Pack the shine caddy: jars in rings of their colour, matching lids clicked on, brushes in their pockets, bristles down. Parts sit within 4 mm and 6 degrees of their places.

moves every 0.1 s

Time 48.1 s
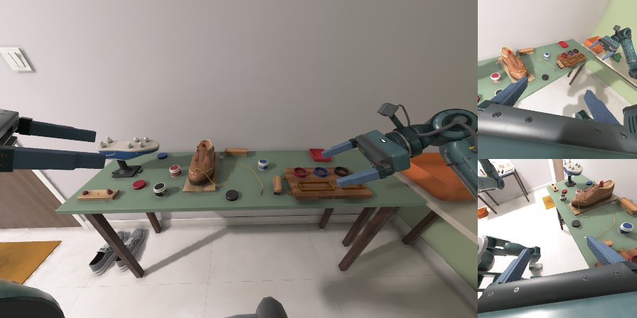C533 R556560334417553514516500599110e616571264 L442532310567548557567496426110e372571262

hold
B504498502
B513494507
B526489514
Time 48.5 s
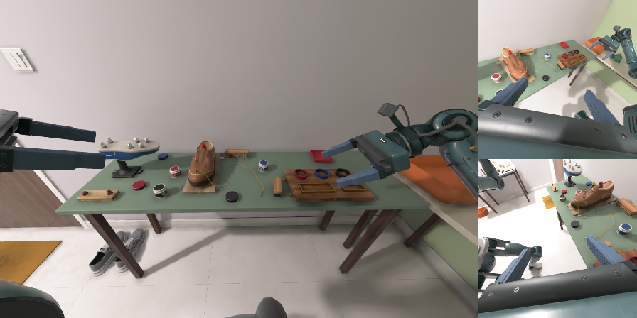C533 R556560334417554514516500599110e616571263 L442532310567548557567496426110e371571262

B538484520
B548480526
B554478529
B558477531
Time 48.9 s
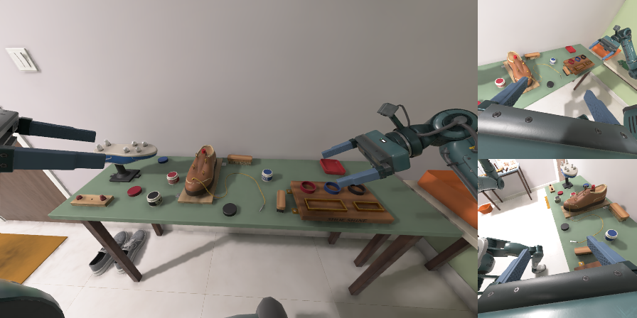C533 R556560334417553514516500599110e615571260 L442532310567548557567496426110e370571261

B558477531
B555478530
B548480526
B538484521
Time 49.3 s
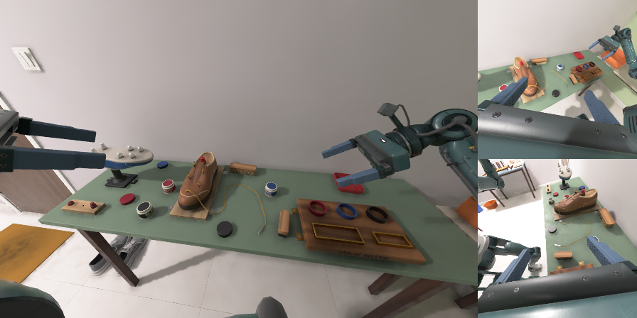C533 R556561334417553514516500599110e615571261 L442533310567548557567496426110e371571261

B526489514
B513494507
hold
hold
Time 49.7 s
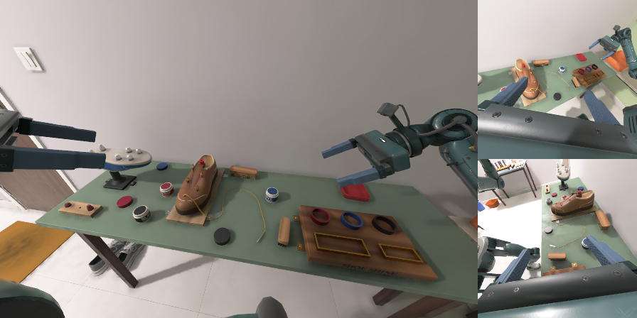C533 R556560334417553514516500599110e616571264 L442532310567548557567496426110e372571263

hold
hold
hold
hold
L493506511499498501463
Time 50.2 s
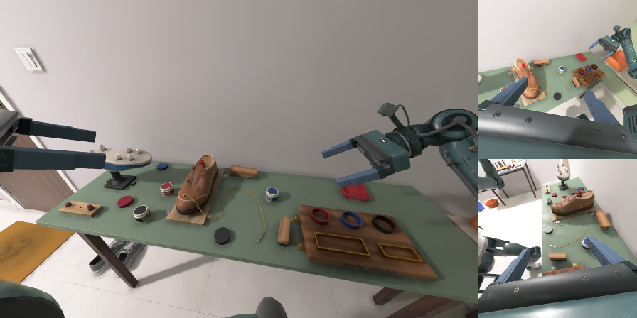C533 R556560334417553514516500599110e616571264 L442532310567548557567496426110e372571262

L486513523497495502500
L480521534495492503500
L478527539495491503500
L481536538495490504500
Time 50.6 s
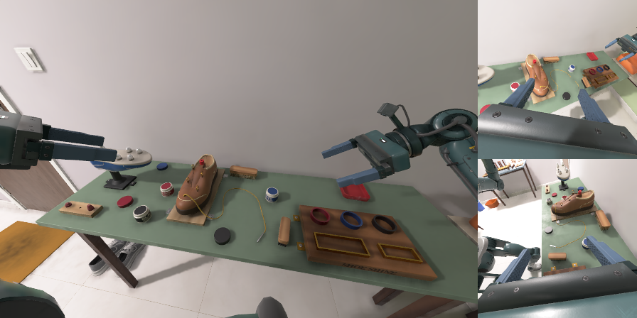C533 R556560334417553514516500599110e616571264 L435540323559553560573494432081e372573261

L486544534494489504500
L491549530494489504500
L493551527494488504500
L494553523494488505500
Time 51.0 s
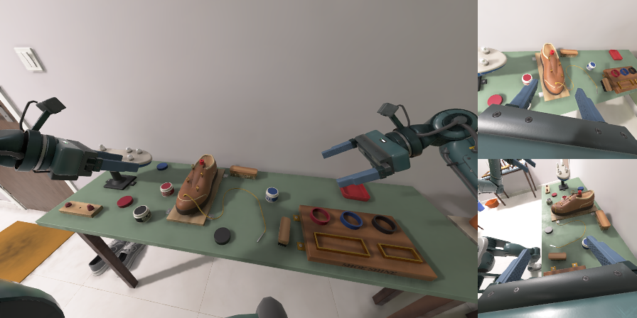C533 R556560334417553514516500599110e616571264 L431560336547562563583493445073e373577257

L495554521494487505500e499498492
L494552523493487505500e495492497
L491549526493488505500
L488547529494488505500
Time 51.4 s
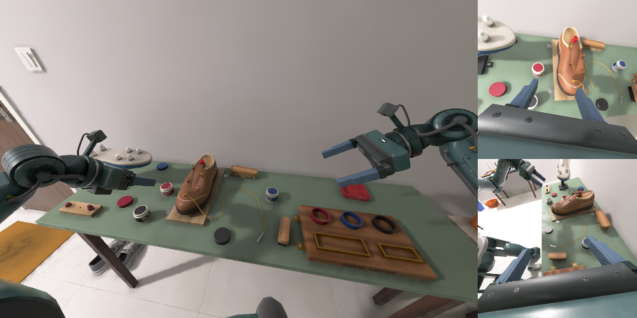C533 R556560334417553514516500599110e616571264 L428582346531571563592495461073e372575256

L487545530494488505500
L487543530494488504500e502494523
L487540529495489504500e509508523
L491531522496492503500
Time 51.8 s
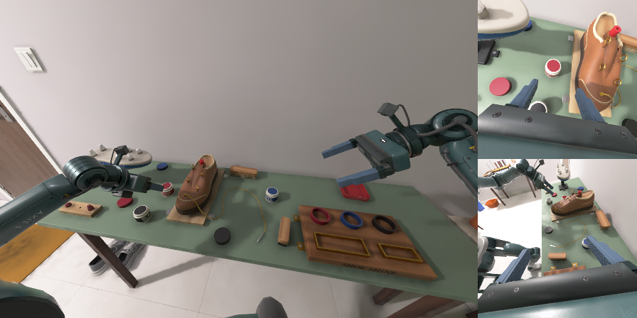C533 R556560334417553514516500599110e616571264 L423601358515578561597499477073e373573264

L494520514497494502500
L497509507
L499503503
hold
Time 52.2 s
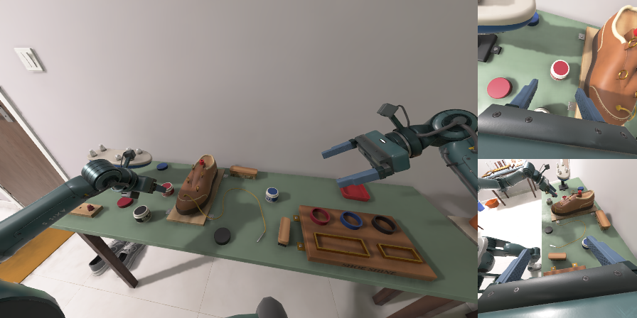C533 R556561334417553514516500599110e616571264 L421606362511580559598500482073e376577268

hold
hold
L502506508
L504512516
L506517522
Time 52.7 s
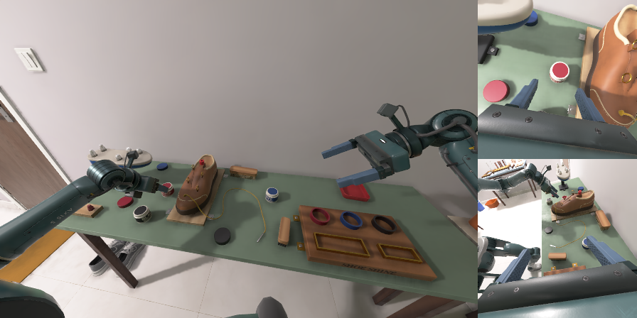C533 R556561334417553514516500599110e616571264 L422609366511580559598500482073e378579270

L506518523
L505517522
L504515520
L502512516
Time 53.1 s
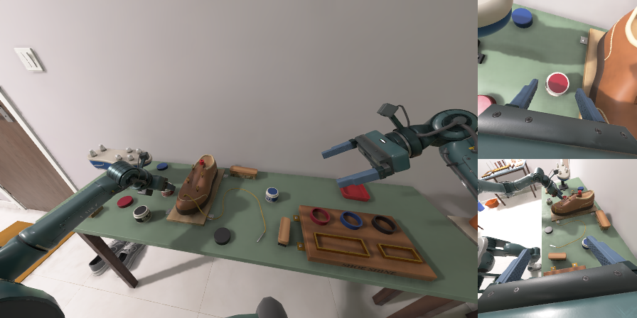C533 R556561334417553514516500599110e616571264 L424616375511580559598500482073e385585277

L502509511
L501504505
L500502502
hold
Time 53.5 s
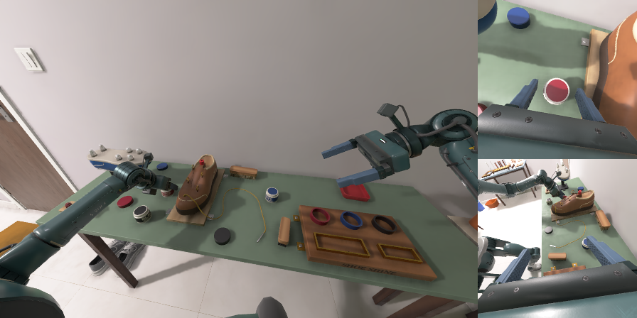C533 R556561334417553514516500599110e616571264 L425618378511580560598500482073e387587279

hold
hold
L500500500500500500460
L500500500500500500460
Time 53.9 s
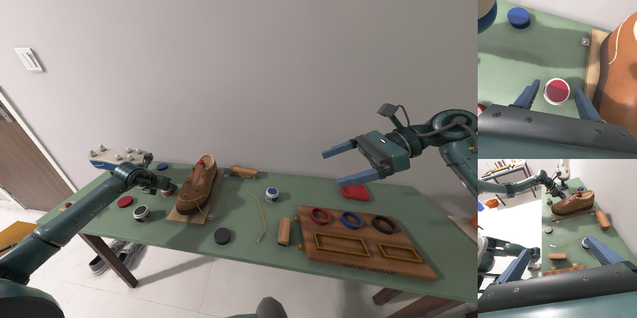C533 R556561334417553514516500599110e616571264 L425618378511580560598500482062e387587279

L500500500500500500460
L500500500500500500460
L500500500500500500460
L500500500500500500490
R504498499 L500492499500500500490
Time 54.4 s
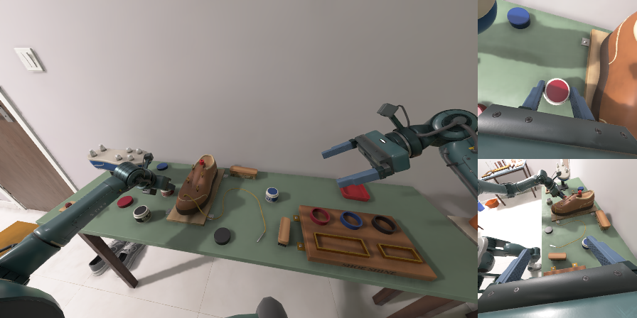C533 R556561334417553514516500599110e616571264 L425618378511580560598500482049e387587279

R511495498 L500478499500502500490
R519491497 L501463494500504500500
R524490496 L502454485500505500500
R525489495 L503452474500506500500
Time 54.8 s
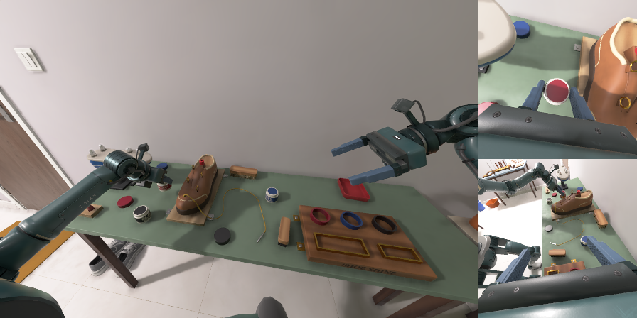C533 R563558332417553514516500599110e618569262 L425605375513580559598500478049e383581279

R525489495 L503454466500506500500
R522490496 L509460462500506499500
R517493497 L520465462500507499500
R511496498 L533474466499507500500e498495502
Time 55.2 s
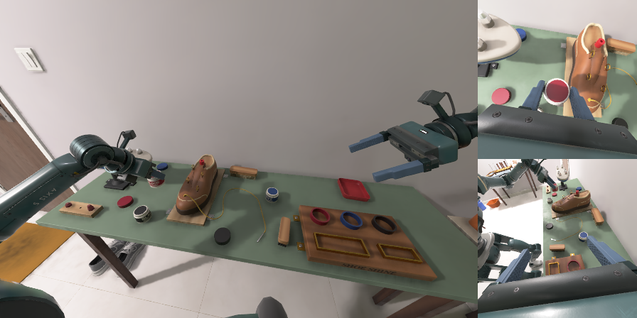C533 R572554331417553514516500599110e620566261 L429588360519579558595500469049e375571273

L545484472499507500500
L553493478500507500500
L556497481500506500500
L556499482500506499500
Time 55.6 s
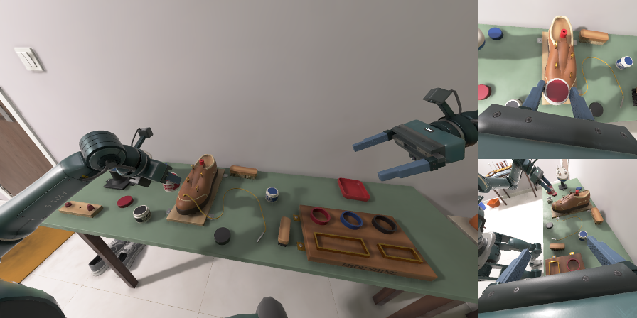C533 R573553330417554514516500599110e620566260 L449583349524580555592500460049e382576282

L556500483500506499500
R500499500 L556500484500506500500
L557500485500506500500
L557499484500506499500e542508531
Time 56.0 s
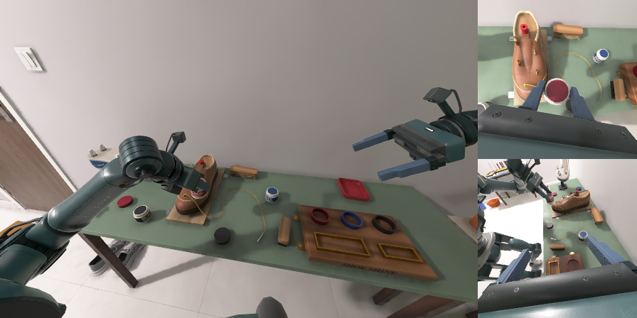C533 R573553330417554514516500599110e620565260 L473583342528580553588500452049e398582296

L556499482500506499500e536494531
L556500481500506500500e531482532
L556501483500506500500e535482530
L556502486500507499500e540486525
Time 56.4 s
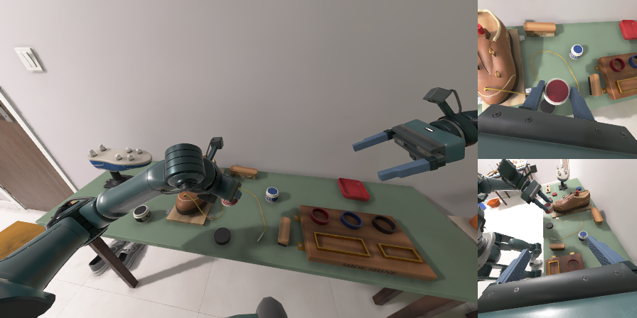C533 R573553330417554514516500599110e620565260 L497584334533580551584500445049e414578309

L557504489500507499500e543489521
R500500500 L557506492500506500500e547494516
L557507494500506500500
L557508496499506499500
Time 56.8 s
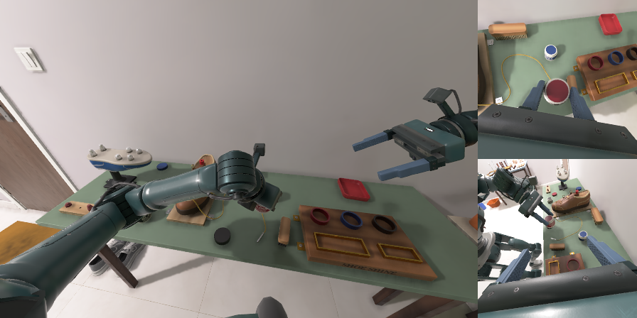C533 R573553330417554514516500599110e620566260 L520586330537580547578501438049e433575316

L557509499500506499500
L557511502500507499500
L556512504500507500500
L553513506500506500500
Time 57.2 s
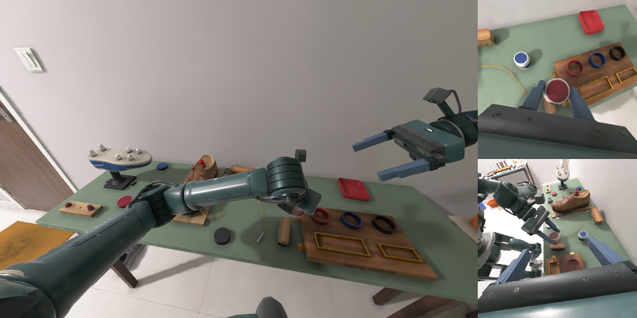C533 R573553330417554514516500599110e620566260 L544591330541580543572500431049e452574316

L548513507500505499500
L537510506500504499500
L524506504500503499500
L512503503
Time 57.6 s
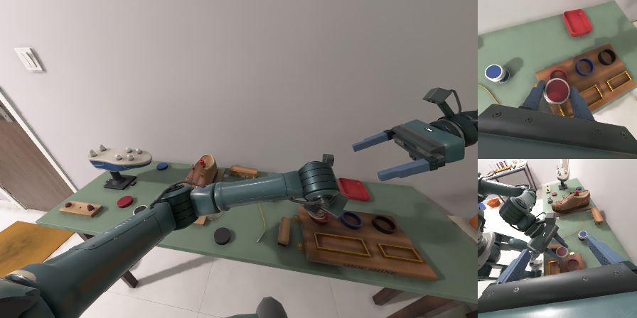C533 R573553330417554514516500599110e620566260 L561595332544580541568500427049e465573314

L504501502
L501500501
hold
hold
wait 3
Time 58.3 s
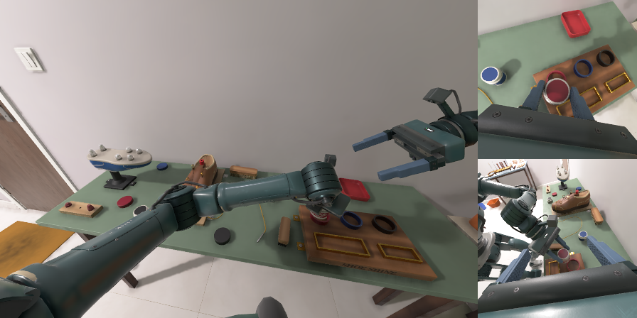C533 R573553330417554514516500599110e620566260 L562595332545580541568500426049e466573313

L507507506499500502500
L513514512497500503500
L516518514496500504500
L514518512495500505500
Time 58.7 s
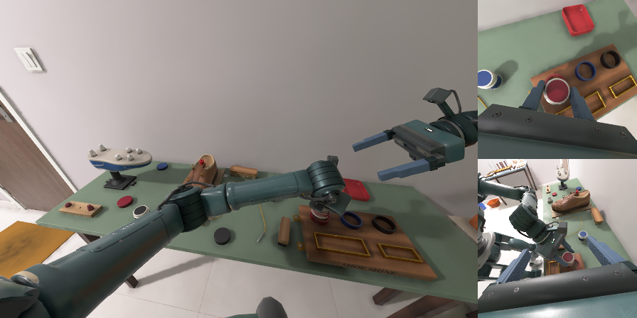C533 R573553330417554514516500599110e620566260 L566600336541583538568500427049e471572312

L510517509496500505500
L506514505497500503500
L503511502
L502508500
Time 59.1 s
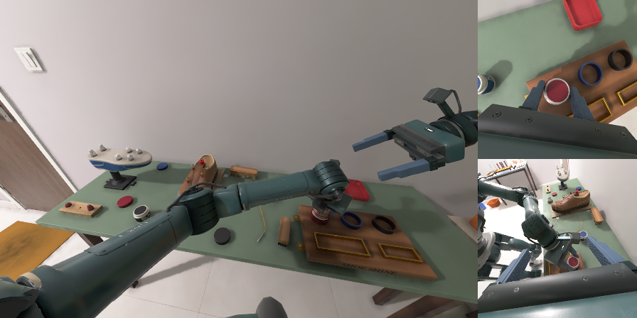C533 R573553330417554514516500599110e620566260 L570606339537586534568500427049e476571310

L502505502
L502504503501500499500
L500506501504500496500
L498506499506500494500
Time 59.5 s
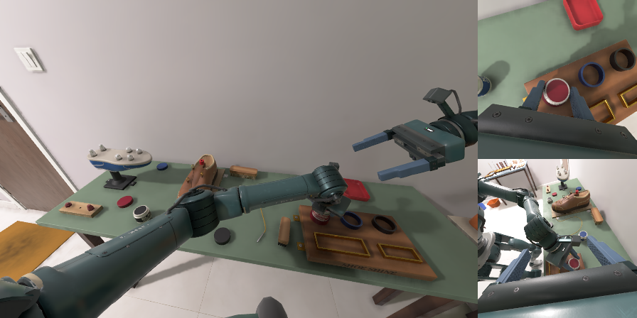C533 R573553330417554514516500599110e620566260 L570609339539585536568500427049e475573309

L498507498505500494500
L498507498504500496500
hold
hold
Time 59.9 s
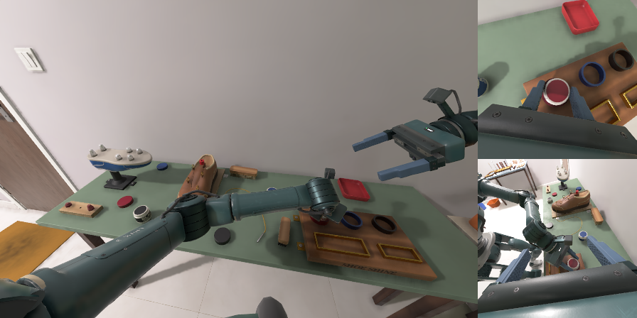C533 R573553330417554514516500599110e620566261 L570610339545579541568500426049e471576310

hold
R500500501500500500464 L499504500499500500525
hold
R500500500
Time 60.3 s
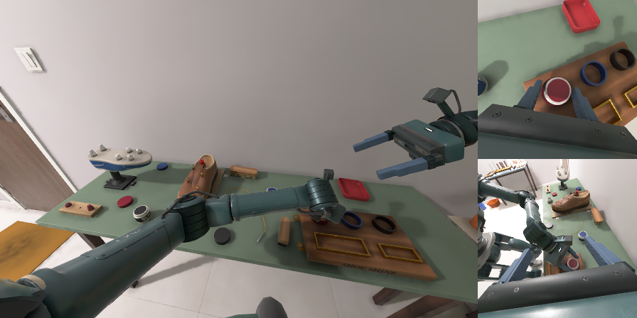C533 R573553331417554514516500599098e620566261 L569612339545580541568500426063e471577309

hold
hold
hold
hold
hold
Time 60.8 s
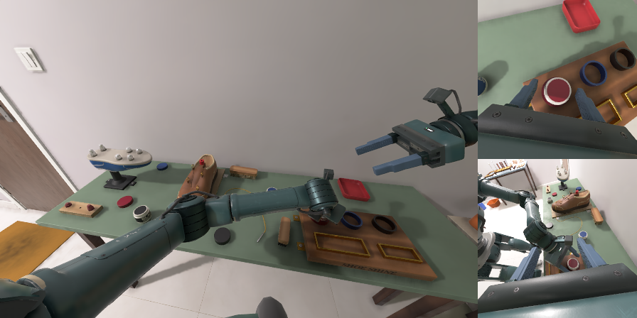C533 R573553330417554514516500599074e620566260 L570611339545580541568500426074e471577309

R497504502500502500500 L499492499500499500500
R493510507499505498500 L497478498500497500500e501484508
R488516511498508497500 L487468498500495501500e492479513
R484520513497511496500 L471466498499493501500
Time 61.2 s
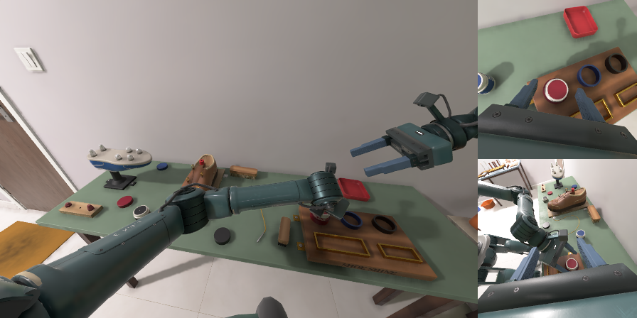C533 R570556333419556518523501597074e620567260 L567604338543580543570500429074e469572312

R482524515497512496500 L456471499499492500500
R481525516497513496500 L447479500499492500500
R481526516497514495500 L443486500499492501500
R481526516497515495500 L442489500499492501500
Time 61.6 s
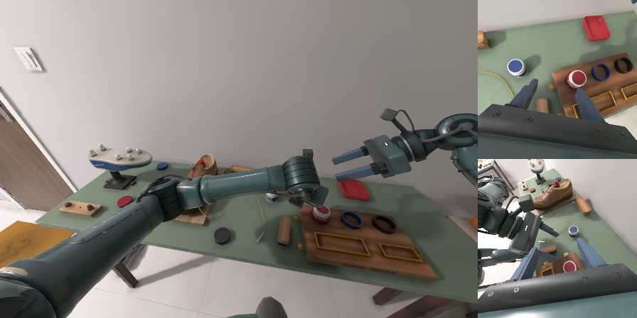C533 R562567340427562530541503591074e619570260 L547594338537581546578499438074e454570317

R481526516497514495500 L441490501499492501500
R481527517497514496500 L441492501499493501500
R481526517497514495500 L441493501499493500500
R482526516497514495500 L440494500499492500500
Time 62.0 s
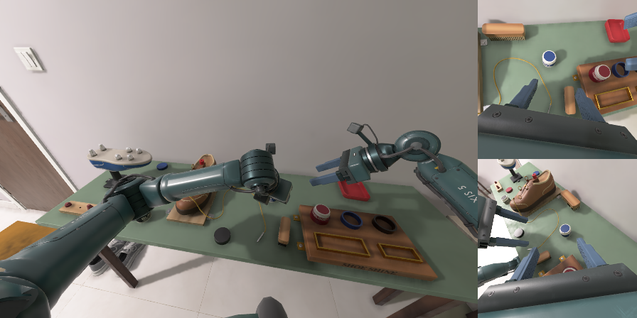C533 R554578347439568541559504581074e616573262 L522590338532581549584499446074e434571318

R482525516497514495500 L439496500499492501500
R482527515497514495500 L440498500499492501500
R482526515497514495500 L440500501499492501500
R482526515497514496500 L439501500499492501500
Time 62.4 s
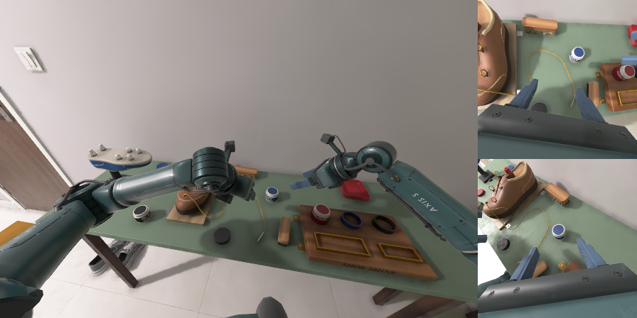C533 R547589353453574548574503567074e611576268 L497588338526582551590499456074e413570312

R482525515497514496500 L440500502500492501500
R483525514497514495500 L441500505499492501500
R486521512498512496500 L442500509499493501500
R489515509498509497500 L442500511499493501500
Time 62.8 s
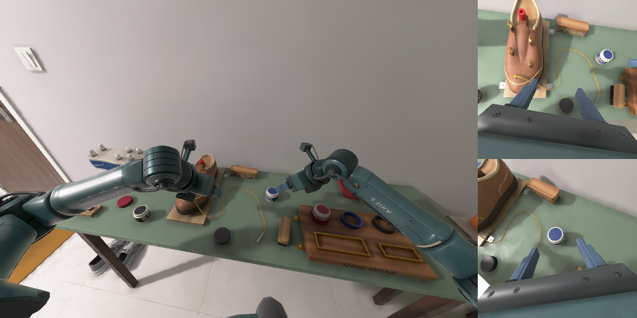C533 R539599359467578553586501551074e603579274 L472588341520582553594499466074e391566299

R493510506498506498500 L441500509500493501500
R495506504499503498500 L441500506500493500500
R498504502500502499500 L441500501499493500500
L441500498499493501500
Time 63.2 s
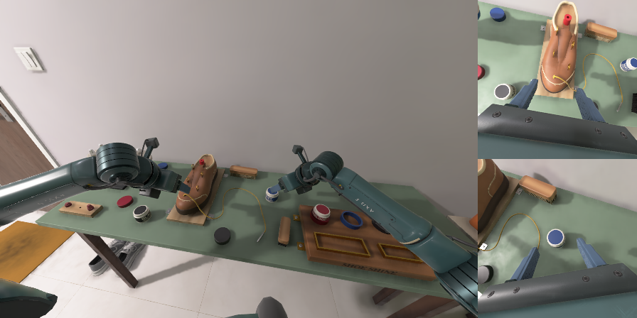C533 R537602361473580554589500546074e599580277 L448589344514583554597499476074e374556280

R500501500 L441501494500492501500
L442504489500492501500
L447513488499492501500
L454526491499492501500
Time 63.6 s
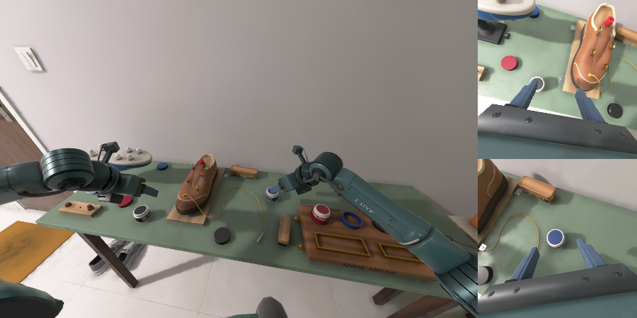C533 R537603362473580554589500546074e599580277 L424591340507583555599500487074e366538259

L465531495499493501500
L478526497499495500500
L490517499500497500500
L497508500
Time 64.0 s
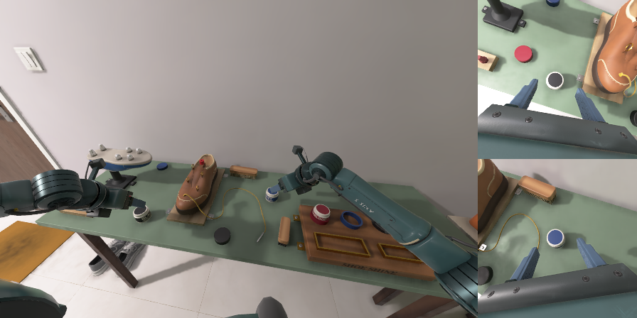C533 R537603361473580554589500546074e599580277 L413602339503584554600500495074e366533254

hold
L500500500
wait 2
R494510506
R489521512500499500500
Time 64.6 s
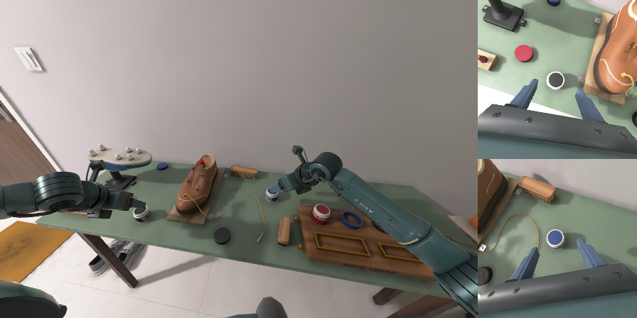C533 R536604362473580554589500546074e598581278 L413602339502584554600500495074e366533255

R487529515
R490529515
R492524512 L500500500
R495517509500500500500
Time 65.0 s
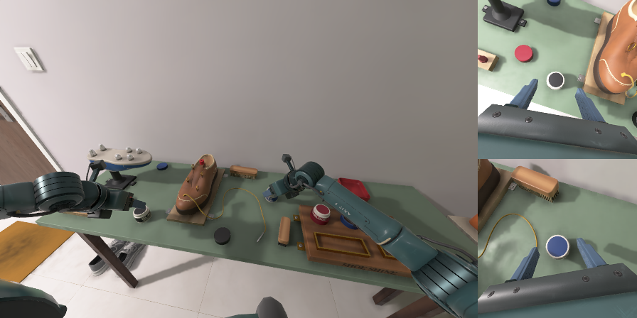C533 R532615368472580553588500547074e592584280 L413602339502584554600500495074e366533255

R497509505
R499504502
hold
hold
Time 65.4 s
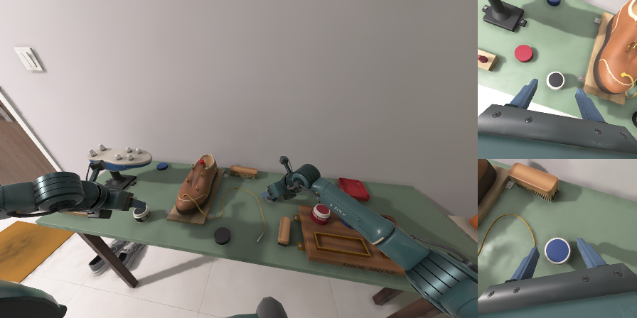C533 R531618370472580553588500547074e590585280 L413602339502584554600500495074e366533255

hold
R500500499500500500460
R500500500500500500460
R500500500500500500460
R500500500500500500460
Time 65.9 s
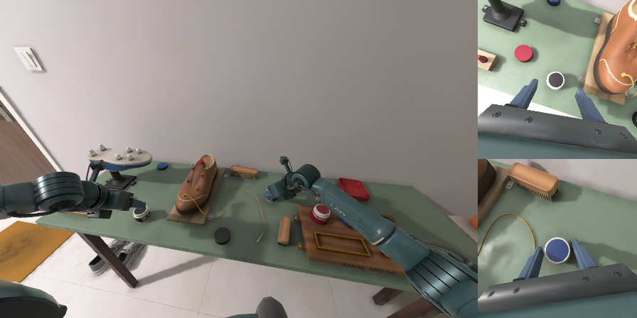C533 R531618370472580553588500547051e591585280 L413602339502584554600500495074e366533255

R500500500500500500460
R500500500500500500460
R500500500500500500490
R500500500500500500490
R500493500500501500490
R501480500500503500500
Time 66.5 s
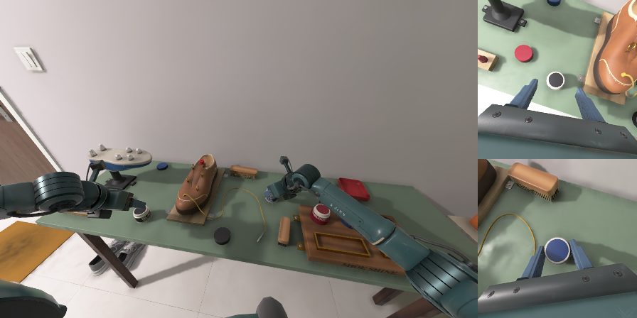C533 R531617370472580553589500546048e591585280 L413602339502584554600500495074e366533254

R507468496500506500500
R518463488500509500500
R529466480500510500500
R537473474500510500500
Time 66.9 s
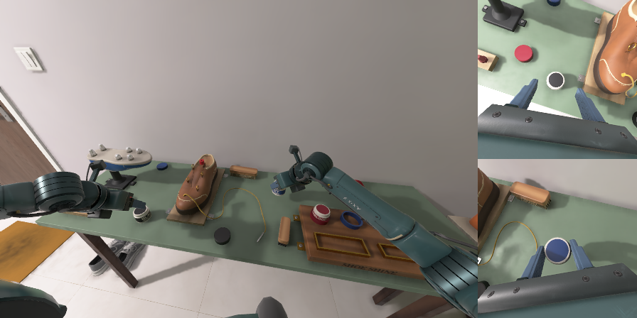C533 R538603365478580556593500536048e597581279 L413602339502584554600500495074e366533255

R541480470500509500500
R542484469500509500500
R542486468499509500500
R543489467499510500500
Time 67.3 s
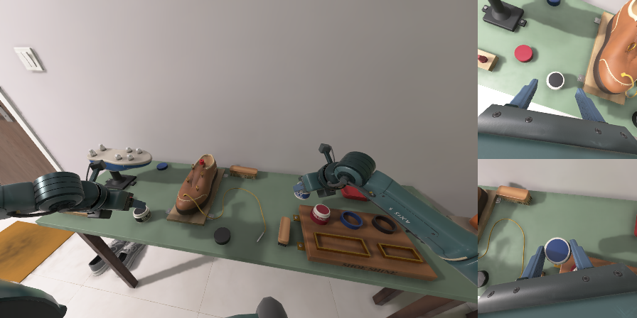C533 R555596352486580559597500523048e610578267 L413602339502584554600500495074e366533254

R544493467500510500500
R545497467500509500500
R545501467500509500500
R544504467499509500500
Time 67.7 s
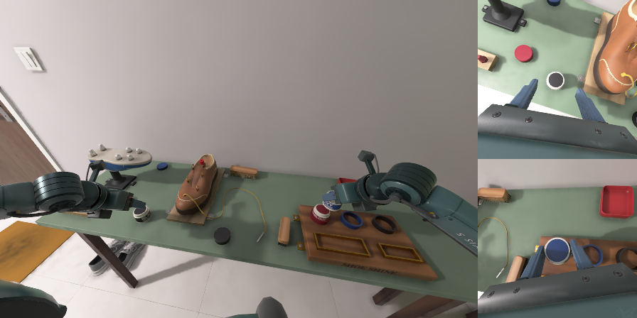C533 R574594338494580560600500509048e622573249 L413602339502584554600500495074e366533254

R541505469500509500500
R537504472500508500500
R529503478500506499500
R519503486499504499500
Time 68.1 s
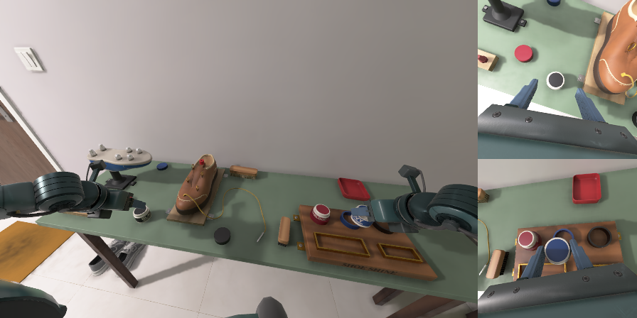C533 R589596326501580560600500498048e630563231 L413602339502584554600500495074e366533255

R510502493
hold
R501500499
hold
hold
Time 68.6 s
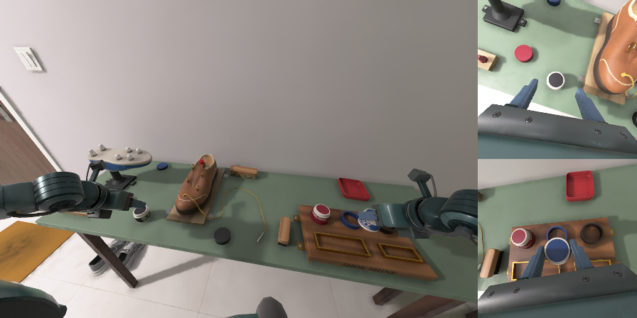C533 R592597324503580560600499496048e631560228 L413602339502584554600500495074e366533254

hold
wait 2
R499505511499500500500 L499513505
R499510522496500501500 L499525511
R499516527494500501500 L499533515
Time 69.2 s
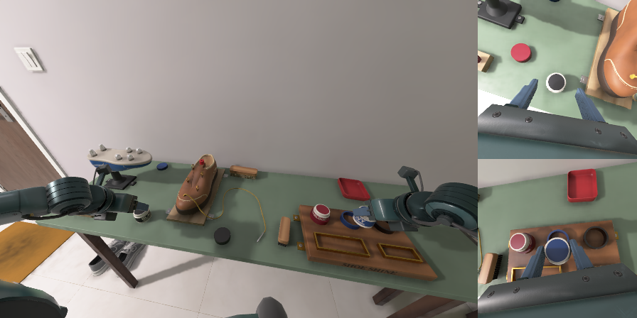C533 R592599330502583556600500496048e629565233 L413609342502584554600500495074e366537257

R499516524493500500500 L499531515500499500500
R499515517494500500500 L500525512
R500513510496501500500 L500518509
R501511504 L500510504
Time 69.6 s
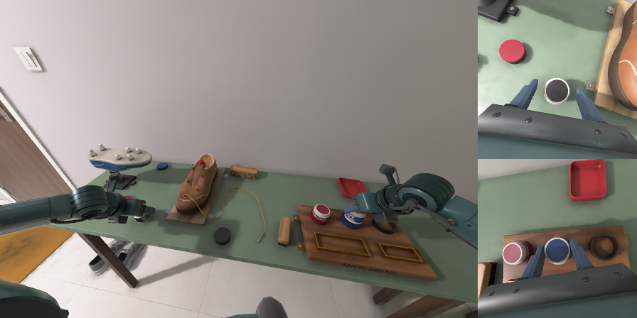C533 R591606336502587550600500496048e625572243 L413619347502584554600500496074e367545263

R500507502 L500504501
R500505502
R500504503502500500500
R500505501505500500500
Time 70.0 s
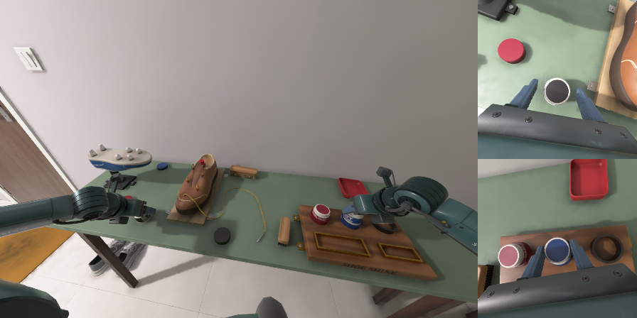C533 R592608337502586551600500496048e624573243 L413619347502584554600500496074e367546264

R500506499508500499500
R500507498508500499500
R500506498506499500500
R500504499
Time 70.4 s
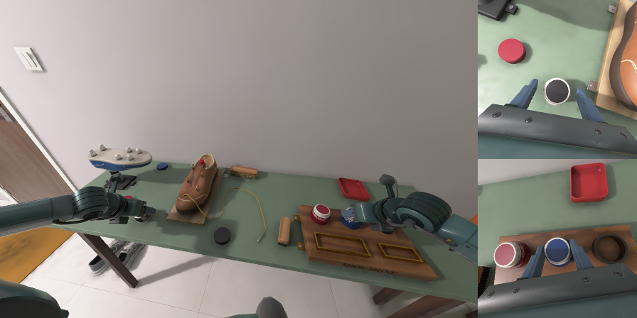C533 R592610337502580560600500496048e625573238 L413619347502584554600500496074e367545264

hold
hold
R500503500500500500530 L500500500500500500460
L500500500500500500460
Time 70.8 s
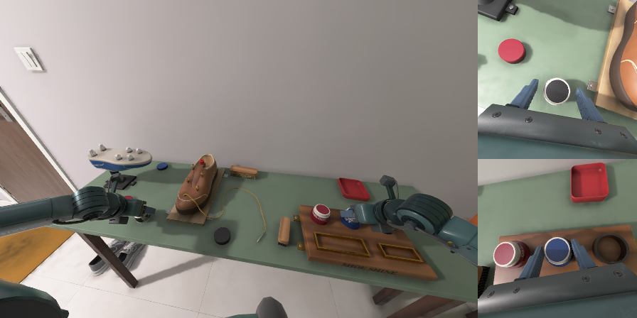C533 R591611337502580560600500497058e626573237 L413619347502584554600500496068e367545264

L500500500500500500460
L500500500500500500460
L500500500500500500460
L500500500500500500490
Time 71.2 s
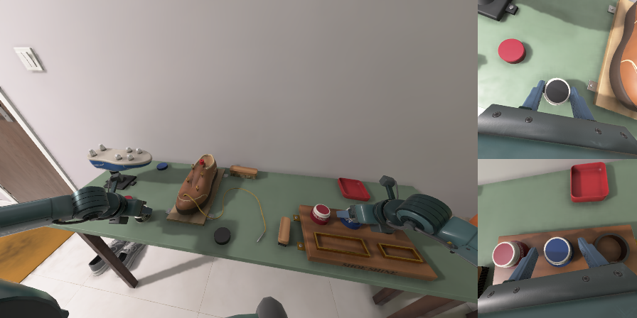C533 R592611337502580560600500497078e626573237 L413619347502584554600500496048e367545264

R500497499 L500498500500500500490
R499486497499497500500 L500490500500500500490
R495473495499492500500 L500480501
R480468493500487500500 L500470500
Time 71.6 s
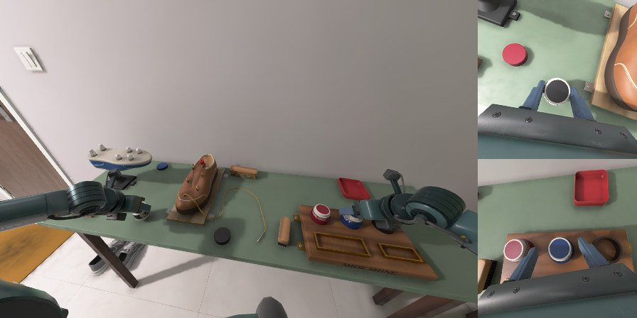C533 R590604335498580560600500504078e627570237 L413614347502584554600500496048e366544263

R462472492500483500500 L500464500
R449481493499483500500 L500460500
R443490493499484500500 L500458500
R441495493500484500500 L500458500
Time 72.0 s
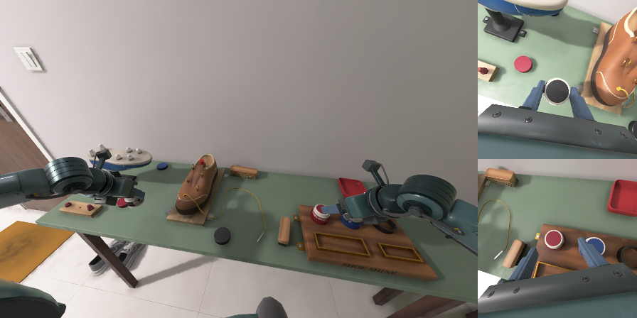C533 R568597332484581557596500528078e624572244 L413597347502584554600500496048e366539259

R441497493500484500500 L500459500
R440499494499485500500 L500462500
R440501493499485500500 L500466500
R441504493500484500500 L500474500
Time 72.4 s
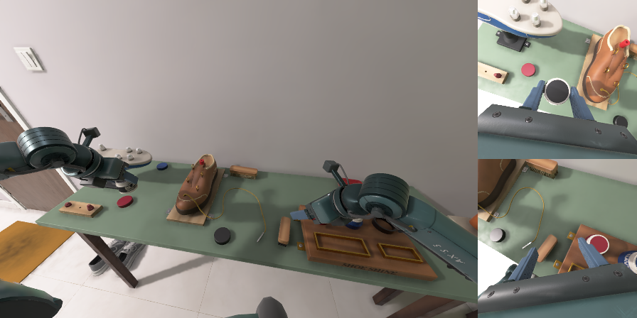C533 R543596329472581551587500549078e616579257 L413581347502584555600500496048e366537258

R441506493500484500500 L500482500500500499500
R441509493499484500500 L500490500
R442511493499485500500
R443514492500485500500
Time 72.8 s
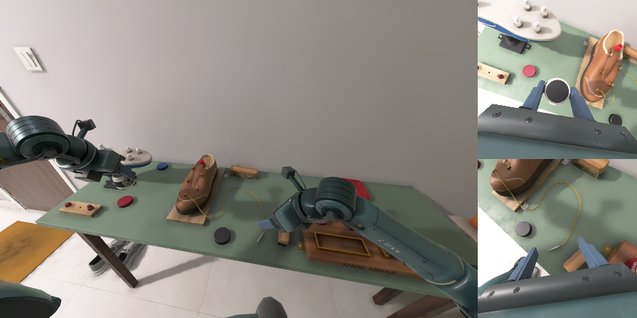C533 R518600326461581543574500567078e603585270 L413578347502584554600500496048e366537258

R444515492500484500500
R445515492499484500500
R449514493499486500500
R461511494500489500500
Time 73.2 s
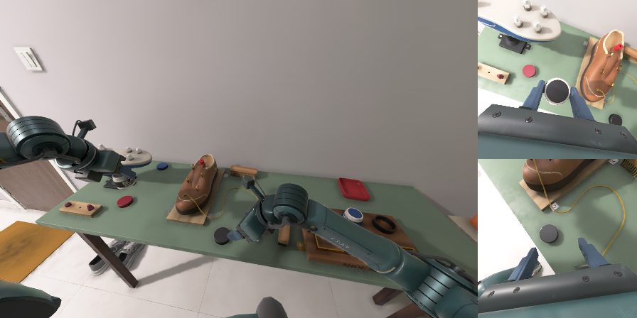C533 R496607323453582533558500582078e588589279 L413578347502584554600500496048e366537258

R474507496500493500500
R487503498500497501500
hold
hold
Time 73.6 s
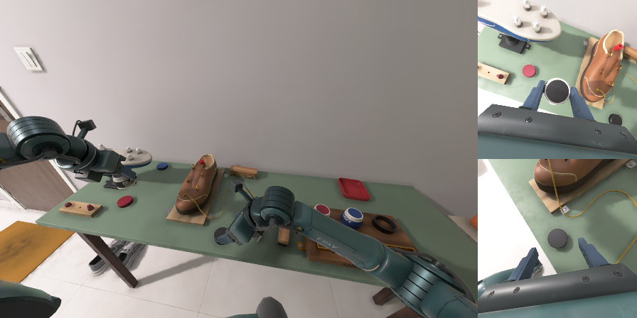C533 R491608323451582531554500584078e583590281 L413578347502584554600500496048e366537258

R501500500500500500500
hold
hold
R493511504
R486523507
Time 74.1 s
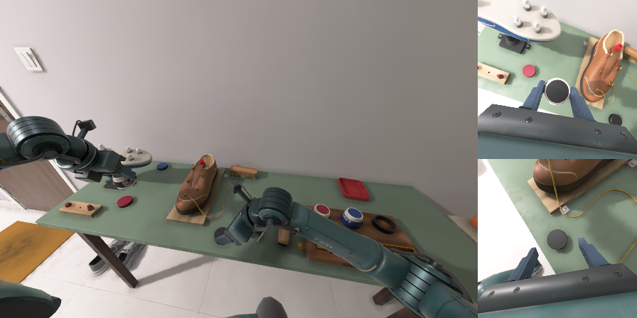C533 R489611324451582531554500584078e583590281 L413578347502584554600500496048e366537258

R483530508500499499500
R485529508
R488524507500500500500
R492517505
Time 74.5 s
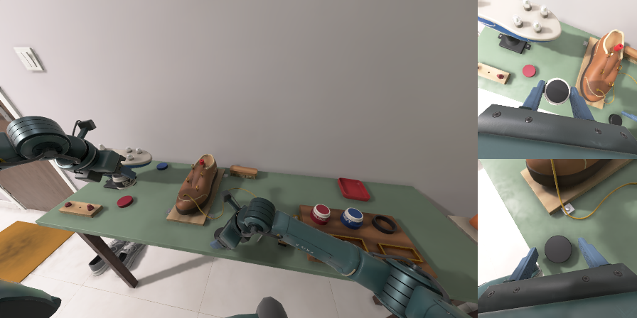C533 R483622327452582531553500584078e577594280 L413578347502584554600500496048e366537258

R495509503
R498504501
hold
hold
hold
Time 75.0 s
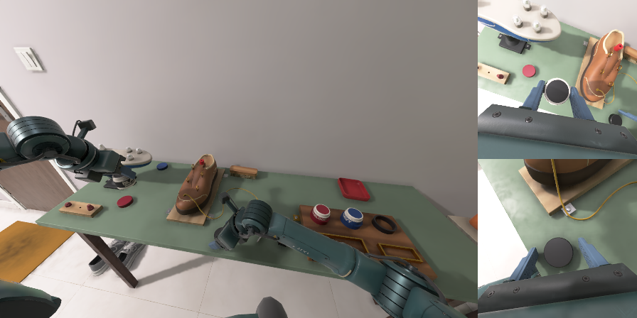C533 R482624328452582531553500585078e576594280 L413578347502584554600500496048e366537258

R500500500500500500460
R500500500500500500460
R500500500500500500460
R500500500500500500460
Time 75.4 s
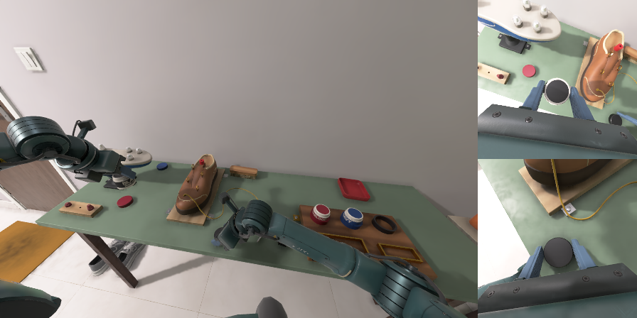C533 R482624328452582531553500585053e576594280 L413578347502584554600500496048e366537258

R500500500500500500460
R500500500500500500490
R500494500500500500490 L500495500
R500485500500500500490 L500487500
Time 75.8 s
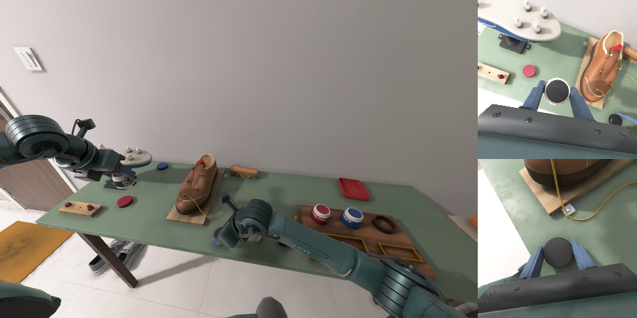C533 R482622328452582531554500584052e576594280 L413577347502584554600500496048e366537258

R499474496 L500482500
R498467488 L500483500
R497468479 L501488500
R495476471 L500494500
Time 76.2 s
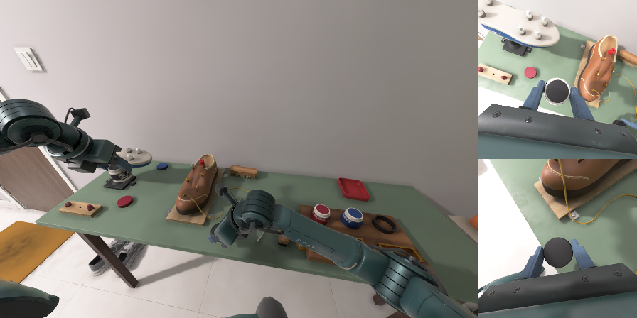C533 R481609321452582531554500584052e575591283 L413571347502584554600500496048e366538259

R494485471 L500498500
R495491477
R498495486
hold
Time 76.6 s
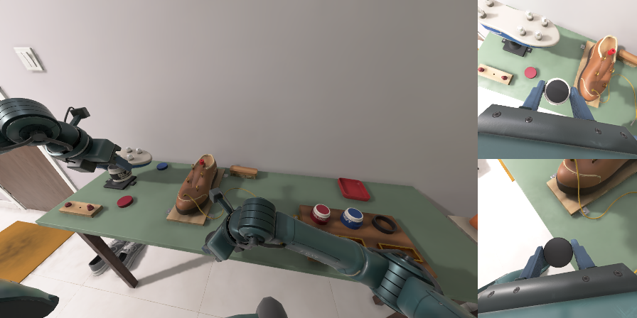C533 R480606313452582531553500585052e574591283 L413570347502584554600500496048e366538259

hold
R500501500
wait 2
B500500499
B504498490
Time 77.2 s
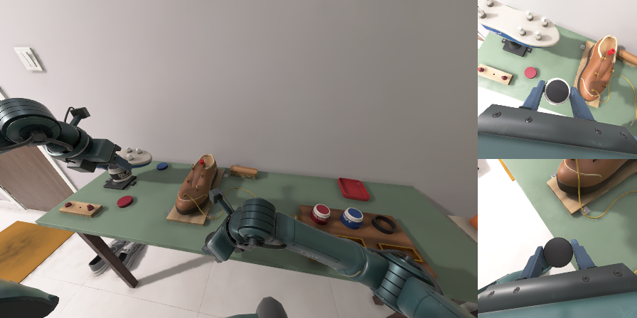C533 R480606313452582531553500585052e574591283 L413570347502584554600500496048e366538259

B512493473
B520488455
B526484442
B528482437
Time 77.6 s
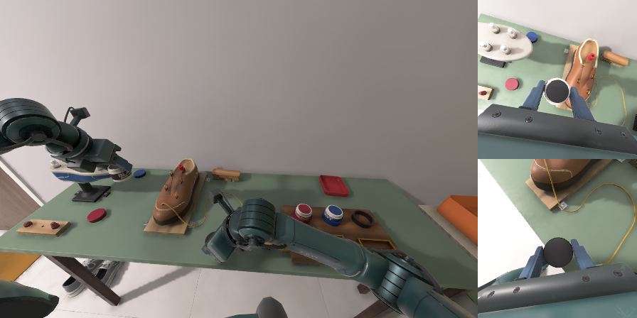C533 R480606313452582531553500585052e574591283 L413571347502584554600500496048e366538259

B527483439
B522486449
B515490464
B507495484
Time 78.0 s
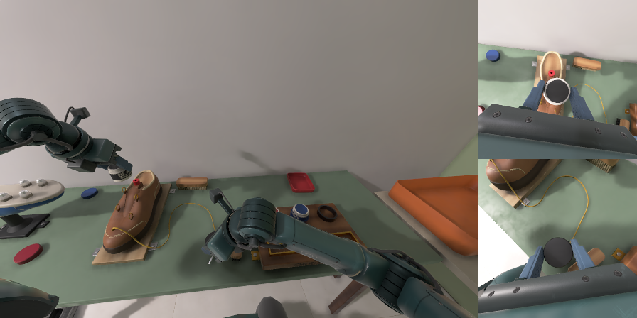C533 R480606313452582530553500585052e574591283 L413571347502584554600500496048e366538259

hold
hold
hold
hold
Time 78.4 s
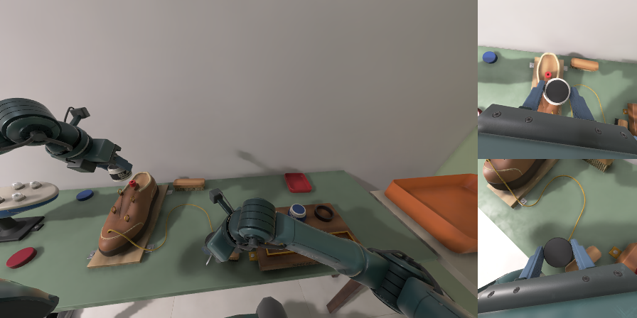C533 R480606313452582531553500585052e574591283 L413570347502584555600500496048e366538259

hold
hold
R509499498 L514502499500503500500
R519497497 L530505499500506500500
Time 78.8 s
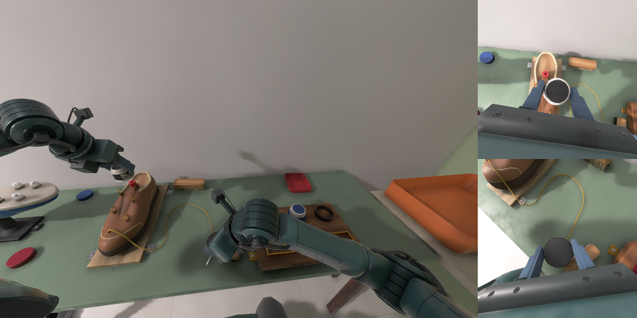C533 R482606312452582531553500585052e575591283 L417571347504584554600500493048e366539260

R527496496 L544508498500508500500
R531496495 L552509498500510500500
R535496494 L557510497500511500500
R537495494 L558510497500511500500
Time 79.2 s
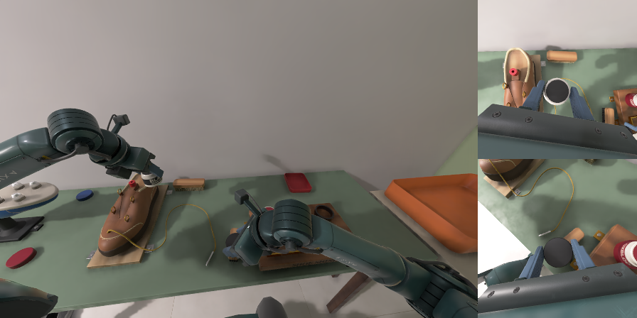C533 R496604310452582531553500585052e587590278 L439575345511584553598500479048e371551275

R538496493 L558510497500511500500
R538497494 L557509498500511499500
R538498498 L557510497500512499500
R539499501 L557510497500512500500e537516537
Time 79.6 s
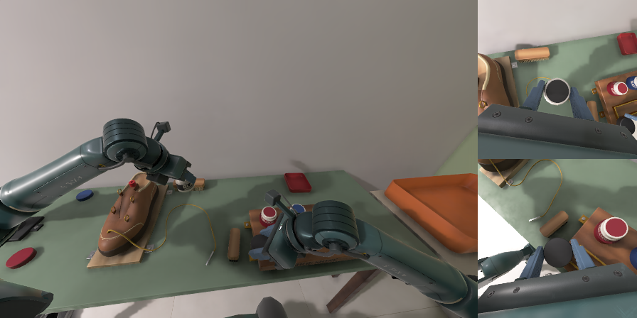C533 R512603308452582531553500585052e602587269 L463579344521584551593500462048e384563293

R539501503 L557510497500511500500
R539502503 L557510497500511500500
R539503502 L557510496500511500500
R539503500 L557510496500511500500
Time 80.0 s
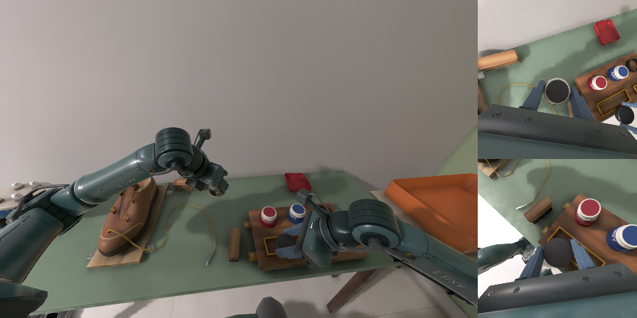C533 R528604309452582531553500585052e615581256 L487583342528584547586500448048e402569307

R539503498 L557509496500511499500
R539503496 L556509497500511499500
R538503493 L556509497500512500500
R537503490 L557510496500512500500
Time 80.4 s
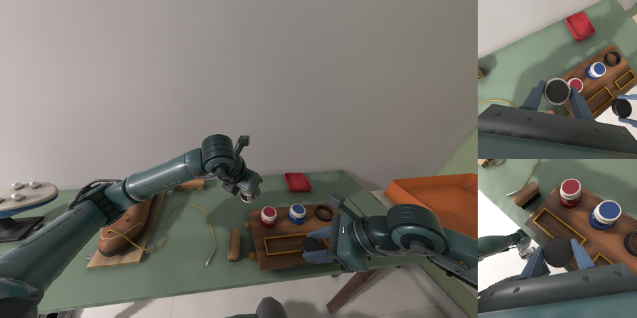C533 R545605307452582531554500584052e625572241 L511588340535584541576500434048e420572314

R536503488 L557510496500511500500
R535503487 L556509496500511499500
R531502487 L556509496500511499500
R526502487 L556510496500511499500
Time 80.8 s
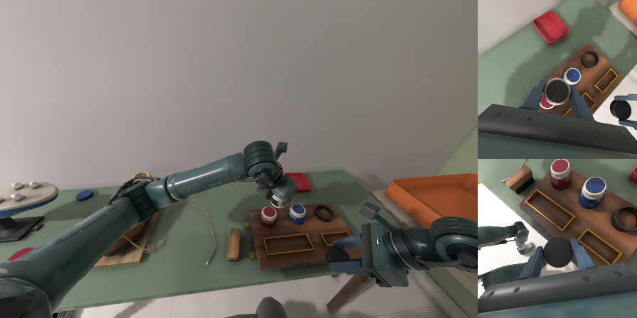C533 R559606301452582531554499584052e631559226 L535592338542584535564500423048e439572317

R520501488 L556510496500511500500
R513500490 L555509496500511500500
R507500494 L551508496500511499500
L544507497500509499500
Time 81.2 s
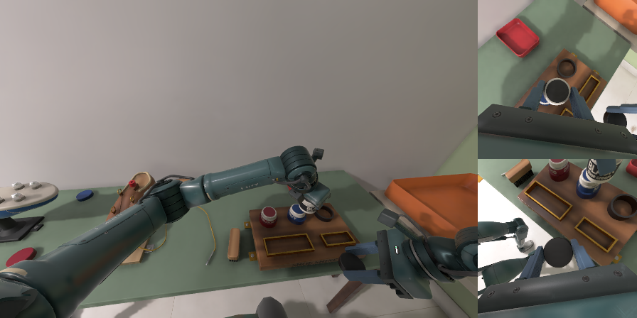C533 R563606298452582531554499584052e632550219 L557596336546584528551500414048e458571316

L530505498500506499500
L517503499500504499500
L507501501
hold
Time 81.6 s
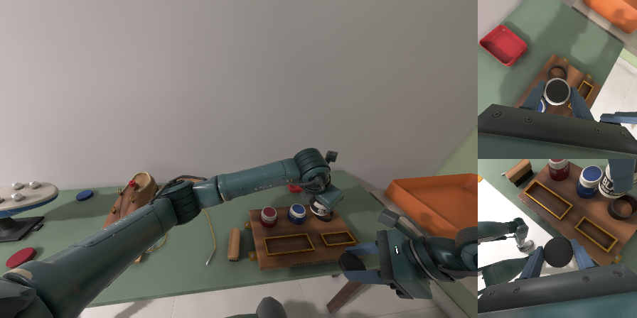C533 R563606298452582531554499584052e632550219 L564597336548584525547500412048e465570315

L500499501500500500500
L500500500
L500500500
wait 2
L509505505499500502500
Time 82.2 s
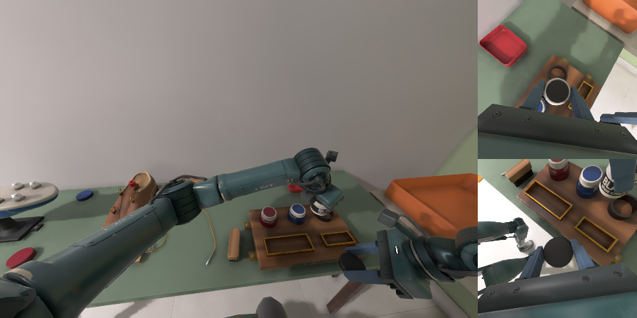C533 R563606298452582531554499584052e632550219 L565597336548584525547500412048e465570315

L518511510498500504500
L522516510497500506500
L519517509497500506500
L514515507497500505500
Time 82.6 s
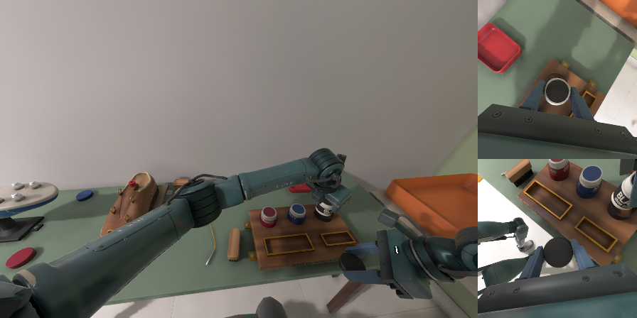C533 R563606298452582531554499584052e632550219 L573604340541589522547500412048e477566311

L509513505498500503500
L504510502499500502500
L501507501
L502505501501500499500
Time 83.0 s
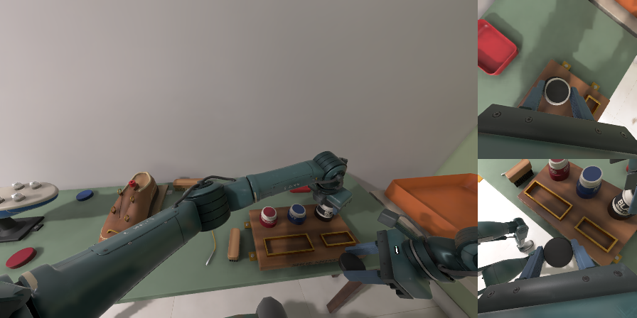C533 R563606298452582531554499584052e632550219 L575607341539590521547500412048e482565308

L503505501502500498500
L501506500503500496500
L498507499503500493500
L497507499503500493500
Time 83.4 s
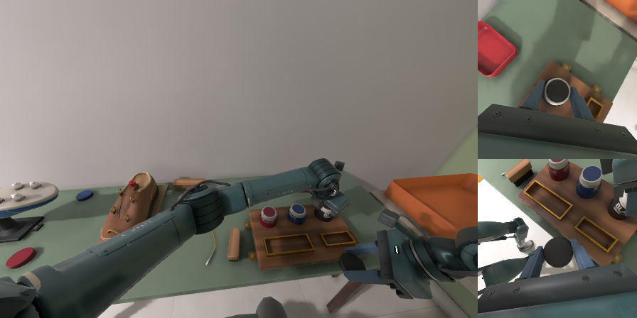C533 R563606298452582531554499584052e632550219 L575610341546586524547500412048e479569309

L498507499503500495500
L499504499
hold
hold
L500504500499500500530
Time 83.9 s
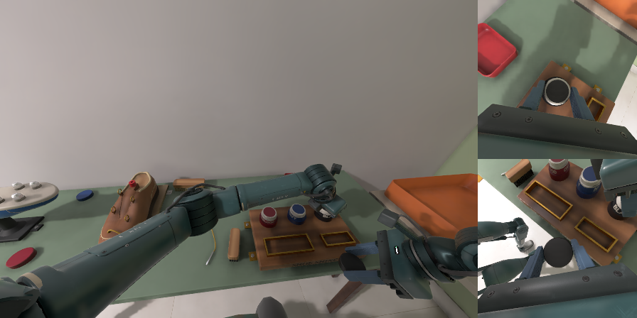C533 R563606298452582531554499584052e632550219 L575611341548583527547501412048e475572310

hold
hold
hold
hold
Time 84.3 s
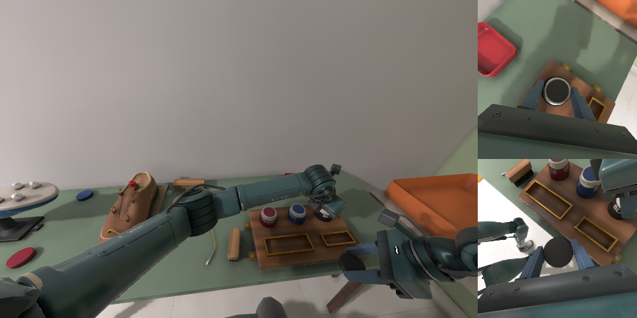C533 R563606298452582531554499584052e632550219 L575612341548583526547500412056e475572310

hold
hold
hold
R501499504500502500500 L499492499500498500500
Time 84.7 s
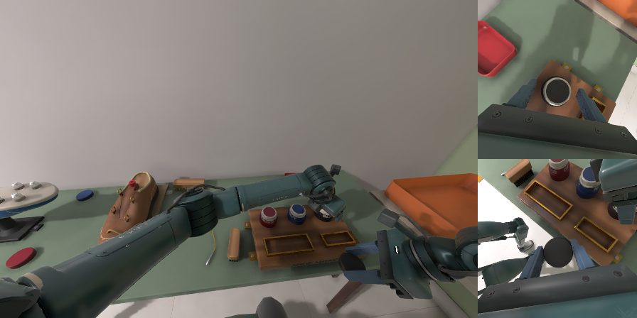C533 R563606298452582531554499584052e632550219 L575612341548584526547500412078e475572310

R503498510500505500500 L496479499500495500500
R505497517500508500500 L488469495500492500500
R506497522500511500500 L475466489500489500500e482496510
R507496525500513500500 L463470482500487500500e474502510
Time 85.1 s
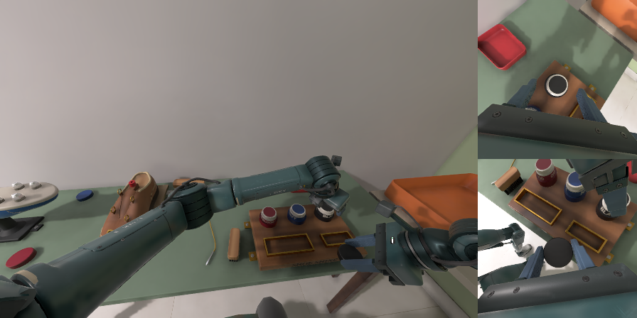C533 R565605304456582536562500578052e632554222 L569601339546584531556500417078e471569313

R508496527500514500500 L455479478500487500500
R509495527500514500500 L452485476500488500500
R509495528501514500500 L450488475500488501500
R509495528501514500500 L450488474500488501500
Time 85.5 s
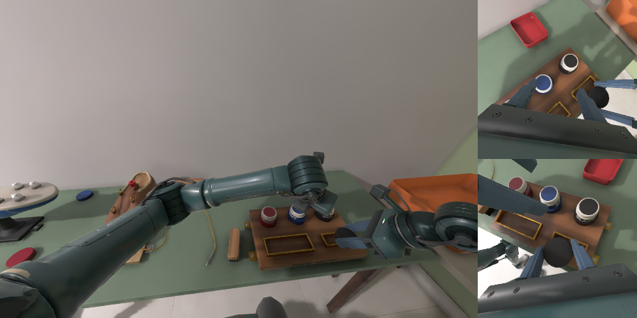C533 R569603316463582544577500564052e631560228 L550593329539583539570500429078e457572316

R508496527500515500500 L450489475500488501500e470494507
R508496526500514500500 L449489477500487500500e466477512
R508496525500513500500 L448490478500487500500e464466513
R508496522500512500500 L447492479500487501500e463463511
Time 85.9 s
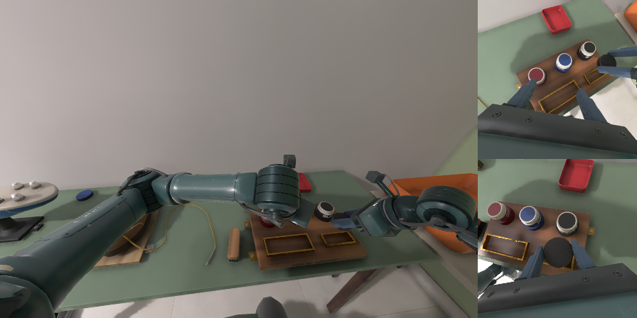C533 R573601327473582550588501547052e628566236 L528588319532583546582500442078e444565320

R506497519500510499500 L446493482500487501500e464461507
R505498514501508499500 L449493493500486501500e465461503
R503498510501506500500 L455492511499483501500e466464499
R502499506 L458492525499482500500e461471495
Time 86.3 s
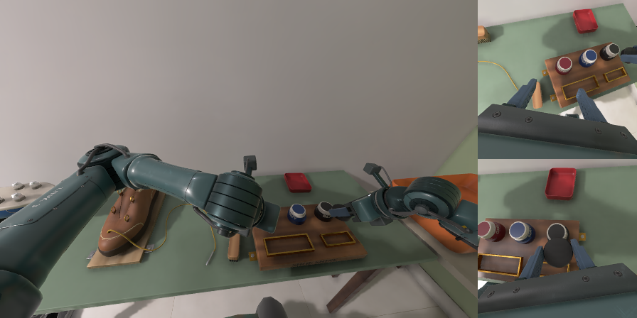C533 R575601333479582554593500536052e626569241 L507585317521583552592501461078e429550322

R501500503e500500502 L455494532500483500500e457483490
L451495533500485501500
L450494532500487501500
L449496528500490500500
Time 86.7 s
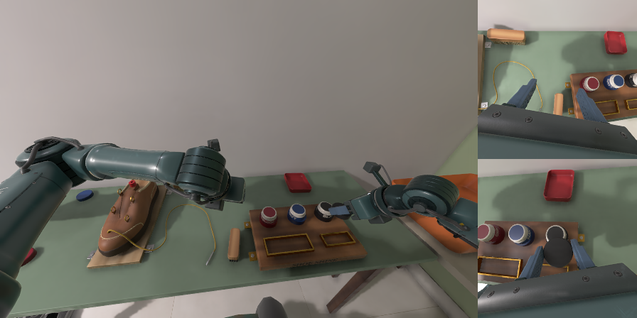C533 R575600334480582554594500535052e626569242 L488583331509583555598501482078e410545316

L448496525501491500500
L446497521501492500500
L445497518500493501500
L444497515500493501500
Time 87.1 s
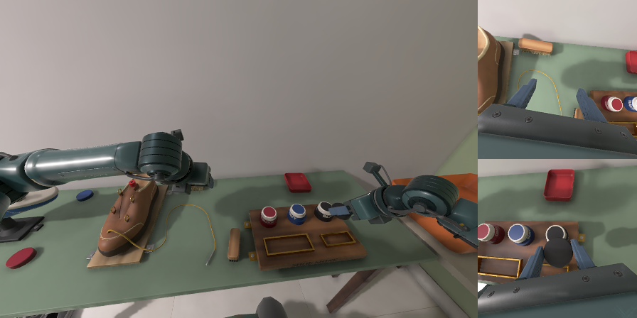C533 R575600334480582554594500535052e626569242 L465581341503583556600501494078e390545303

L444497511500494500500
L443498506500494500500
L442498502500494501500
L443499498500495501500
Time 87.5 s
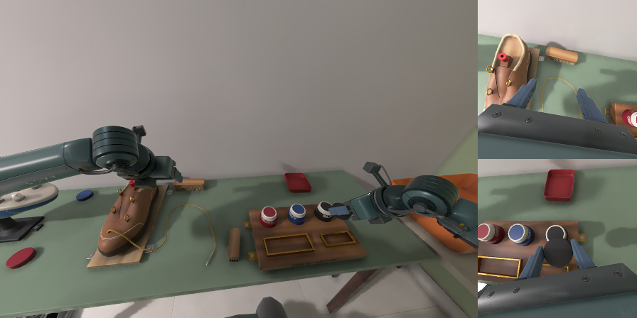C533 R575600334480582554594500535052e626569242 L442580344498583556600501503078e375544284

L443500494500495500500
L444501490501495500500
L444502486501495500500
L446503482500494500500
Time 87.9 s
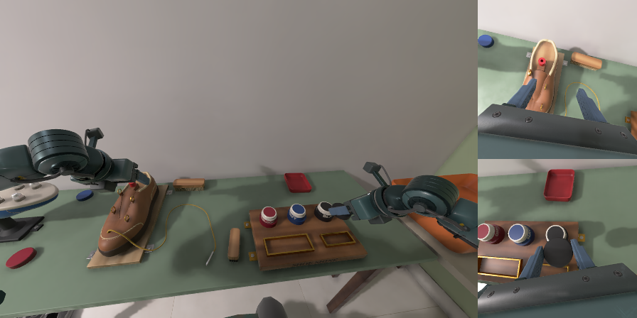C533 R575600334480582554594500535052e626569242 L418580341494582557600501510078e366542259

L447505478500494501500e496494443
L449507475500494501500e500496442
L450508471500494500500e506495443
L452510468500492500500e510495446
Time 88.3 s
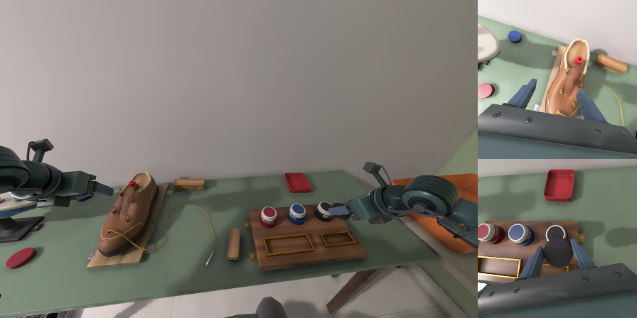C533 R575600334480582554594500535052e626569242 L396583331489582556598501519078e365539235

L455513466500491500500e513496448
L458515464500490500500e516496452
L459518462500489500500e519495456
L463521462500486501500e518497462
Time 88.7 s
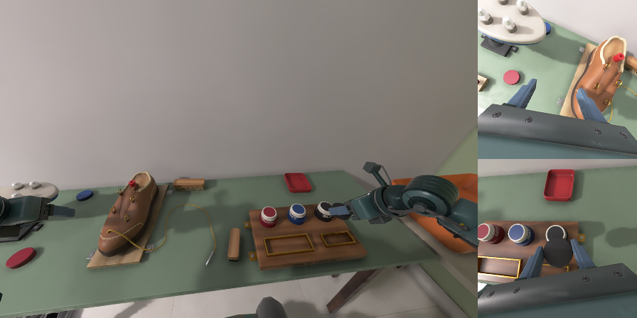C533 R575600334480582554594500535052e626569242 L378589316481582554595500533078e372537213

L467524465500483501500e515501471
L469524472500482500500e510504481
L467524481500482500500
L463521492500484500500
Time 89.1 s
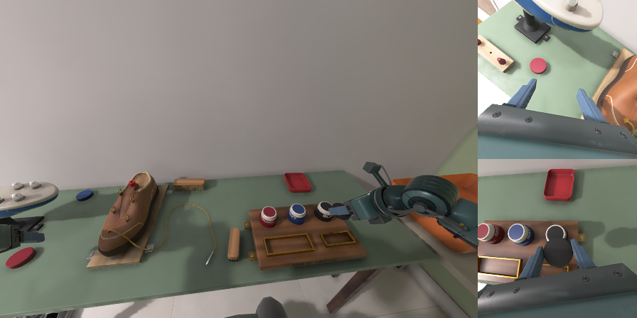C533 R575600334480582554594500535052e626569242 L364599304468582548583500555078e376539205

L457519501500487500500
L459516505500490500500
L470511504500493500500
L483506502500496500500
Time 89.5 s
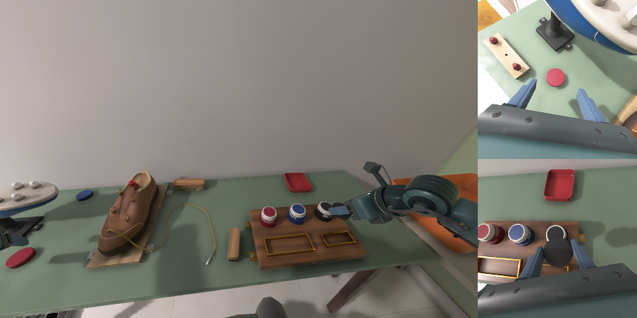C533 R575600334480582554594500535052e626569242 L348606306461582542574500567078e373540210

L493502501
hold
hold
L500500500
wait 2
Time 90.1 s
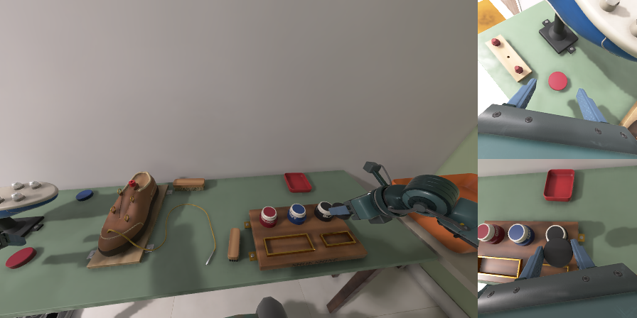C533 R575600334480582554594500535052e626569242 L346607306461582542573500568078e373541211

R496501510497500499500
R492502520494500498500
R490504524493500497500
R491506521493501497500
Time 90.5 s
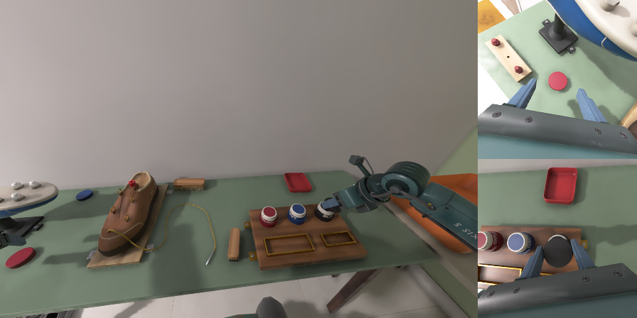C533 R572601341482586547594500535052e622572252 L346607306461582542573500568078e373541211

R493507515495501498500
R496507508
R499507502
R501506499
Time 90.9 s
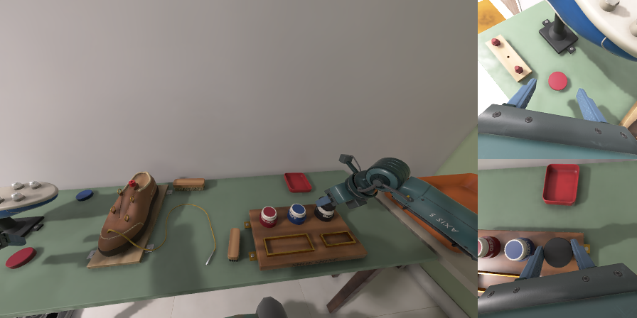C533 R571604344483588544594500535052e618574258 L346607306461582542573500568078e373541211

R501505497501500500500
R501504497503500501500
R501504498506500502500
R501504500507500503500
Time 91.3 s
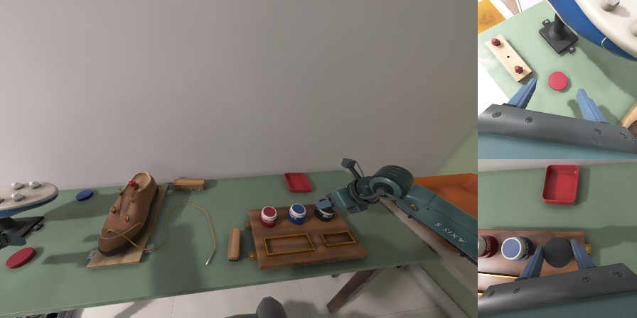C533 R571606344482585549594500535052e620574254 L346607306461582542573500568078e373541211

R500503500506500503500
R500502500504500502500
R500501500
R499501500
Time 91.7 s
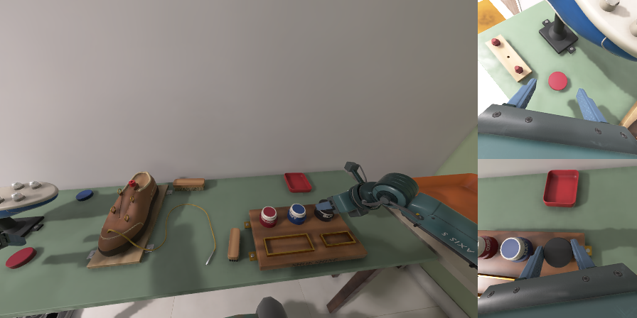C533 R571607344480582553594500535052e621575251 L346607306461582542573500568078e373541211

hold
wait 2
R500504501
R500508501
R500508500
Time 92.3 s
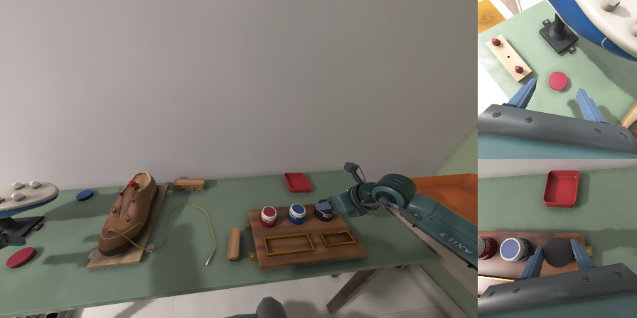C533 R571607344480582554594500535052e621576251 L346607306461582542573500568078e373541211

hold
hold
R500504499
R500500499
R500494499
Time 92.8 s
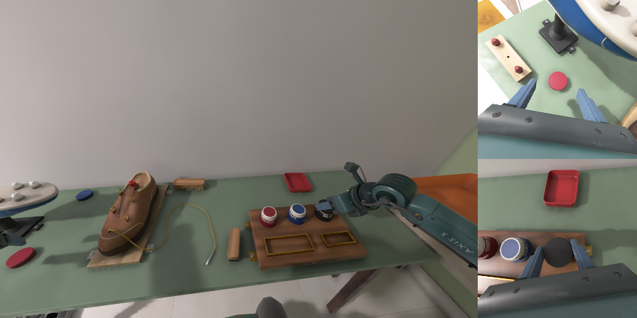C533 R571607344480582553594500535052e621575251 L346607306461582542573500568078e373541211

R500490500500500500500
R500491500
hold
hold
hold
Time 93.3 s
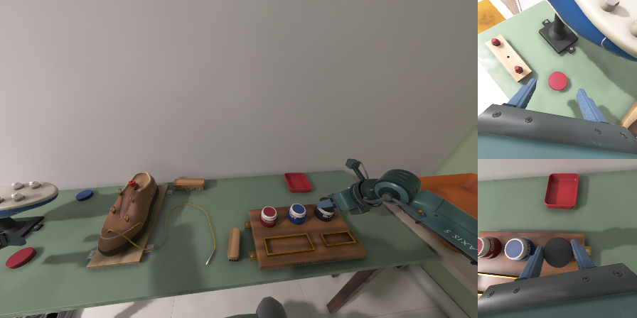C533 R571604344480582554594500535052e621575251 L346607306461582542573500568078e373541211

R500504500 L498509504
R500508500 L496518508
R500510501 L493525511e492510515
R500509500 L492527511
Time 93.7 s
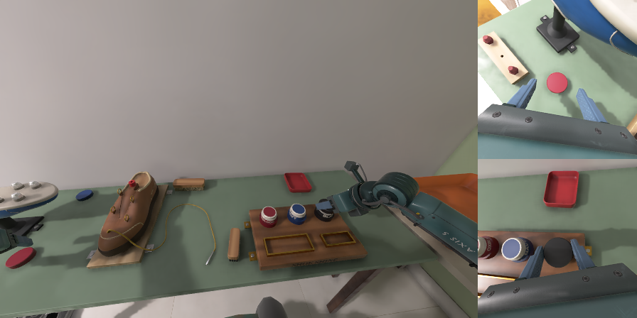C533 R571607344480582554594500535052e621575251 L344613309461582542573500568078e371543215

L492526511
R500504499 L493522510
L494517507
L496512504
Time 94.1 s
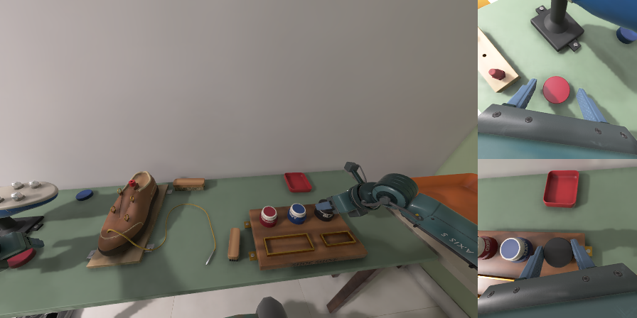C533 R571607344480582554594500535052e621575251 L341622313461582542573500568078e368545222

L498506503
L499502502
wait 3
R500506500
R500507500
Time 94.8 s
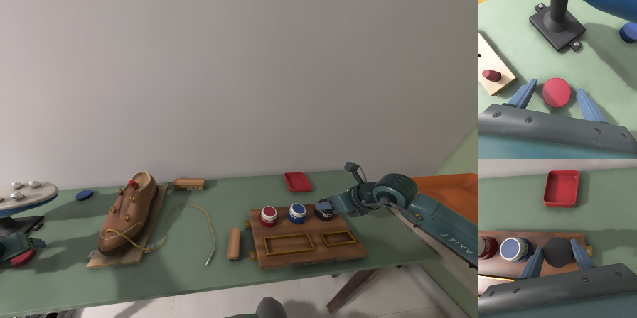C533 R571607344480582554594500535052e621576251 L340624313461582542573500568078e368545224

R500510500
R500512500
hold
hold
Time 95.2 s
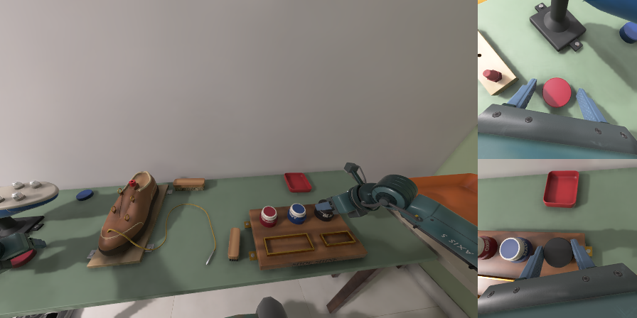C533 R571607344480581555594500535052e621576251 L340624313461582542573500568078e368545224

R500506500
R500500500
R500494500
R500489500
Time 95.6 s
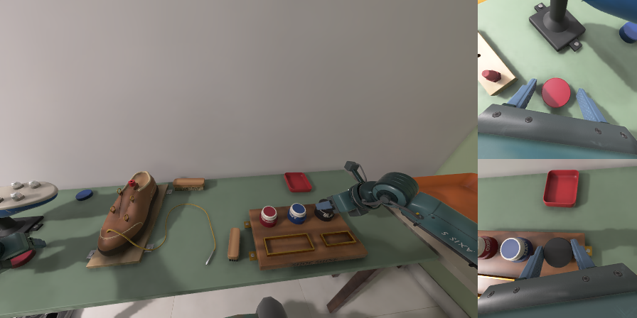C533 R571606344480582554594500535052e621575251 L340624313461582542573500568078e368545223

R500490500
hold
R500499500
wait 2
R500503500
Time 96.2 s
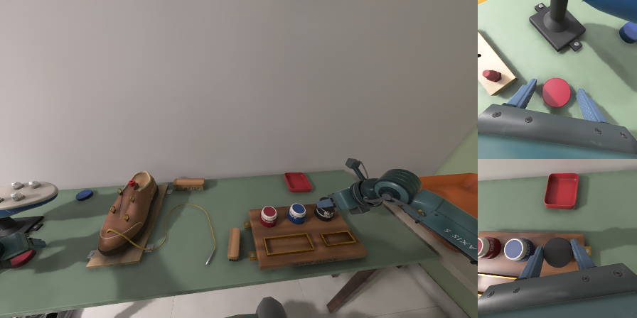C533 R571604344480582554594500535052e621575252 L340624313461582542573500568078e368545223

R500507500
R500510500
R500509499
R500505499
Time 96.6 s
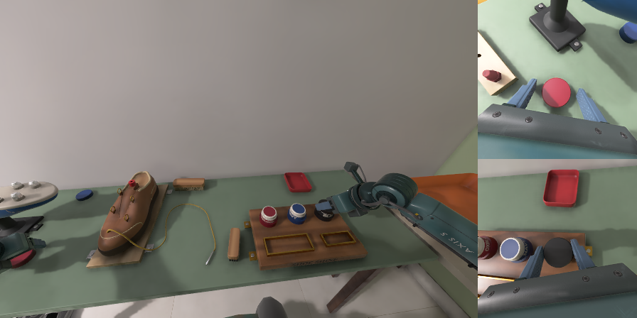C533 R571607344480582554594500535052e621576251 L340624313461582542573500568078e368545223

hold
hold
R500503500499500500518 L500500500500500500460
L500500500500500500460
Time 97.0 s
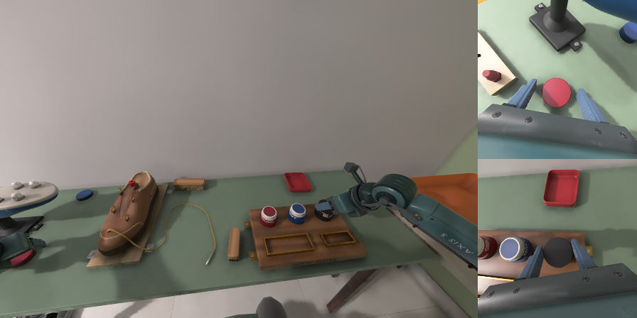C533 R571608344480582554594500535058e621576251 L340624313461582542573500568074e368545223

L500500500500500500460
L500500500500500500460
L500500500500500500460
L500500500500500500490
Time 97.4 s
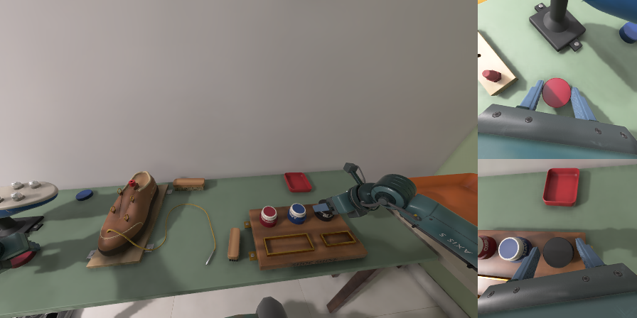C533 R571608344480582553594500535070e620576251 L340624313461582542573500568053e368545223

L500500500500500500490
L500500500500500500490
R501495499 L501493500500501500500
R501485497 L501479500500504500500
R504476493 L509467501500507500500
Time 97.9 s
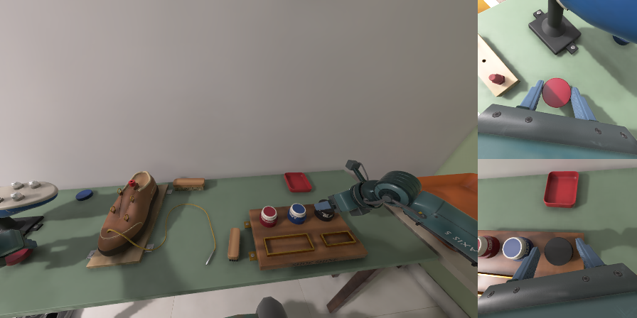C533 R571604343480582554594500535070e621575251 L341618313462582543575500566053e368544222

R509473488 L523462503500509500500e505493484
R515474483 L537463505500511500500
R519478478 L546469506500511500500
R521484475 L551475506500510500500
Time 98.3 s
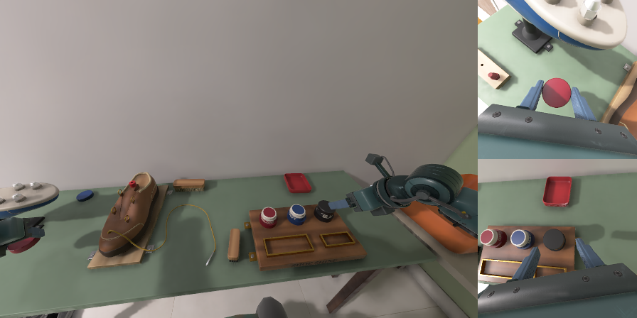C533 R578595335480582554594500535070e626568244 L357605315469582548585500553053e370542216

R522488475 L552475507500510500500
R519492478 L549474510500511500500e498500504
R515494483 L546474517500512500500e495502513
R509497490e503491489 L543472524500512499500e491502525
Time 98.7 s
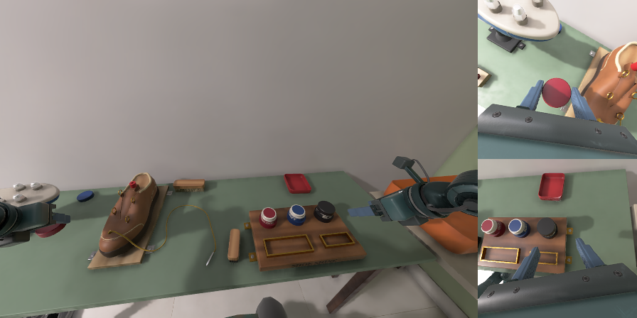C533 R585592326480582554594500535070e630559232 L378594320477582553592500539053e370541218

L540471529499512499500e489504534
L540469530500512500500
L541469528501511500500
R500500500 L544471525501510499500
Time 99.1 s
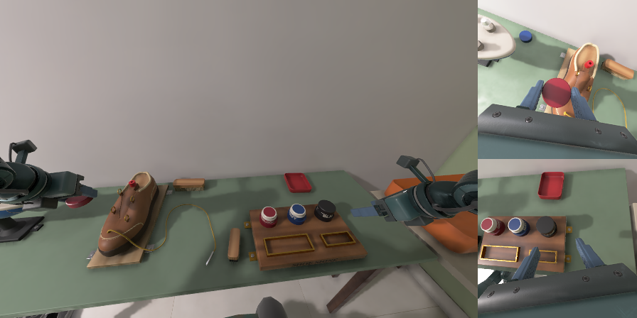C533 R585591326480582553594500535070e631558231 L395580331486582556597500523053e365542234

L546474523500509499500
L549478521500509500500
L552482519500509500500
L554486517500509500500
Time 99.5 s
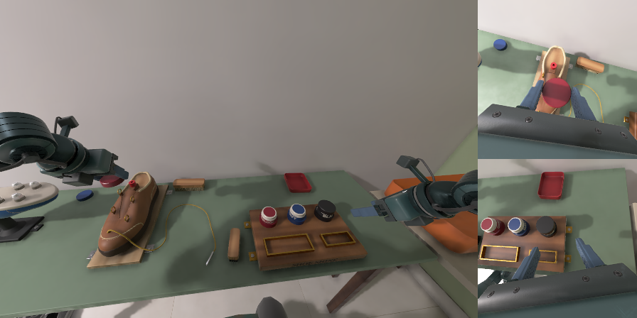C533 R585591326480582553594500535070e631558231 L416571340494582557599501510053e365542255

L556490514500508500500
L557495511500508499500
L558500509500509499500e520498551
L557505506500509500500e523497548
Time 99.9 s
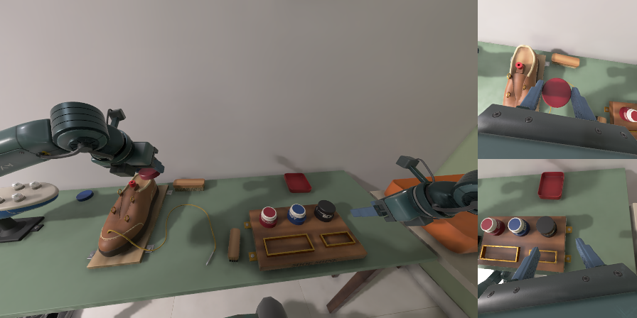C533 R585591326480582553594500535070e631559231 L440570344501582557600500498053e372542278

L557509503501508500500
L556513500500508500500
L556517497500509499500
L554520494500509499500
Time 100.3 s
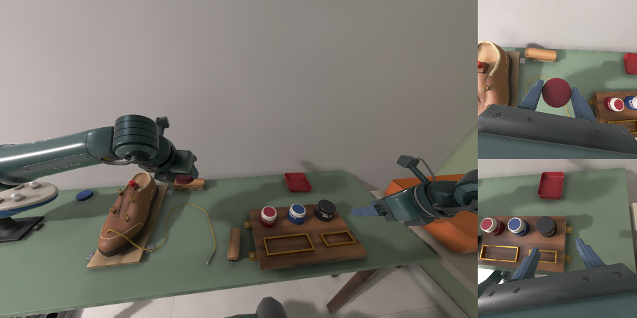C533 R585591326480582553594500535070e631558231 L464576343508582557599500485053e384542297

L553523490500509500500
L551524487500509500500e535509530
L550525483500510500500e537509527
L548525479500511499500
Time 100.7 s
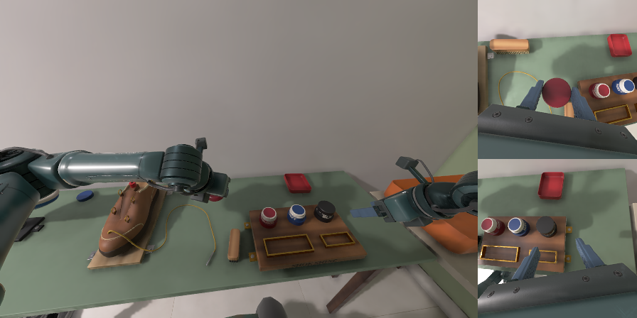C533 R585591326480582553594500535070e631558231 L485587336516582555596501472053e400546311

L547525476500511500500
L548522479500512500500
L550522487500512500500
L549520496500511499500e539510512
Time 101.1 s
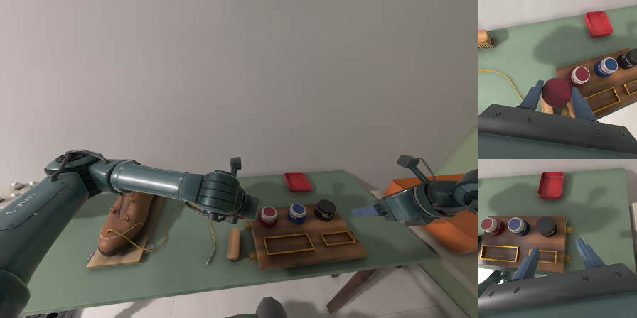C533 R585591326480582553594500535070e631558231 L505596329524582552590501456053e417553318

L546517501500509499500
L537513503500508500500
L524508502500505500500
L512504502500503500500
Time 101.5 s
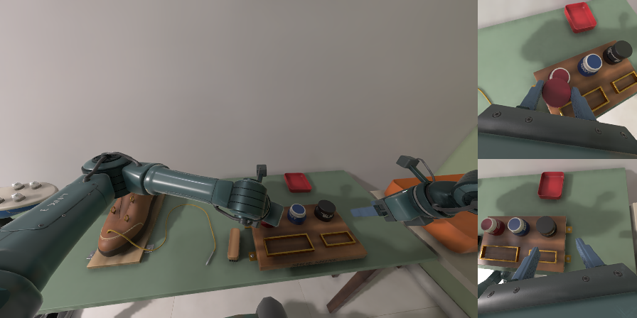C533 R585591326480582553594500535070e631558231 L519601329529582549585501448053e430556321

hold
L501500501
L500500500
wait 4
L505501507497500501500
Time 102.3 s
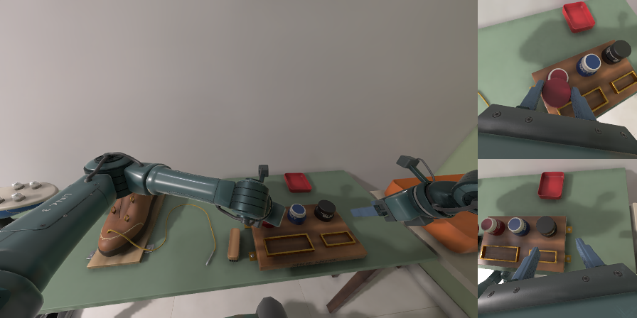C533 R585591326480582553594500535070e631558231 L520601330530582549585501447053e430556321

L510503515495500503500
L512504519493500504500
L511506517493500503500
L508507512496500502500
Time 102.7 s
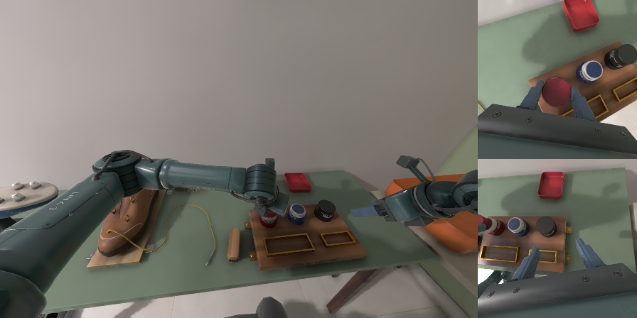C533 R585591326480582553594500535070e631558231 L524603336526587541585500447053e435555322

L504508506498500501500
L501507501
L499506499500500500500
L498505498502500500500
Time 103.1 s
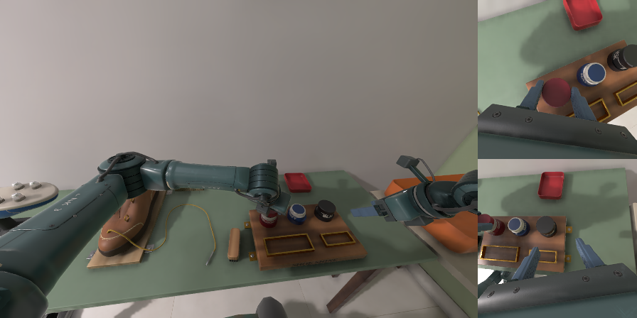C533 R585591326480582553594500535070e631558231 L525606338525588540585500447053e437557322

L498504497503500498500
L499504498505500497500
L500504500507500496500
L500504501506500497500
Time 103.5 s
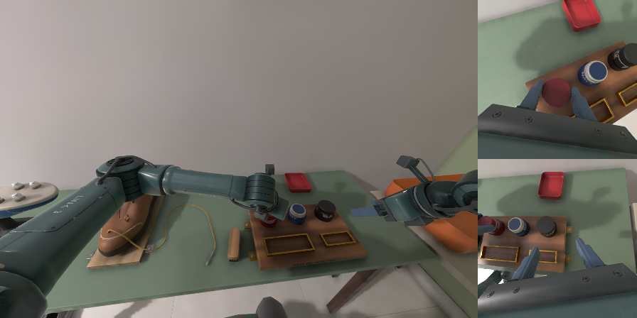C533 R585591326480582553594500535070e631558231 L525608337528584546585500447053e435559321

L500503501504500498500
hold
hold
L500504500
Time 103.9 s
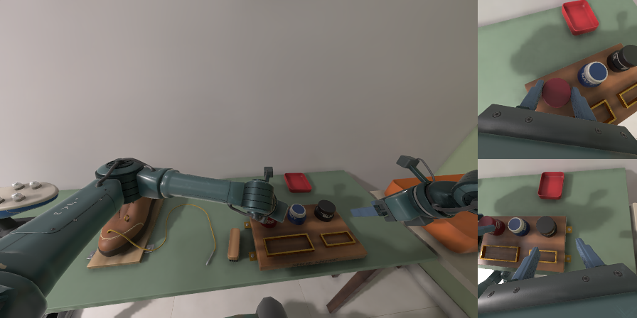C533 R585591326480582553594500535070e631558231 L525608337530582549585500447053e434560321

L500507500
L500510500
L500512501
L500512501
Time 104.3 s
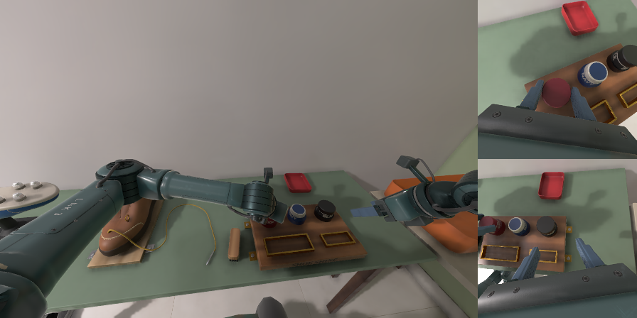C533 R586591326480582554594500535070e631558231 L525608338531581550585500447053e434560321

hold
hold
L500506500
L500500500
L500494500e501492502
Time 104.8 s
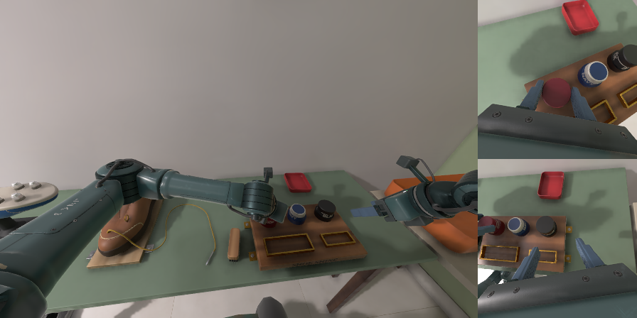C533 R585591326480582553594500535070e631558231 L525608337530582549585500447053e434560321

L500489500
L500490500
L500495500
hold
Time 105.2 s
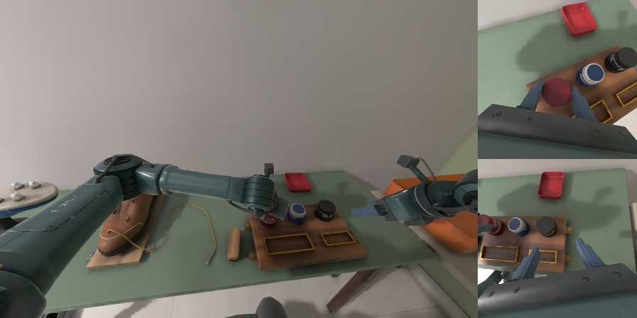C533 R585591326480582553594500535070e631558231 L525605337530582549585501447053e434557321

hold
L500504500
L500508500
L500509500
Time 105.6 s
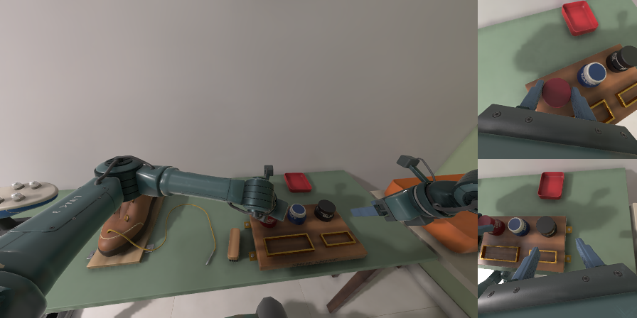C533 R585591326480582553594500535070e631558231 L525607337530582549585500447053e434558321

L500506500
L500504499
hold
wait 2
L500502500500500500517
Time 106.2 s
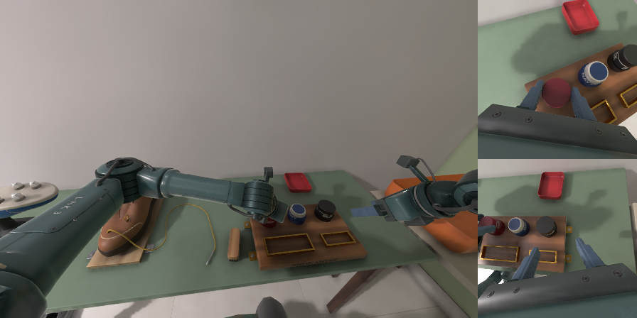C533 R585591326480582553594500535070e631558231 L525608337530582549585500447053e434559321

hold
hold
hold
L500499500
hold
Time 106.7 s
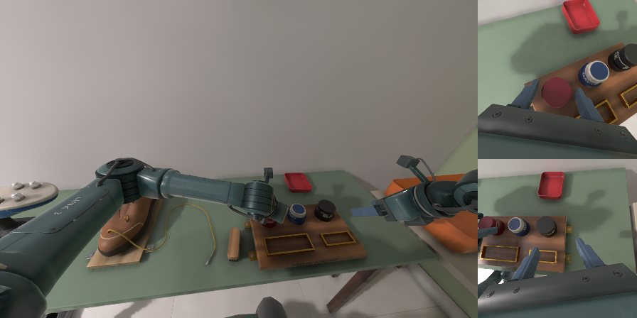C533 R585591326480582553594500535070e631558231 L525609337530582549585500447070e434559321

L499492499500498500500
L497480498500494500500
L489468498500490500500
L477462501500487500500
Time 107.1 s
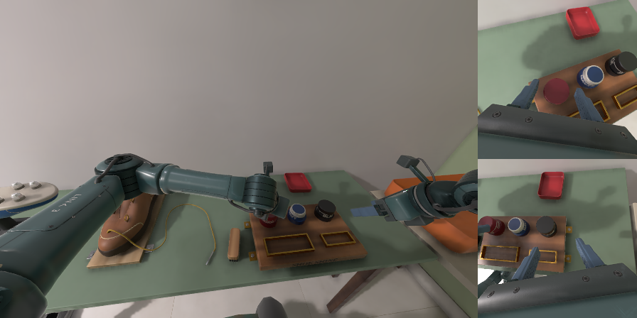C533 R585591326480582553594500535070e631558231 L523601337526582551589500454070e434556322

L463464505501485500500
L454470508501485500500e470481497
L449475510500485500500
L448477511500485500500
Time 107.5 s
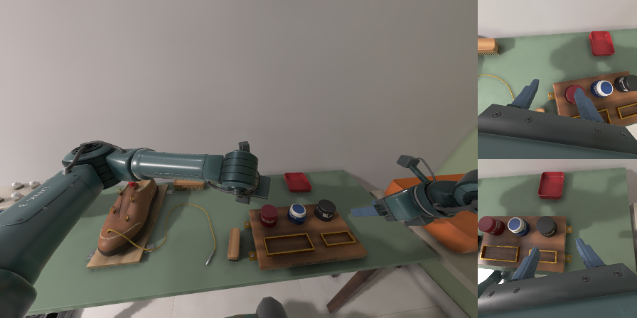C533 R585591326480582553594500535070e631558231 L505587340514581556597500474070e423549321

L447480511501486501500
L446482511501486501500
L445484510500485501500
L445486510500485501500
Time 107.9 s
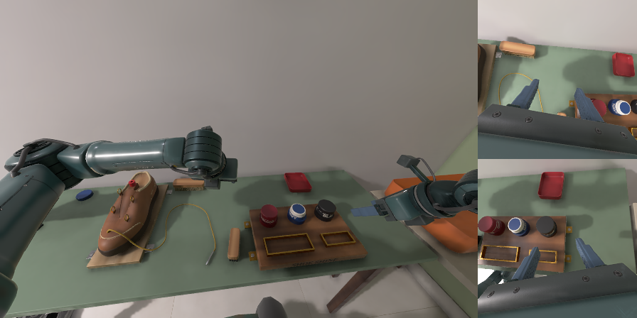C533 R585591326480582553594500535070e631558231 L482580345502581559600501495070e407545315

L444489511501485500500e465491478
L443493511501485500500
L443496510500485501500
L443498510500485501500
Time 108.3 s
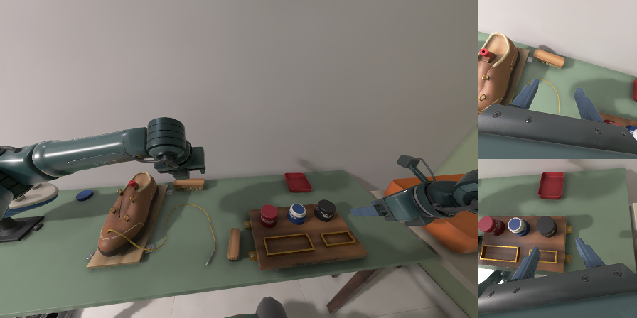C533 R585591326480582553594500535070e631558231 L459576349489581558599502517070e392543305

L443499511501486501500
L443500510501486500500
L443500510500485500500
L443500510500485501500
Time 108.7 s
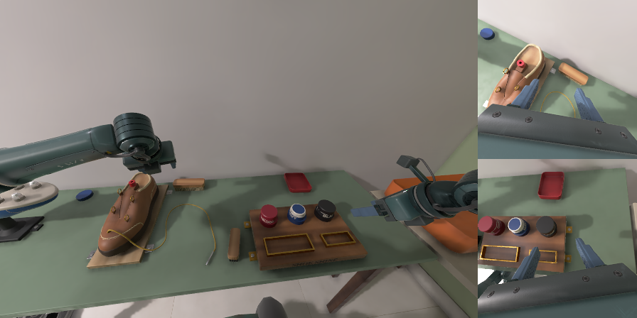C533 R585591326480582553594500535070e631558231 L435576354477580555593501537070e380544293

L443501510501486501500
L444502509501486501500
L444503509501485500500
L444506509501485500500e490497483
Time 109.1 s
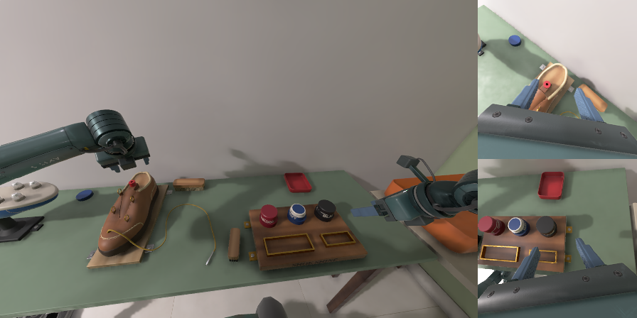C533 R585591326480582553594500535070e631558231 L411577359465580549583501556070e374544283

L444510509501485501500
L445513509501485501500
L447517508500485500500
L448520508500485500500
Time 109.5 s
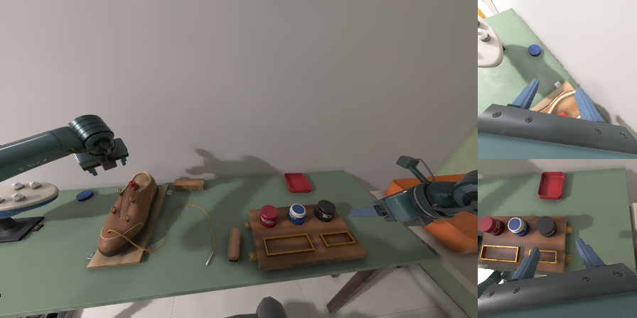C533 R585591326480582553594500535070e631558231 L387583363455579541568501573070e371545278

L450523507501485501500
L451526507501485501500
L453529507501485501500
L455531507501486500500
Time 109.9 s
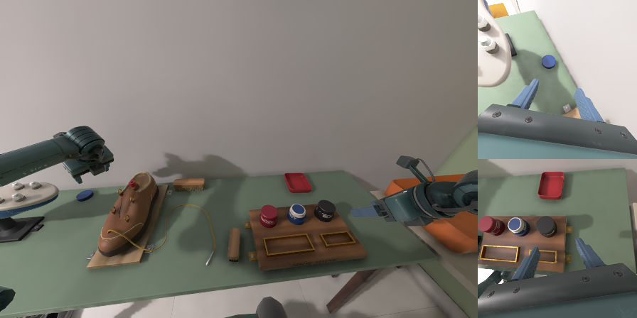C533 R585591326480582553594500535070e631558231 L366593366446578530550501586070e372547279

L457532507501486500500
L459531506501486500500
L466527505501489501500e509507517
L476519504500492501500e508504513
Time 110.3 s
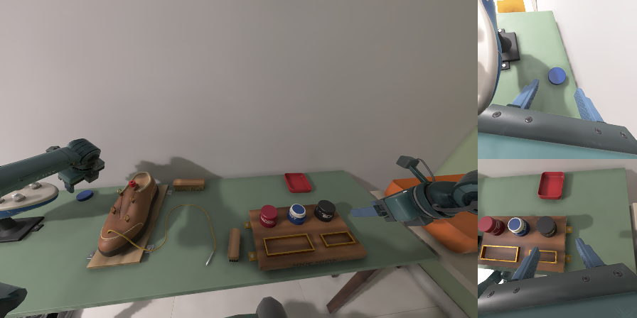C533 R585591326480582553594500535070e631558231 L349606369441578520533500595070e375550284

L487510503500496500500
L495504502
L499501501501500500500
hold
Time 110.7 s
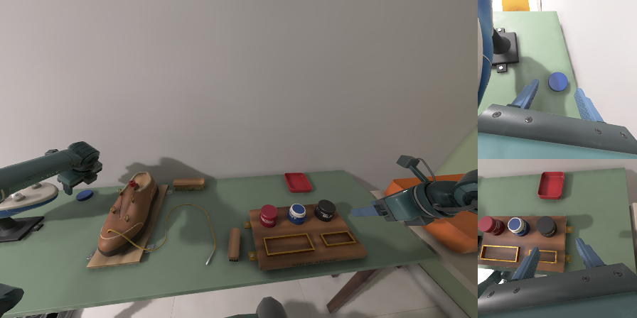C533 R585591326480582553594500535070e631558231 L345609370440578518529500596070e377551286

hold
hold
L496508502
L491516505
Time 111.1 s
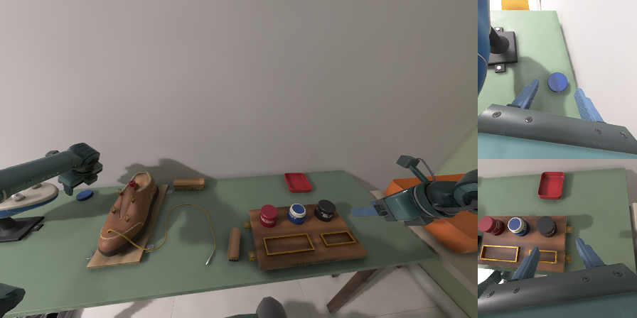C533 R585591326480582553594500535070e631558231 L344611371440578518529500596070e377551287

L488523507
L488525507
L488524505
L489521504
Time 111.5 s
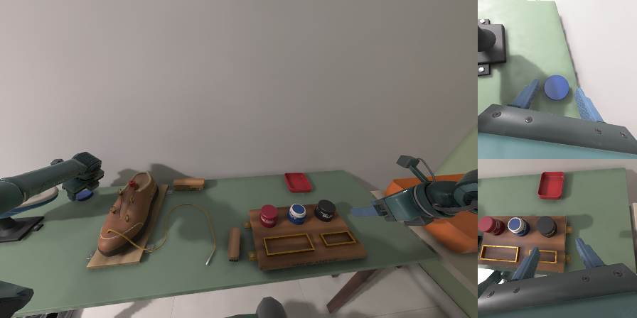C533 R585591326480582553594500535070e631558231 L339621373440578518529500596070e381555291

L491516503500500500500
L494511502
L497506501
hold
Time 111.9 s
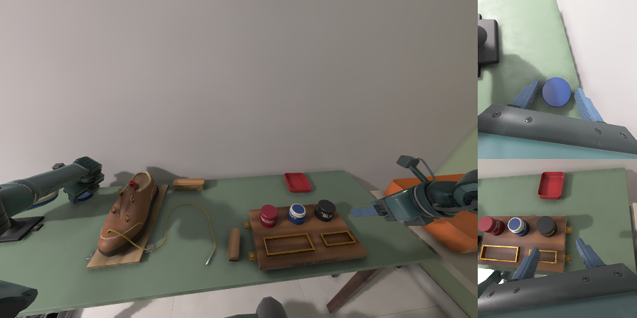C533 R585591326480582553594500535070e631558231 L337625374440578518529500596070e383558294

hold
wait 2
L500502500499500500460
L500502500499500500460
L499502499499499500460
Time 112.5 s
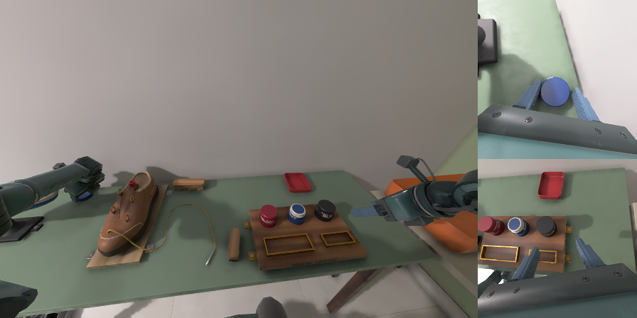C533 R585591326480582553594500535070e631558231 L337625375440578519529500596056e384558294

L499502498499499500460
L499502499499500500490
L499502499499500500490
L499494499499502500490
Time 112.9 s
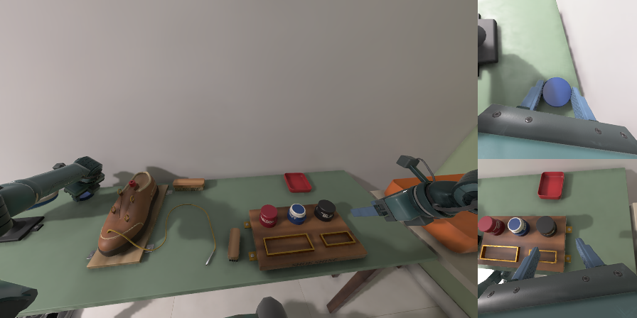C533 R585591326480582553594500535070e631558231 L337625374440578518529500596052e384558295

L500481499499505500500
L507465500500508500500
L518456499500511500500
L528455497500513500500
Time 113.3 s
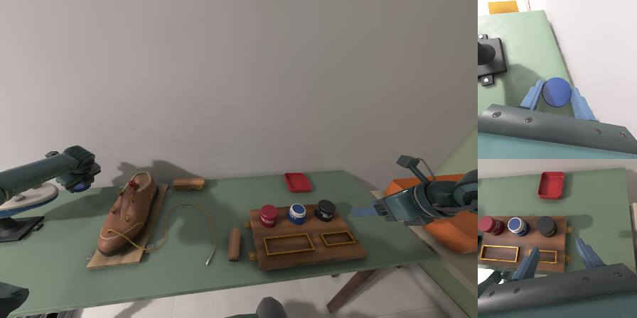C533 R585591326480582553594500535070e631558231 L342610374443578526541500591052e377552288

L536459495500514500500
L541462494500514500500
L543463494500513500500
L544463493500513499500
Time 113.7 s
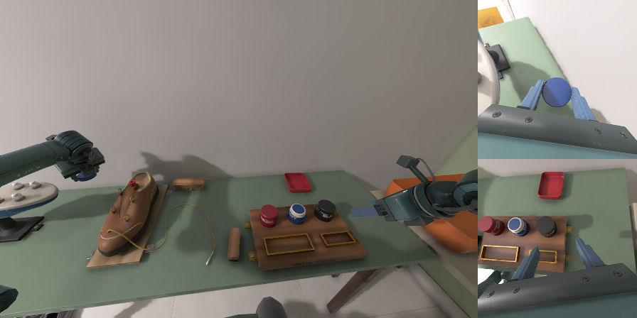C533 R585591326480582553594500535070e631558231 L359594371449578537559500581052e372547278

L545464493500513499500
L546466493500514500500
L548469493499514500500
L550472493499514500500
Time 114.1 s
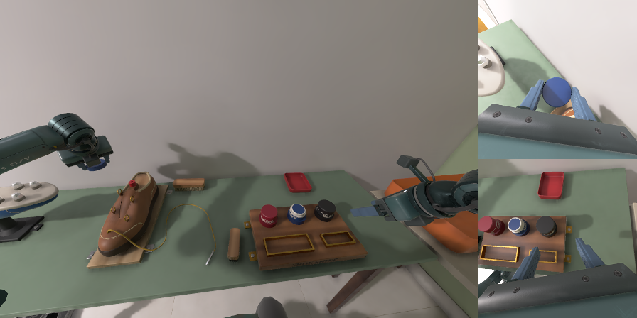C533 R585591326480582553594500535070e631558231 L378579367457578546574501568052e370544274

L552476492500514499500
L554480491500514499500e502495506
L555483491500514500500e504495510
Re501498499 L556487492500514500500e505496513
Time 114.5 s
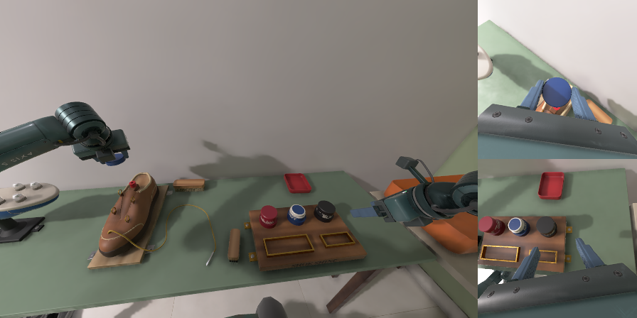C533 R585592326480582553594500535070e631559231 L401572363468578554586500551052e371544276

L556491491500514499500
L557494490500514499500
L558497490500514500500
L558500490499513500500
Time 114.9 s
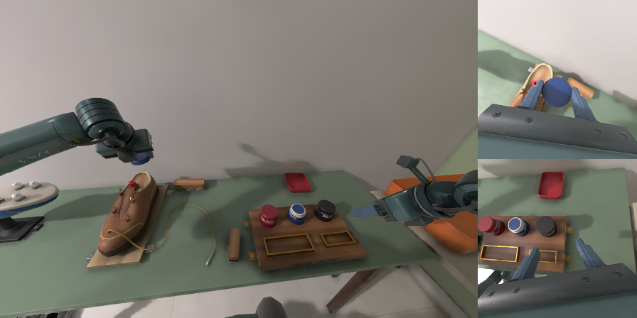C533 R585591326480582553594500535070e631558231 L425569358479578560595500533052e374542284

L558500490499513500500
L558500490500513500500e518497527
L558500489500514499500e522496528
L558500489500514499500e525498529
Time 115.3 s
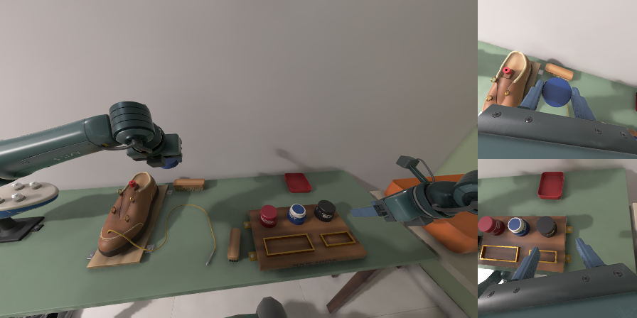C533 R585591326480582553594500535070e631558231 L450569353492578562599500514052e383542296

L558501489500514500500e529497530
L558502489500513500500
L557504489500513500500
L557507489500514499500
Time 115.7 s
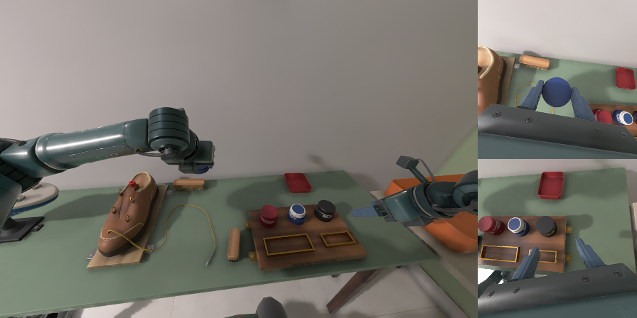C533 R585591326480582553594500535070e631558231 L474571348503578563600500494052e396541308

L557509489500514499500
L557512489500514500500
L556515489500514500500
L554518489500514500500e537505516
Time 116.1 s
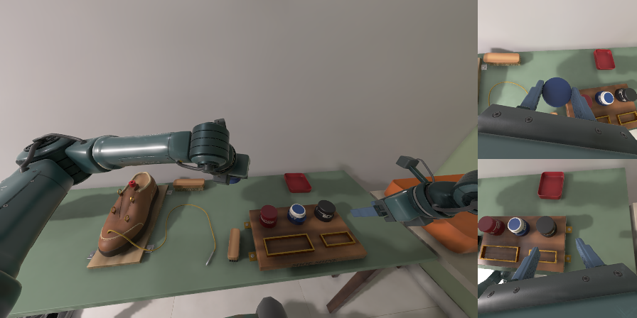C533 R585591326480582553594500535070e631558231 L497576343516578560597500474052e413544317

L553522488500514499500
L552524489500514499500
L551526489500514500500
L550528489500513500500
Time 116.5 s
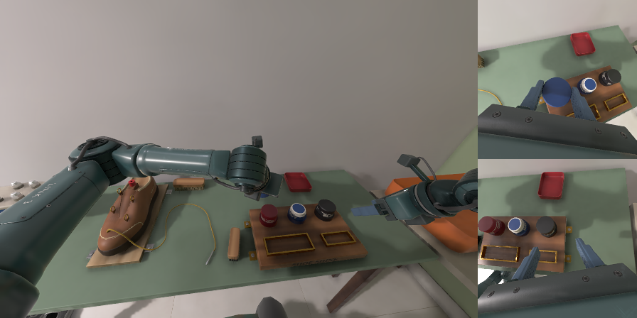C533 R585590326480582553594500535070e631558231 L519586338528578556589500455052e429547322

L550529489500513499500
L547528490500513499500
L542526491500512500500
L533520492500509500500e522507499
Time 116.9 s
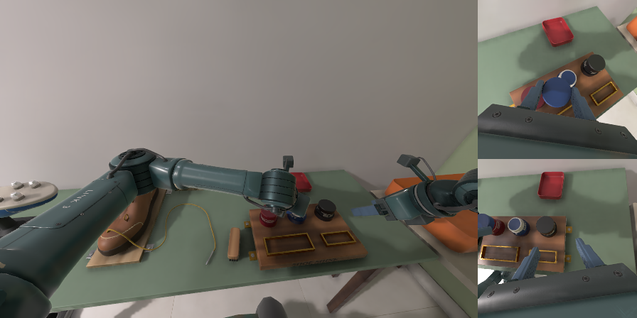C533 R585590326480582553594500535070e631558231 L538597333537578550580500440052e443554322

L521513495500506500500
L510506498
L504503499500502500500
hold
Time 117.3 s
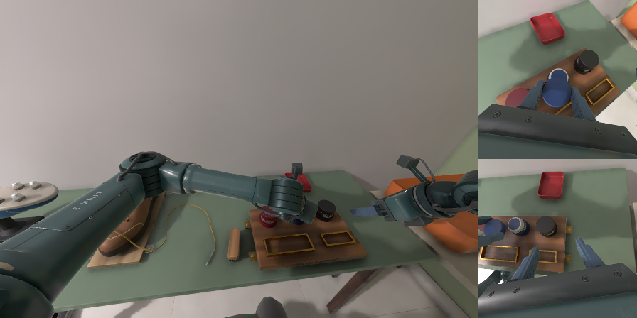C533 R585591326480582553594500535070e631558231 L543600332540578548577500437052e447556322

hold
hold
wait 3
L507501508498500501500
L513503515495500503500
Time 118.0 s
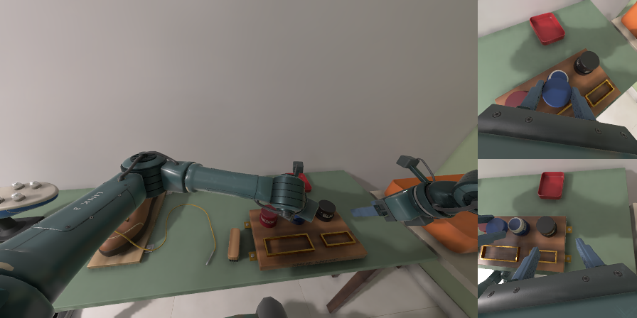C533 R585591326480582553594500535070e631558231 L544601334539579547577500437052e448556322

L516505518494500505500
L515507516494500505500
L511508511496500503500
L505508506
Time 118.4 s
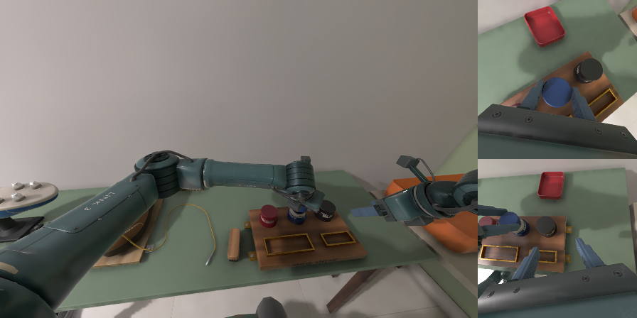C533 R585591326480582553594500535070e631558231 L550604340534585541578500437052e456555321

L501508501
L500506499
L499505498501500499500
L498504497502500498500
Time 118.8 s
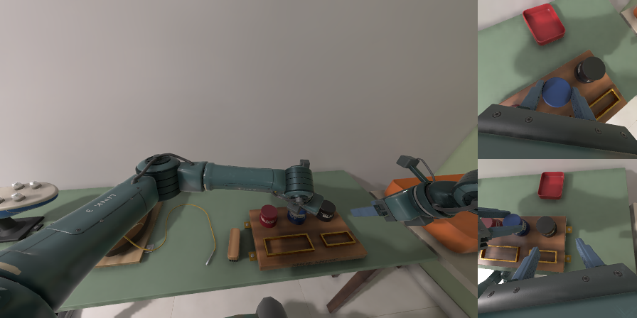C533 R585591326480582553594500535070e631558231 L550606340535584542577499437052e456557321

L498504499505500497500
L499504500506500496500
L500504500505500496500
L500503500504500497500
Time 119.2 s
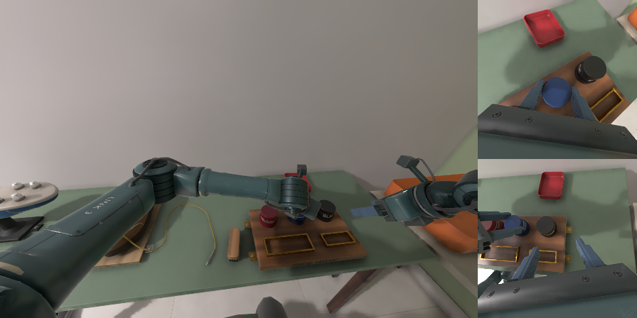C533 R585591326480582553594500535070e631558231 L549608339539579548577500437052e453559321

hold
hold
hold
L500501500
L500502500
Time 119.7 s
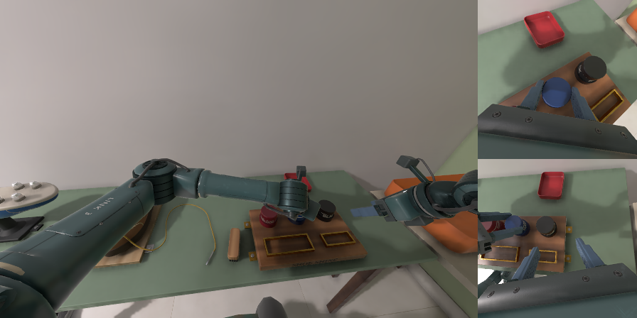C533 R585591326480582553594500535070e631558231 L549608340540578549577500437052e453560321

L500502500
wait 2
L500504501
L500507501
L500510501
L500512501
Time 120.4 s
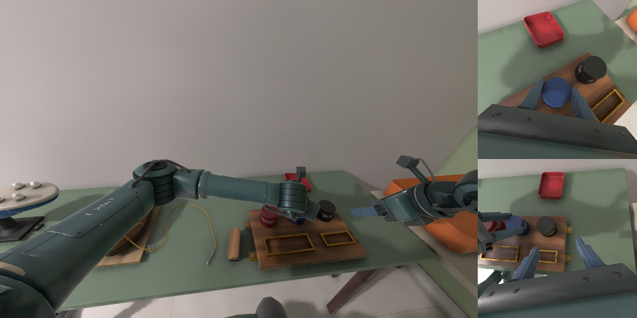C533 R585591326480582554594500535070e631558231 L550609340540577549577500437052e453561321

hold
hold
L500506501
L500500501
L500494501
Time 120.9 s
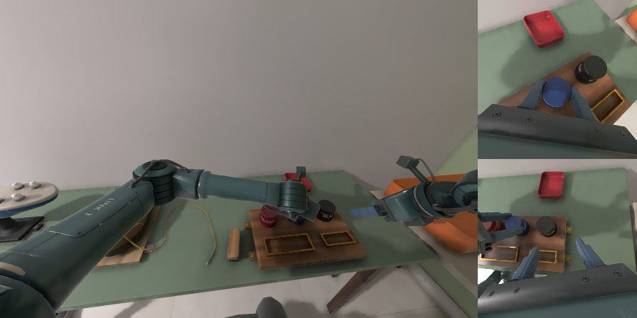C533 R585591326480582553594500535070e631558231 L549608339540578548577500437052e453560320

L500489500
L500490500
hold
hold
L500503500
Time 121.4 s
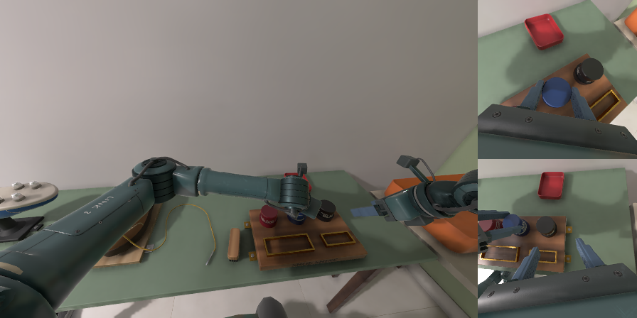C533 R585591326480582553594500535070e631558231 L549606339540578548577500437052e453559321

L500507500
L499509500
L499507500
L500504500
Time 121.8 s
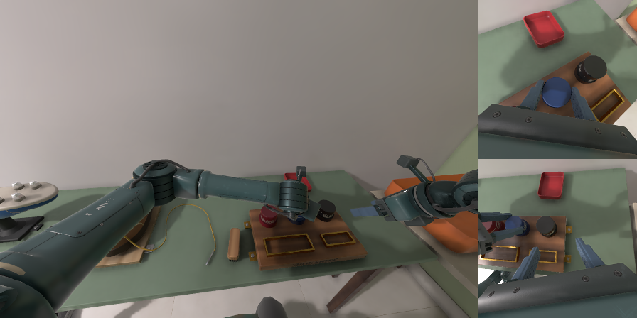C533 R585591326480582553594500535070e631558231 L549608339540578548577500437052e453561320

hold
hold
L500502501500500500518
hold
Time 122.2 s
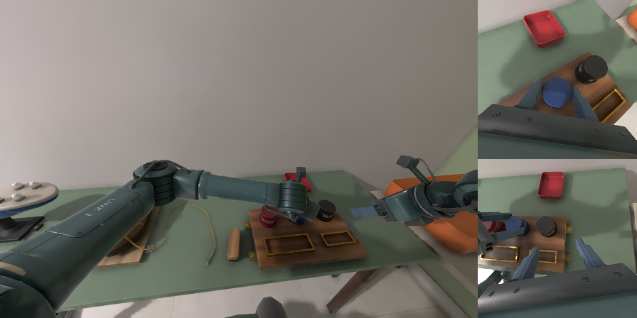C533 R585591326480582553594500535070e631558231 L549609340540578549577500437062e453561320

hold
hold
L499494499
L498484497
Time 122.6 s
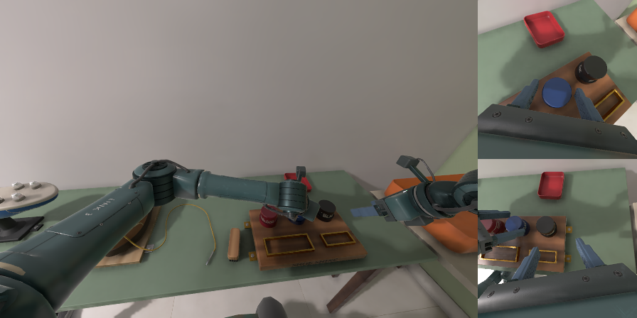C533 R585591326480582553594500535070e631558231 L549607339540578549577500437070e453561320

L498473497e497482504
L499465498
L500465500
L501474502
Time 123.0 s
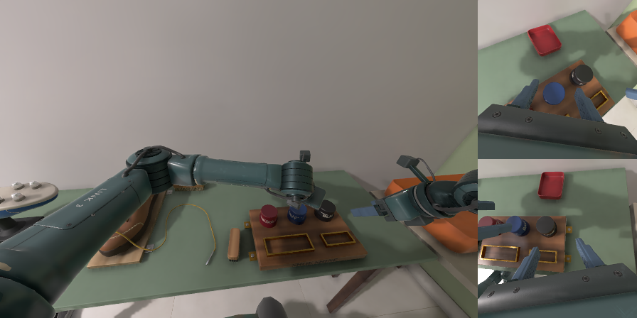C533 R585591326480582553594500535070e631558231 L549594339540578549577500437070e452553322

L502485503
hold
hold
hold
B500500503
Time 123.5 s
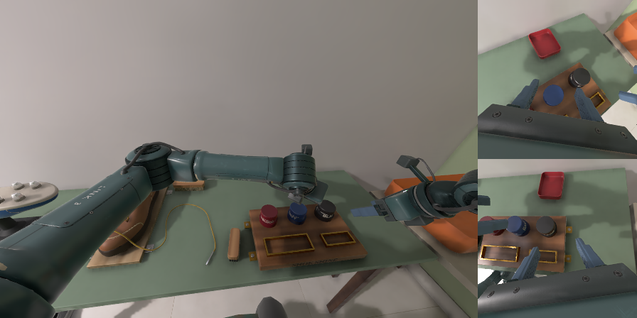C533 R585591326480582553594500535070e631558231 L549591340540578549577500437070e453551322

B499498510
B499495521
B498493533
B498491544
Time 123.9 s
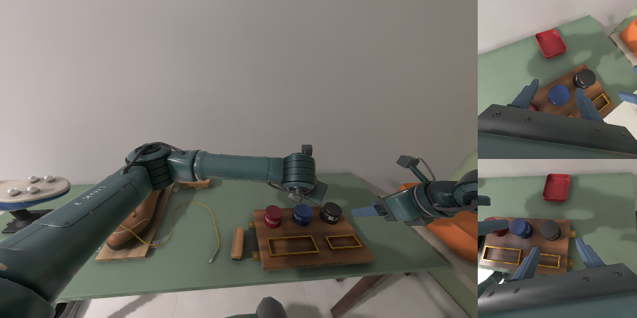C533 R585591326480582553594500535070e631558231 L549591340540578549577500437070e453551322

B497489554
B497486562
B497485569
B497484574
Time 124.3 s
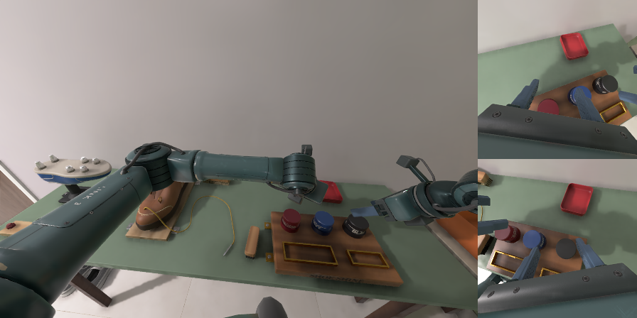C533 R585591326480582553594500535070e631558231 L549591340540578549577500437070e453551322

B497483578
B497482580
B497483581
B497483580
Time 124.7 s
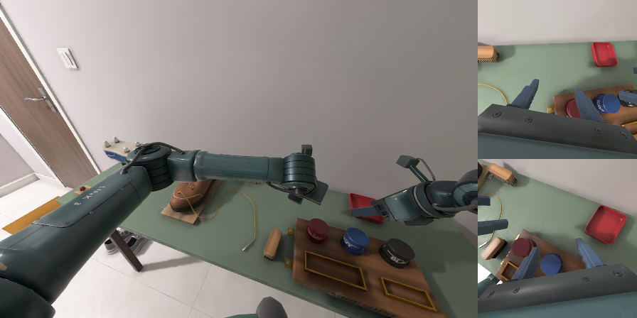C533 R585591326480582553594500535070e631558231 L549591340540578549577500437070e453551322

B497484577
B497484572
B497486566
B498488558
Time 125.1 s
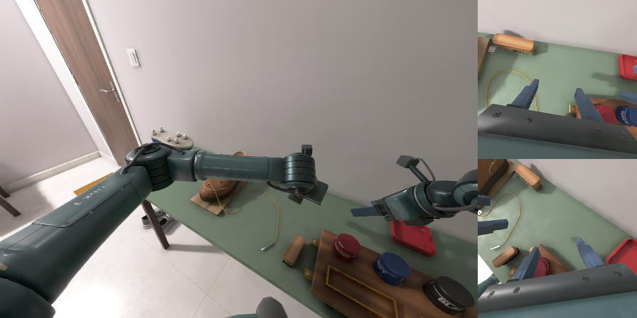C533 R585591326480582553594500535070e631558231 L549591340540578549577500437070e453551322

B498490549
B498491539
B499494528
B499496517
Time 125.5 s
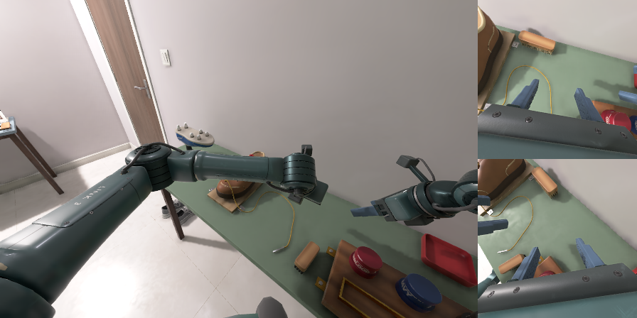C533 R585591326480582553594500535070e631558231 L549591340540578549577500437070e453551322

hold
hold
hold
hold
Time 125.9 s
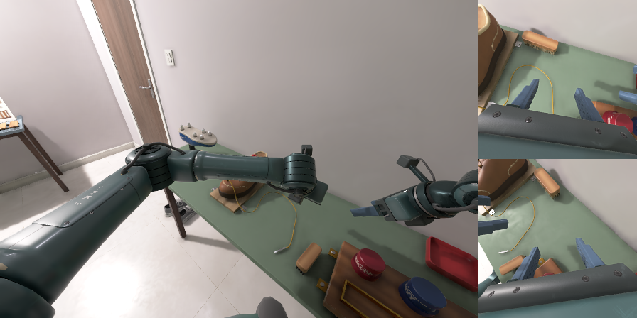C533 R585591326480582553594500535070e631558231 L549591340540578549577500437070e453551322

hold
R497497512501497499489
R493494526503494498500
R489493539504491497500
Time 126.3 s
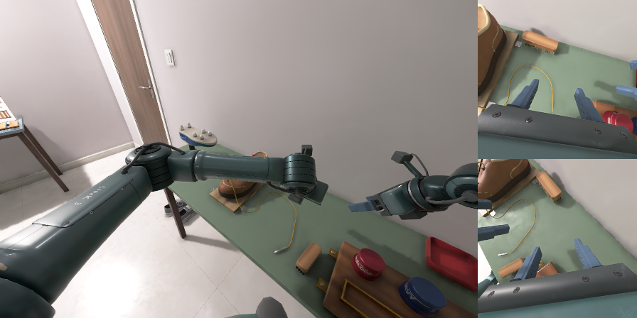C533 R584590331479581554592498539060e630561236 L549591340540578549577500437070e453551322

R488496546505489495500
R487502551506488495500
R487508551506488495500
R487516549506488495500
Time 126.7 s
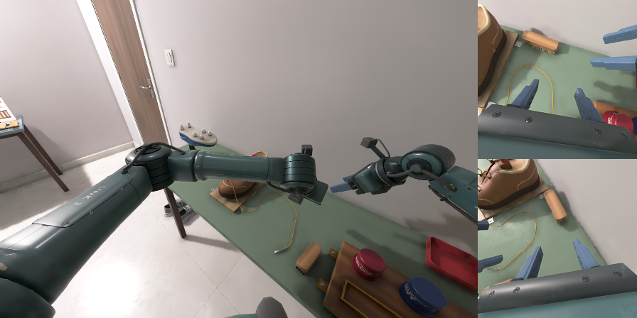C533 R579590352475579556584489553059e622569255 L549591340540578549577500437070e453551322

R488522546506488495500
R490527542506489495500
R491528536505490496500
R493524526504493497500
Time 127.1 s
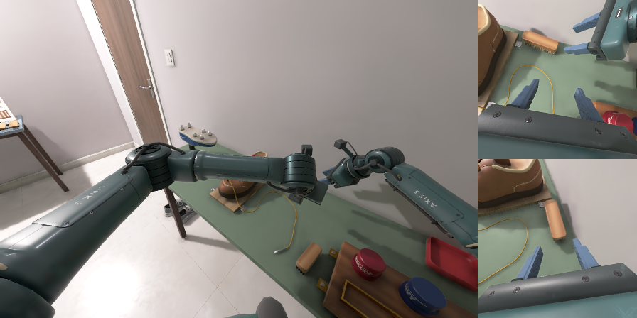C533 R575600369471577557573479565059e612574267 L549591340540578549577500437070e453551322

R496516517503496498500
R499508508502498499500
R500503503
hold
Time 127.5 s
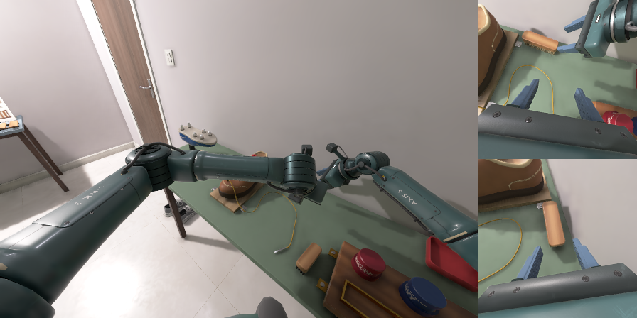C533 R573604374470575558570476567059e609575270 L549591340540578549577500437070e453551322

hold
hold
R495507506
R490514512
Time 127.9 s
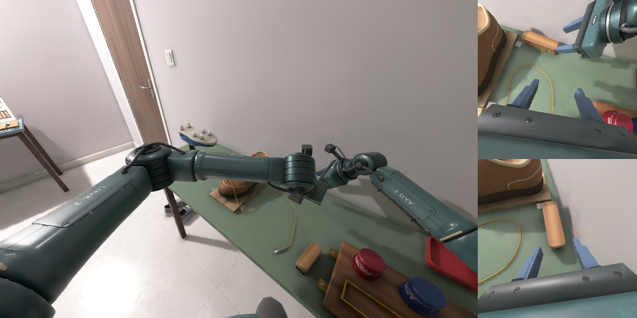C533 R572607376470575558570476567059e609576271 L549591340540578549577500437070e453551322

R487520517500499499500
R487521518
R488522516
R491520514
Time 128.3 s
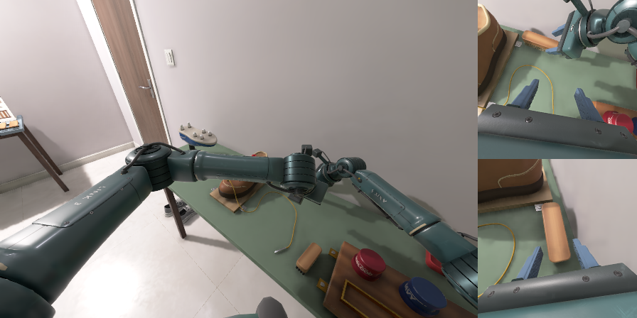C533 R567615383470576558569476568059e601578277 L549591340540578549577500437070e453551322

R494516511
R495511508
R497505505
R499502502
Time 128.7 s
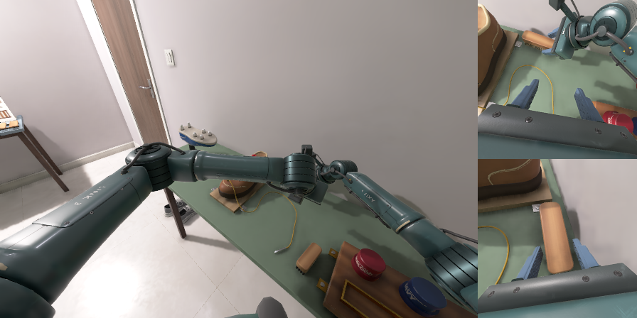C533 R565619386470576558569475568059e597579280 L549591340540578549577500437070e453551322

hold
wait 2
R500500500500500500460
R500500500500500500460
R500500500500500500460
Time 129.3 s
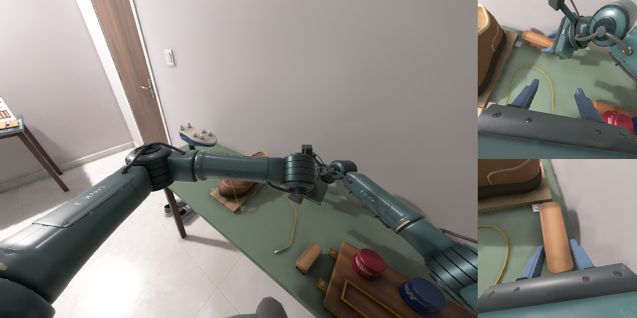C533 R565619386470576558569475568047e597579280 L549591340540578549577500437070e453551322

R500500500500500500460
R500500500500500500490
R500500500500500500490
R500498500500500500490
R500488500
R500475499
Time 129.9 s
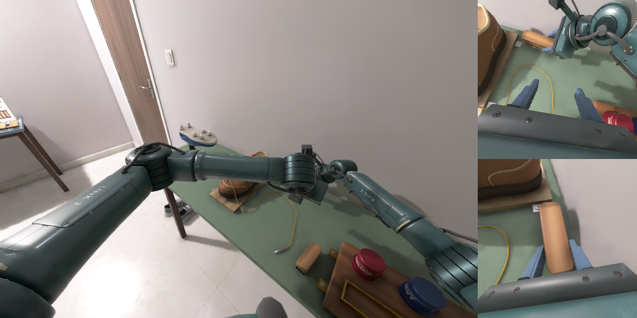C533 R565618386470576558569475568046e597578280 L549591340540578549577500437070e453551322

R499463492
R497458483
R495460474
R495467470
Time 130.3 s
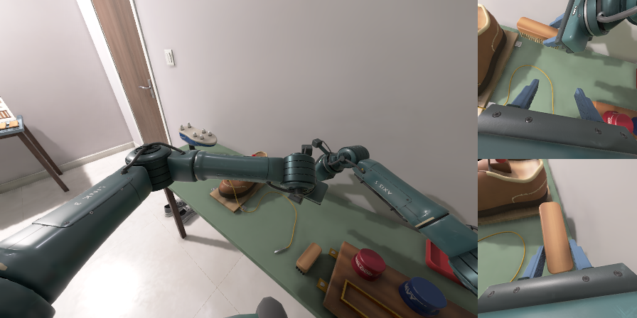C533 R564602379470576558569475568046e604574277 L549591340540578549577500437070e453551322

R496476474
R497485482
R498493491
R499498497
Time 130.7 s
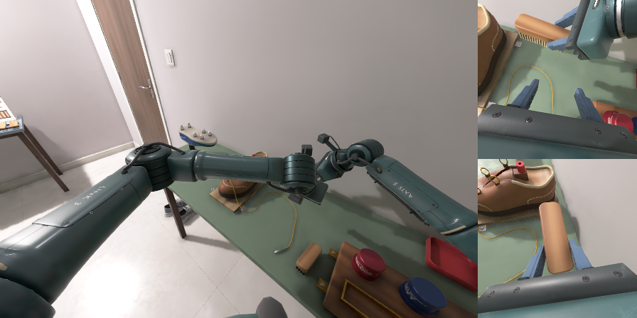C533 R563594371470576558569475568046e609572273 L549591340540578549577500437070e453551322

hold
R500500500
hold
B497497497
B493491492
B488485486
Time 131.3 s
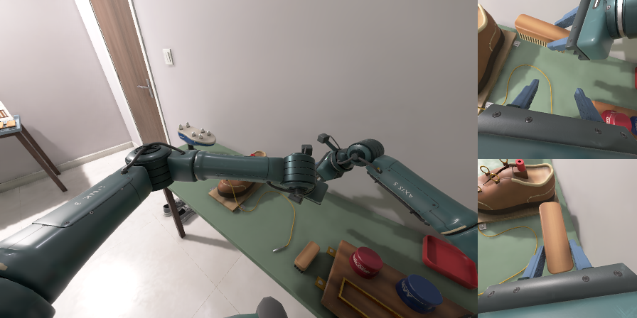C533 R563595371470576558569475568046e609572272 L549591339540578549577500437070e453551322

B483479481
B478474476
B475469473
B473467470
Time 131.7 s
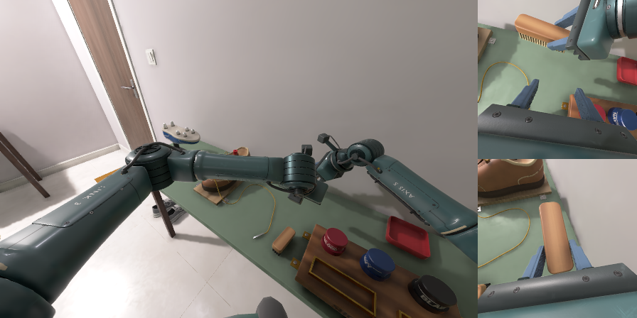C533 R563594371470576558569475568046e609572273 L549591340540578549577500437070e453551322

B471465468
B470465468
B471465469
B473467470
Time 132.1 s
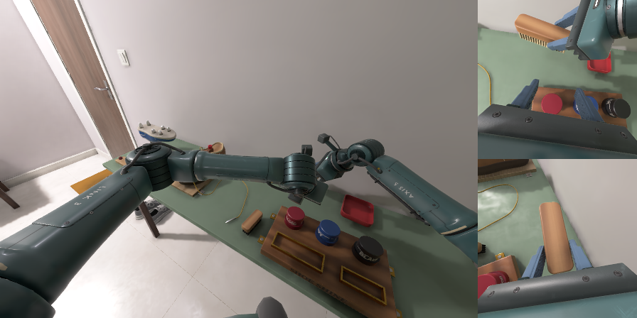C533 R563594371470576558569475568046e609572273 L549591340540578549577500437070e453551322

B475470472
B479475476
B483479481
B488485486
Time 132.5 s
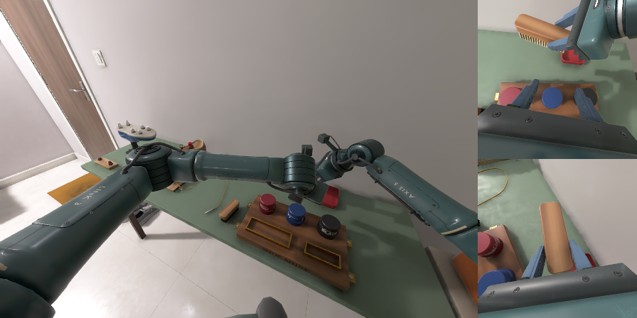C533 R563594371470576558569475568046e609572273 L549591340540578549577500437070e453551322

B492491492
hold
hold
hold
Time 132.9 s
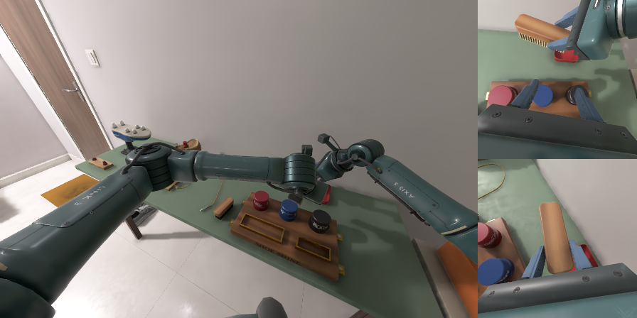C533 R563594371470576558569475568046e609572273 L549591340540578549577500437070e453551322

hold
hold
L486503501500500500487
R499499498 L470506502499499501500
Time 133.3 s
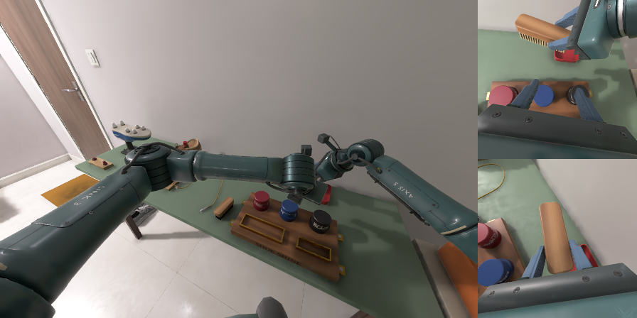C533 R563595371470576558569475568046e609572273 L547592340540578549577500437069e451551322

R494494488500499500500 L455508503
R488489476500498500500 L448509503498499501500
R482484465500497500500 L444511503498499502500
R478480457500496500500 L443511503498498502500e447500491
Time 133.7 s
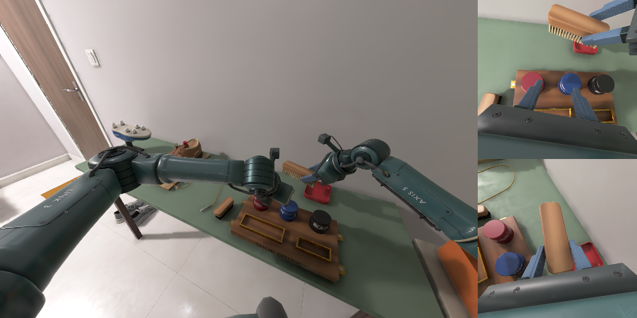C533 R558591362469576557567475570046e612572269 L527596341538579548578500438057e431553322

R477478453500495500500 L443511503498498502500
R477479452500495500500 L443510504498498502500
R476481452500495501500 L443511504498499502500
R476482451499495501500 L443511504498499502500
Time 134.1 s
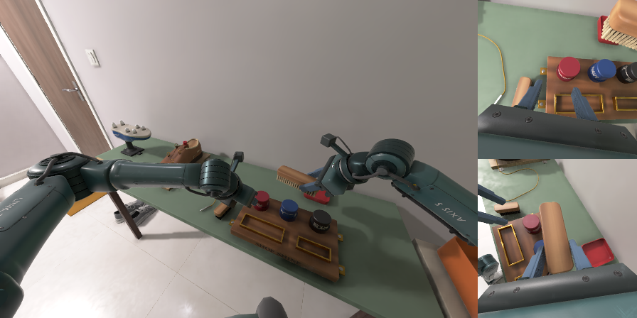C533 R548582342465575556563475574046e617570263 L503600343535582546580500440057e408553315

R476485450499495500500 L444510503498499502500e452495471
R474489452500495500500 L448509503498499502500e459493471
R467495464500493500500 L461507502498499501500
R464503478500491501500 L474506501499499501500
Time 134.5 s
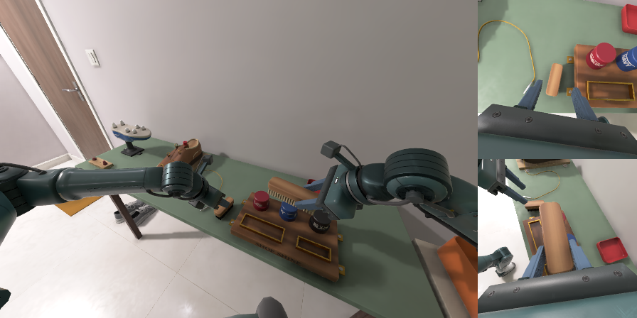C533 R537577323461575552557475579046e618569263 L482604344533583544581500441057e391552303

R481523489499491501500 L487503501
R503541493499492501500 L495501501
R517546492500493500500
R519540491501495500500
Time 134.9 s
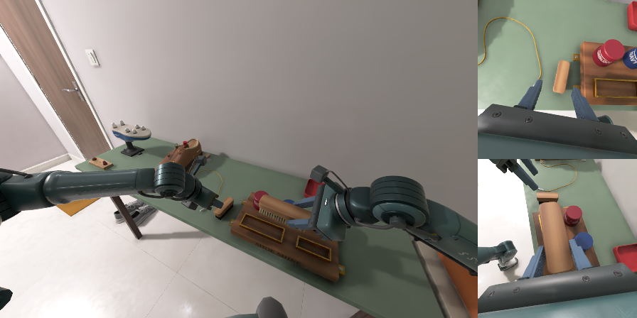C533 R534591319454575547547476585046e619574255 L478604345532584544581500441057e388552301

R514527495500497500500
R508515501500498500500
R503506503
hold
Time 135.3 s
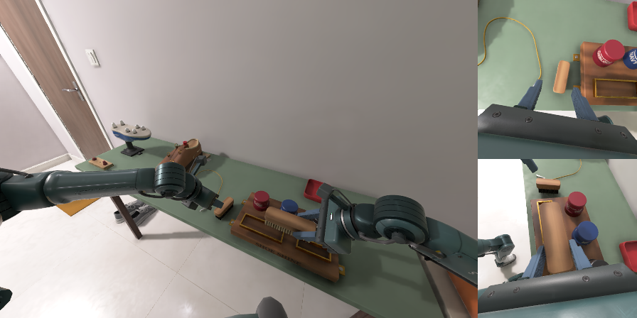C533 R538599318452575545544476586046e622574248 L478604345532584545581500441057e388552301

hold
hold
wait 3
R493501503 L506508502499500500500
R486503507 L511517505
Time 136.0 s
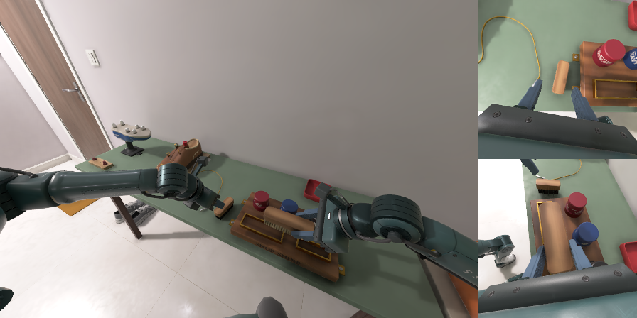C533 R537599319452575546544476586046e622575249 L480607345532584544581500441057e389552302

R479506510 L514523508
R474507512500499500500 L514524510500501500500
R472508512 L513523511
R475509511 L510521511
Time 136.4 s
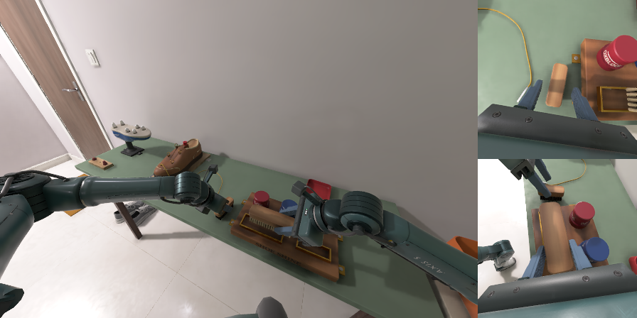C533 R526603324452576545543476587046e614581258 L486616349532584543581500441057e395557306

R482509507 L507515509
R490508504 L504511506
R495507502 L503505504
R499508501 L501502502
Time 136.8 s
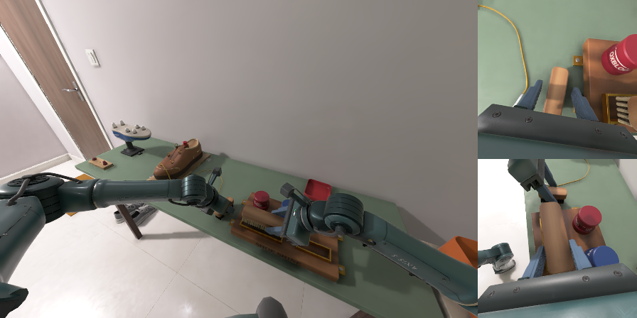C533 R522606326452575545543476587046e609585262 L487620352532584543580500441057e399560308

R500509500500499500500
R501510499
R500511499
R500512500
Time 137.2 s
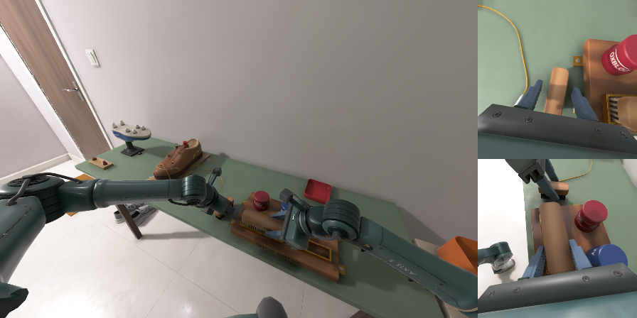C533 R522611326452575545543476587046e609586260 L487620352532584543580500441057e399560308

R500508500
hold
L500501500
hold
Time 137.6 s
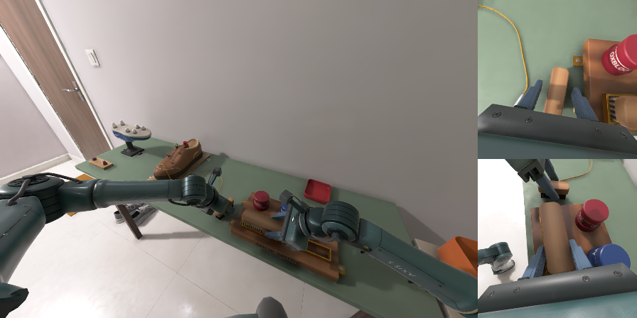C533 R522611326451575545543476587046e609586260 L487620352532584543581500441057e399560308

R501504500500500499513 L500500500500500500460
L500500500500500500460e502496502
L500500500500500500460
L500500500500500500460
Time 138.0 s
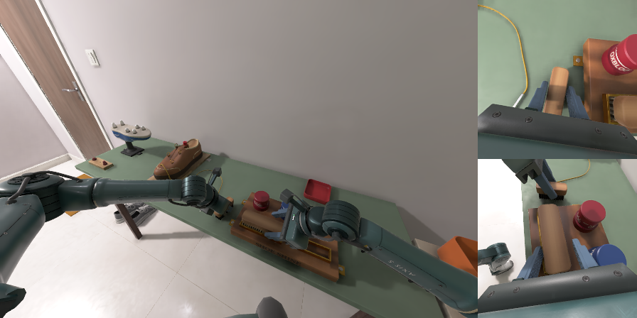C533 R522611327452574546543474586057e609586260 L487621352532584543581500441032e399559308

L500500500500500500463
hold
R499504496 L500498500500501500500
R500497495 L501490500500505500500
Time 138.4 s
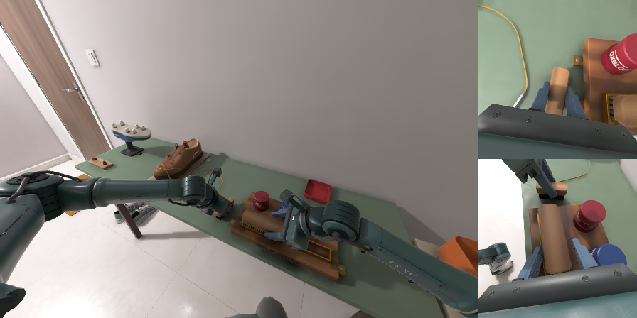C533 R522611327452575546543475587058e609586260 L487620352533584543580500440030e399559308

R502487495 L502480499500510500500
R505474498 L505471497500515500500
R508469498 L509467495500518500500
R512467498 L516468491500519500500
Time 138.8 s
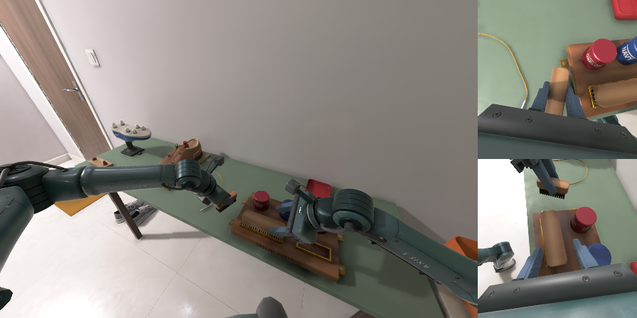C533 R525600325452575545543475587059e611582261 L490608350541584535565500424030e396553307

R515465497 L521471487500520500500
R518465497 L526474484499520500500
R520467497 L528477483499520500500
R524471497 L530483482500520500500e518491512
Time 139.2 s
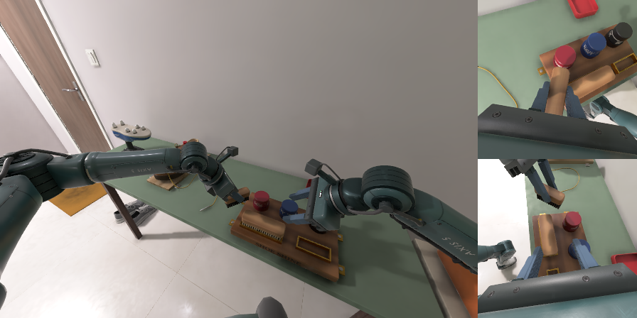C533 R533586324452575545543475587059e616575261 L501598343550584521540499408030e400549311

R528475496 L531487481500520500500
R531480495 L533492479500519500500
R534485494 L534496478500519499500
R536490494499500501500 L534500478500520499500
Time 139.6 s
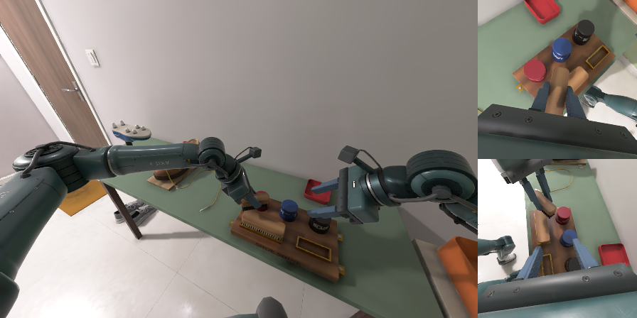C533 R547578321452575545543475587059e624567252 L514595334554584506512500401030e410548316

R537495494 L534501478500520500500
R538500495 L534503479500519500500
R538505494 L534504478500519500500
R536511494 L533506478499520500500
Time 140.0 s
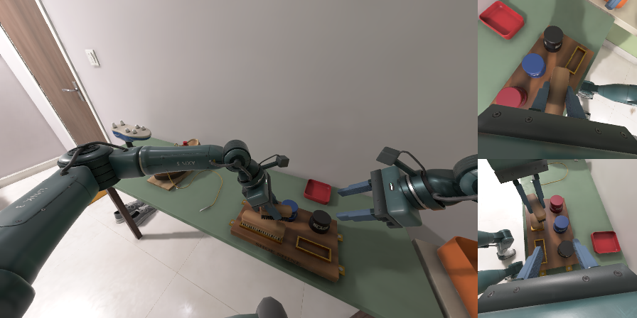C533 R562579319452575545543476587059e630561237 L529596325553584490483500401030e423550320

R534516495 L532507479500519500500
R531520495 L529508481500518499500
R528523495 L525508483500516499500
R524523496 L518506488500511500500
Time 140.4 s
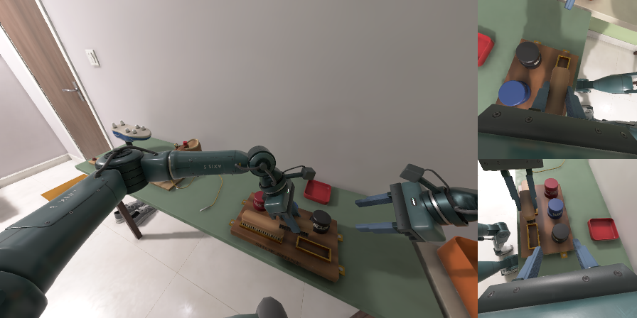C533 R575588317452575545543476587059e632553224 L540599317550584477459500409030e437554322

R520522497 L510503493500506500500
R515518497 L504502497500503500500
R511513498
R506507499
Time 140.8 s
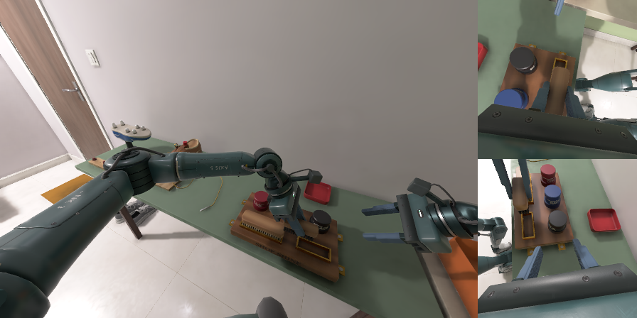C533 R581594316452575545543476587059e632550220 L542600316549584475455500411030e440555322

L500500500
R500500500
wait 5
R499500500
hold
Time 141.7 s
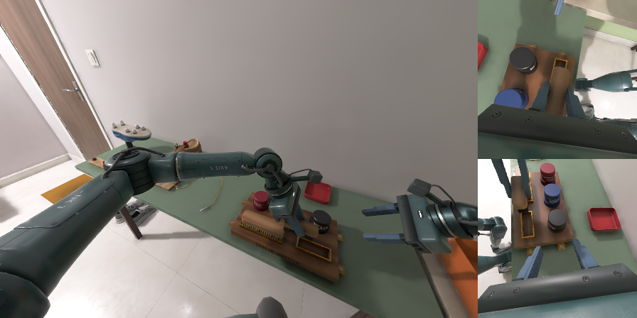C533 R581595316452575545543476587059e632550220 L542600316549584475456500410030e440554322

hold
hold
L509504496
L518507491
L524510487
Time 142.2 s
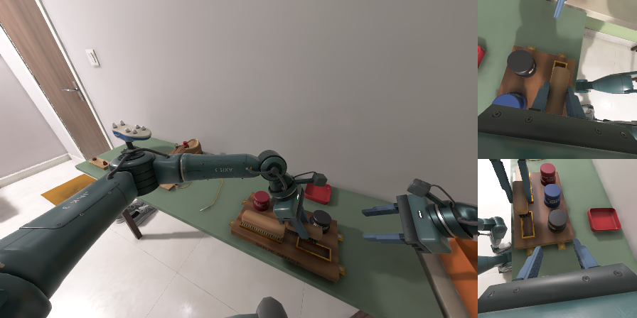C533 R581595316452575545543476587059e632550220 L546602314549584475455499410030e444555322

L523511488
L516511491
L509509495
L504508498
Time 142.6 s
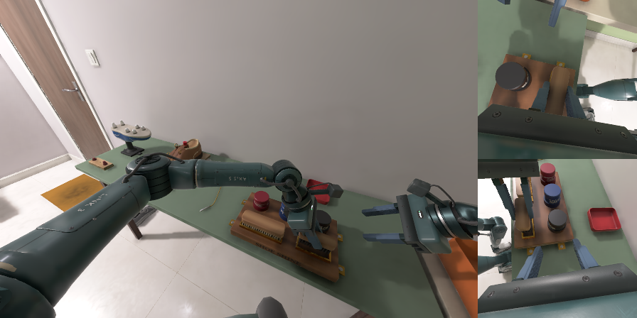C533 R581595316452575545543476587059e632550220 L553606310549584475456500410030e451557321

L502508499
L500509500
L499510500
L499511500
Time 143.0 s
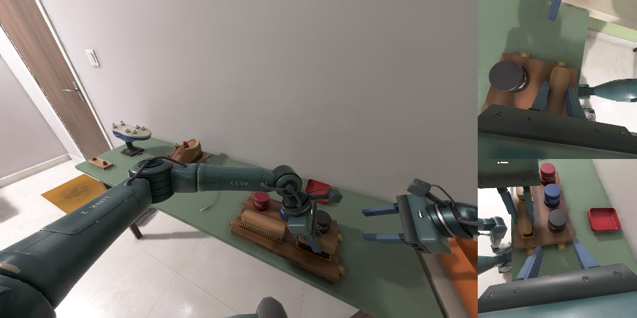C533 R581595316452575545543476587059e632550220 L553610310549584475455500410030e451559321

L500512500
L500508500
hold
hold
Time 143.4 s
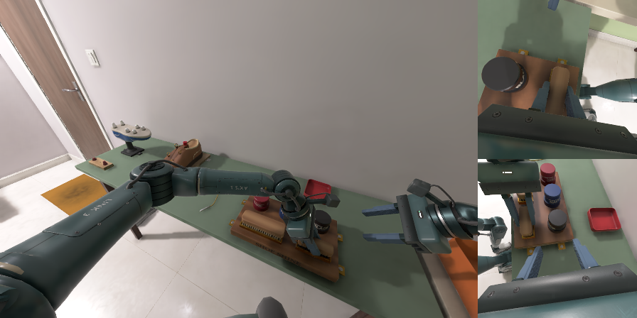C533 R581595316452575545543476587059e632550220 L553613310549584475456500410030e451561321

L500501500500500500517
hold
hold
hold
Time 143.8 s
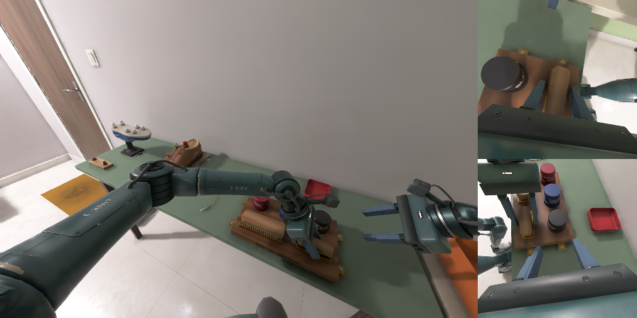C533 R581595316452575545543476587059e632550220 L553613310549584476456500410047e451561320

L499494501e500493502
L498484501
L498472501
L498463500
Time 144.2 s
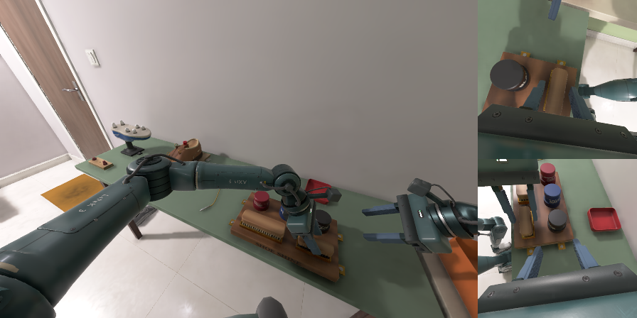C533 R581594316452575545543476587059e632550220 L552607310549584476456500410047e450557322

L501458498
L505459495
L507466494
L506475495
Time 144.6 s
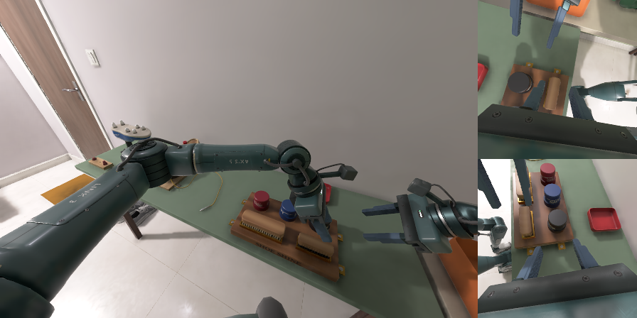C533 R581594316452575545543476587059e632550220 L554590309549584476456500410047e452548322

L503486497
L501494499
hold
hold
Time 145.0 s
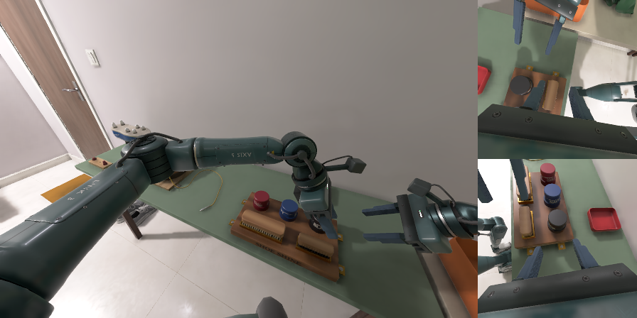C533 R581594316452575545543476587059e632550220 L554586308549584476456500410047e453546322

hold
hold
hold
hold
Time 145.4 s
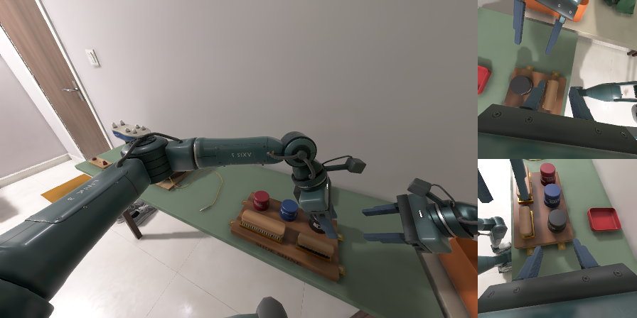C533 R581594316452575545543476587059e632550220 L554586308549584476456500410047e453546322

hold
hold
hold
hold
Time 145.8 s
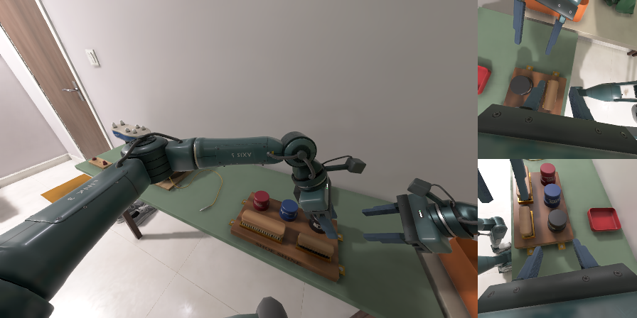C533 R581594316452575545543476587059e632550220 L554586308549584476456500410047e453546322

done
